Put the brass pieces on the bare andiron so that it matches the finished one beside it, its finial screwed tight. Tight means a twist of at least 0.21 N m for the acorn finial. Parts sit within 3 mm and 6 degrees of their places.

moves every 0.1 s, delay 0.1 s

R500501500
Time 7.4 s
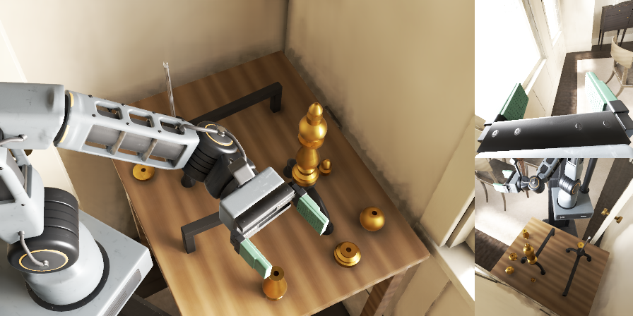C555 R518687339563508423423502437094e413646365

R503506499500500502500
R508514496500499505500
R516527497500495511500
R525538501500490517490
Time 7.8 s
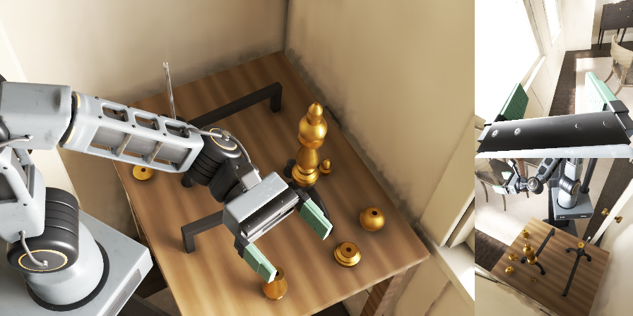C555 R522693338565513425425496435094e417646366

R529547505501486521500
R531552507502484523500
R529554509502482523500
R528555511503481522500
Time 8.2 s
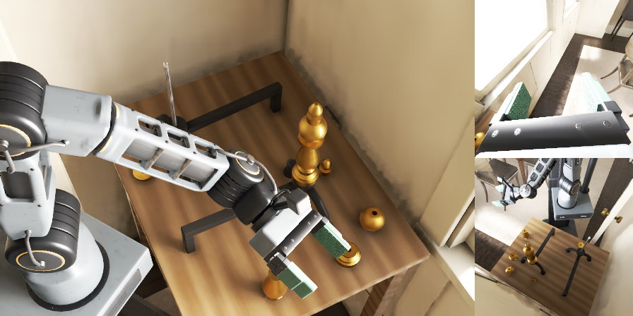C555 R533710341571533438442478422084e427647367

R525554513504481520500
R523554515504480519500
R521552517505478518500
R520550518506477517500
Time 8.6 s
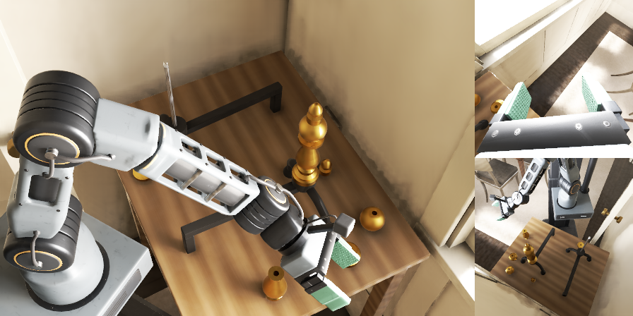C555 R544732346572557460474470408084e442650366

R518548520507476515500
R516546522507476514500
R514543523508475512500
R513539523508475510500
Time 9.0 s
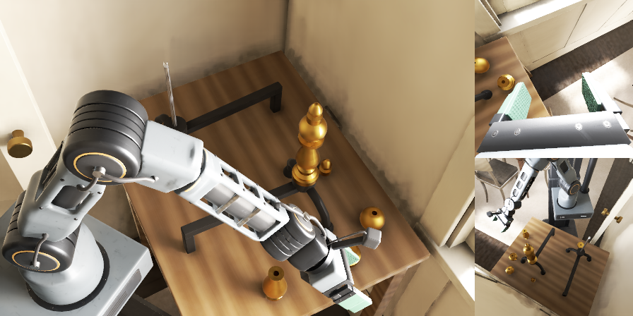C555 R552751355566575490512477404084e457657364

R511536523509474508500
R510532524510474506500
R509528523510474504500
R508525522510474503500
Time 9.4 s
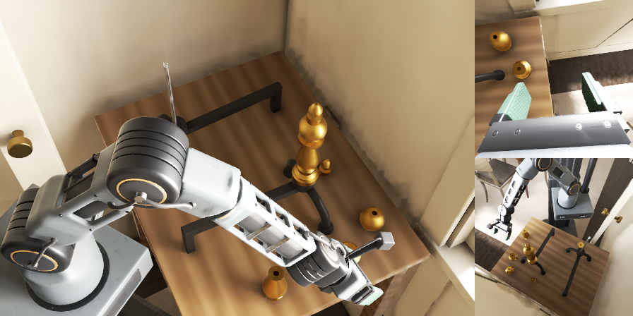C555 R557765365554581523549492413084e469666360

R506522521511474502500
R505519521511475500500
R504516519511476498500
R503513517511476497500
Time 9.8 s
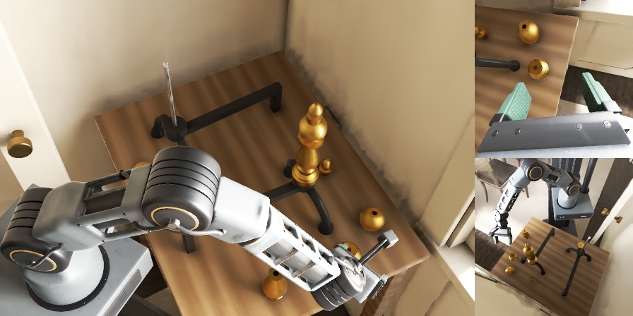C555 R560774373539576552577504436084e480678357

R502512514512476496500
R501511513512477496500
R500510511512478495500
R498509510512479494500
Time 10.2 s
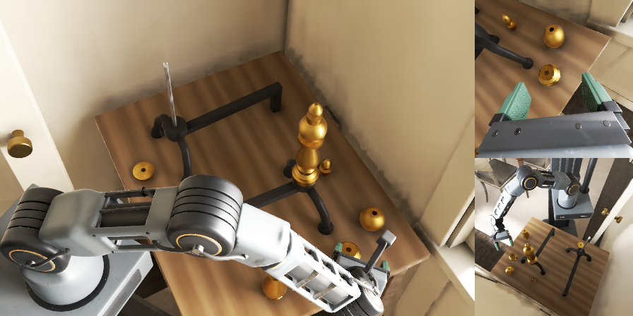C555 R560779380518562576596507471084e489694353

R496509509512480494500
R494509509511481494500
R495511508509485495500
R497513508505490497500
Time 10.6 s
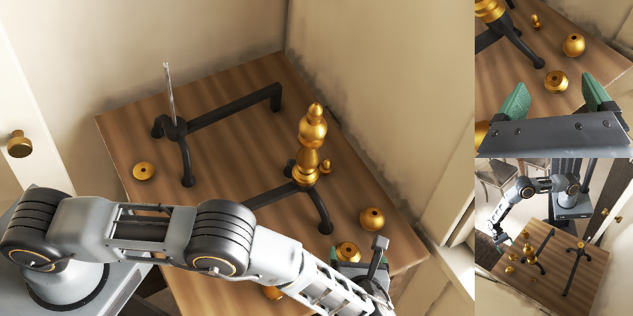C555 R559782383501549587600501499084e493708352

R499511506502495499500
R500506503
R500502500
hold
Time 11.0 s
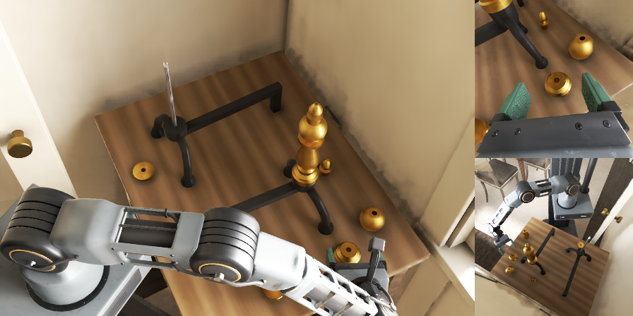C555 R558785385497547588600500504084e494712353

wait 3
R501502500
hold
hold
R500502501
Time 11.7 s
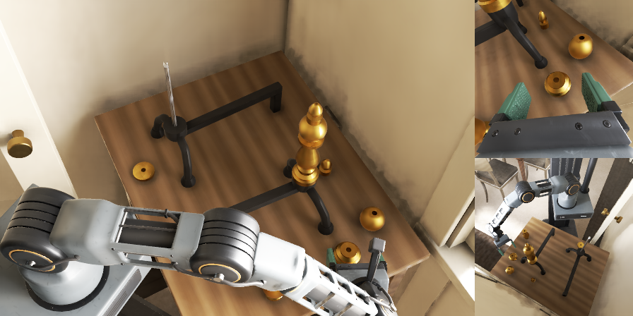C555 R559785385497547588600500503084e494712353

R500505505
R500510510
R500517516
R499521518
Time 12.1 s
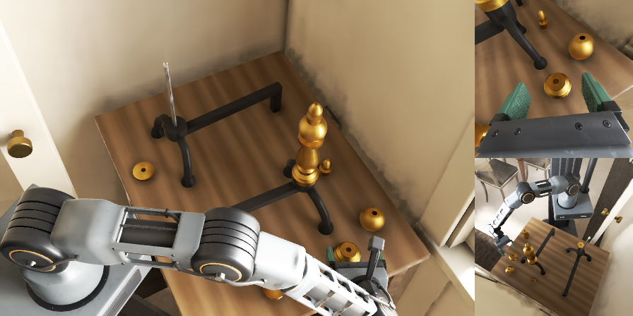C555 R558788388497547588600500503084e495715355

R500519515
R500514511500500500460
R500509506500500500460
R500505502500500500460
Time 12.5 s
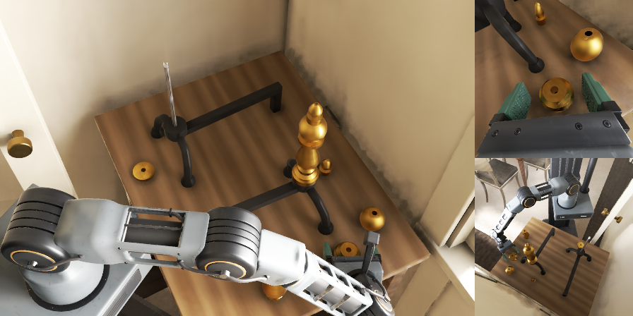C555 R558794393497547588600500503084e495719357

hold
R500501500500500500460
R500501500500500500460
R500501500500500500460
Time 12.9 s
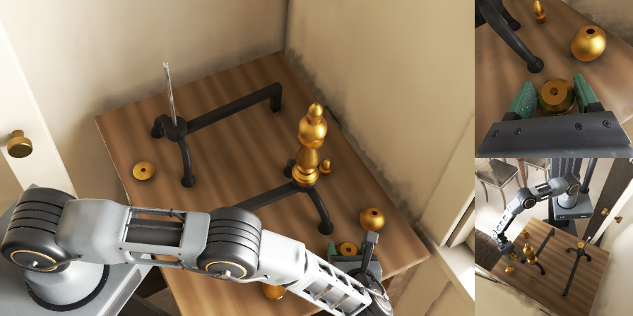C555 R558795394497547588600500503058e495720357

R500501500500500500490
R500501500500500500490
R500501500500500500490
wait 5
R497491499
R492479498
R483465499500498499500
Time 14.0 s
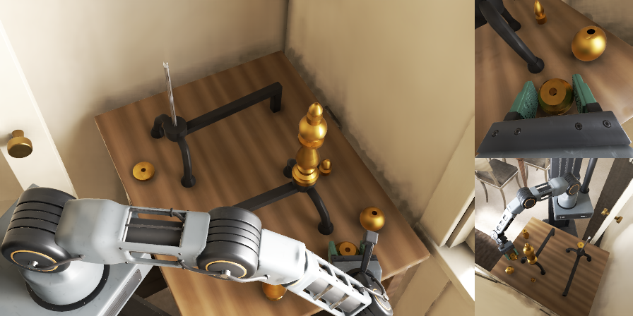C555 R558794394497547588600501503057e495718357

R473456503500495500500
R465452508500492500500
R460452512500490500500
R457454515501489500500
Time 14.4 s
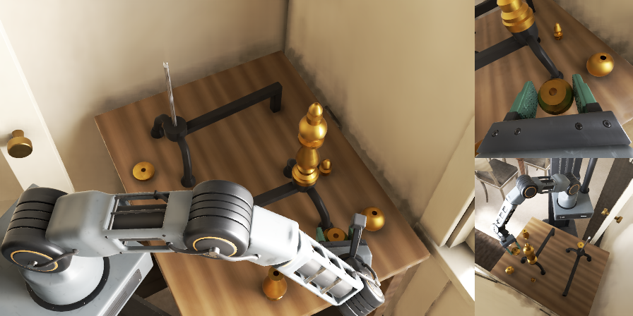C555 R547777395492548588600500509057e491697358

R457455518501488501500
R457457521500487501500
R457459524500487501500
R456459526501486500500
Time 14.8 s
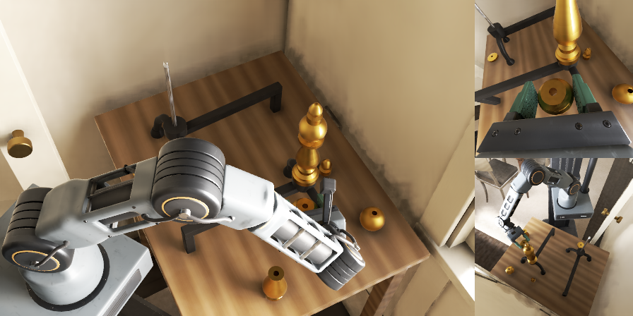C555 R527756403476548585596500527057e477674364

R457459528501485500500
R458460530500484501500
R459462532500483501500
R460463534500482500500
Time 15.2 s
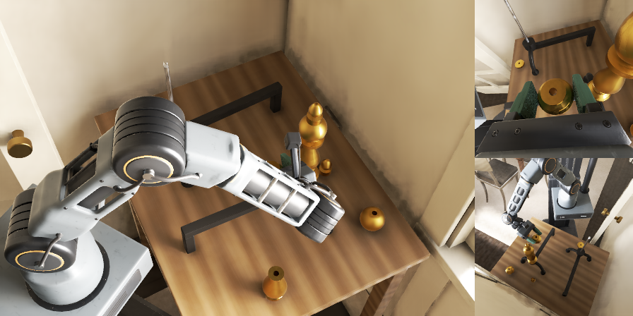C555 R509740415459548578589500547057e464662372

R461463535500482500500
R462464537500481501500
R463466538501480501500
R465467541501478501500
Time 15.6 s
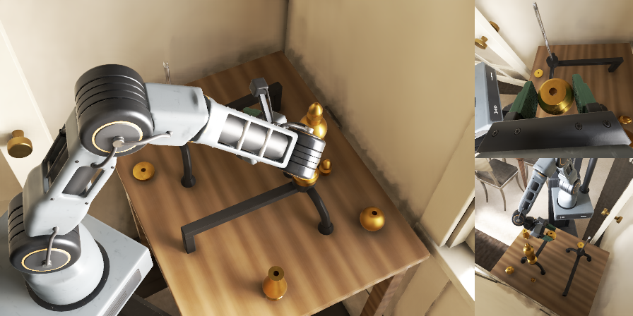C555 R492724430440548564573501568057e454656379

R466468542500477501500
R468473543500477501500
R471478542501478501500
R478487534501483500500
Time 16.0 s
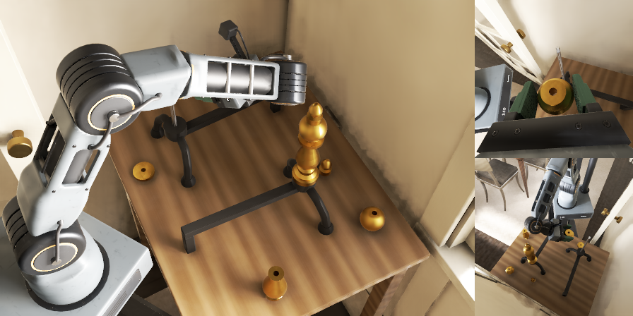C555 R478712448422547541547501588057e452658388

R485496525500490500500
R493500513
R498501504500499501500
hold
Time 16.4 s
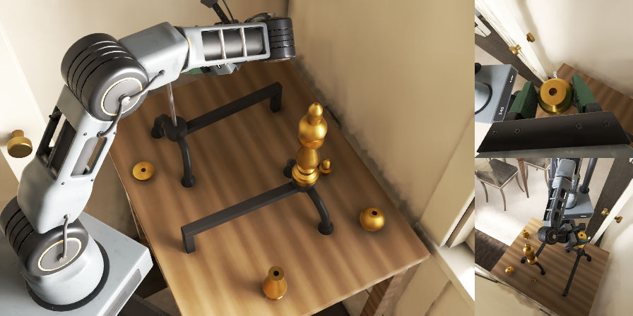C555 R473710457417547531535501594057e452659393

hold
R495501502
R489501504
R482501506
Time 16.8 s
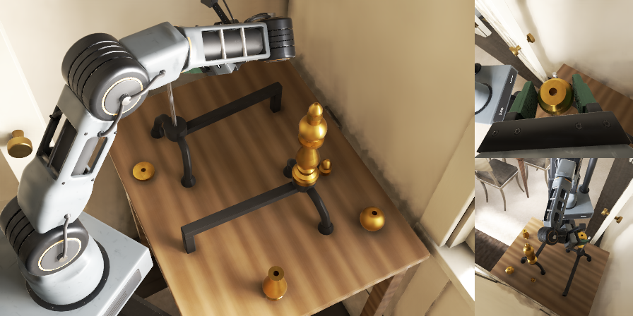C555 R472710457417547531535501594057e452659393

R478502507
R476504508
R477506507
R484508505
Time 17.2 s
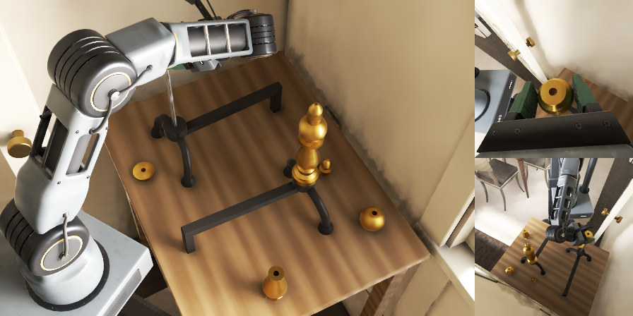C555 R462711460417547530535501594057e446657393

R491509503
R496506501
hold
hold
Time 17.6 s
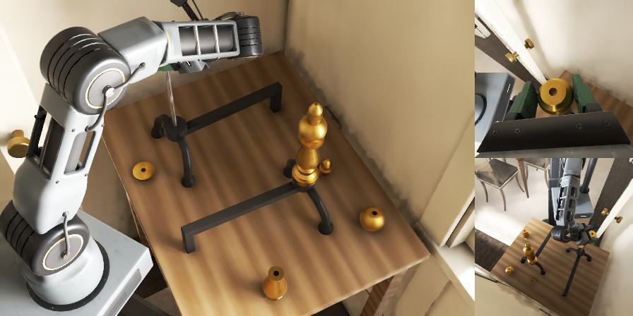C555 R459714461417547531535501594057e446656393

R501501500
hold
R501503500
R501504499
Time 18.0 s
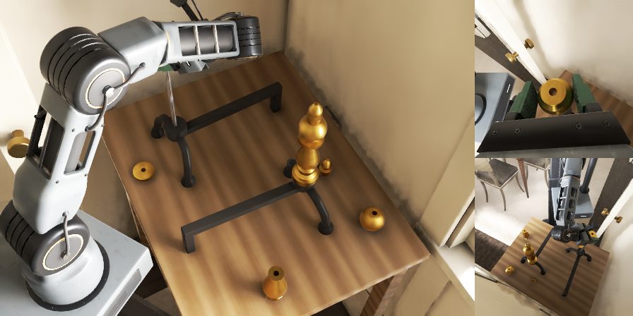C555 R459714461417547531535501594057e446657393

R500506499
R500506500
R500506500
R500506500
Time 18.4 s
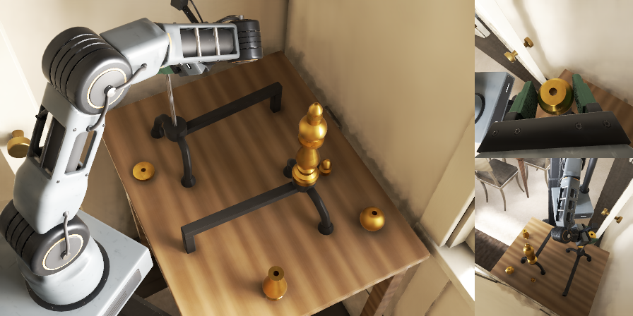C555 R459716461417547531535501594057e446657394

R500506500
R500505500
R500504500
hold
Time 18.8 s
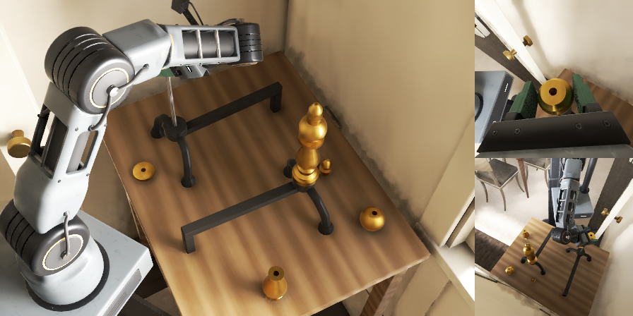C555 R459718461417547531535501594057e447658394

hold
hold
R500505500
R500514500
R500525500
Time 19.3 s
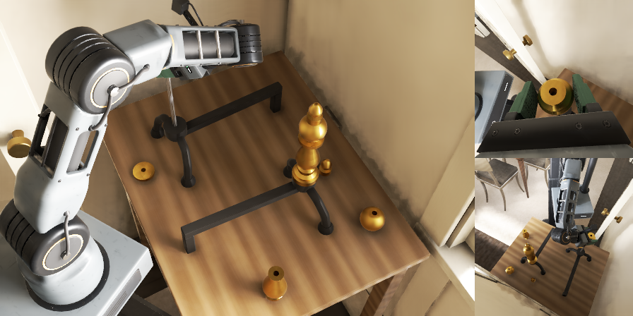C555 R459719461417547531535501594057e448658395

R499535500
R499541500
R499543500
R499543500
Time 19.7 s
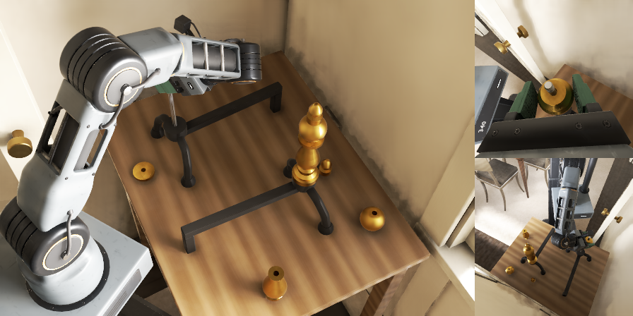C555 R459734461417547531535501594057e453663400

R499543500
R499543500
R499544499
R499542499
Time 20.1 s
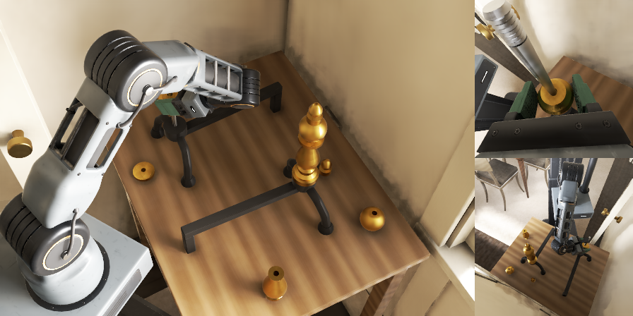C555 R459752461417547531535501594057e459671406

R500539500
R500531500
R500521500
R500511500
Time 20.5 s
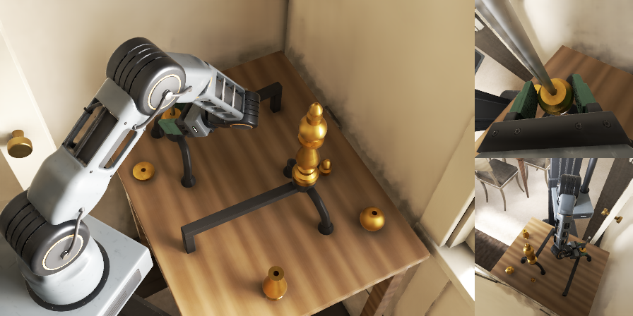C555 R459765461417547530535501594057e463678410

R500506500
hold
hold
R500506500499500499527
hold
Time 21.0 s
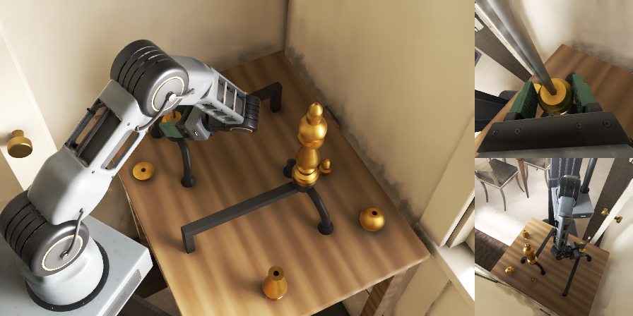C555 R459767461417546531535500594057e464679410

hold
hold
hold
hold
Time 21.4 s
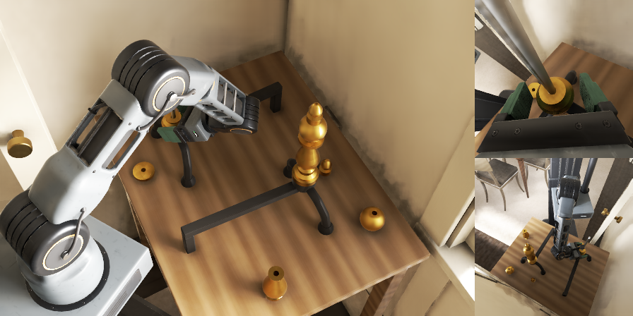C555 R459768461417547531535501594084e464680411

R500500500
hold
hold
hold
R505495494500502500500
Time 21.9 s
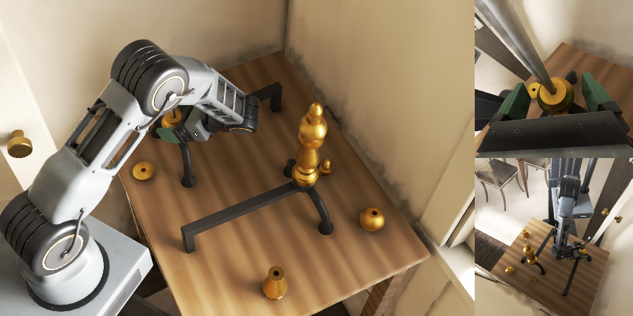C555 R459768461417547530535501594084e464679411

R511489485500505500500
R518487470500512500500
R522489458500518500493
R526491450500521500500
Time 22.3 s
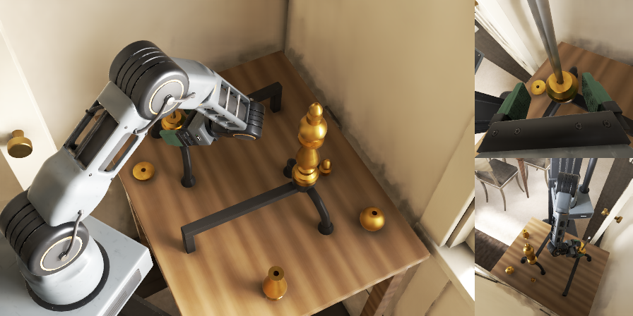C555 R465763452422547541546501589084e465672400

R527494447500520500500
R529497447500518500500
R530499445500516500500
R531500445500513500500
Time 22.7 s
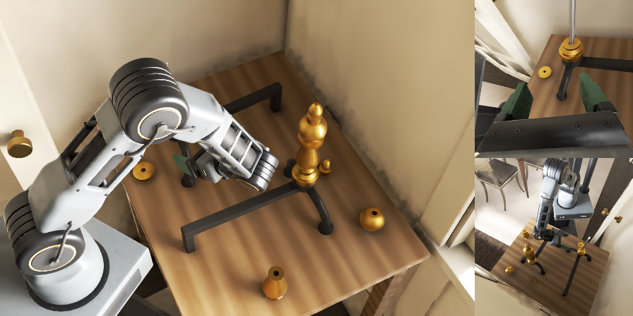C555 R477761430437547561570500572077e468667382

R531501446499511500500
R533502446499509499500
R533503446500508500500
R534503446500507500500
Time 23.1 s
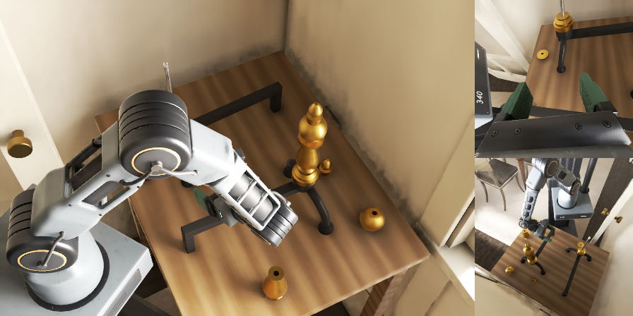C555 R490761407448548571580500560077e472668367

R534504447499505500500
R535505448499504500500
R535506448500503500500
R535507448500502500500
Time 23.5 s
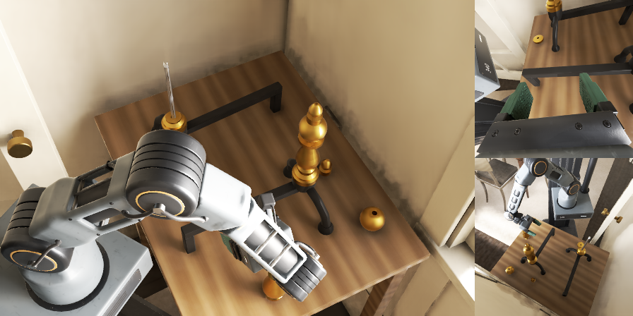C555 R504761385453547575585500553077e477675354

R536509448499502500500
R535512451499502500500
R533514456500502500500
R524516470
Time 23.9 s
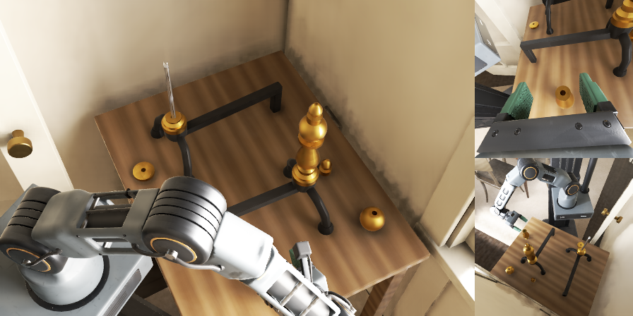C555 R517764366456548576586501550077e482684346

R515518484
R507513495
hold
hold
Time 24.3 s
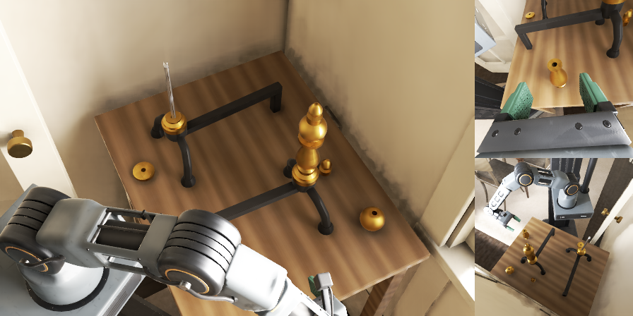C555 R525770357456547576587501549077e486695341

R500501501500501499500
hold
hold
R498506503
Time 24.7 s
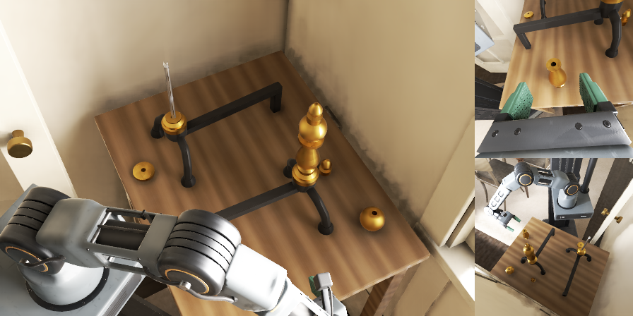C555 R525770357457548577587500549077e485694341

R496512508
R493519513
R491523516
R490525517
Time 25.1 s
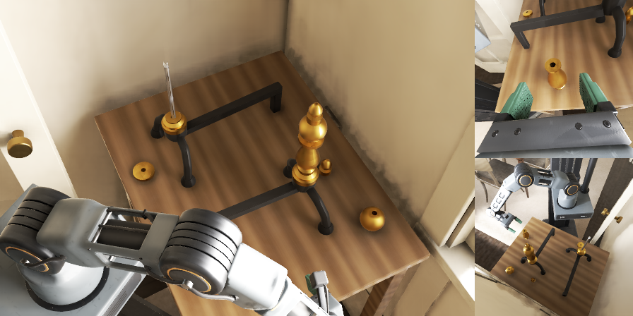C555 R522775361457548577587500549077e487696343

R491525517
R491526517
R491525515
R493521513
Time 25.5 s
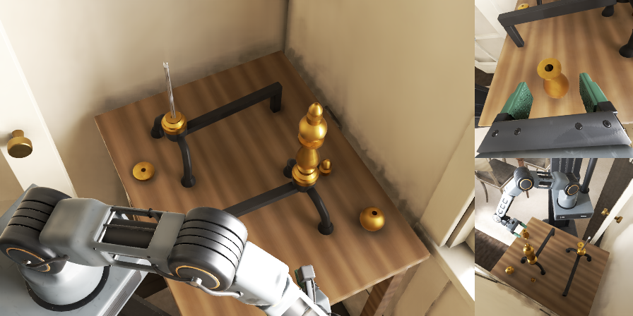C555 R519784367457548577587500549077e488698345

R495515510500500500460
R497508505500500500460
R499504501500500500460
hold
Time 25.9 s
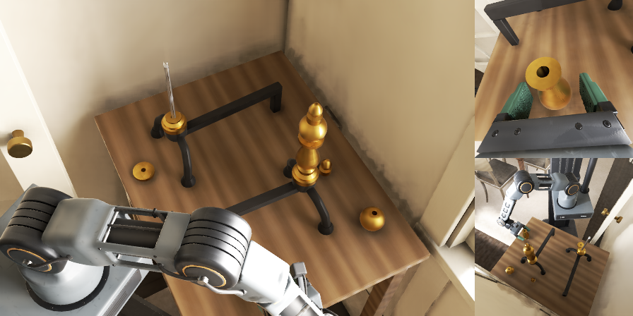C555 R517791372457547577587500549076e490701346

R500501500500500500460
R500501500500500500460
R500501500500500500460
R500501500500500500490
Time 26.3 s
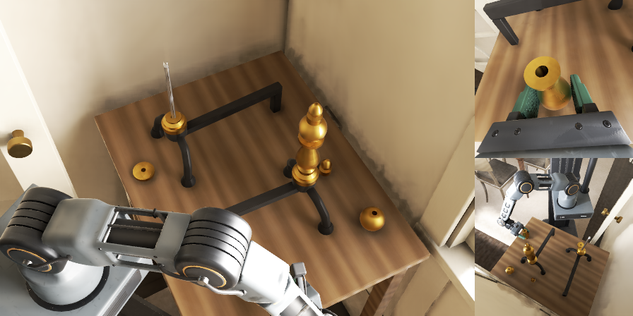C555 R517791372457547577587500549051e490701346

R500501500500500500490
R500501500500500500490
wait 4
R499491502
R497479505
R492465513500498499500
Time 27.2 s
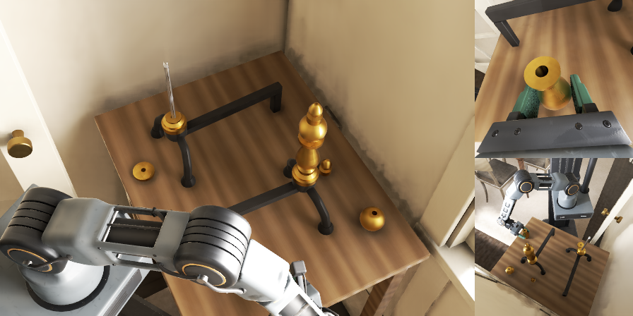C555 R516787373457548577587500549051e489698347

R487456521500495500500
R482453529500493500500
R478454534500493500500
R476457538500492501500
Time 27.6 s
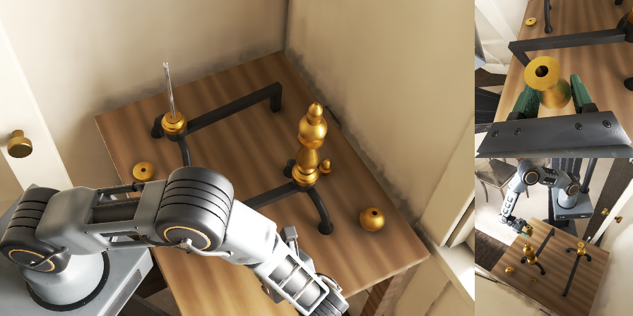C555 R509768384452549573583500556051e481680356

R475458539501491501500
R475460540501491501500
R474460541500492500500
R474462542500492500500
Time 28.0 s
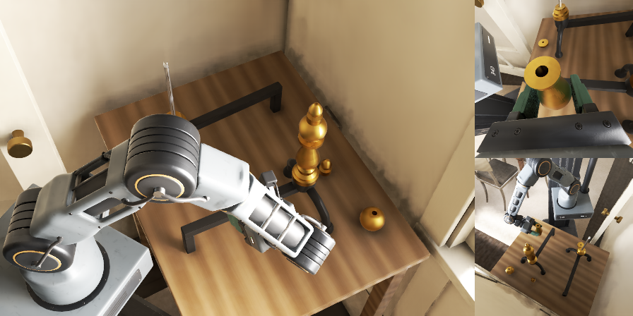C555 R499753399444548567576500564051e473670364

R474462542501491501500
R473463542501491501500
R473464543500491500500
R473464543500491500500
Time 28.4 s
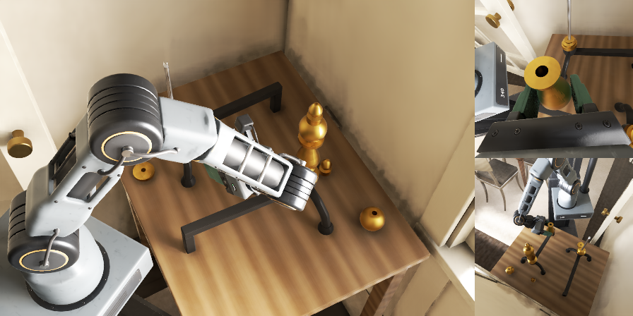C555 R486736419435549558567500575051e458658375

R473464544500491501500
R473465544501491501500
R473466544501491501500
R472466545500490500500
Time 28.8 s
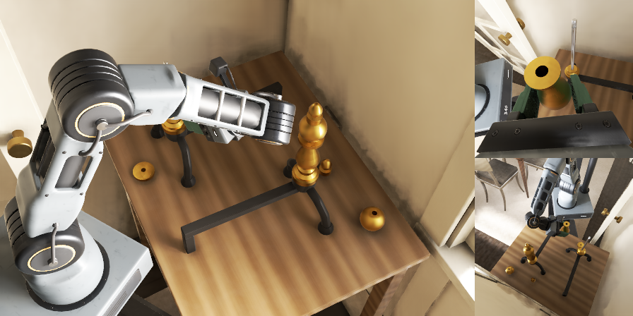C555 R475722437427548549556500583051e448654381

R472468545500490500500
R472471544501490500500
R474475542501491501500
R480487533500493501500
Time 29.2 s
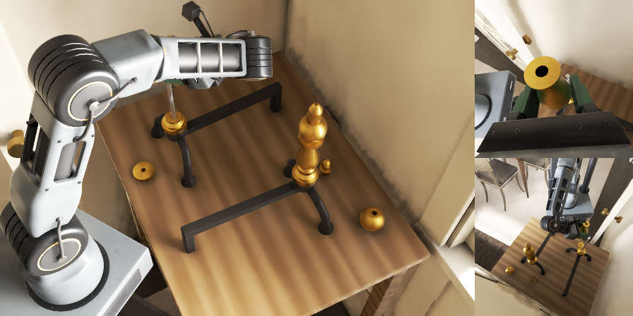C555 R463709455421549538543500590051e443653387

R486498522500495501500
R493503511
R498501504501500500500
hold
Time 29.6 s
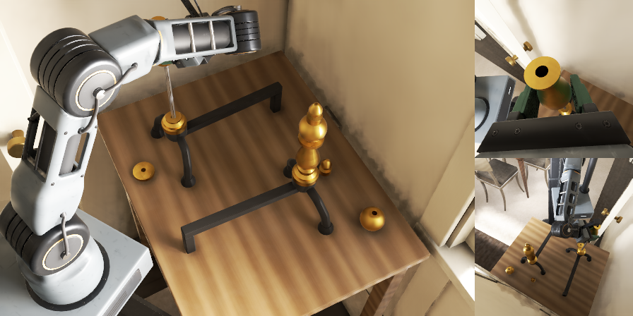C555 R459709461420548534540501592051e443655391

hold
R501500499
R502500499500500501500
R502501498501500502500
R501503499
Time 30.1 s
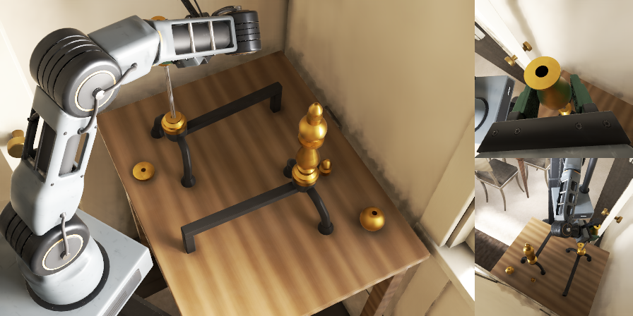C555 R460709461419548535540500592051e444655390

R500504499
R500505500
R500506500
R500506499
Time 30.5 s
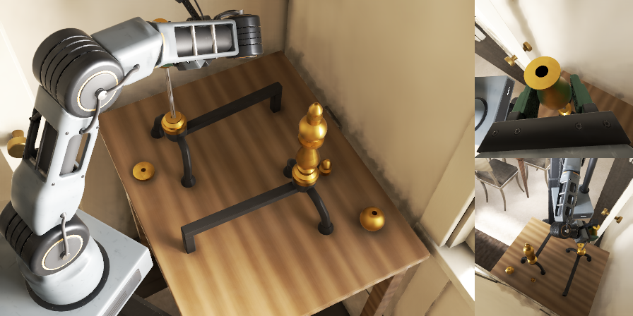C555 R460711461419547535540500592051e444655391

R500505499
hold
hold
hold
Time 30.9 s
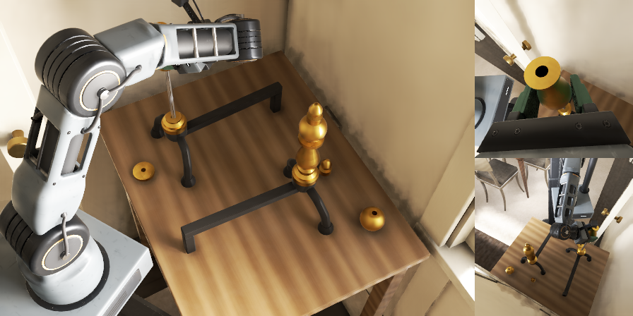C555 R460712461419547535540500592051e445655391

R500502500
R500509500
R500519500
R500531499
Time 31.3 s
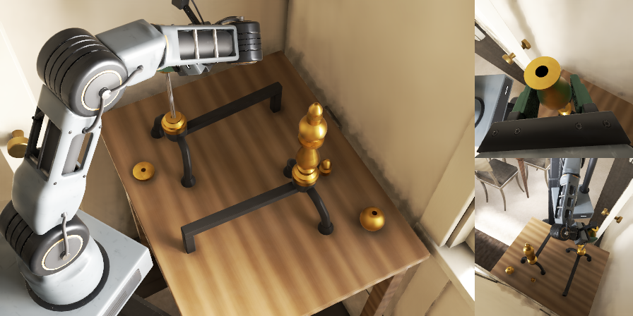C555 R460716461419547535540500592051e446656392

R500540499
R500544499
R500544499
R500544499
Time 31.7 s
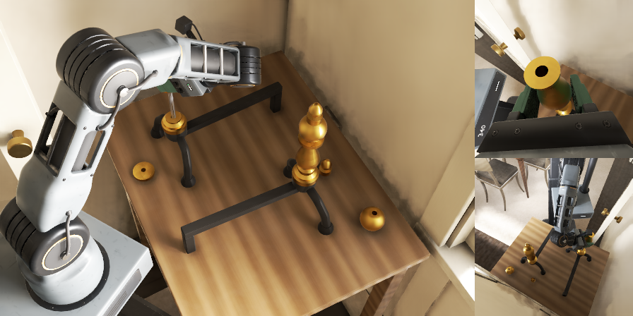C555 R460731461419547535540500592051e450660396

R500544499
R500541499
R499536499
R500527499
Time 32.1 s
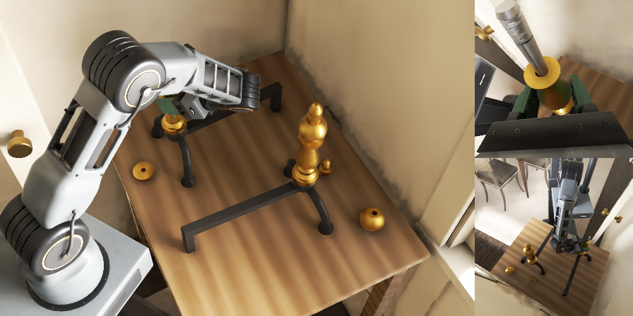C555 R460749461419547535540500592051e456667402

R500517499
R500508499
hold
hold
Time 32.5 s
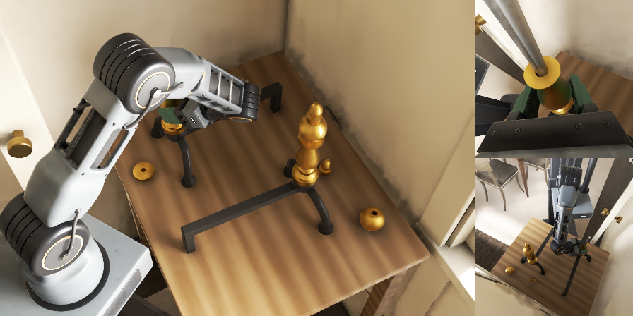C555 R460755461419547535540500592051e459671405

R499501499500500500526
hold
hold
hold
hold
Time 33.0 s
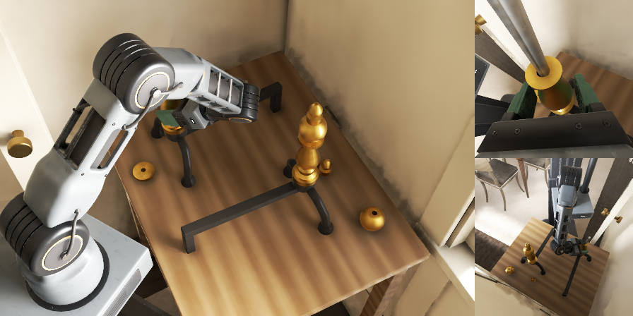C555 R460755461419547535540500592072e459671405

hold
hold
hold
R505492498501501498500
R509481496502503496500
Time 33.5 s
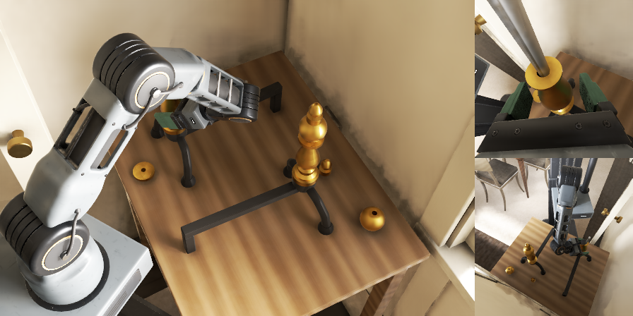C555 R460754460420547536540499591077e459670404

R508466495504507494500
R503454497504511492500
R492447503503515490500
R480448511502518491500
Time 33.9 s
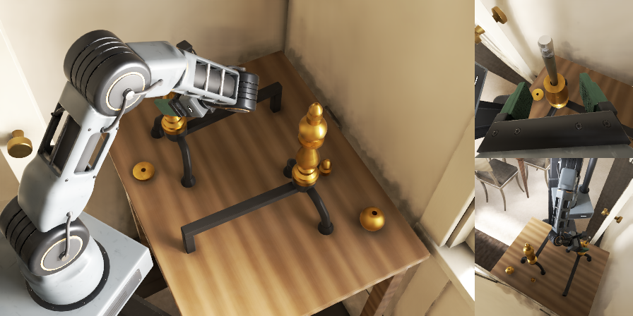C555 R461736459432554550553490584077e447657392

R470455520502520494500
R464463526501521497500
R462471531499523502500
R463480533498525507500
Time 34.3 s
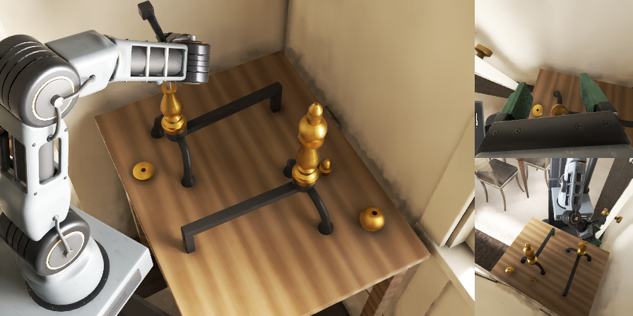C555 R447719470453556568576486564077e428648379

R468491532497525510500
R474499529496524512500
R480506525494524513500
R485511522494524513500
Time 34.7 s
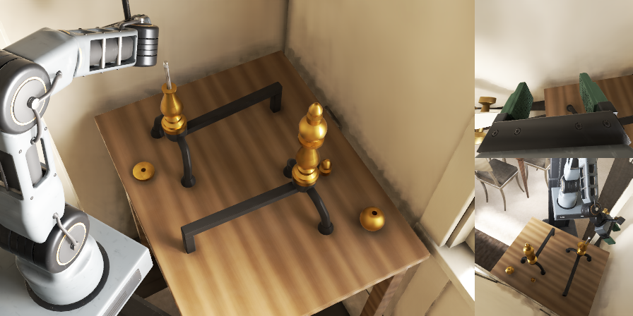C555 R436717482471555578594503533077e422647377

R489515519493523513500
R492519517493523512500
R495521514492523512500
R497523511492523511500
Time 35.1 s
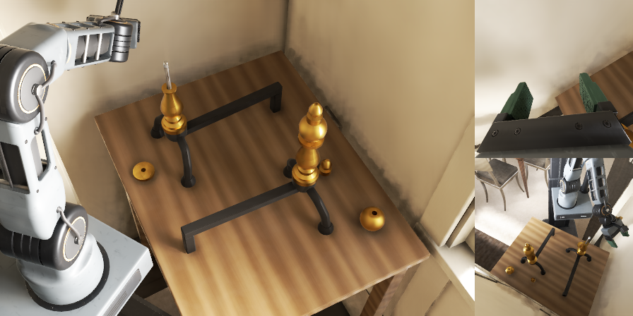C555 R432723489487559580597523498077e422648382

R500525508492524511500
R502527505492524510500
R503527502492524509500
R504528499492525508500
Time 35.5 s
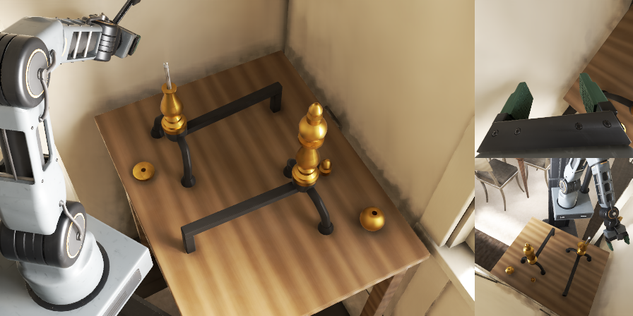C555 R433733491505568574586535462077e421650389

R505530496492525507500
R506531494492525507500
R506530492492525506500
R506530489492526505500
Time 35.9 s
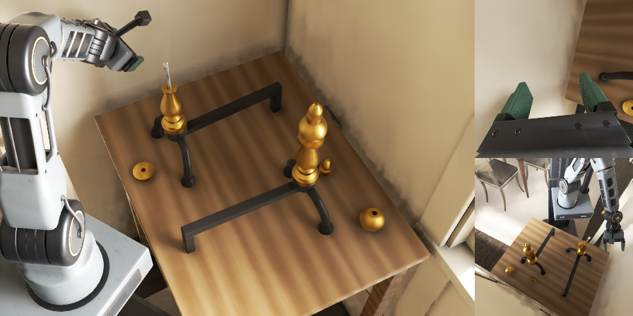C555 R435744489522577560561537430077e420652396

R506529487492526504500
R507528485492526504500
R507526483493526503500
R506525481493526501500
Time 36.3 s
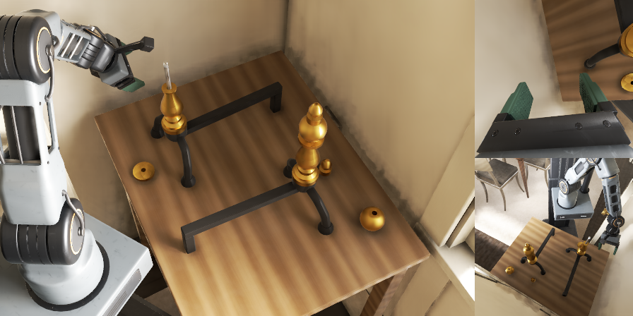C555 R438756483537584539527531409077e419656404

R505524480492526500500
R504523478492526500500
R503521477492525499500
R503520475492525498500
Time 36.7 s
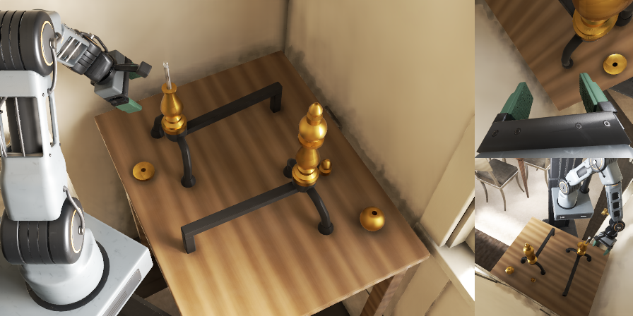C555 R440765474547587513491520402077e417660411

R502519475492525497500
R501517475492524496500
R500515475492523496500
R499514474492523495500
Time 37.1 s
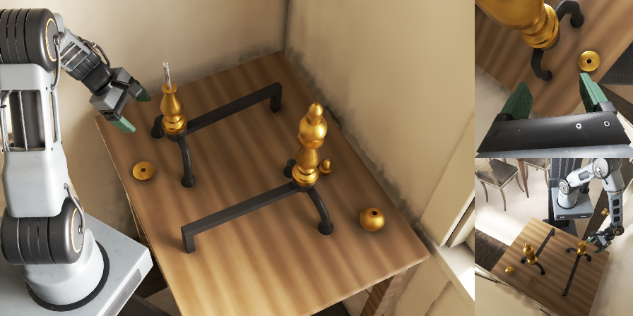C555 R440772463551585485458510410077e416666418

R498513474491522494500
R497512475491521494500
R497512476491519494500
R499513479491516494500
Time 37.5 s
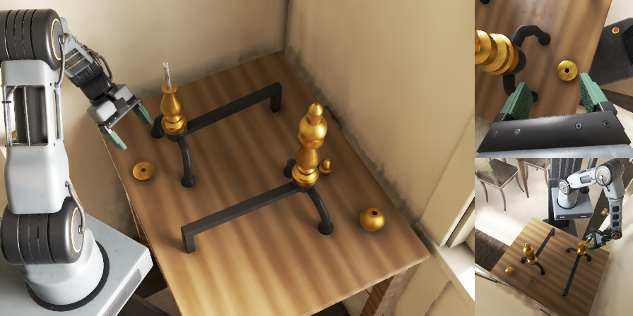C555 R439776453550577459433505426077e416672424

R501517484492511496500
R503520490494505499500
R503514495
hold
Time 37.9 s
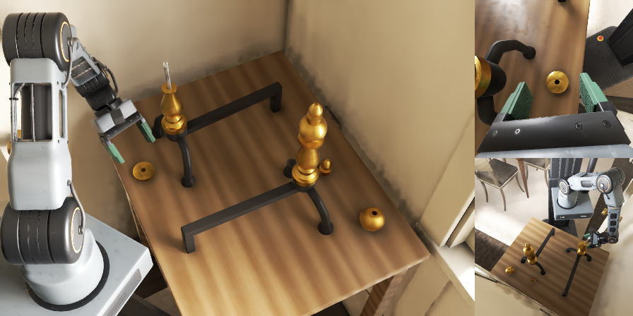C555 R440782448548571448426501433077e417677429

R500501500500500500500
hold
R501502500
R503508498
R505515495
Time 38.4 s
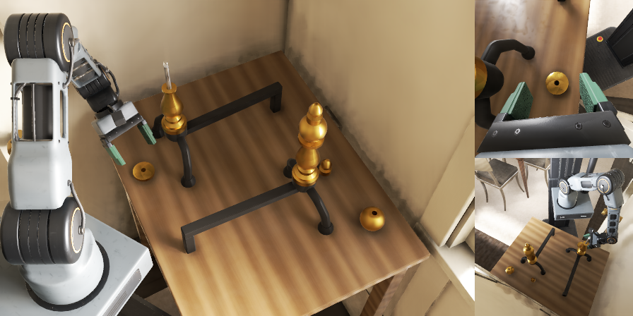C555 R440784448548571448426501433077e417679430

R508523491
R509527489
R508525491
R506518494500500500460
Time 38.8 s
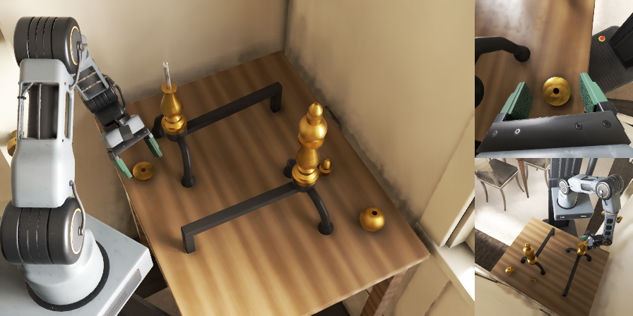C555 R444794444548571447426500433077e419684434

R503510496500500500460
R501505498500500500460
R500502500500500500460
R500501501500500500460
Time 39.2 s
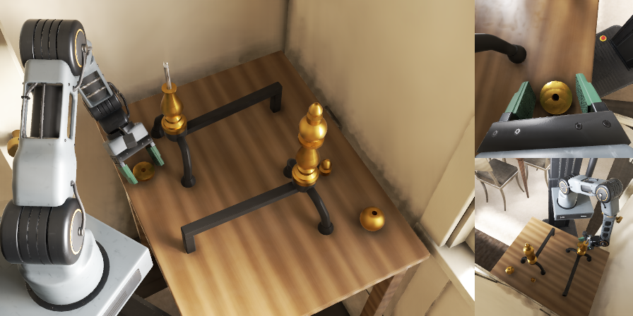C555 R445796443548570447425501433058e420686435

R500501500500500500460
R500501500500500500460
R500501500500500500490
R500501500500500500490
R500501500501500500490
hold
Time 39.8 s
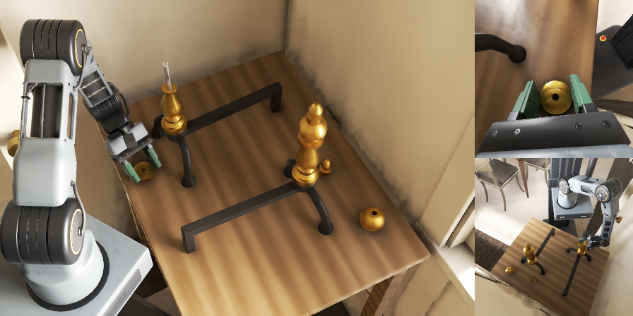C555 R445796443548571448425501433051e420686434

hold
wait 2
R499491500
R498479500
R496463501
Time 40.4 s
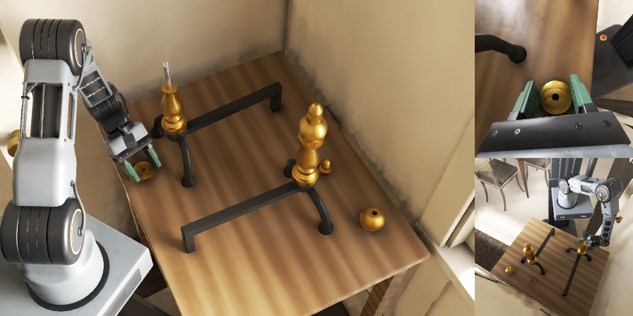C555 R444793443548571448425501433051e419682432

R496451503
R496443504499500500500
R497440505
R498440506
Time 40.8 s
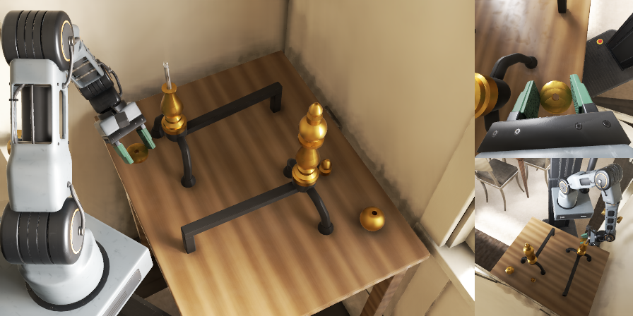C555 R443775444547571448426501433051e418671424

R499440507
R502440508500499500500
R505440509
R509441510500500499500
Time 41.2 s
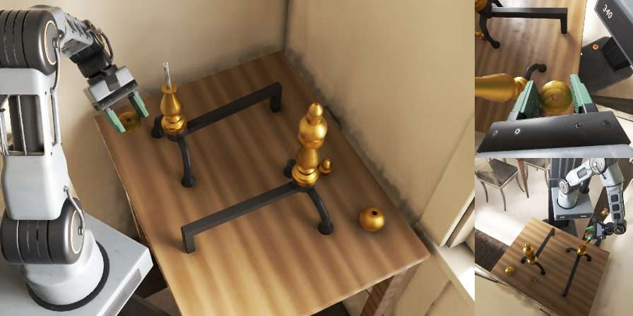C555 R443746447548571449426501432051e418658407

R512441512
R518444513
R525447514
R533457514
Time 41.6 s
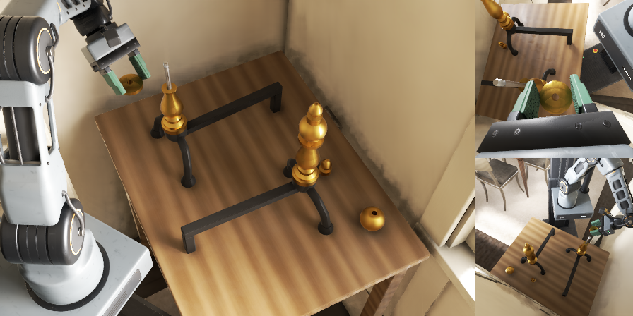C555 R448722451548571449426501433051e420654400

R538468514
R533489510
R523505506500500499500
R511509503
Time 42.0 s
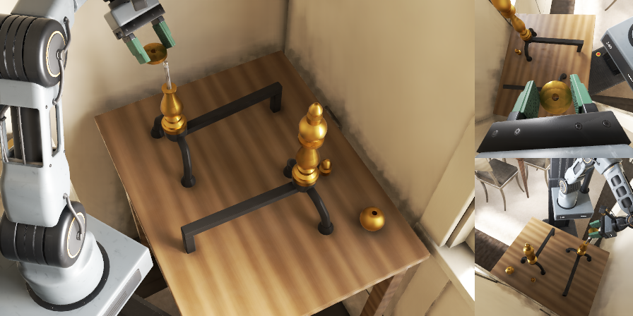C555 R462711456548571448426501433051e424656403

hold
hold
hold
R501502500
R502504499
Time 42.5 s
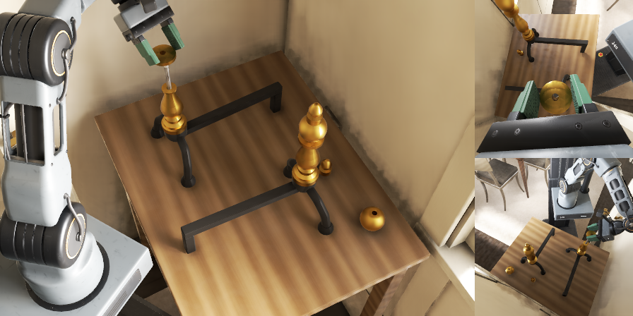C555 R464713457548571448426501433051e425656403

R502506499
R501507500
R500506500
R500506500
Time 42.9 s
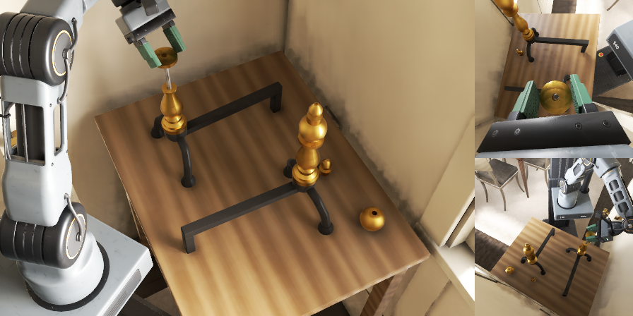C555 R464715457548571448426501433051e425656404

R500506500
R500506500
R500505500
R500504500
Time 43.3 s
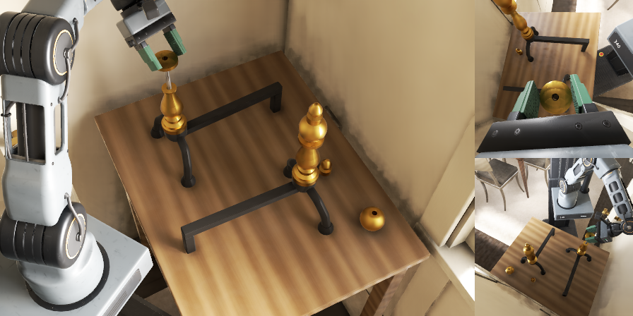C555 R464717457548571448426501433051e425657405

hold
hold
hold
R500504500
R500510500
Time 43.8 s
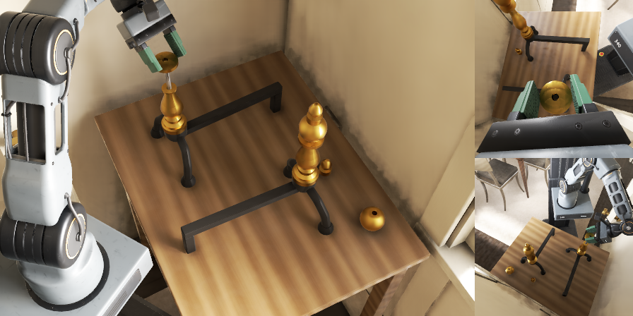C555 R464718457548571448426501433051e425657405

R500519500
R500528499
R500532500
R500529500
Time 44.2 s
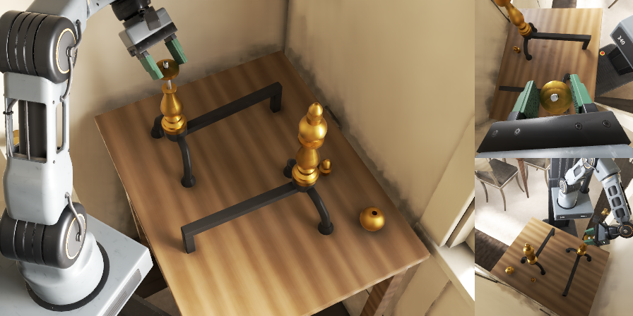C555 R464727456548571448426501433051e426659408

R500522500
R500515499
R500509500
hold
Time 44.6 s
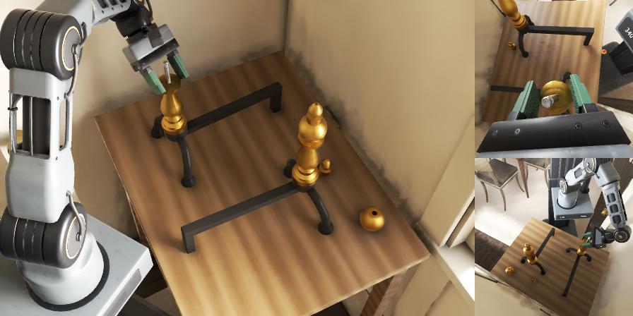C555 R465735457548571448426501433051e426661411

hold
R500501500500500500527
hold
R500500500
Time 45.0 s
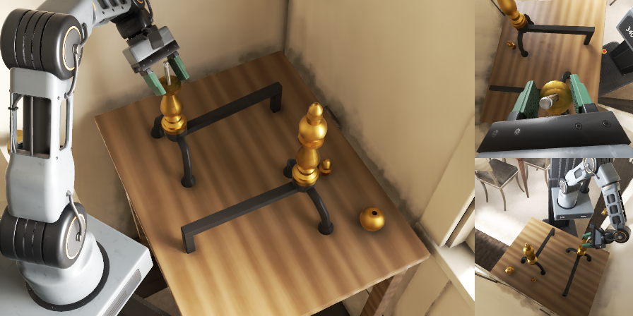C555 R464735457548571448426501433055e426661411

hold
hold
hold
hold
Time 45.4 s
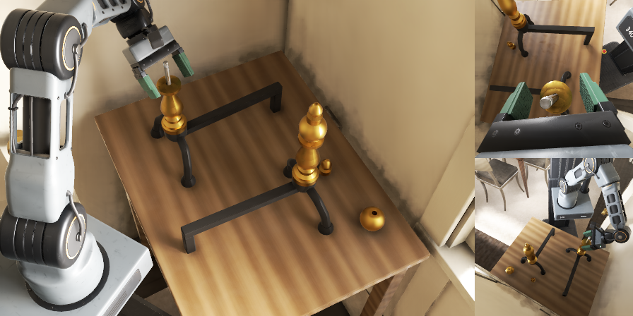C555 R464735457548571448426501433078e426661411

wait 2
Re500502496
R500500500e499506494
Re499510492
Re499512492
Re499513492
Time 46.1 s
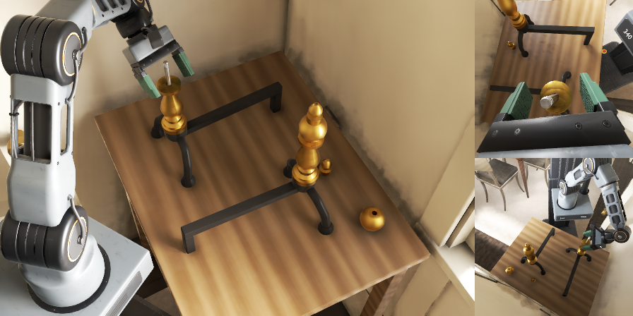C555 R464735457548571448426501433078e426665408

R500501500e499512493
Re499511494
R500502500e499509495
Re500505497
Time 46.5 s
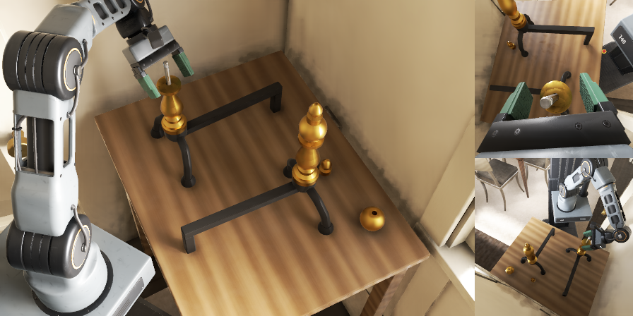C555 R464735457548571448426501433078e425670406

hold
hold
hold
hold
hold
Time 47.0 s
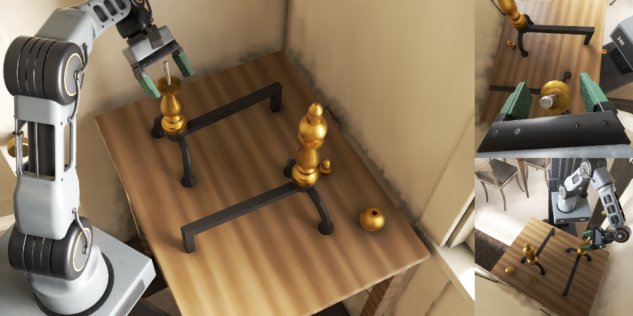C555 R464735457548571448426501433078e425670406

R499492501503500500500
R500482500506499499500
R511476487508498498500
R525478471508496498503
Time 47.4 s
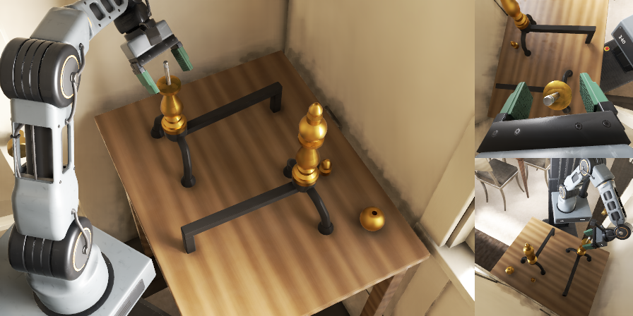C555 R466729455550574454427507432078e425667400

R535486460506496498500
R539494455504497498500
R541502455502498498500
R543506454501498498500
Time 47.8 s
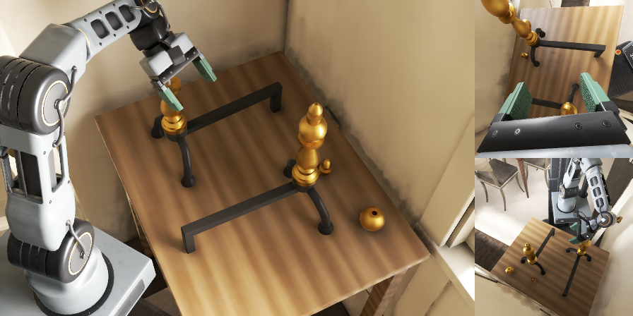C555 R482725437554575462431514429081e425661383

R543510455500498498500
R544512456499498498500
R544515457499497498500
R545517458498495499500
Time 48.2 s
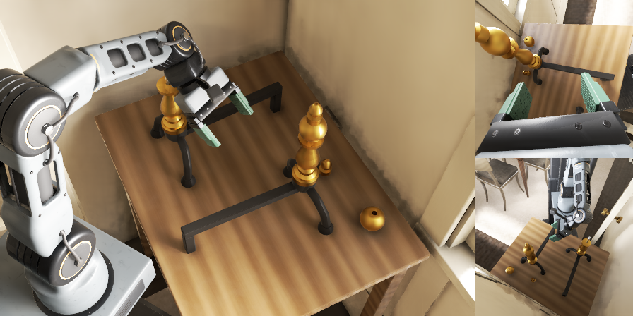C555 R500730418557574464433515427081e425660376

R545519461498493500500
R546521463497492500500
R548524465497490500500
R549526468498488500500
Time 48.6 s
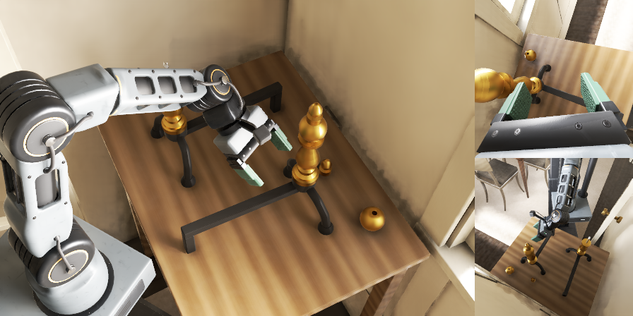C555 R516736404560573467441513421081e428660375

R550528473498485501500
R551529477498481501500
R552530482498477500500
R552531488499475500500
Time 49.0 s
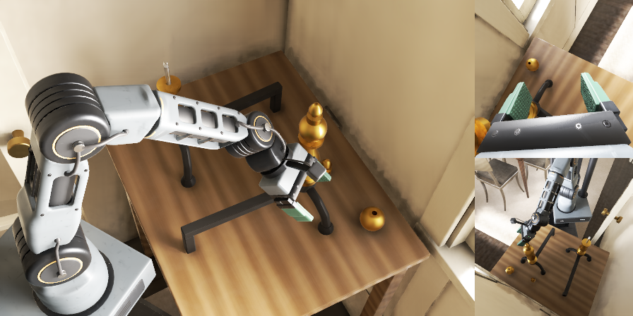C555 R538747394565573480461510408081e441663377

R547529495499473499500
R543527499500472498500
R537524503500472497500
R533522507501472496500
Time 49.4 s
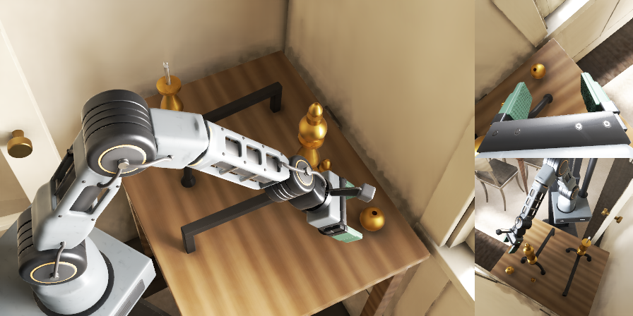C555 R559759392569572509504509400081e461672375

R527521510501472496500
R522519510501472496500
R518518511501472495500
R514517512501472495500
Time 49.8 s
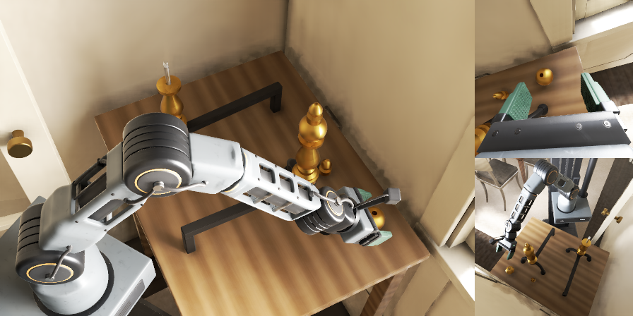C555 R569766396564567537543508410081e472681371

R510516513501472495500
R506515513502472495500
R502514511502473494500
R498514511502473494500
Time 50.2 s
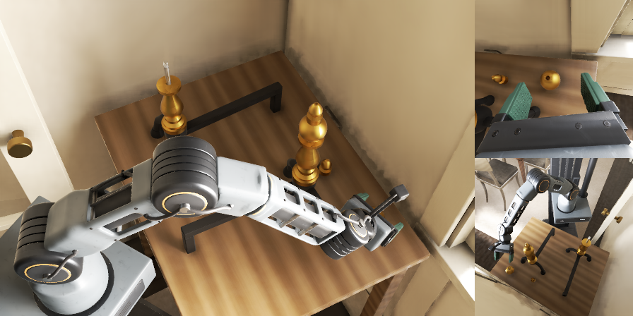C555 R572772402549562561576504435081e481691368

R496513510503474495500
R495514510503476496500
R499516507502484497500
R505517504501493498500
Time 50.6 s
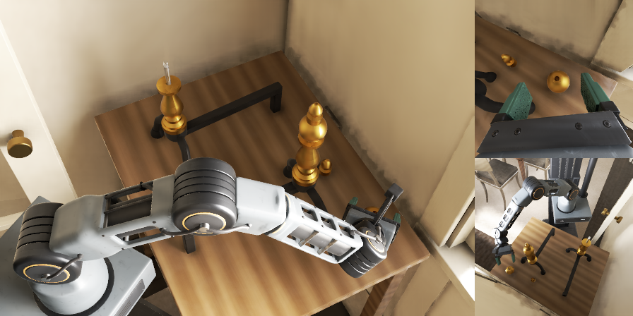C555 R571778405530558576593501463081e487701367

R505511502500498499500
hold
hold
hold
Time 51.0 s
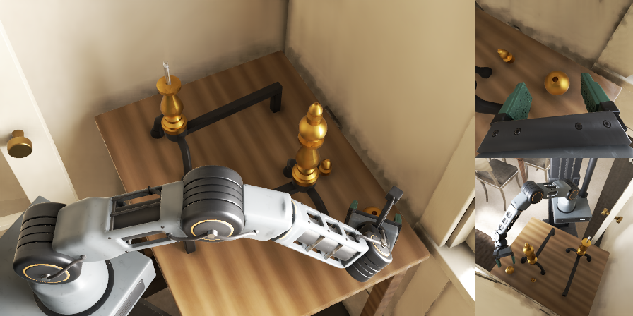C555 R572780406529558576594500465081e489704367

R502506503
R503511506
R504517510
R504521512
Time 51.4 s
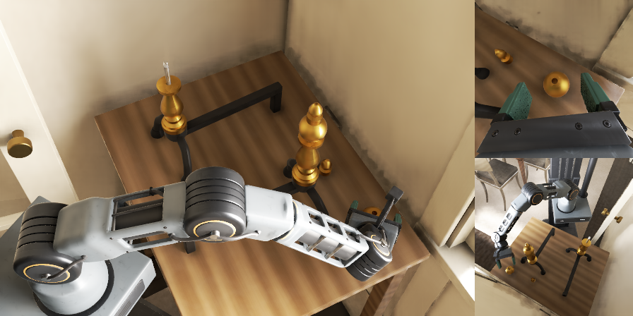C555 R573784408529558576593500464081e490708368

R505523514
R505523513
R504518511
R502513508500500500460
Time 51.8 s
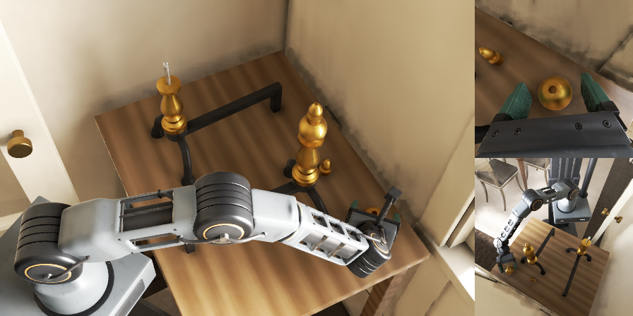C555 R575792414529558576594500465081e493716371

R501507504500500500460
R501504501500501500460
hold
R500501500
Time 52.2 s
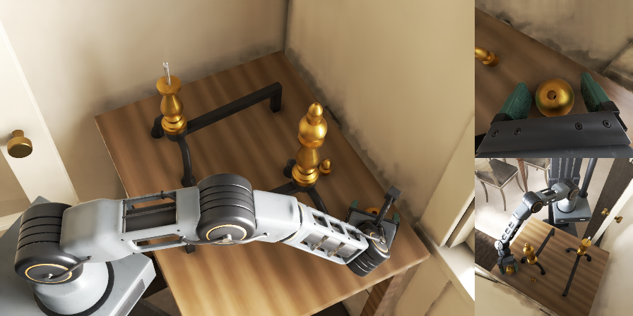C555 R576794415529558576593500464079e493717372

R500501500500500500460
R500501500500500500460
R500501500500500500460
R500501500500499500490
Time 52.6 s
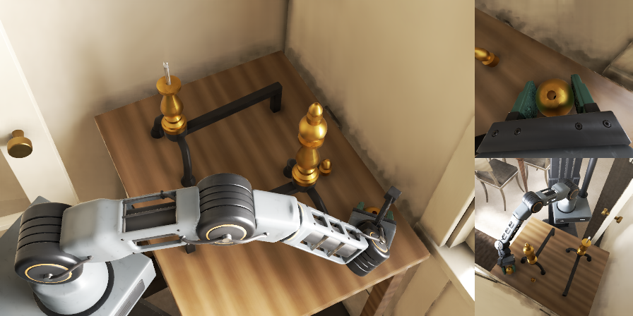C555 R576794415530558576593500464053e493717372

R500501500500499500490
R500501500500500500490
hold
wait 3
R498491496
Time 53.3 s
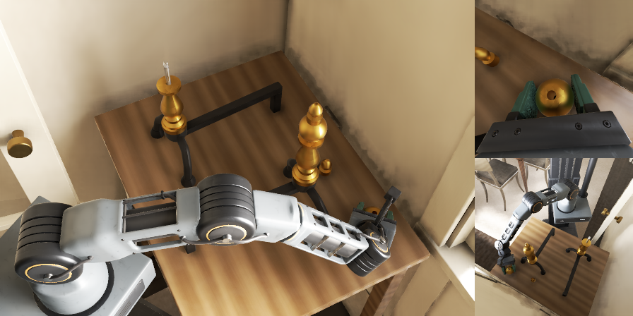C555 R576794415529558576593500464053e493717372

R495480492
R487464487500499499500
R477456485500498500500
R468451486500496500500
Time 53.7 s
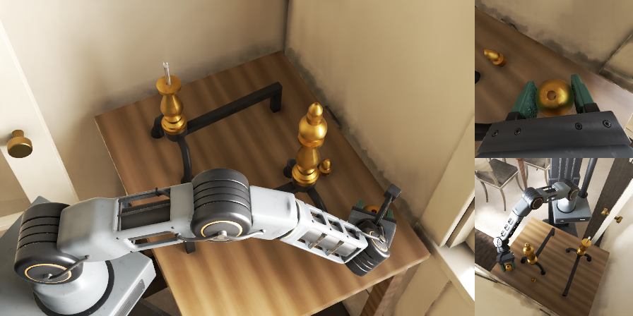C555 R572784411529557576594500465053e489704369

R460453488500495500500
R455457492500495500500
R452457496500494501500
R450459500500493501500
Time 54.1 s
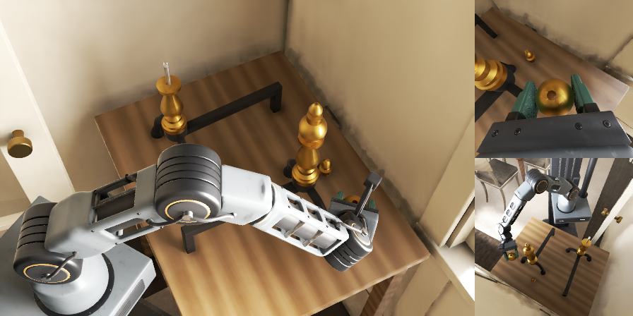C555 R557767407525558578595499469053e479688367

R449461503500493500500
R448463507500493500500
R447464510500493501500
R448465513500492501500
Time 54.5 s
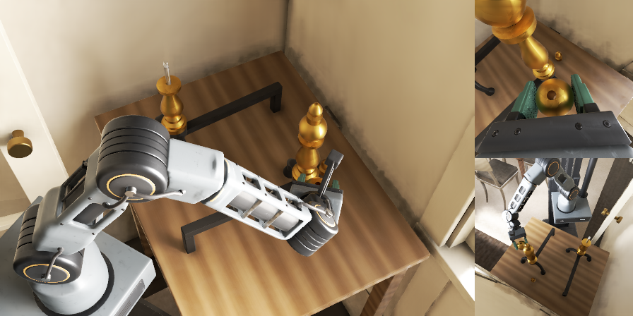C555 R533749408517558580598499479053e455668367

R447466516500492500500
R447467519500492500500
R448468522500492500500
R449468525500491501500
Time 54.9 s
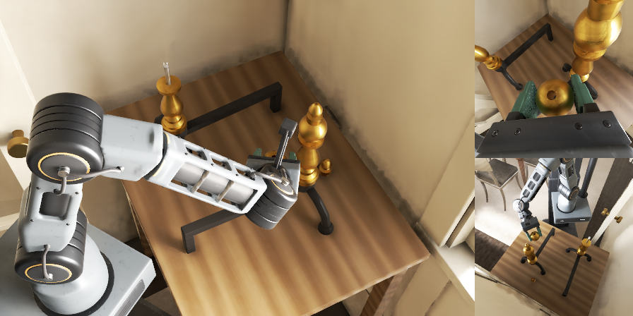C555 R511734415509558581599499489053e434660368

R449470526500491501500
R450471529500491500500
R450471532501490500500
R451472534501490501500
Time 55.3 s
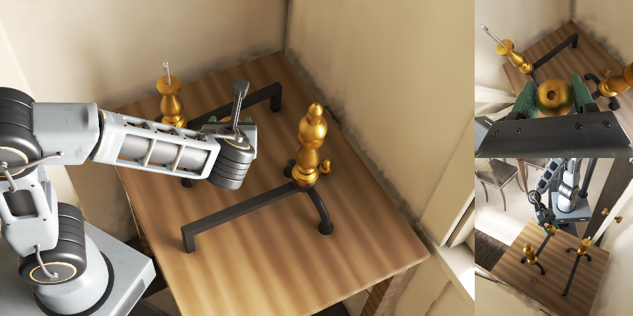C555 R489722427499558581600499502053e415659365

R453474536500491501500
R456477539500491500500
R461480539500491500500
R472488533501493500500
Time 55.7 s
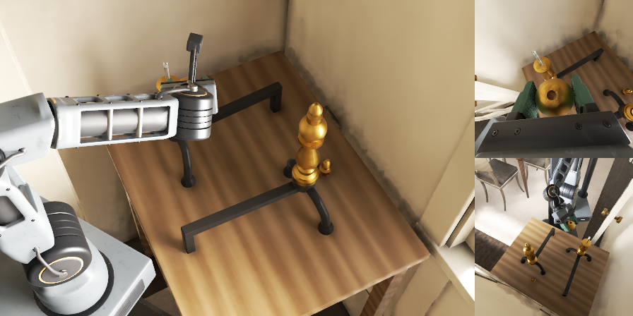C555 R472713440489558580599500513053e408659361

R482495524501496500500
R492499514
hold
hold
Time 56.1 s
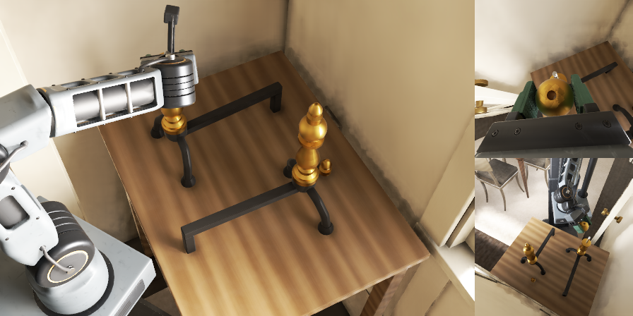C555 R464710451484558580598500520053e410659360

hold
R498500507
R497499515
R495500524
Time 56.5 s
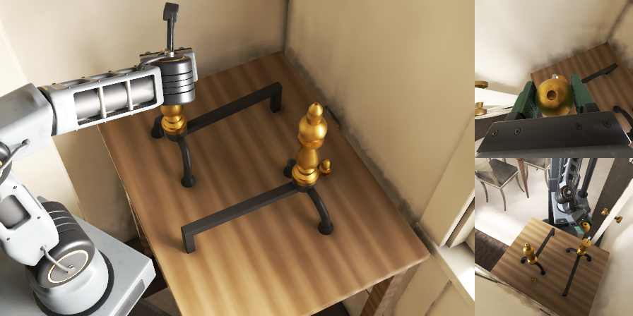C555 R463709454484558580598500520053e411659360

R494501528
R495505523
R497508515
R498507507
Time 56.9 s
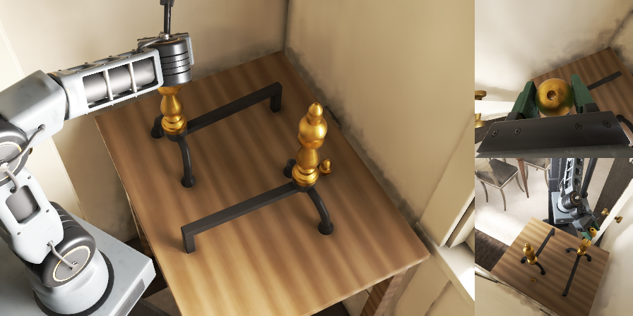C555 R461711463484558580598500520053e416659364

hold
hold
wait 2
R501502499
R501504499
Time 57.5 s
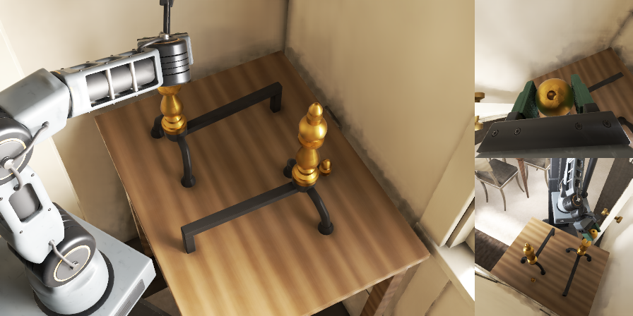C555 R461712464484558580598500520053e416659364

R500506499
R500506499
R500506499
R500505500
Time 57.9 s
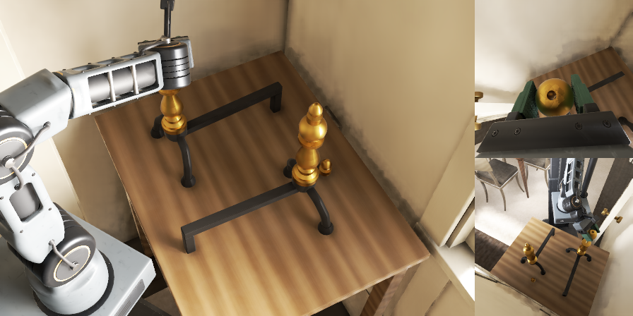C555 R461714463484558580598500520053e416659365

R500505500
R500505500
hold
hold
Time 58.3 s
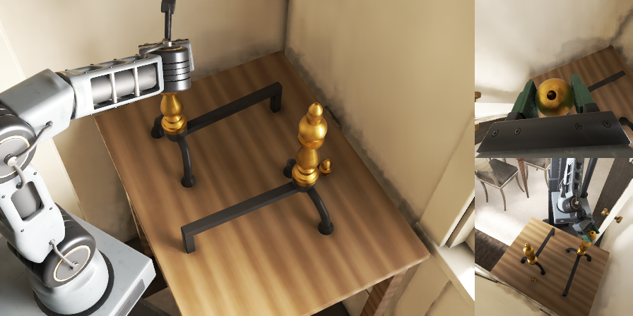C555 R461716464484558580598500520053e417659365

hold
R500505499
R500514499
R500524500
R500530500
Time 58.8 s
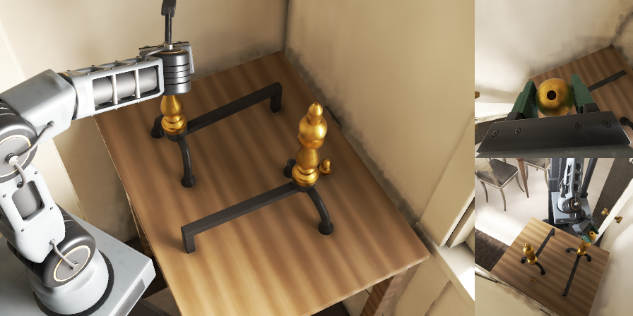C555 R461720463484558580598500520053e418659367

R500529500
R500521499
R500512499
hold
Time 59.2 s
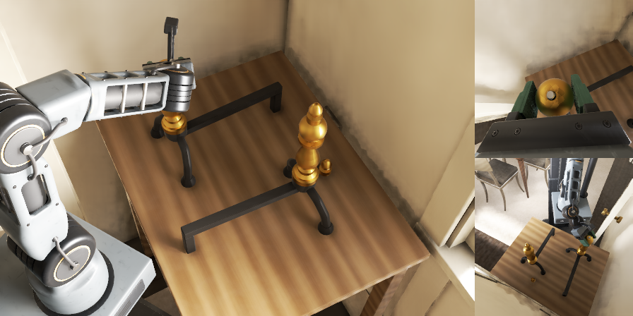C555 R461730464484558580598500520053e421659370

hold
hold
R500501500500500500528
R500500500
hold
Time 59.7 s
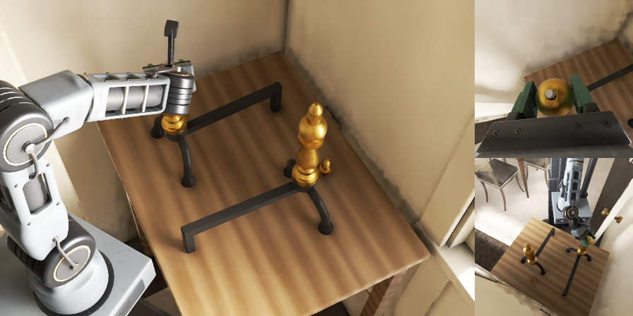C555 R461730464484558580598500520053e421659371

hold
hold
hold
hold
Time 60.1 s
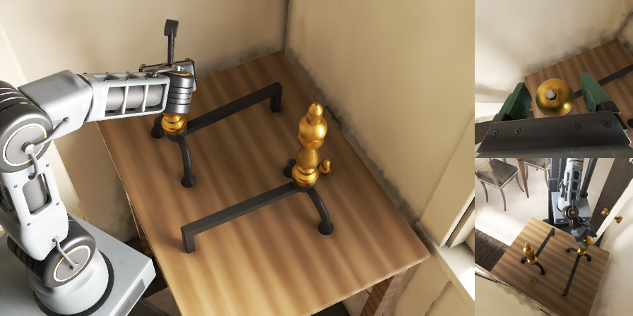C555 R461730464484558580598500520081e421659370

hold
R498492502502499498500
R498481506504499496500
R506472517506503495500
R518470529507508495468
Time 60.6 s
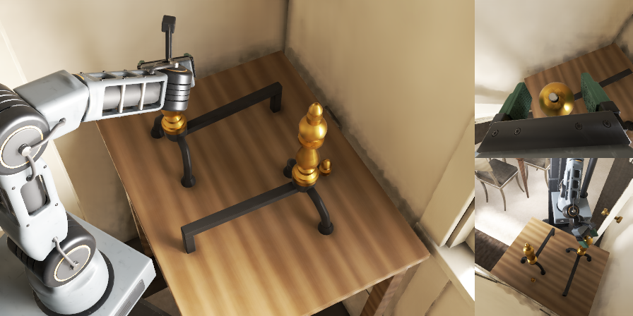C555 R461724465486555582598496520081e420659369

R532479536507515498500
R544489537505521500500
R553500532503524502500
R557507527502526503500
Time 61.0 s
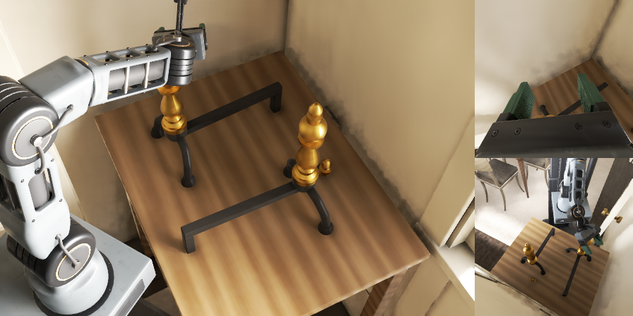C555 R476716480507549587600492496063e426660377

R558513519502527504500
R557516514501527504500
R557519508501528504500
R556521503501528505500
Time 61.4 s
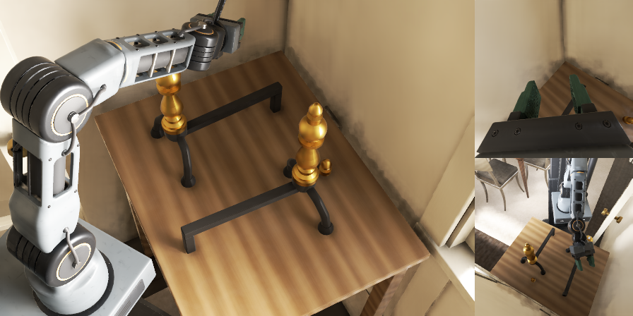C555 R497720487532549581593498464049e433663386

R553523498500527505500
R550524494500527505500
R547525490500527505500
R545525487501528504500
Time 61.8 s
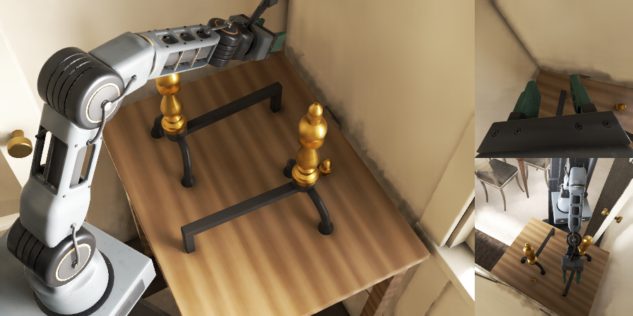C555 R521729487560552561569506428049e444671399

R542526484501528504500
R538526482500527504500
R534527479500527505500
R530527478500527505500
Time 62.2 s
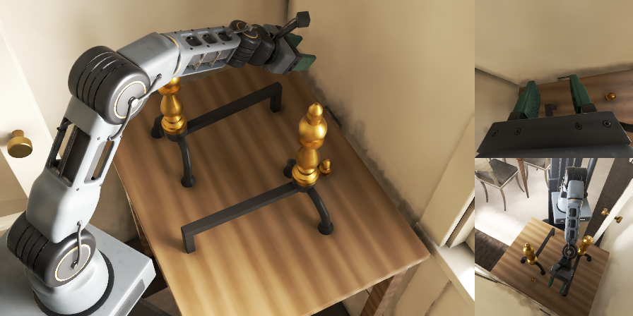C555 R536738482574555538540510409049e450677404

R527527477500527505500
R523527476500527505500
R519528476500527505500
R515528476500527504500
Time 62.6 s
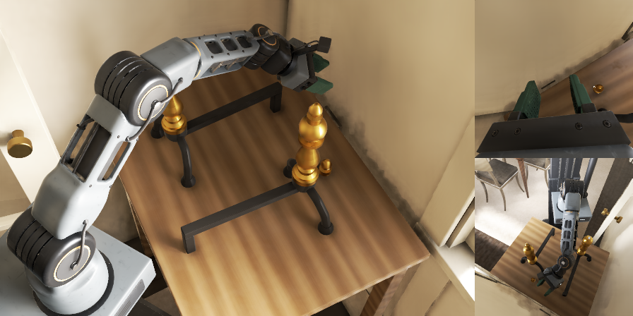C555 R549750471578562505497512401049e459689412

R511527476500527505500
R507527477500526505500
R503527478499526505500
R500527479499526505500
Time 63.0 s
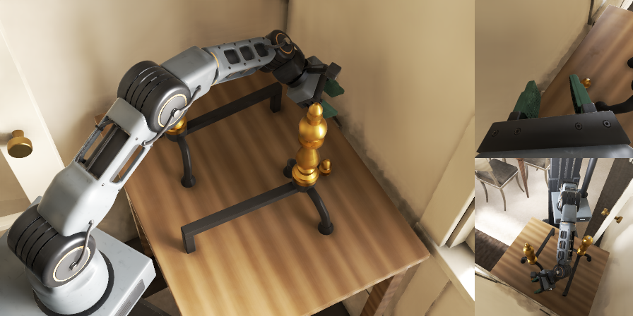C555 R553761462570568476458510410049e465701417

R496527480499526506500
R493528482500526506500
R490528484499525506500
R489527485499523505500
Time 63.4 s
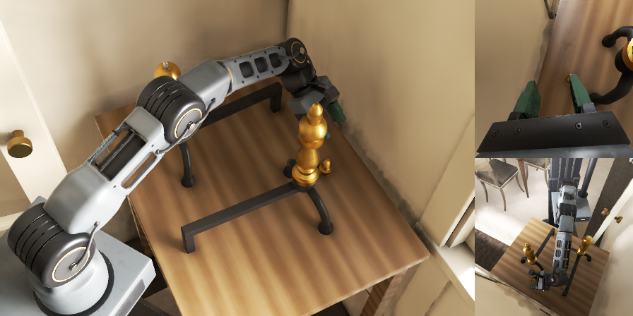C555 R551772454549573452427505432049e471716420

R494524488499515504500
R500520492500507502500
R502512496500503501500
R501505499
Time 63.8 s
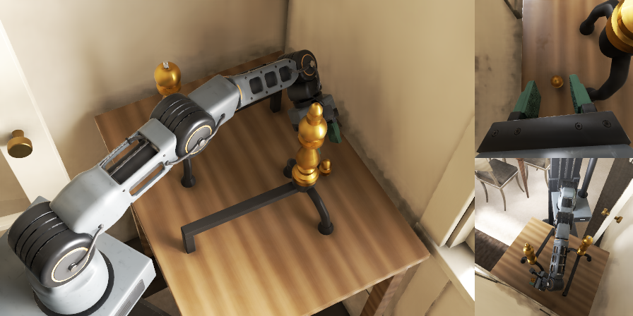C555 R549781449536574444415501447049e473725420

hold
hold
R501506499
R502511496
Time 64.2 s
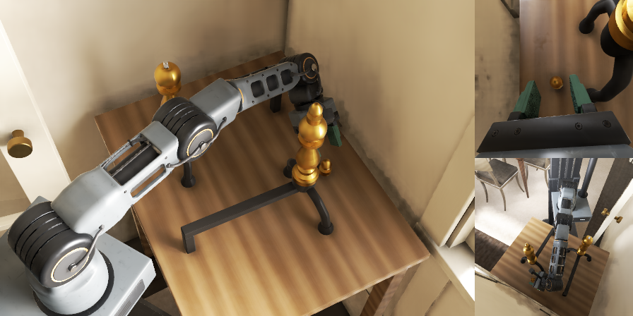C555 R550782449535574443415500447049e473726420

R504517493
R505520492
R505523492
R505523492
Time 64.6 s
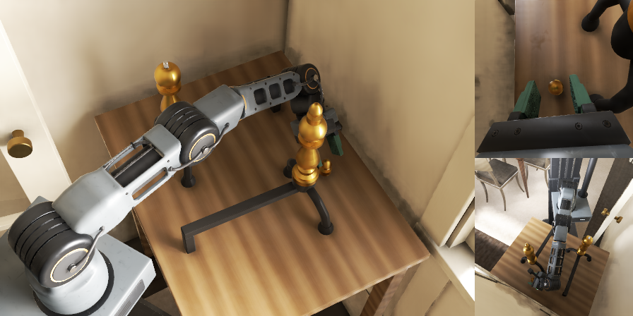C555 R551790446535574443415500448049e475730419

R504518493
R503513495500500500460
R502507497500500500460
R501504499500500500460
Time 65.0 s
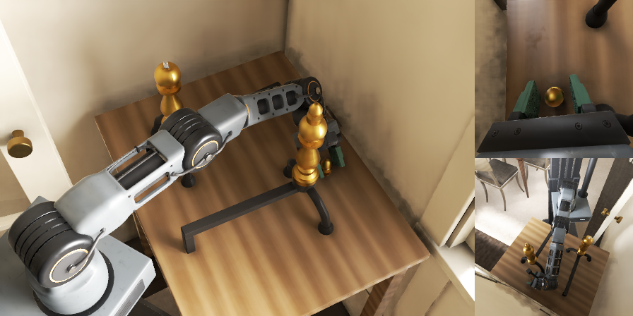C555 R553795444535574443415500448048e476733419

R500502500500500499460
R500502501500500500461
hold
R500501500
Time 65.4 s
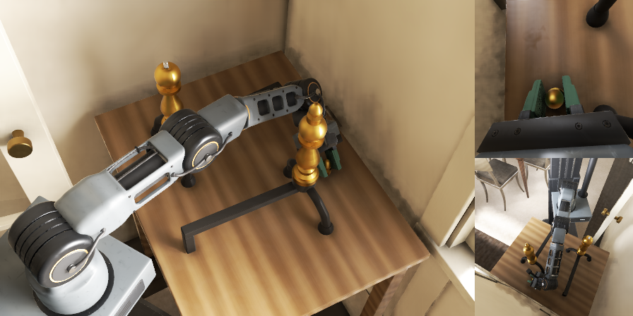C555 R553795444535574443415500448029e476733419

hold
hold
R500491502
R497480503500499500500
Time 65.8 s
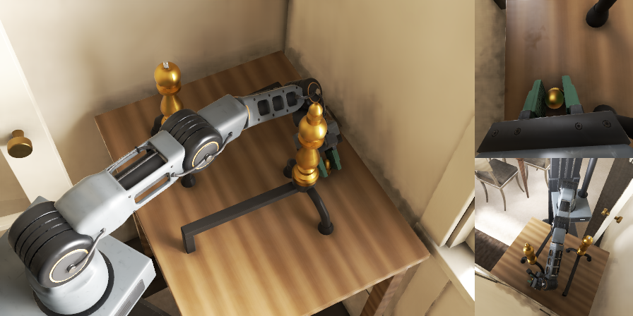C555 R553794444535574443415500448029e476732419

R490465505500497499500
R482455507500495500500
R474450508500492500500
R469451507500491500500
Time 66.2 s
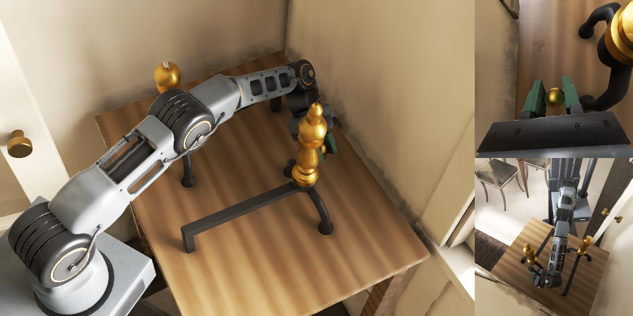C555 R547779446539574445418501443029e473718419

R465452507500490501500
R464452507500489501500
R462454507500489500500
R461456507499489500500
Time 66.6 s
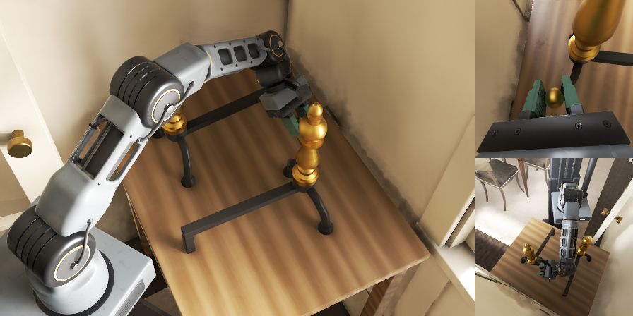C555 R530757449548574453430501429029e457688413

R459457507499489501500
R458457507500489501500
R457458507500488500500
R456460507500488500500
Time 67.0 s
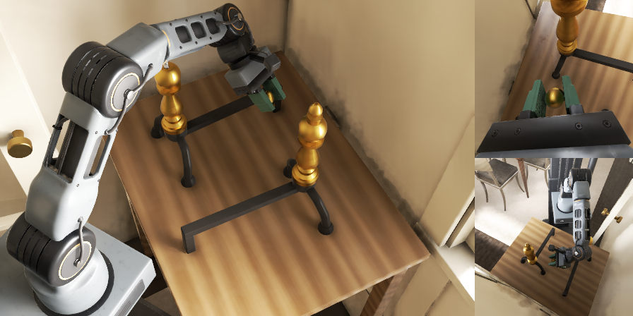C555 R513739452555574462443501418029e443674405

R454461508499488501500
R453462508499487501500
R452464509500487501500
R451466508500487500500
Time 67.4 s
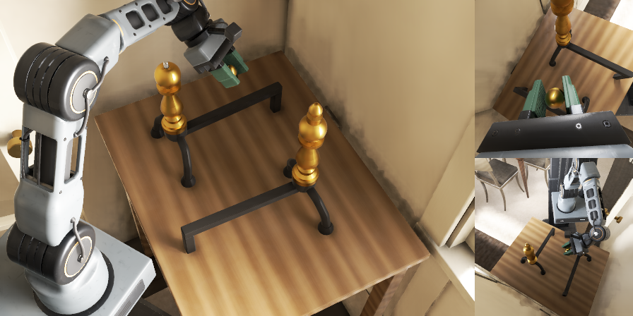C555 R493722455561574473459500409029e430665394

R449469508500487500500
R447473509500486500500
R446479509500486501500
R449486508499486501500
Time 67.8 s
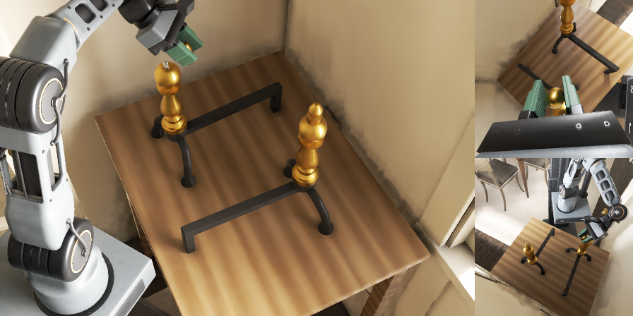C555 R471711458566574486478501402029e421661384

R462497506499489501500
R477506504500493500500
R490507503
R496504502
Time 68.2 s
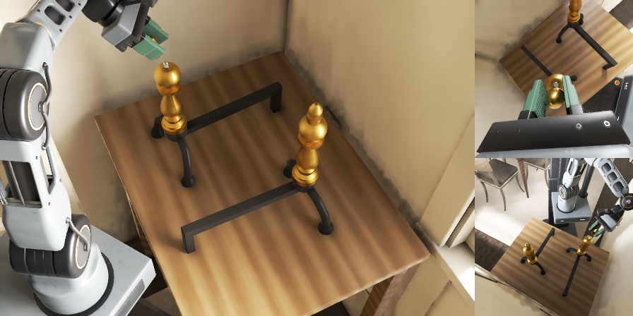C555 R460711459567574493490500401029e419660381

hold
R500501500
R502500500
R508500499
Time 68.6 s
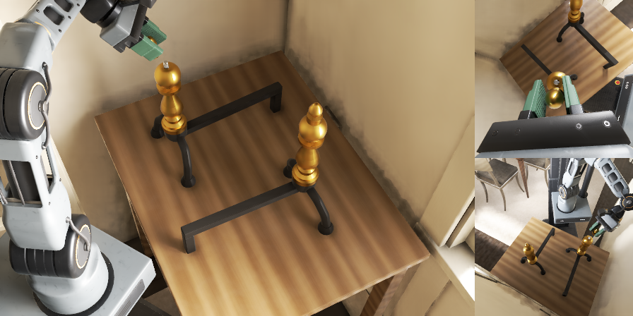C555 R460711460567574493490500401029e419660381

R514500498
R515505498
R512509498
R507508499
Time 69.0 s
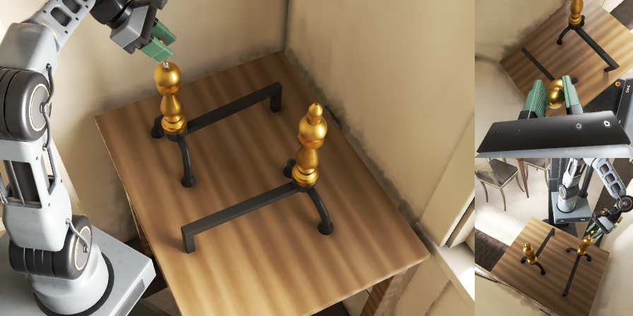C555 R465713459567574493489500401029e420660381

hold
hold
hold
R499502500
R499504500
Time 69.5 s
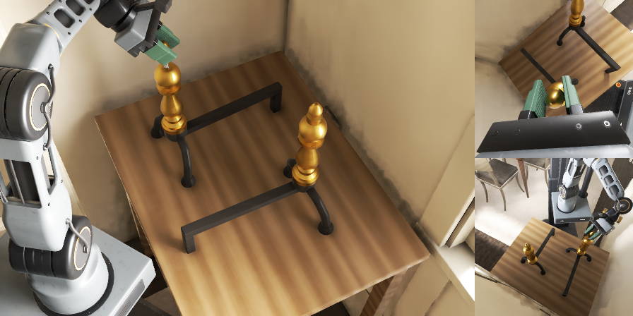C555 R466713459567574493489500401029e420660382

R499505500
R500506500
R500506500
R500506500
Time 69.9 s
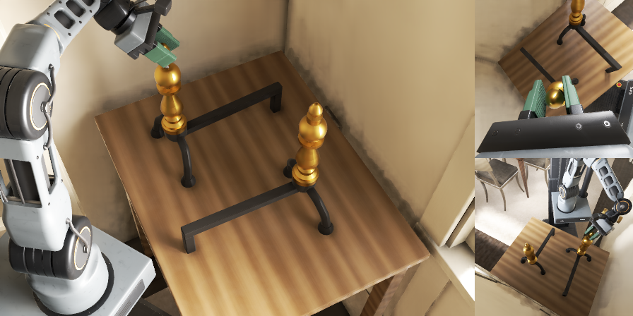C555 R466715459567574493490500401029e420660382

R500506500
R500506500
R500505500
hold
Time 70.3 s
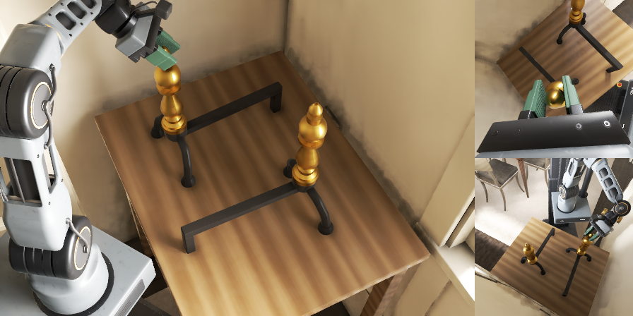C555 R466718459567574493489500401028e420660383

hold
R500501500500501501500
R500501499500507501500
R499502498500515500500
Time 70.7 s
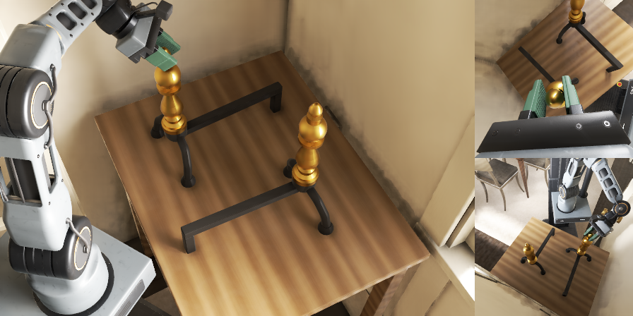C555 R466718459566575492488500401028e420660383

R499503497500519500500
R499503497500519500500
R499503497500519500500
R499503497500519500500
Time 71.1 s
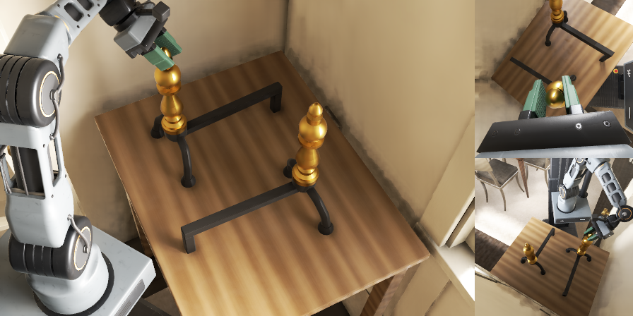C555 R466717458561575473459500409028e422663391

R499502497500519500500
R498502497500519500500
R498502497500520500500
R498502497500519500500
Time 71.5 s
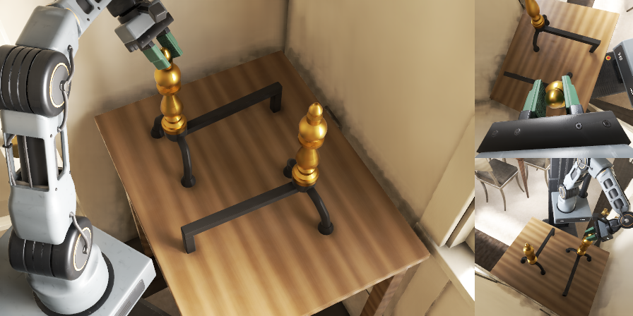C555 R465717457551575457436500424028e424665398

R498502497500519500500
R498502497500518500500
R499502498499512500500
hold
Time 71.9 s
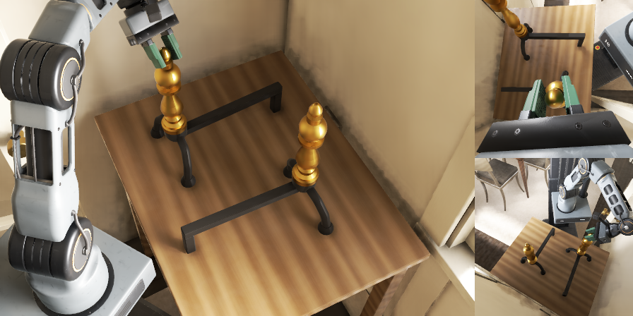C555 R464717456540575446419500441028e426668402

hold
R500501500500500500500
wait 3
R500501500500500500517
R500502499
hold
hold
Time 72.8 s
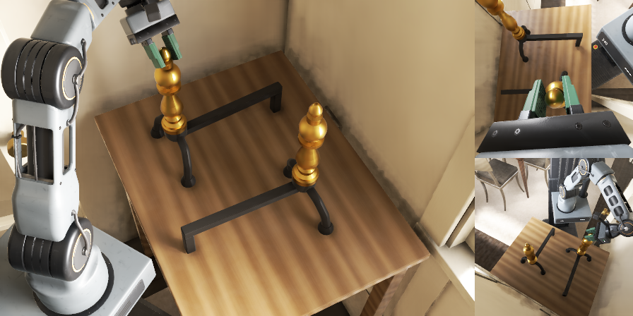C555 R464717456539574446419500441030e426668403

hold
R500502500
hold
hold
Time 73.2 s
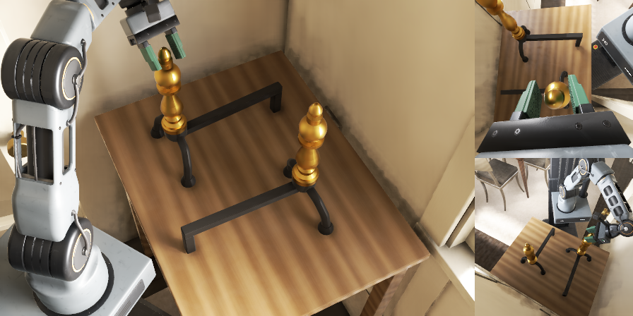C555 R464718456539574446419500441045e426668403

R500501500500499500500
R500501500502496501500
R500501501504493503500
R500501502507487507500
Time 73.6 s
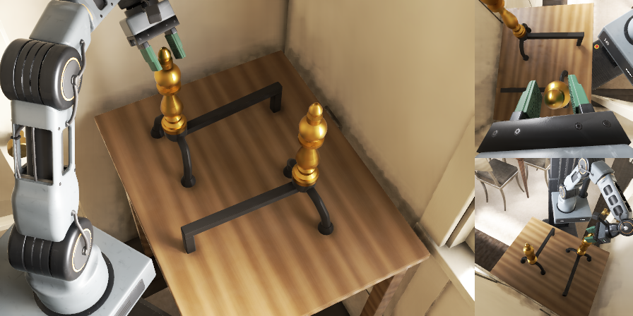C555 R464718456541577450422500437045e426667401

R500502504509481510500
R500502503511477512500
R499502504511475514500
R499502504510474516500
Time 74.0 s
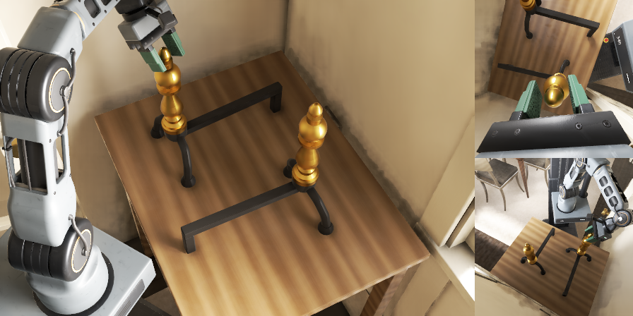C555 R464718458538589475446500416045e424663390

R498503504508474517500
R498504502506474517500
R497504502505475517500
R497504502503476517500
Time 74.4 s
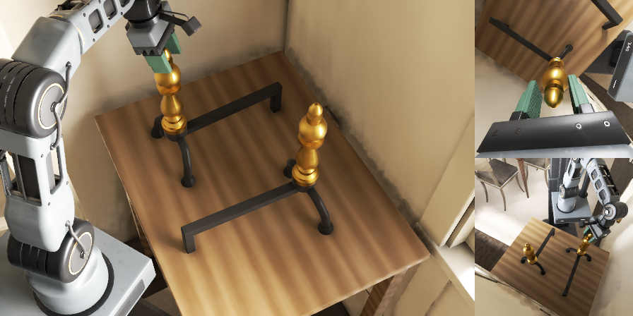C555 R463720459523597494477499403045e424661385

R497504501502477516500
R498504500501481513500
R498503500500487509500
R499503500499493505500
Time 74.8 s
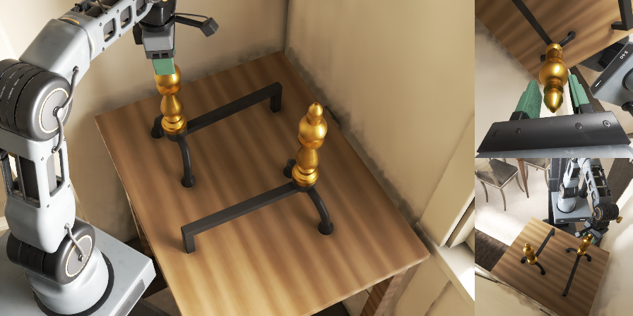C555 R462721459502600500509500400045e426661384

hold
hold
hold
R500501500500500500496
R500501500501498500500
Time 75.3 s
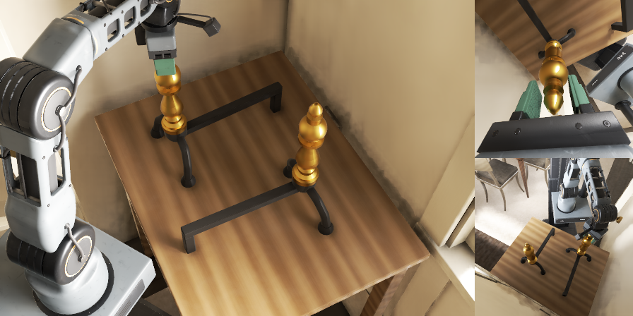C555 R462721459500600500511500401045e426661385

R500501500501486500500
R500501500500474500500
R500501500499468500500
R500501500500468500500
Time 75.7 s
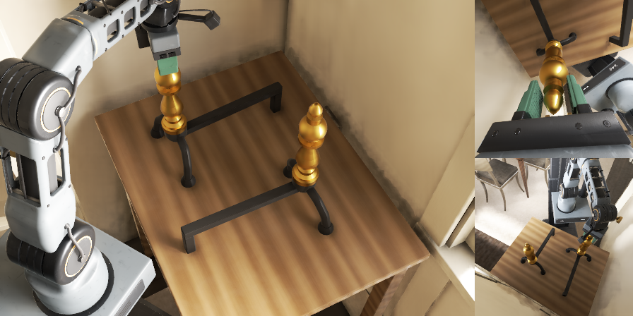C555 R462721459500600500541500409041e426661385

R500501500500479500500
hold
hold
hold
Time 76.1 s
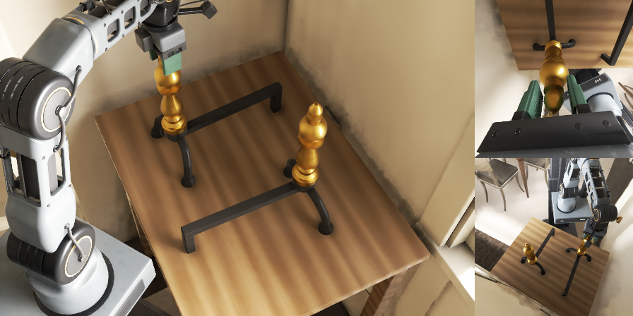C555 R462721459500600500557500418041e426661385

R500501500500500500460
R500502500
hold
hold
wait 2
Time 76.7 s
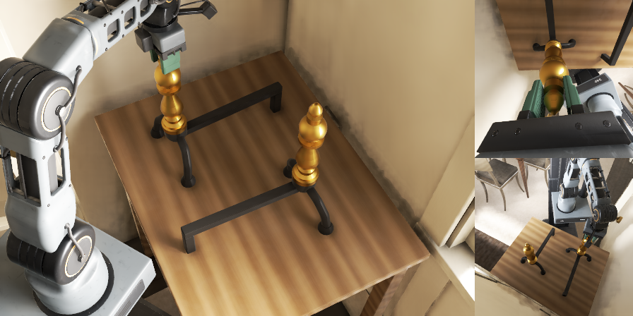C555 R462721459500600500557500418029e426661385

hold
hold
R500501499500504500500
R500501499500523500500
R500501499500544500500
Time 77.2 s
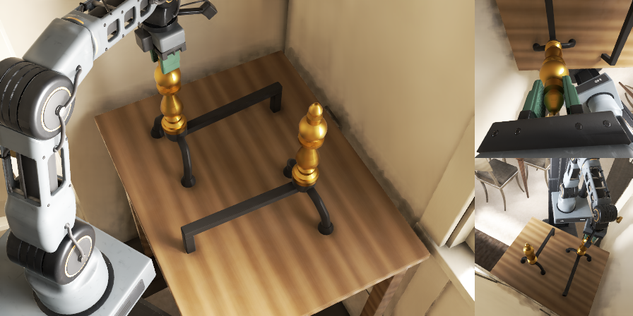C555 R462721459500600500553500415029e426661384

R500501499500555500500
R500501499500557500500
R500501499500557500500
R500501499500558499500
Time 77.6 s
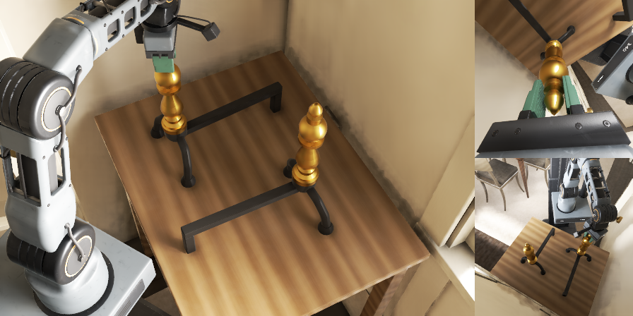C555 R462721459500600500478500403029e426661385

R500501499500557499500
R500501499501557500500
R500501499501557500500
R500501499500557500500
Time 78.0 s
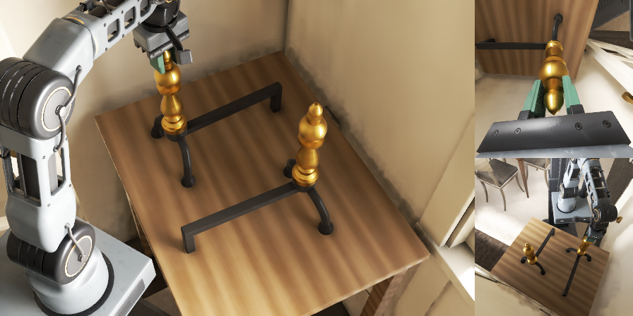C555 R462721459500600500413500451029e426661384

R500501499500557500500
R500501499500556499500
R500501499500556500500
R500501499500557500500
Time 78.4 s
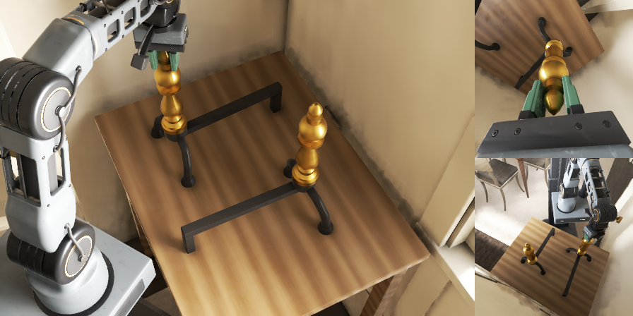C555 R462721459500600500405500530029e426661384

R500501499500557500500
R500501499500557500500
R500501499500557500500
R500501499500556500500
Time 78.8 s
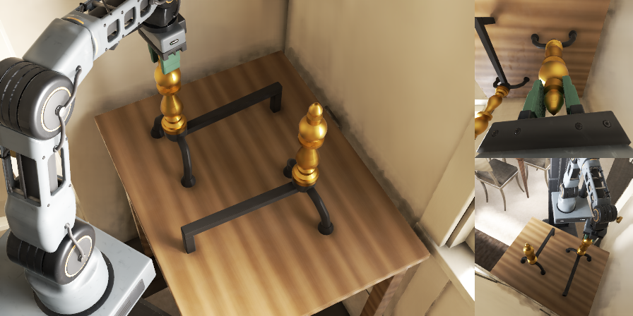C555 R462721459500600500459500591029e426661384

R500501499500556500500
R500501499500557500500
R500501499500557500500
R500501499500557500500
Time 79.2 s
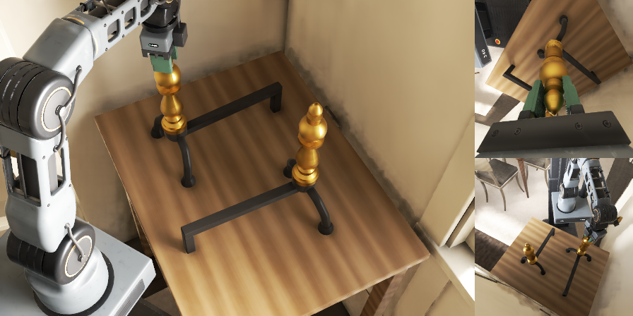C555 R462721459500600500538500592029e426661385

R500501499500557499500
R500501499500556499500
R500501499500557500500
R500501499500554500512
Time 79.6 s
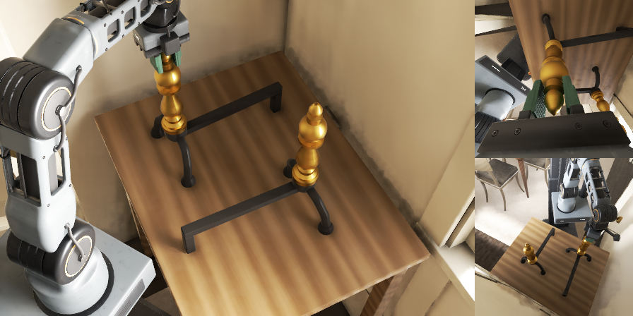C555 R462721459500600500594500535029e426661385

R500501499500534500500
R500501499500513500500
hold
hold
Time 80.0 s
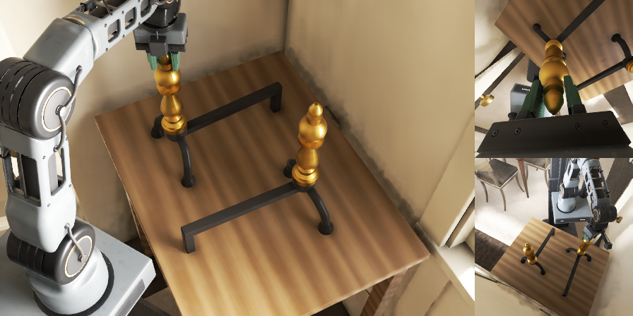C555 R462721459500600500600500494037e426661385

hold
hold
hold
R500501500500496500500
R500501500500477500500
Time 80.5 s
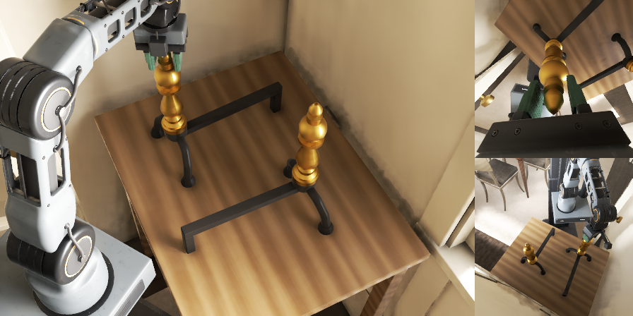C555 R462721459500600500600500496041e426661385

R500501500500456500500
R500501500500445500500
R500501500500444500500
R500501500500443500500
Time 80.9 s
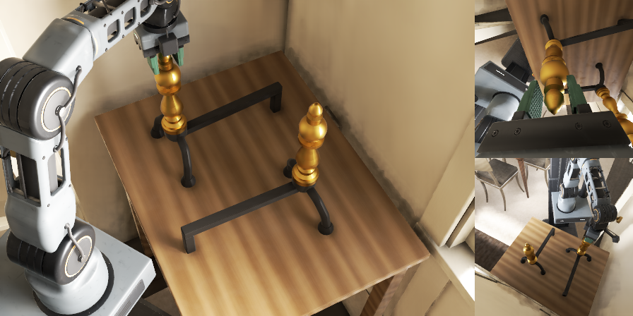C555 R462721459500600500584500554041e426661384

R500501500500443500500
R500501500500444500500
R500501500500444500500
R500502500500443500500
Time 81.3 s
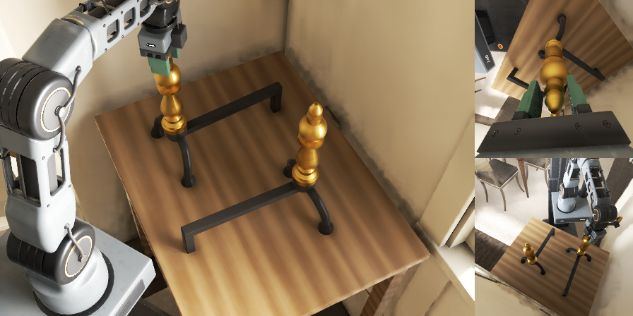C555 R462721459500600500518500598041e426661384

R500502500499443500500
R500501500499444500500
R500501500500444500500
R500501500500443500500
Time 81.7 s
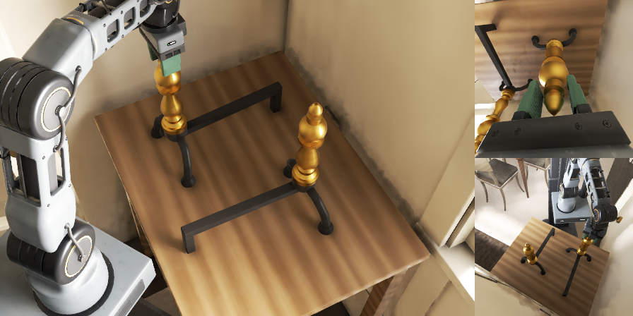C555 R462721459500600500431500573041e426661384

R500501500499443500500
R500501500499443500500
R500501500500444500500
R500501500500444500500
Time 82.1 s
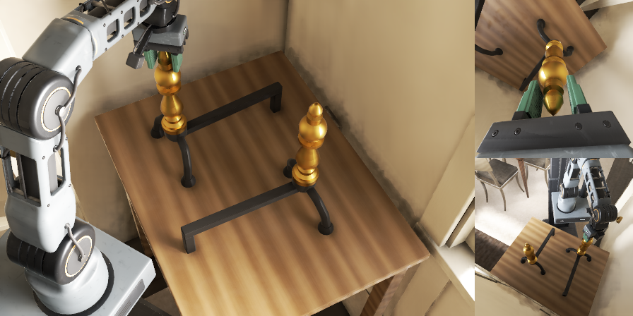C555 R462721459501600500400501508041e426661384

R500501500500444500500
R500501500499443500500
R500501499499443500500
R500501500500444500500
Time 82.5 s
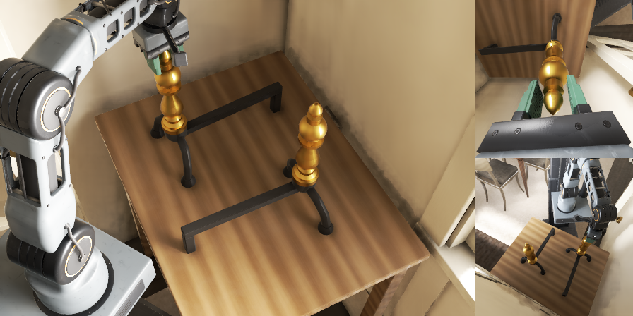C555 R462721459501600500434500425041e426661384

R500501500500444500500
R500501500500444500500
R500501500500443500500
R500501500500443500500
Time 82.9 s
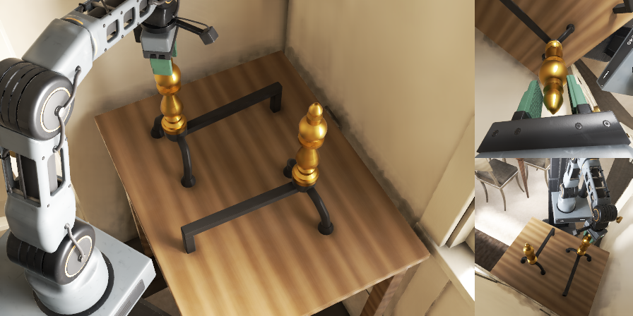C555 R461721459500600500510500400041e426661384

R500501500499447500500
R500502500499466500500
hold
hold
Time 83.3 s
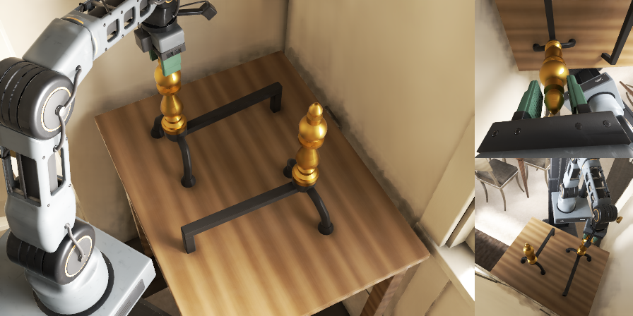C555 R461721459500600500557500418041e426661385

hold
R500501500500500500460
hold
hold
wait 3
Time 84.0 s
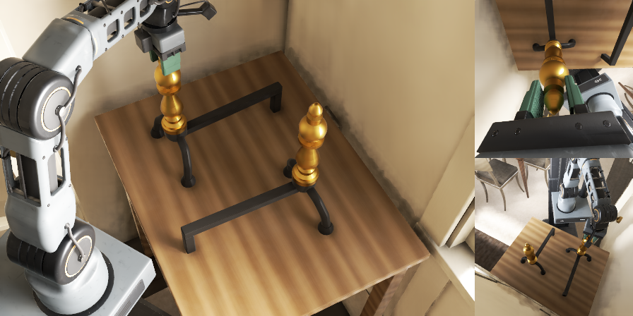C555 R461721459500600500557500418031e426661385

hold
hold
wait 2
R500501500500513500500
R500501500501535500500
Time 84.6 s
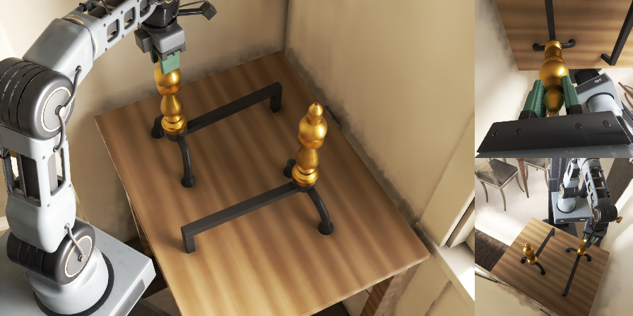C555 R461721459500600500552500414028e426661385

R500501500501550500500
R500501500501555500500
R500501499501557500500
R500501499501557500500
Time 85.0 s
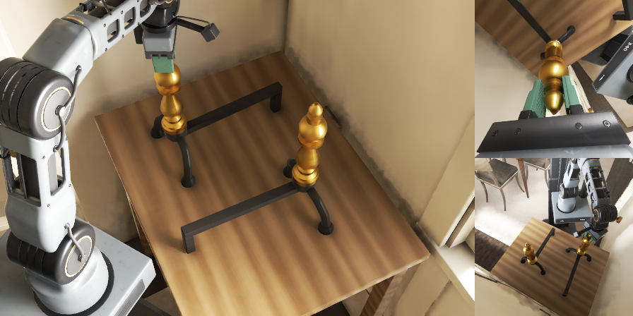C555 R461721459500600500487500401028e426661385

R500501499500556500500
R500501499500556500500
R500501499500556500500
R500501499500557500500
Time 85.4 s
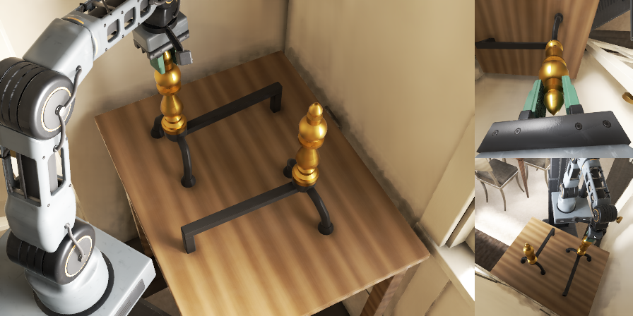C555 R462722460500600500413500451028e426661385

R500501499500557500500
R500501499500557500500
R500501499500556500500
R500501499500556499500
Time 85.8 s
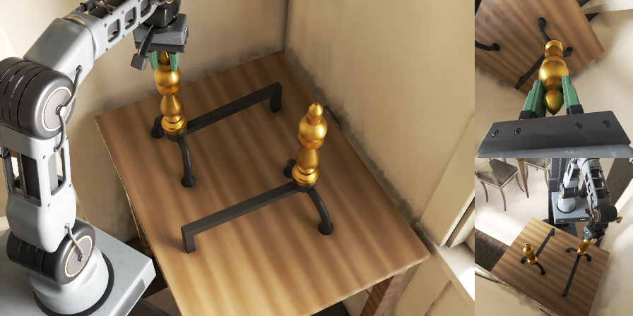C555 R462722460500600500405500531028e426661385

R500501499500557499500
R499501499500556500500
R499501499500556500500
R499501499500557500500
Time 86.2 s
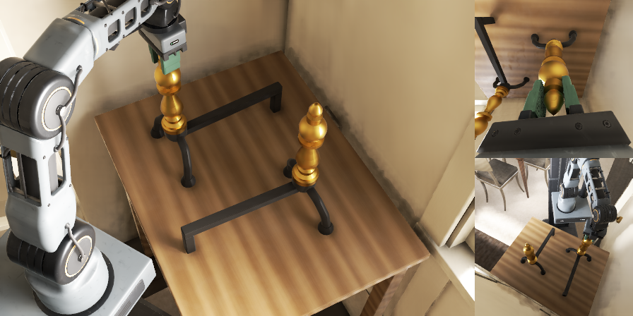C555 R462722460500600500458500591028e426661385

R499501499500556500500
R499501499500556500500
R499501499500557500500
R499501499500557499500
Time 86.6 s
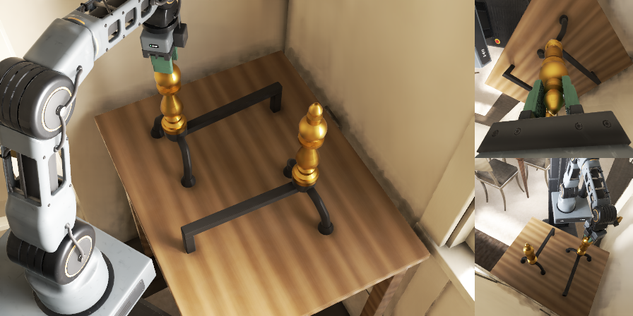C555 R462722459500600500539500592028e426661385

R499501499500556499500
R499501500500556500500
R499501500500557500500
R499501500500557499500
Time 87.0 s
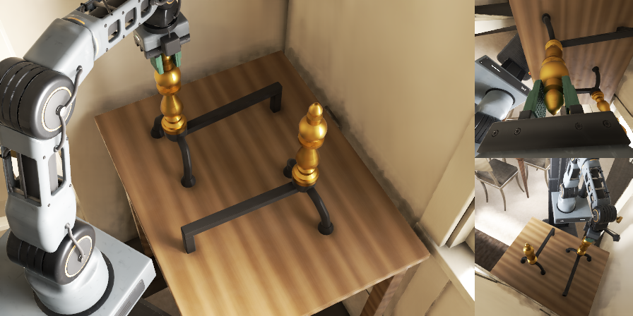C555 R462722459500600500594500534028e426661385

R499501500500544499513
R500501500500522500500
hold
hold
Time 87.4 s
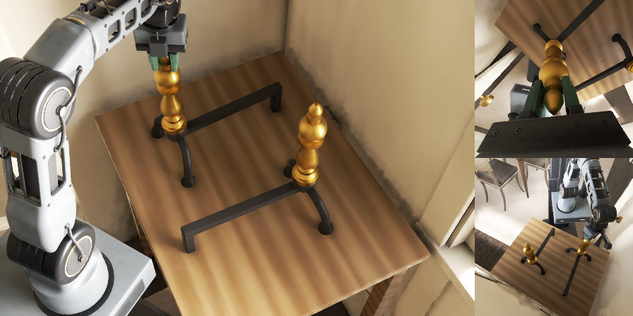C555 R462722459499600500600500494037e426661385

R500501500500500499500
hold
hold
hold
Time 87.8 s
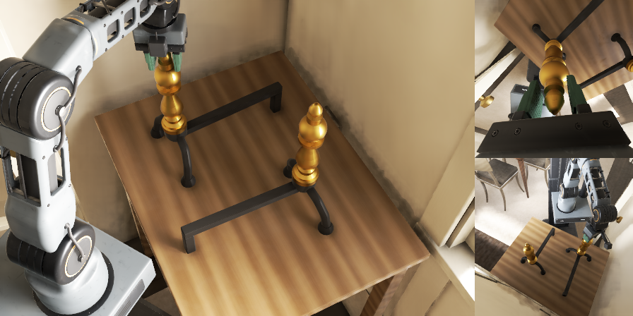C555 R462722459500600500600500494041e426661385

R500501500500487500500
R500501500500466500500
R500501500500450500500
R500501500500444500500
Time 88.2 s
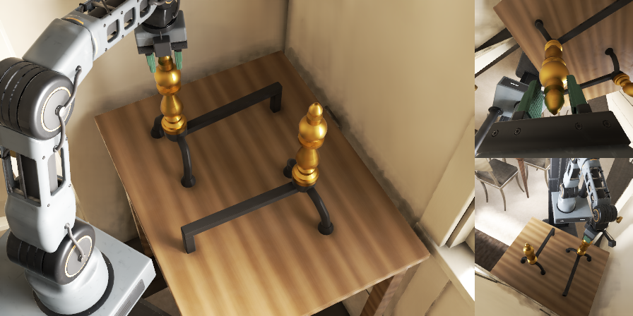C555 R462722459501600500593499536041e426661384

R500501500500443501500
R500501500499443501500
R500501500499444500500
R500501500500443500500
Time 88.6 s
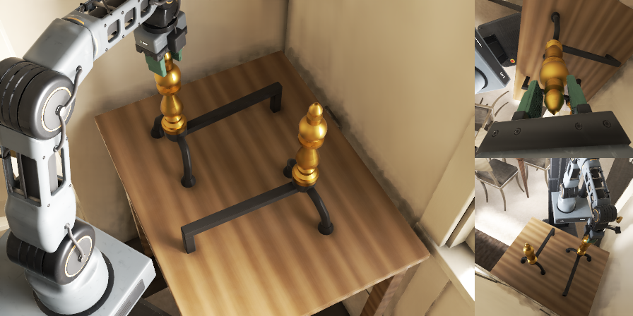C555 R462722459500600499537500593041e426661385

R500501499500444500500
R500501499500443500500
R500501500500444500500
R500501500500444500500
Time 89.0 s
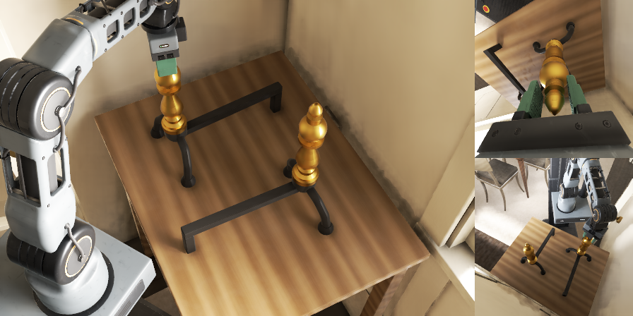C555 R461722459500600500456500590041e426661384

R501502500499444500500
R500502500499444500500
R500501500500443500500
R500501500500443500500
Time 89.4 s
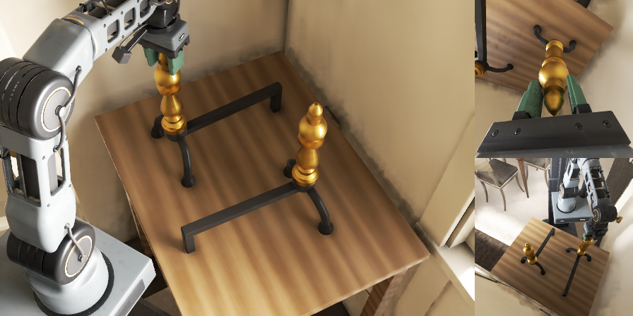C555 R462722459501600500408501539041e426661384

R500501500500444500500
R500501500499444500500
R500501500499443500500
R500501500500444500500
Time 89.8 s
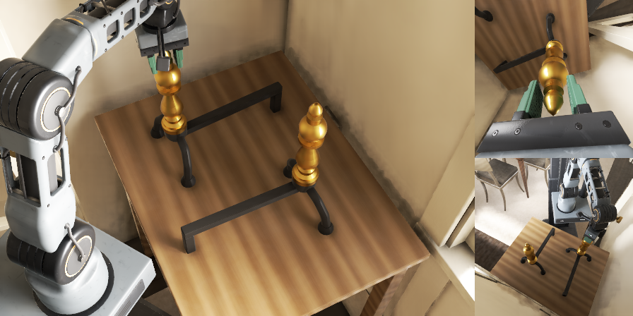C555 R462722459501600500414500449041e426661384

R500501500500443500500
R500501500500444500500
R500501500500444500500
R500501500499443500500
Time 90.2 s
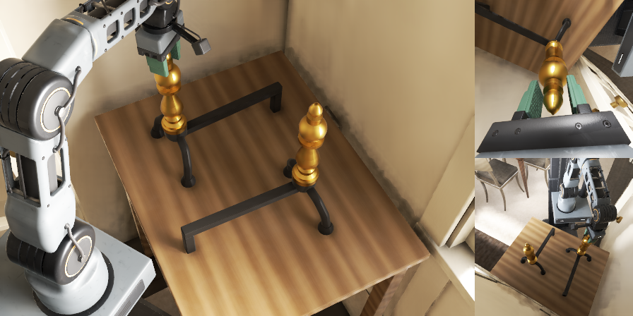C555 R462722459500600500479501402041e426661384

R500501500499444500500
R500501500500444500500
R500501500500456500500
R500501499500477500500
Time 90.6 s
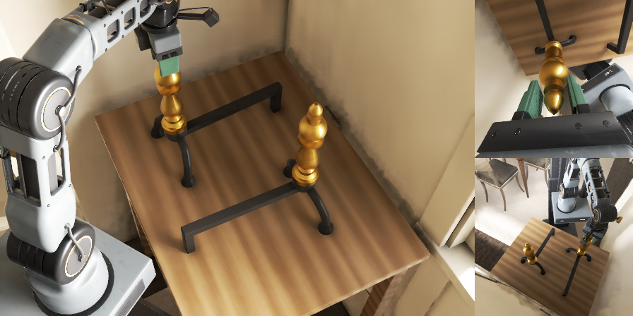C555 R462722459500600500548500412041e426661384

hold
hold
hold
R500501500500501500460
hold
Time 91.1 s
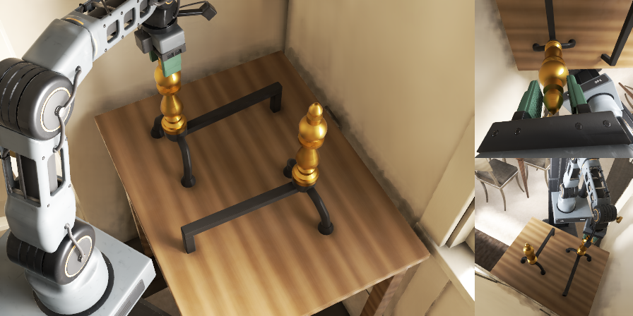C555 R462722459500600500557500418041e426661384

hold
hold
hold
hold
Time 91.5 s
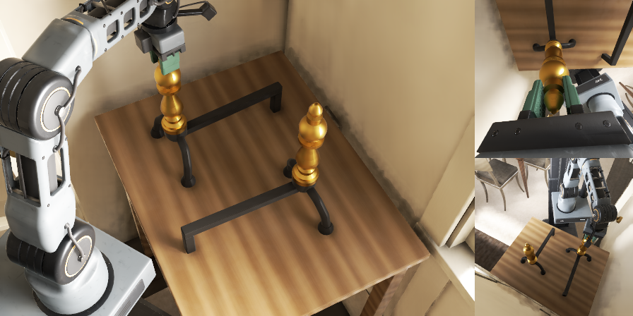C555 R461722459500600500557500418029e426661384

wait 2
R500502500500512500500
R500502500500534500500
R500502500500550500500
R501502500500556500500
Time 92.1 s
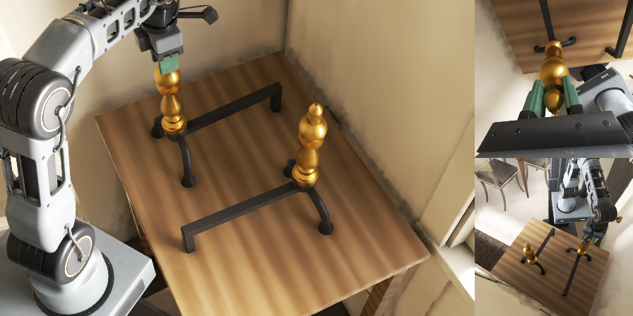C555 R461722459500600500528500404029e426661384

R501502500500556500500
R501502499500557500500
R501502499501557500500
R500502499501557500500
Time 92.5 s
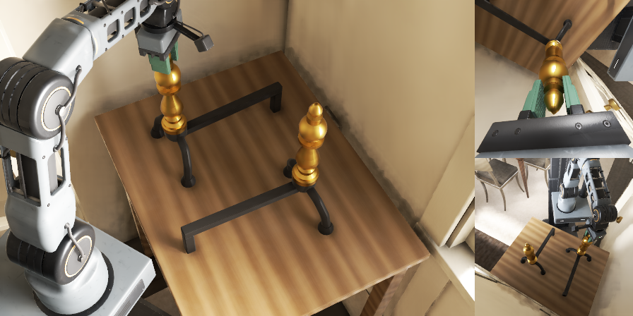C555 R461722460500600500448500414029e426661385

R500502499500556500500
R500502499500556500500
R500502498500557500500
R500502498500557500500
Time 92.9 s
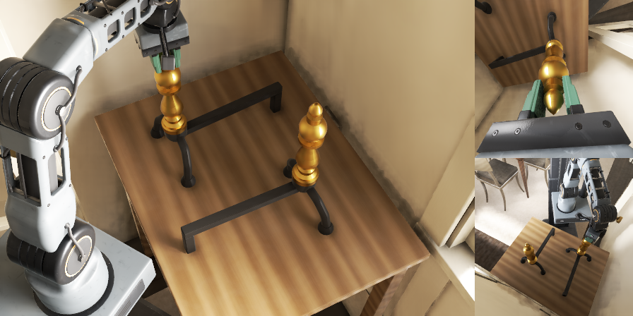C555 R462722460500600500402500480029e426661385

R500502498500557500500
R500502498500557500500
R499502498500556500500
R499502498500556500500
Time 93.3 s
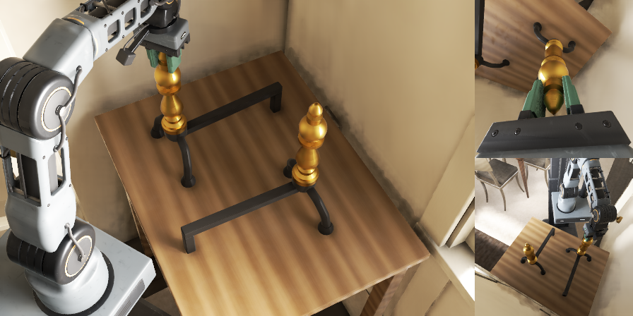C555 R462722460500600500419500559029e426661384

R499502499500556500500
R499502499500557500500
R499502499500557500500
R499502499500556500500
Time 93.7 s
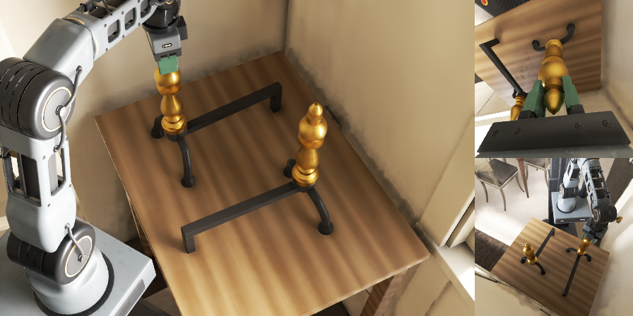C555 R462722459501600500488500599029e426661385

R499502499500556500500
R499502499500557500500
R499502500500556500500
R499502500501556500500
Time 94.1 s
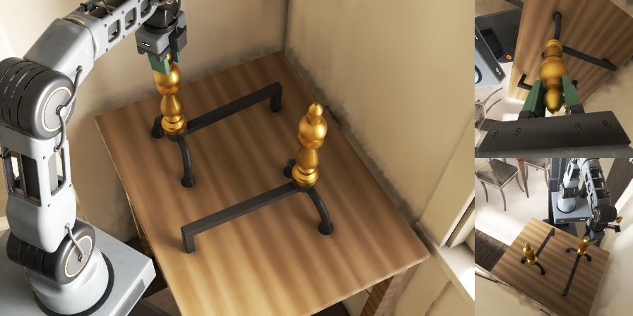C555 R462722459500600500565500576029e426661385

R499502500501556500500
R499502500500557500500
R499502500500545500512
R500501500500523500500
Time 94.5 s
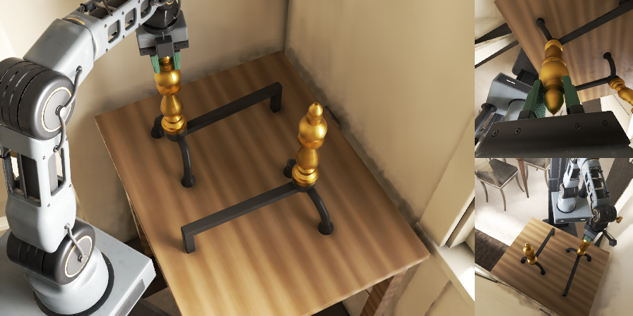C555 R462722459500600500599500514029e426661385

hold
hold
hold
hold
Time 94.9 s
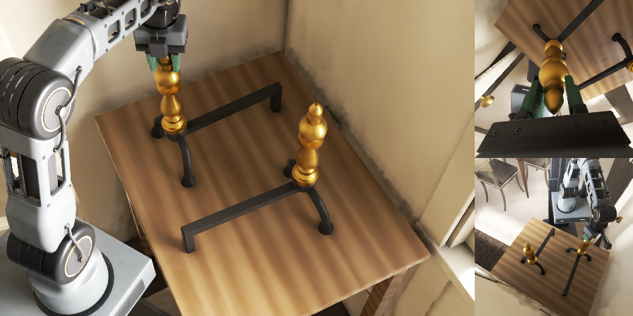C555 R462722459500600500600500494041e426661385

hold
hold
R500501500500487500500
R500501500500466500500
R500501500500450500500
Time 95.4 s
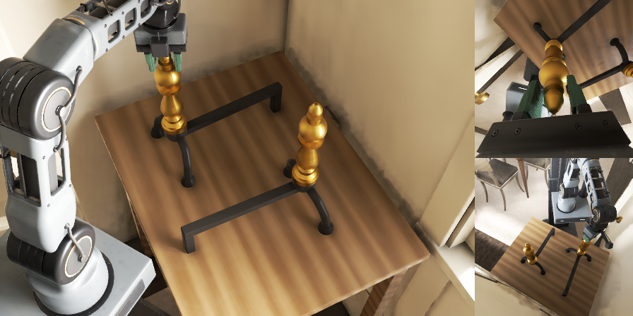C555 R462722459500600500599500517041e426661385

R500502500500444500500
R500502500500443500500
R500501500500443500500
R500501500500443500500
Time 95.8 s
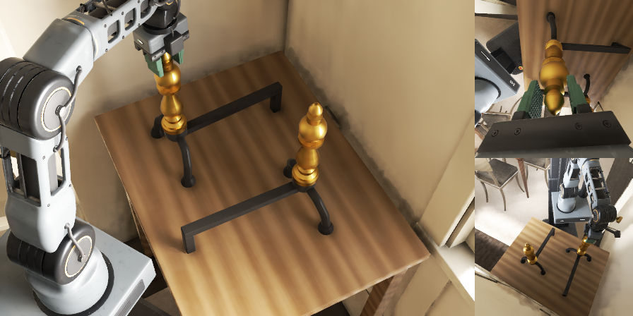C555 R462722459500600500555500583041e426661385

R500501500500443500500
R500501500500443500500
R500501500499444500500
R500501500499444500500
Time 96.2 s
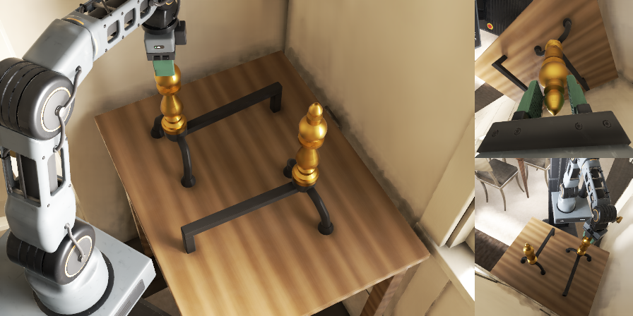C555 R462722459500600500476500597041e426661384

R500501500500443500500
R500501500500443500500
R500501499500444500500
R500501500499443500500
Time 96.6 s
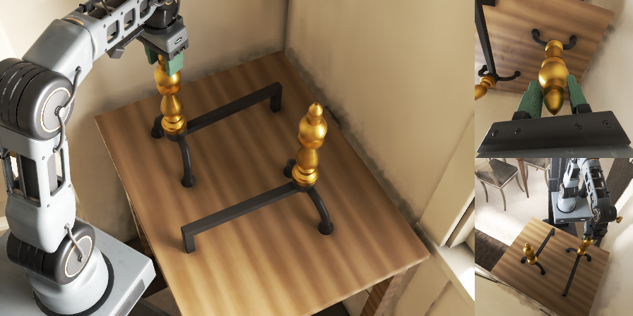C555 R462722459501600500418500557041e426661384

R500501500499444500500
R500502500500444500500
R500502500500443500500
R500501500500444500500
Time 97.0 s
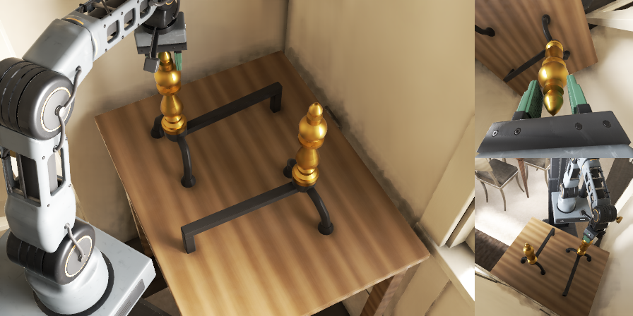C555 R462722459500600500402500478041e426661384

R500501500499443500500
R500501500499444500500
R500501500500443500500
R500501500500444500500
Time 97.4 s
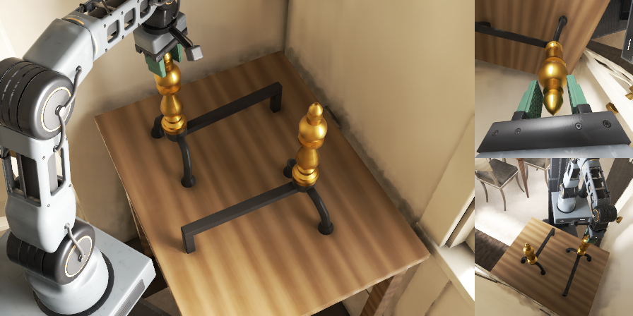C555 R461722459500600500460500408041e426661384

R500501500500444500500
R500501500500444500500
R500501500500444500500
R500501500500456500500
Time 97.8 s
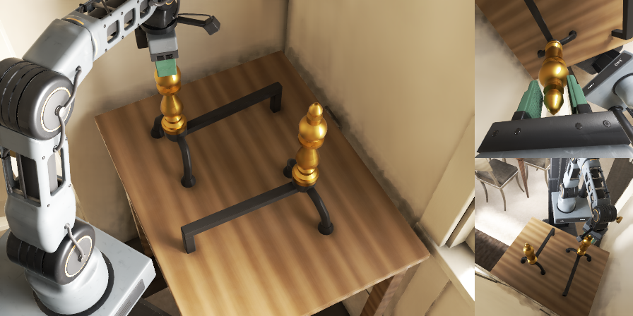C555 R461722459500600500540500408041e426661384

R500501500500477500500
hold
hold
hold
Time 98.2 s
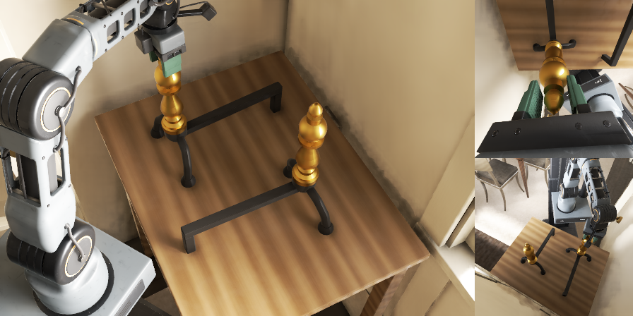C555 R461722459500600500557500418041e426661384

R500501500500501500460
hold
hold
hold
hold
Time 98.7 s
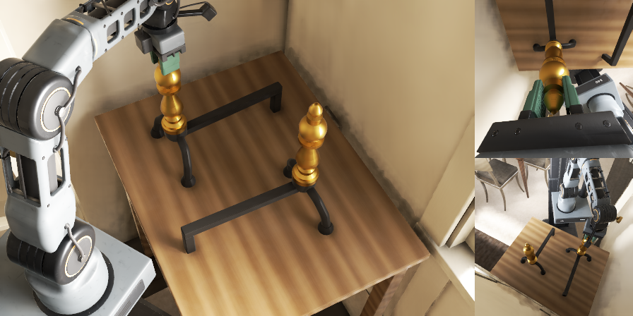C555 R461722459500600500557500418028e426661384

hold
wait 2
R500502500500512500500
R500502500500534500500
R500502500500550500500
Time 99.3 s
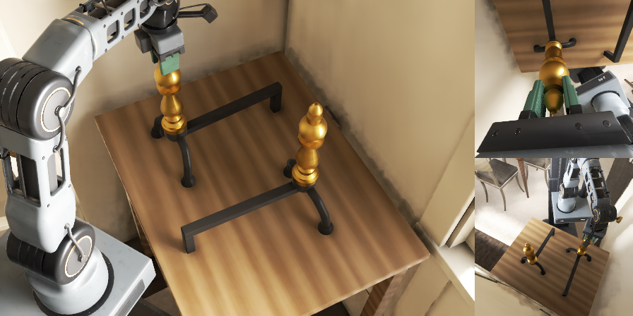C555 R461722459500600500538500407028e426661384

R500502500500556500500
R500502499500557500500
R500502499500557500500
R500502499500556500500
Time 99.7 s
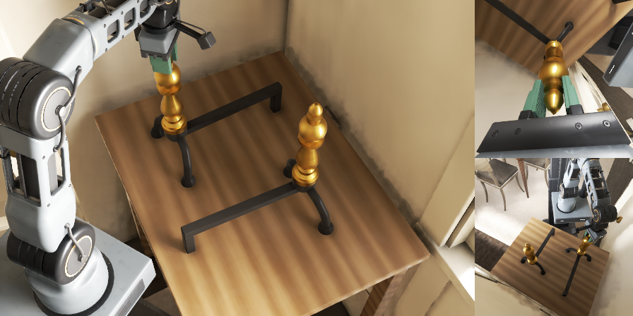C555 R461722460500600500467500406028e426661385

R500502499500557500500
R500502499501557500500
R500502499501556500500
R500502499500557500500
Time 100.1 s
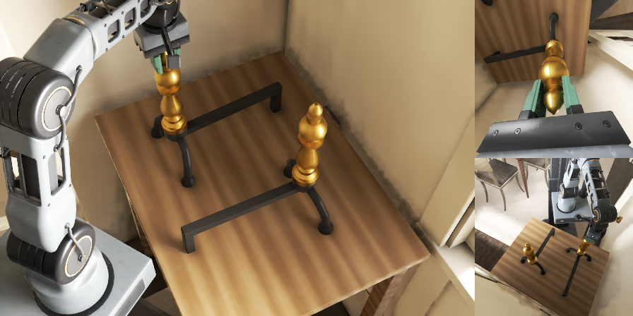C555 R462722460500600500405500470028e426661385

R500502499500557500500
R500502499500556500500
R500502498500556500500
R499502499500556500500
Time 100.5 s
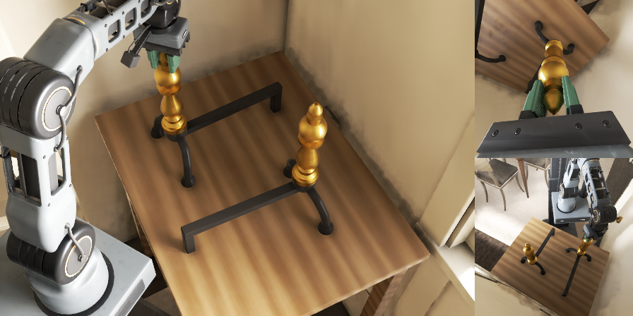C555 R462722460500600500413500549028e426661385

R499502499500557499500
R499502499500557499500
R499502499500557500500
R499502499500557500500
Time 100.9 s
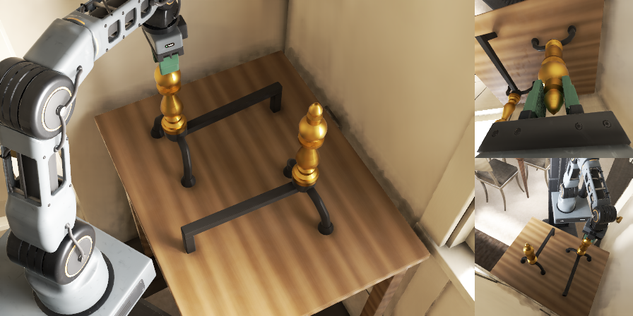C555 R462722460500600500478500598028e426661385

R499502499500556500500
R499502499500556500500
R499502499500557500500
R499502500500557500500
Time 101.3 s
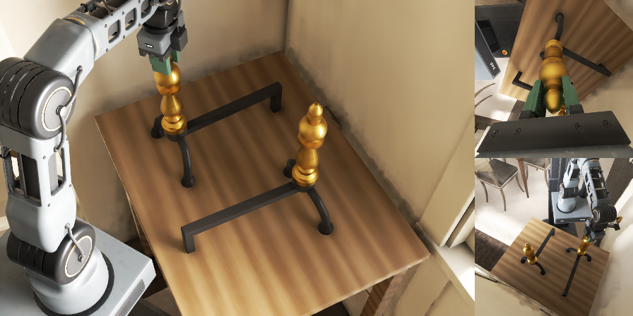C555 R462722459500600500557500582028e426661385

R499502500500557500500
R499502500500556500500
R499502500500557500500
R499502500500544499513
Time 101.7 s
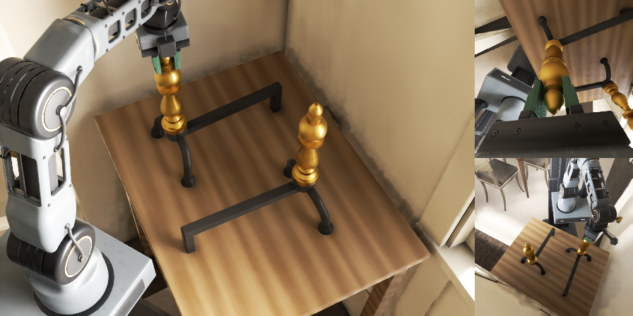C555 R462722459500600500599500514028e426661385

R500501500500522499500
hold
hold
R500501500500500500500
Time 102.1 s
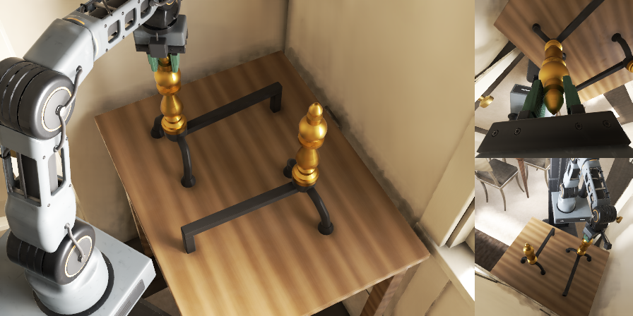C555 R462722459500600500600500494035e426661385

hold
hold
hold
R500501500500488500500
R500501500500467500500
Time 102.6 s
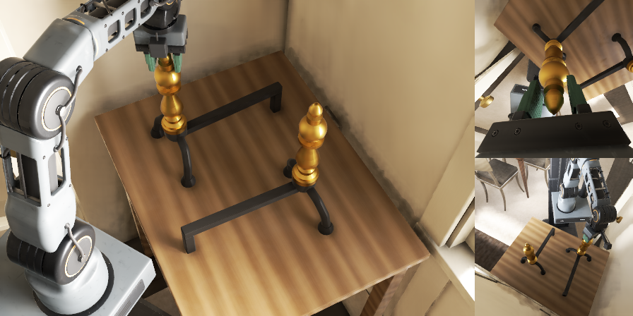C555 R462722459500600500600500494041e426661385

R500501500500452500500
R500501500500446500500
R500501500500446500500
R500502500500446500500
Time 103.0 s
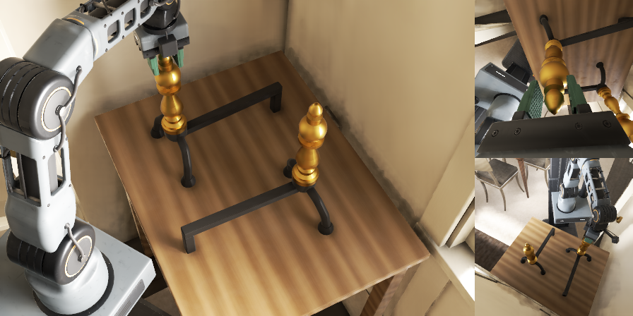C555 R462722459500600500585500552041e426661385

R500502500500446500500
R500501500500446500500
R500501500499446500500
R500501500499446500500
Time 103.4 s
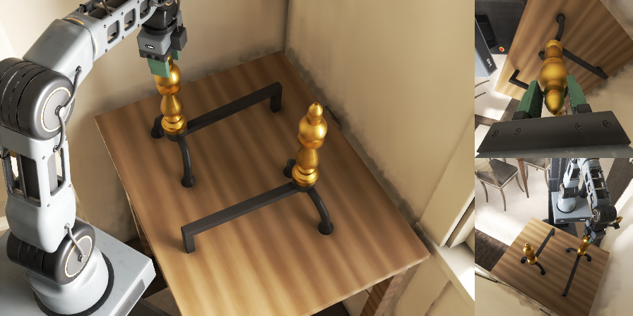C555 R462722459501600500523500597041e426661384

R500501500500446500500
R500501500500446501500
R500501499499446500500
R500501500499446500500
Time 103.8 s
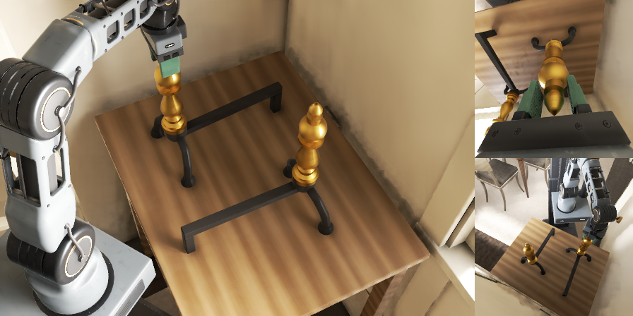C555 R462722459500600500439500579041e426661385

R500501500500446500500
R500501500500446500500
R500501500500445500500
R500501500500445500500
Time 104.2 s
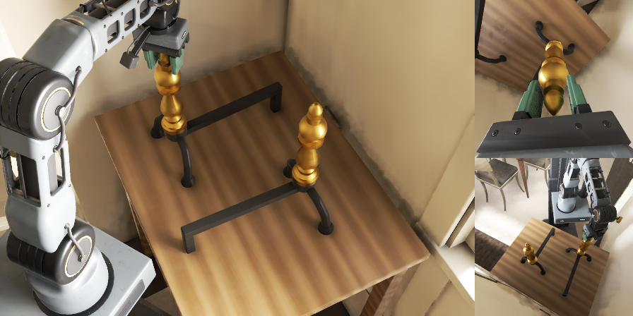C555 R462722459501600500402500522041e426661384

R500502500500446500500
R500502500499446500500
R500501500499446500500
R500501500500446500500
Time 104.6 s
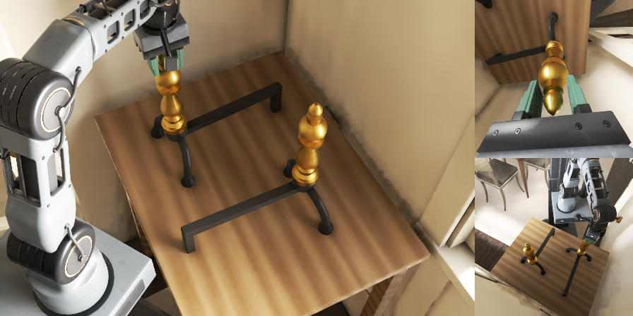C555 R461722459500600500416500445041e426661384

R500501500500458500500
R500501500500479500500
hold
hold
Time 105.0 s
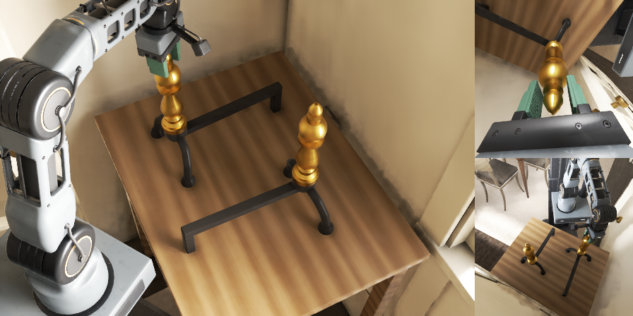C555 R461722459500600500461500408041e426661385

hold
R500501500500500500460
hold
hold
hold
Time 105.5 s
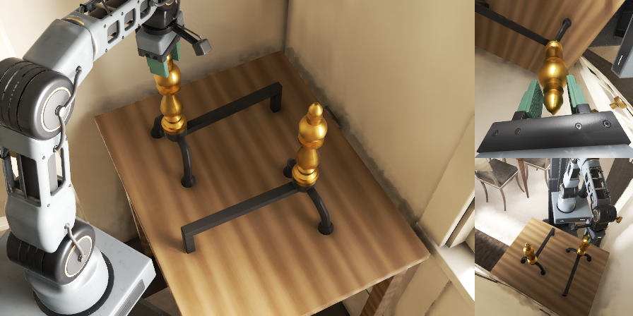C555 R461722459500600500461500408031e426661385

R500501499
hold
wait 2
R500501499500511500500
R500501499500531500500
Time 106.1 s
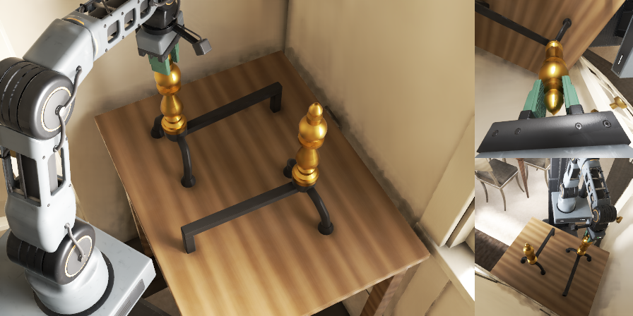C555 R462722460500600500461500408028e426661385

R500501499500545500500
R500501499500550500500
R500501499500551500500
R500501499500551500500
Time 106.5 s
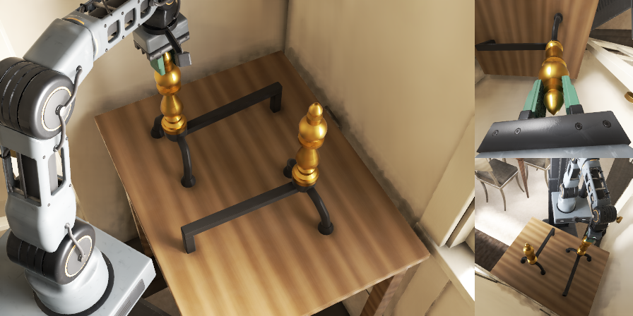C555 R462722460500600500418500443028e426661385

R500501499500550500500
R500501499500550500500
R500501499500543500500
R500501499500530500500
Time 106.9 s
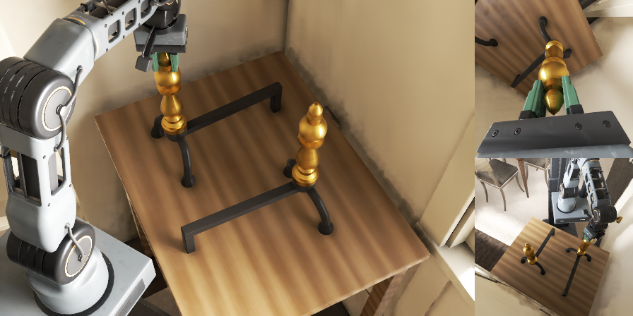C555 R462722460500600500401500512028e426661385

R500501499500521499500
R500501499500518499500
R499501499500517500500
R499501499500517500500
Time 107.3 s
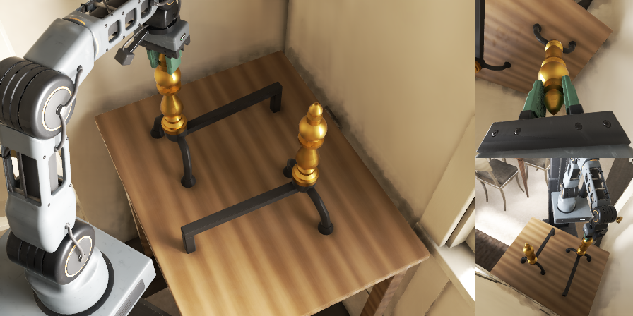C555 R462722460500600500413500550028e426661385

R499501499500514500500
R499501499500511500500
R499501499500508500500
R499501499500507500500
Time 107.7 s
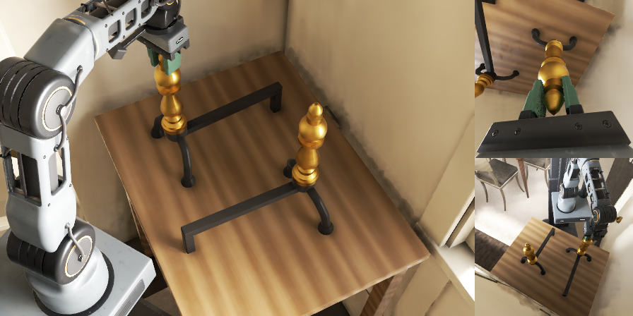C555 R462722460500600500424500565028e426661385

R499501499500507500500
R499501499500507500500
R499501499500507500500
R499501499500507500500
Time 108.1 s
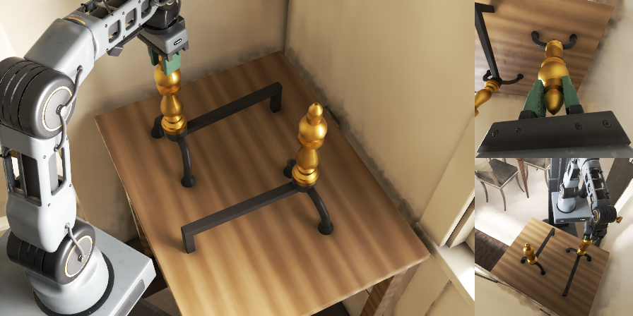C555 R462722460500600500430500572028e426661385

R499501499500507500500
R499501499500508499500
R499501499500508499500
R500501500500500500500
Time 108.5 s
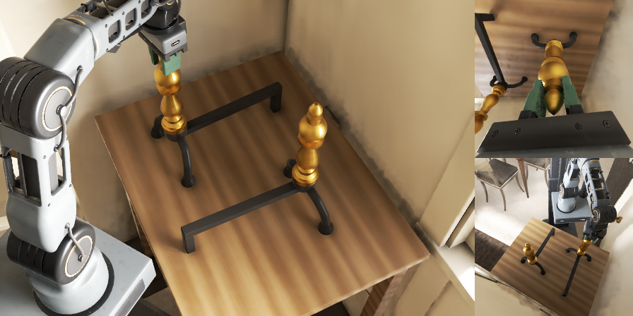C555 R462722460500600500440500580028e426661385

hold
hold
hold
hold
R500501500500507500500
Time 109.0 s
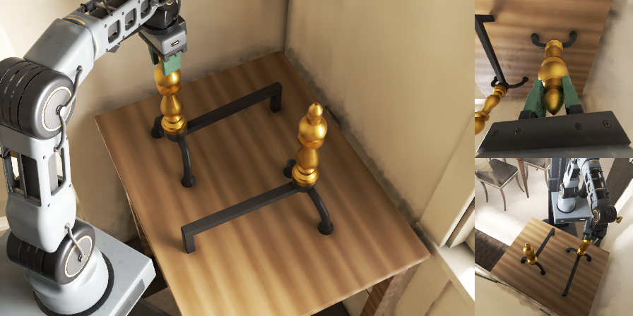C555 R462722460500600500438500579028e426661385

R500501500500515500500
R500501500500519500500
R500501500500518500500
R500501500500512500500
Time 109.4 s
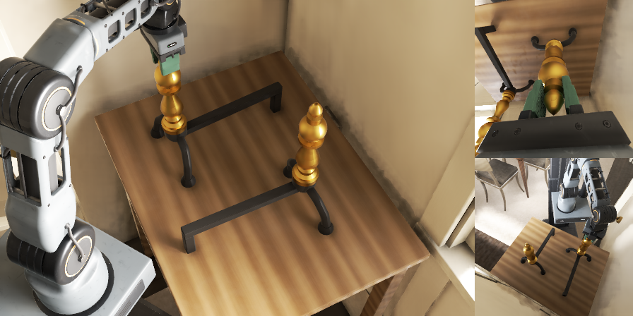C555 R462722460500600500456500590028e426661385

hold
hold
R500501500500504500500
R500501500500509500500
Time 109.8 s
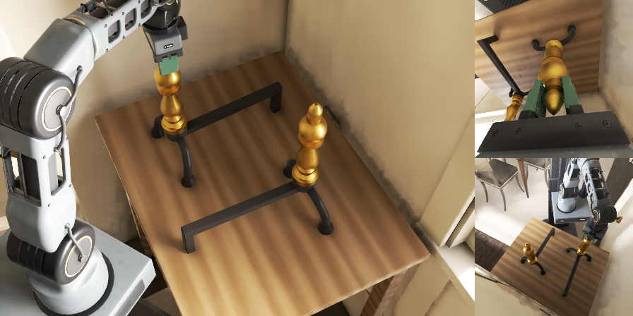C555 R462722460500600500463500593028e426661385

R500501500500511500500
R500501500500510500500
R500501500500506500500
hold
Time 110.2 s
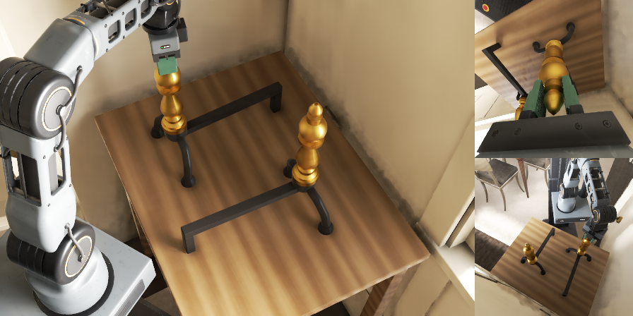C555 R462722459500600500477500597028e426661385

hold
R500501500500504500500
R500501500500509500500
R500501500500511500500
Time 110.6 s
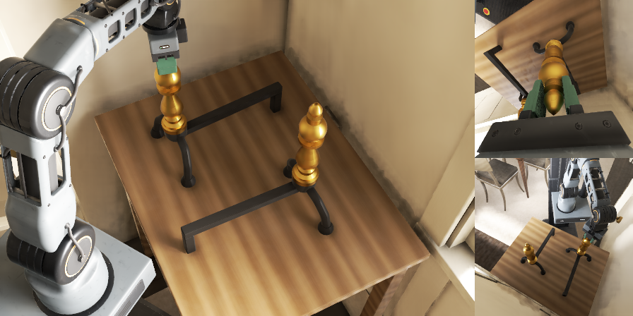C555 R462722459500600500481500598028e426661385

R500501500500510500500
R500501500500506500500
hold
hold
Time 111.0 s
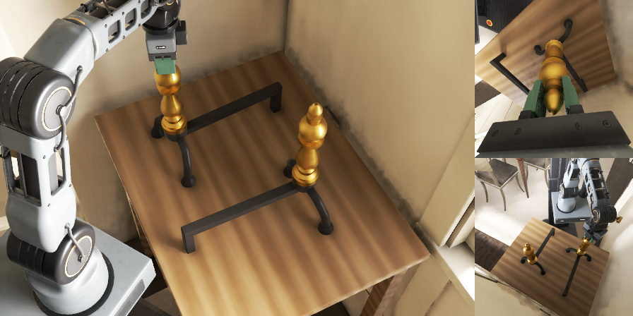C555 R462723459500600500493500600028e426661385

R500501500500505500500
R500501500500509500500
R500501500500511500500
R500501500500511500500
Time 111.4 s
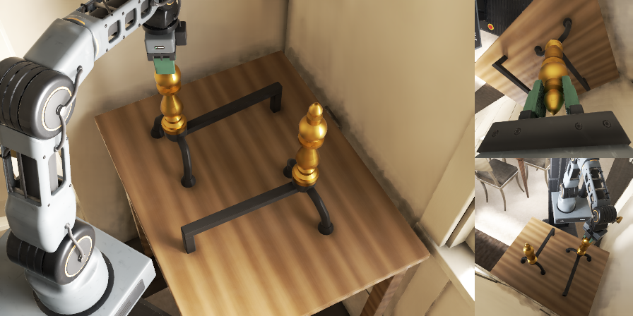C555 R462723459500600500501500600028e426661385

hold
hold
R500501500500501500500
hold
R500501500500502500500
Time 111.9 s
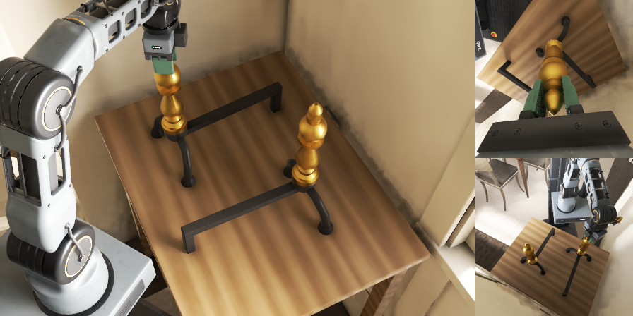C555 R462723459500600500508500600028e426661385

R500501500500505500500
R500501500500509500500
R500501500500511500500
R500501500500511500500
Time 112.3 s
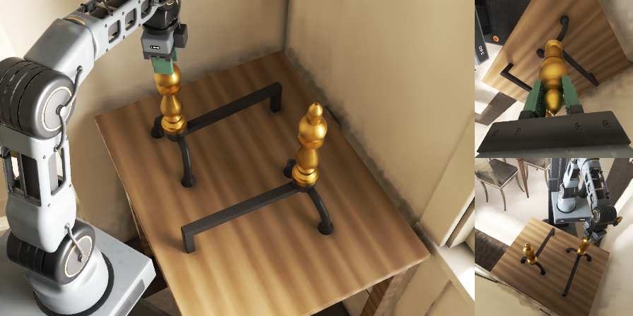C555 R462723459500600500518500598028e426661385

hold
R500501500500503500500
hold
hold
R500501500500501500513
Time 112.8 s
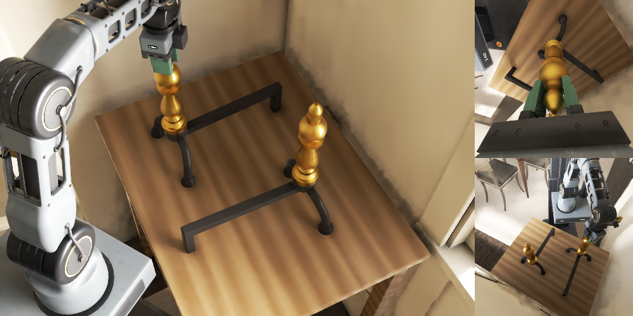C555 R462723459500600500524500597028e426661385

hold
hold
hold
hold
hold
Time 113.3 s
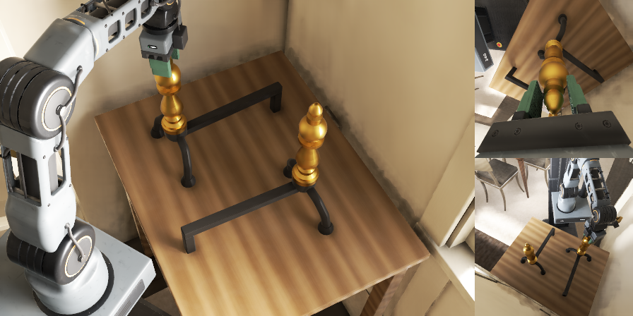C555 R462722459500600500524500597041e426661385

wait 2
R500501500500490500500
R500501500500471500500
R500501500500457500500
R500501500500453500500
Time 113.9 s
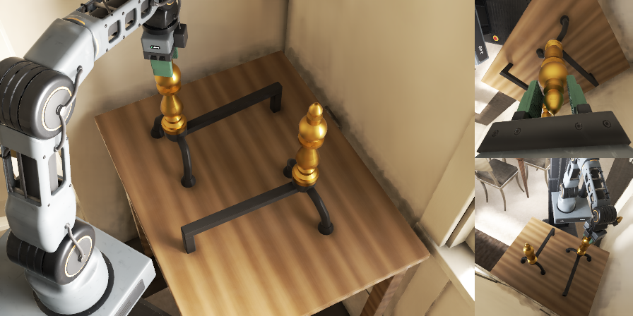C555 R462722459500600500497500600041e426661385

R500501500500452500500
R500501500500452500500
R500501500500452500500
R500501500500453500500
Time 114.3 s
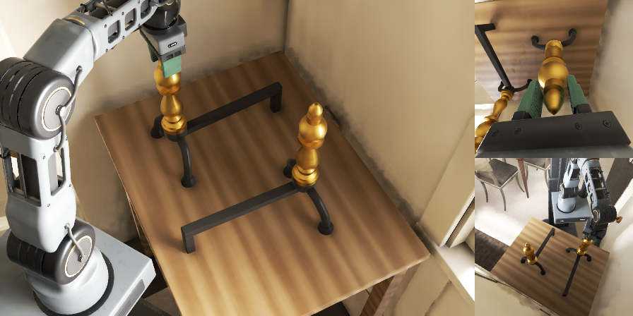C555 R462722459500600500434500575041e426661385

R500501500499453500500
R500501500499452500500
R500501500500452500500
R500501499500452500500
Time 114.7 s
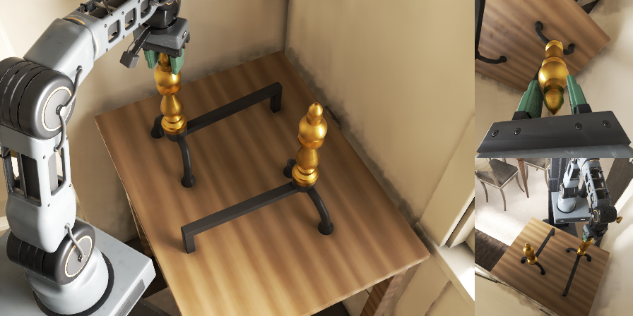C555 R462722460500600500403500524041e426661385

R500501499500463500500
R500501500500482500500
hold
hold
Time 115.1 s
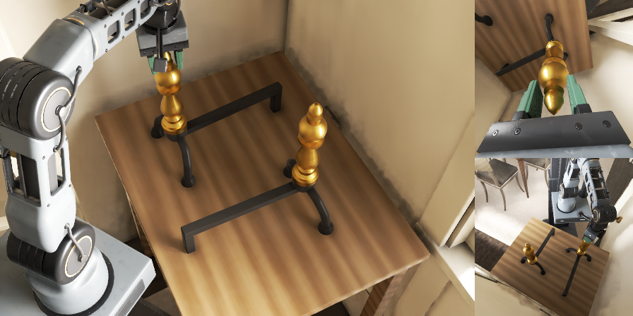C555 R462722459500600500404500473041e426661385

R500501500500500500460
R500502500
hold
hold
hold
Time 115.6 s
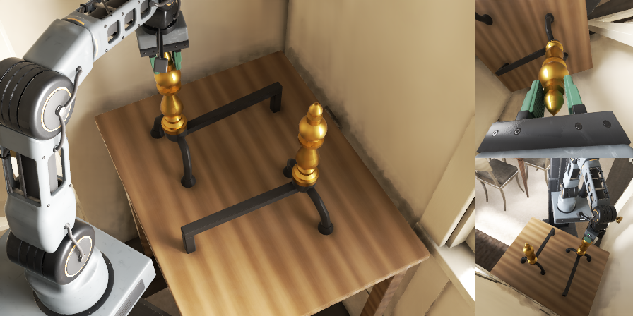C555 R462722459500600500404500472029e426661385

hold
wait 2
R500501500500502500500
R500501500500509500500
R500501500500516500500
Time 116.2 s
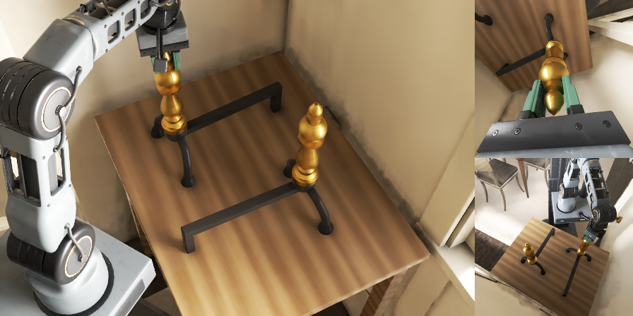C555 R462722459500600500403500474029e426661385

R500501500500515500500
R500501500500511500500
R500501500500508500500
R500501500500500500500
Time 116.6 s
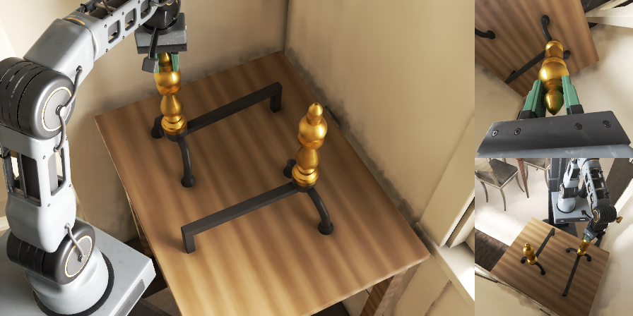C555 R462722459500600500400500494028e426661385

hold
hold
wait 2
R500501500500500500500
R500501500500507500500
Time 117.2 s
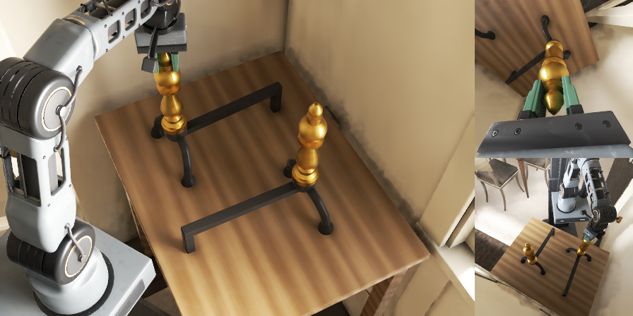C555 R462722459500600500400500492028e426661385

R500501500500515500500
R500501500500520500500
R500501500500519500500
R500501500500513500500
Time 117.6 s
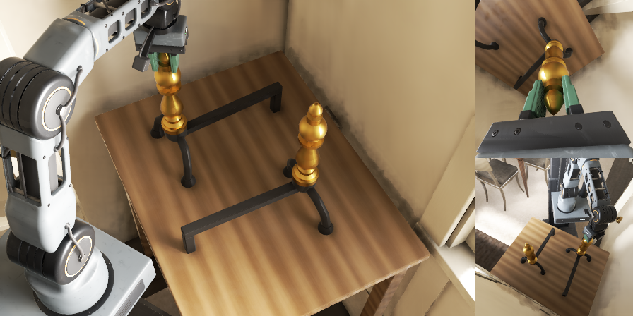C555 R462722459500600500401500515028e426661385

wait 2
R500501499500501500540
R500501499500501500540
R500501499500501500540
R500501499500501500540
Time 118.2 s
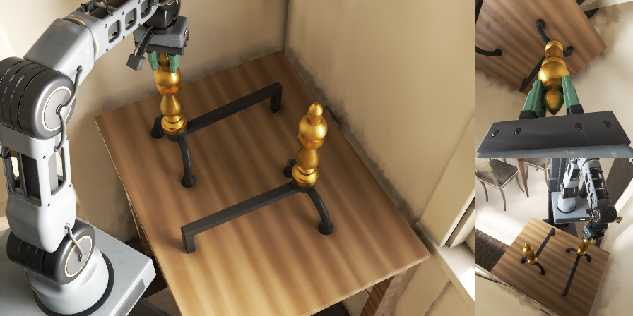C555 R462722460500600500402500519028e426661385

R500501500500501500540
R500501500500501500536
hold
hold
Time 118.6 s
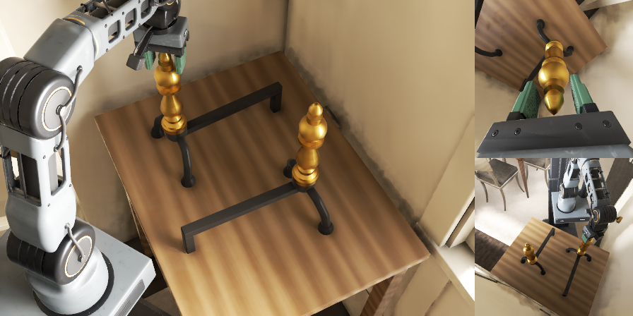C555 R462722459500600500402500520061e426661385

hold
hold
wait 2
R500499500
R500491500
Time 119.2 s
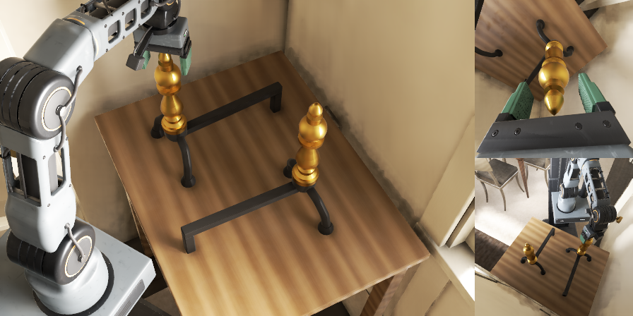C555 R462722459500600500402500520075e426661385

R499480499501500499500
R497467494505500497500
R493459486510500495500
R488464474516500493500
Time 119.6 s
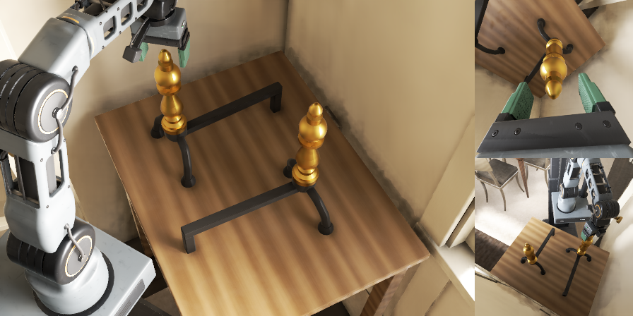C555 R461714459502600503402501520075e425660382

R484476466519500491500
R485487468516500492500
R488494476511500495500
R494499489505500498500
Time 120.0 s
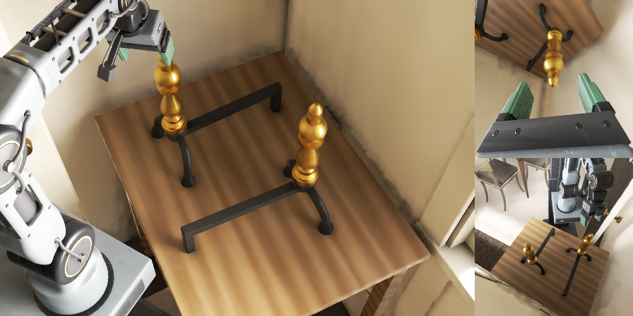C555 R455703446513596526403507521075e414659358

R498500496
hold
R501501500500500500500
hold
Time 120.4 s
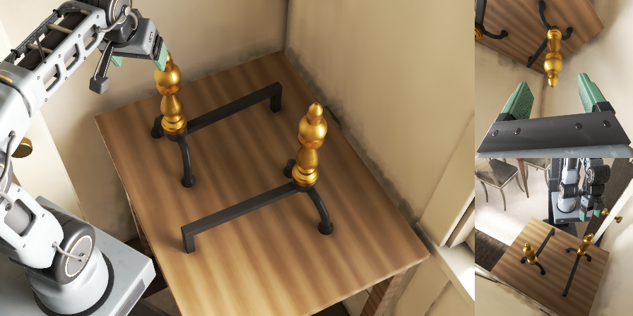C555 R454702443515594531403508522075e411660352

hold
hold
hold
hold
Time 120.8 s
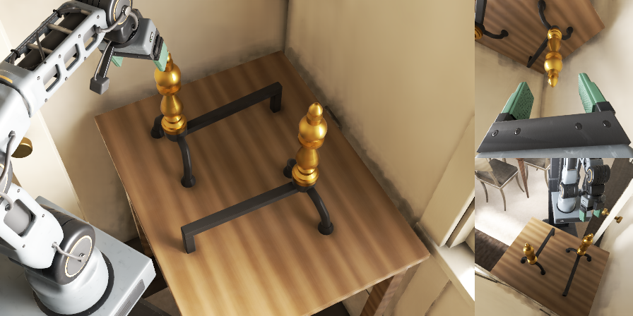C555 R454702443515594531403508522075e411660352

hold
hold
hold
hold
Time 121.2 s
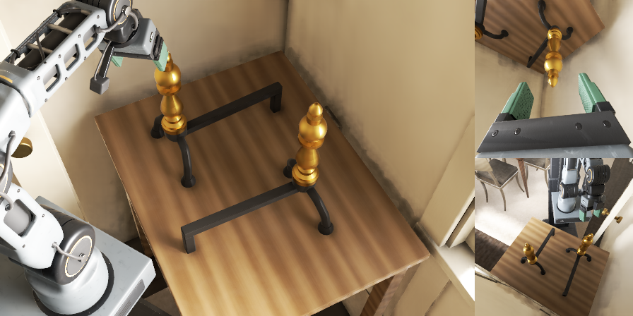C555 R454702443515594531403508522075e411660352

done
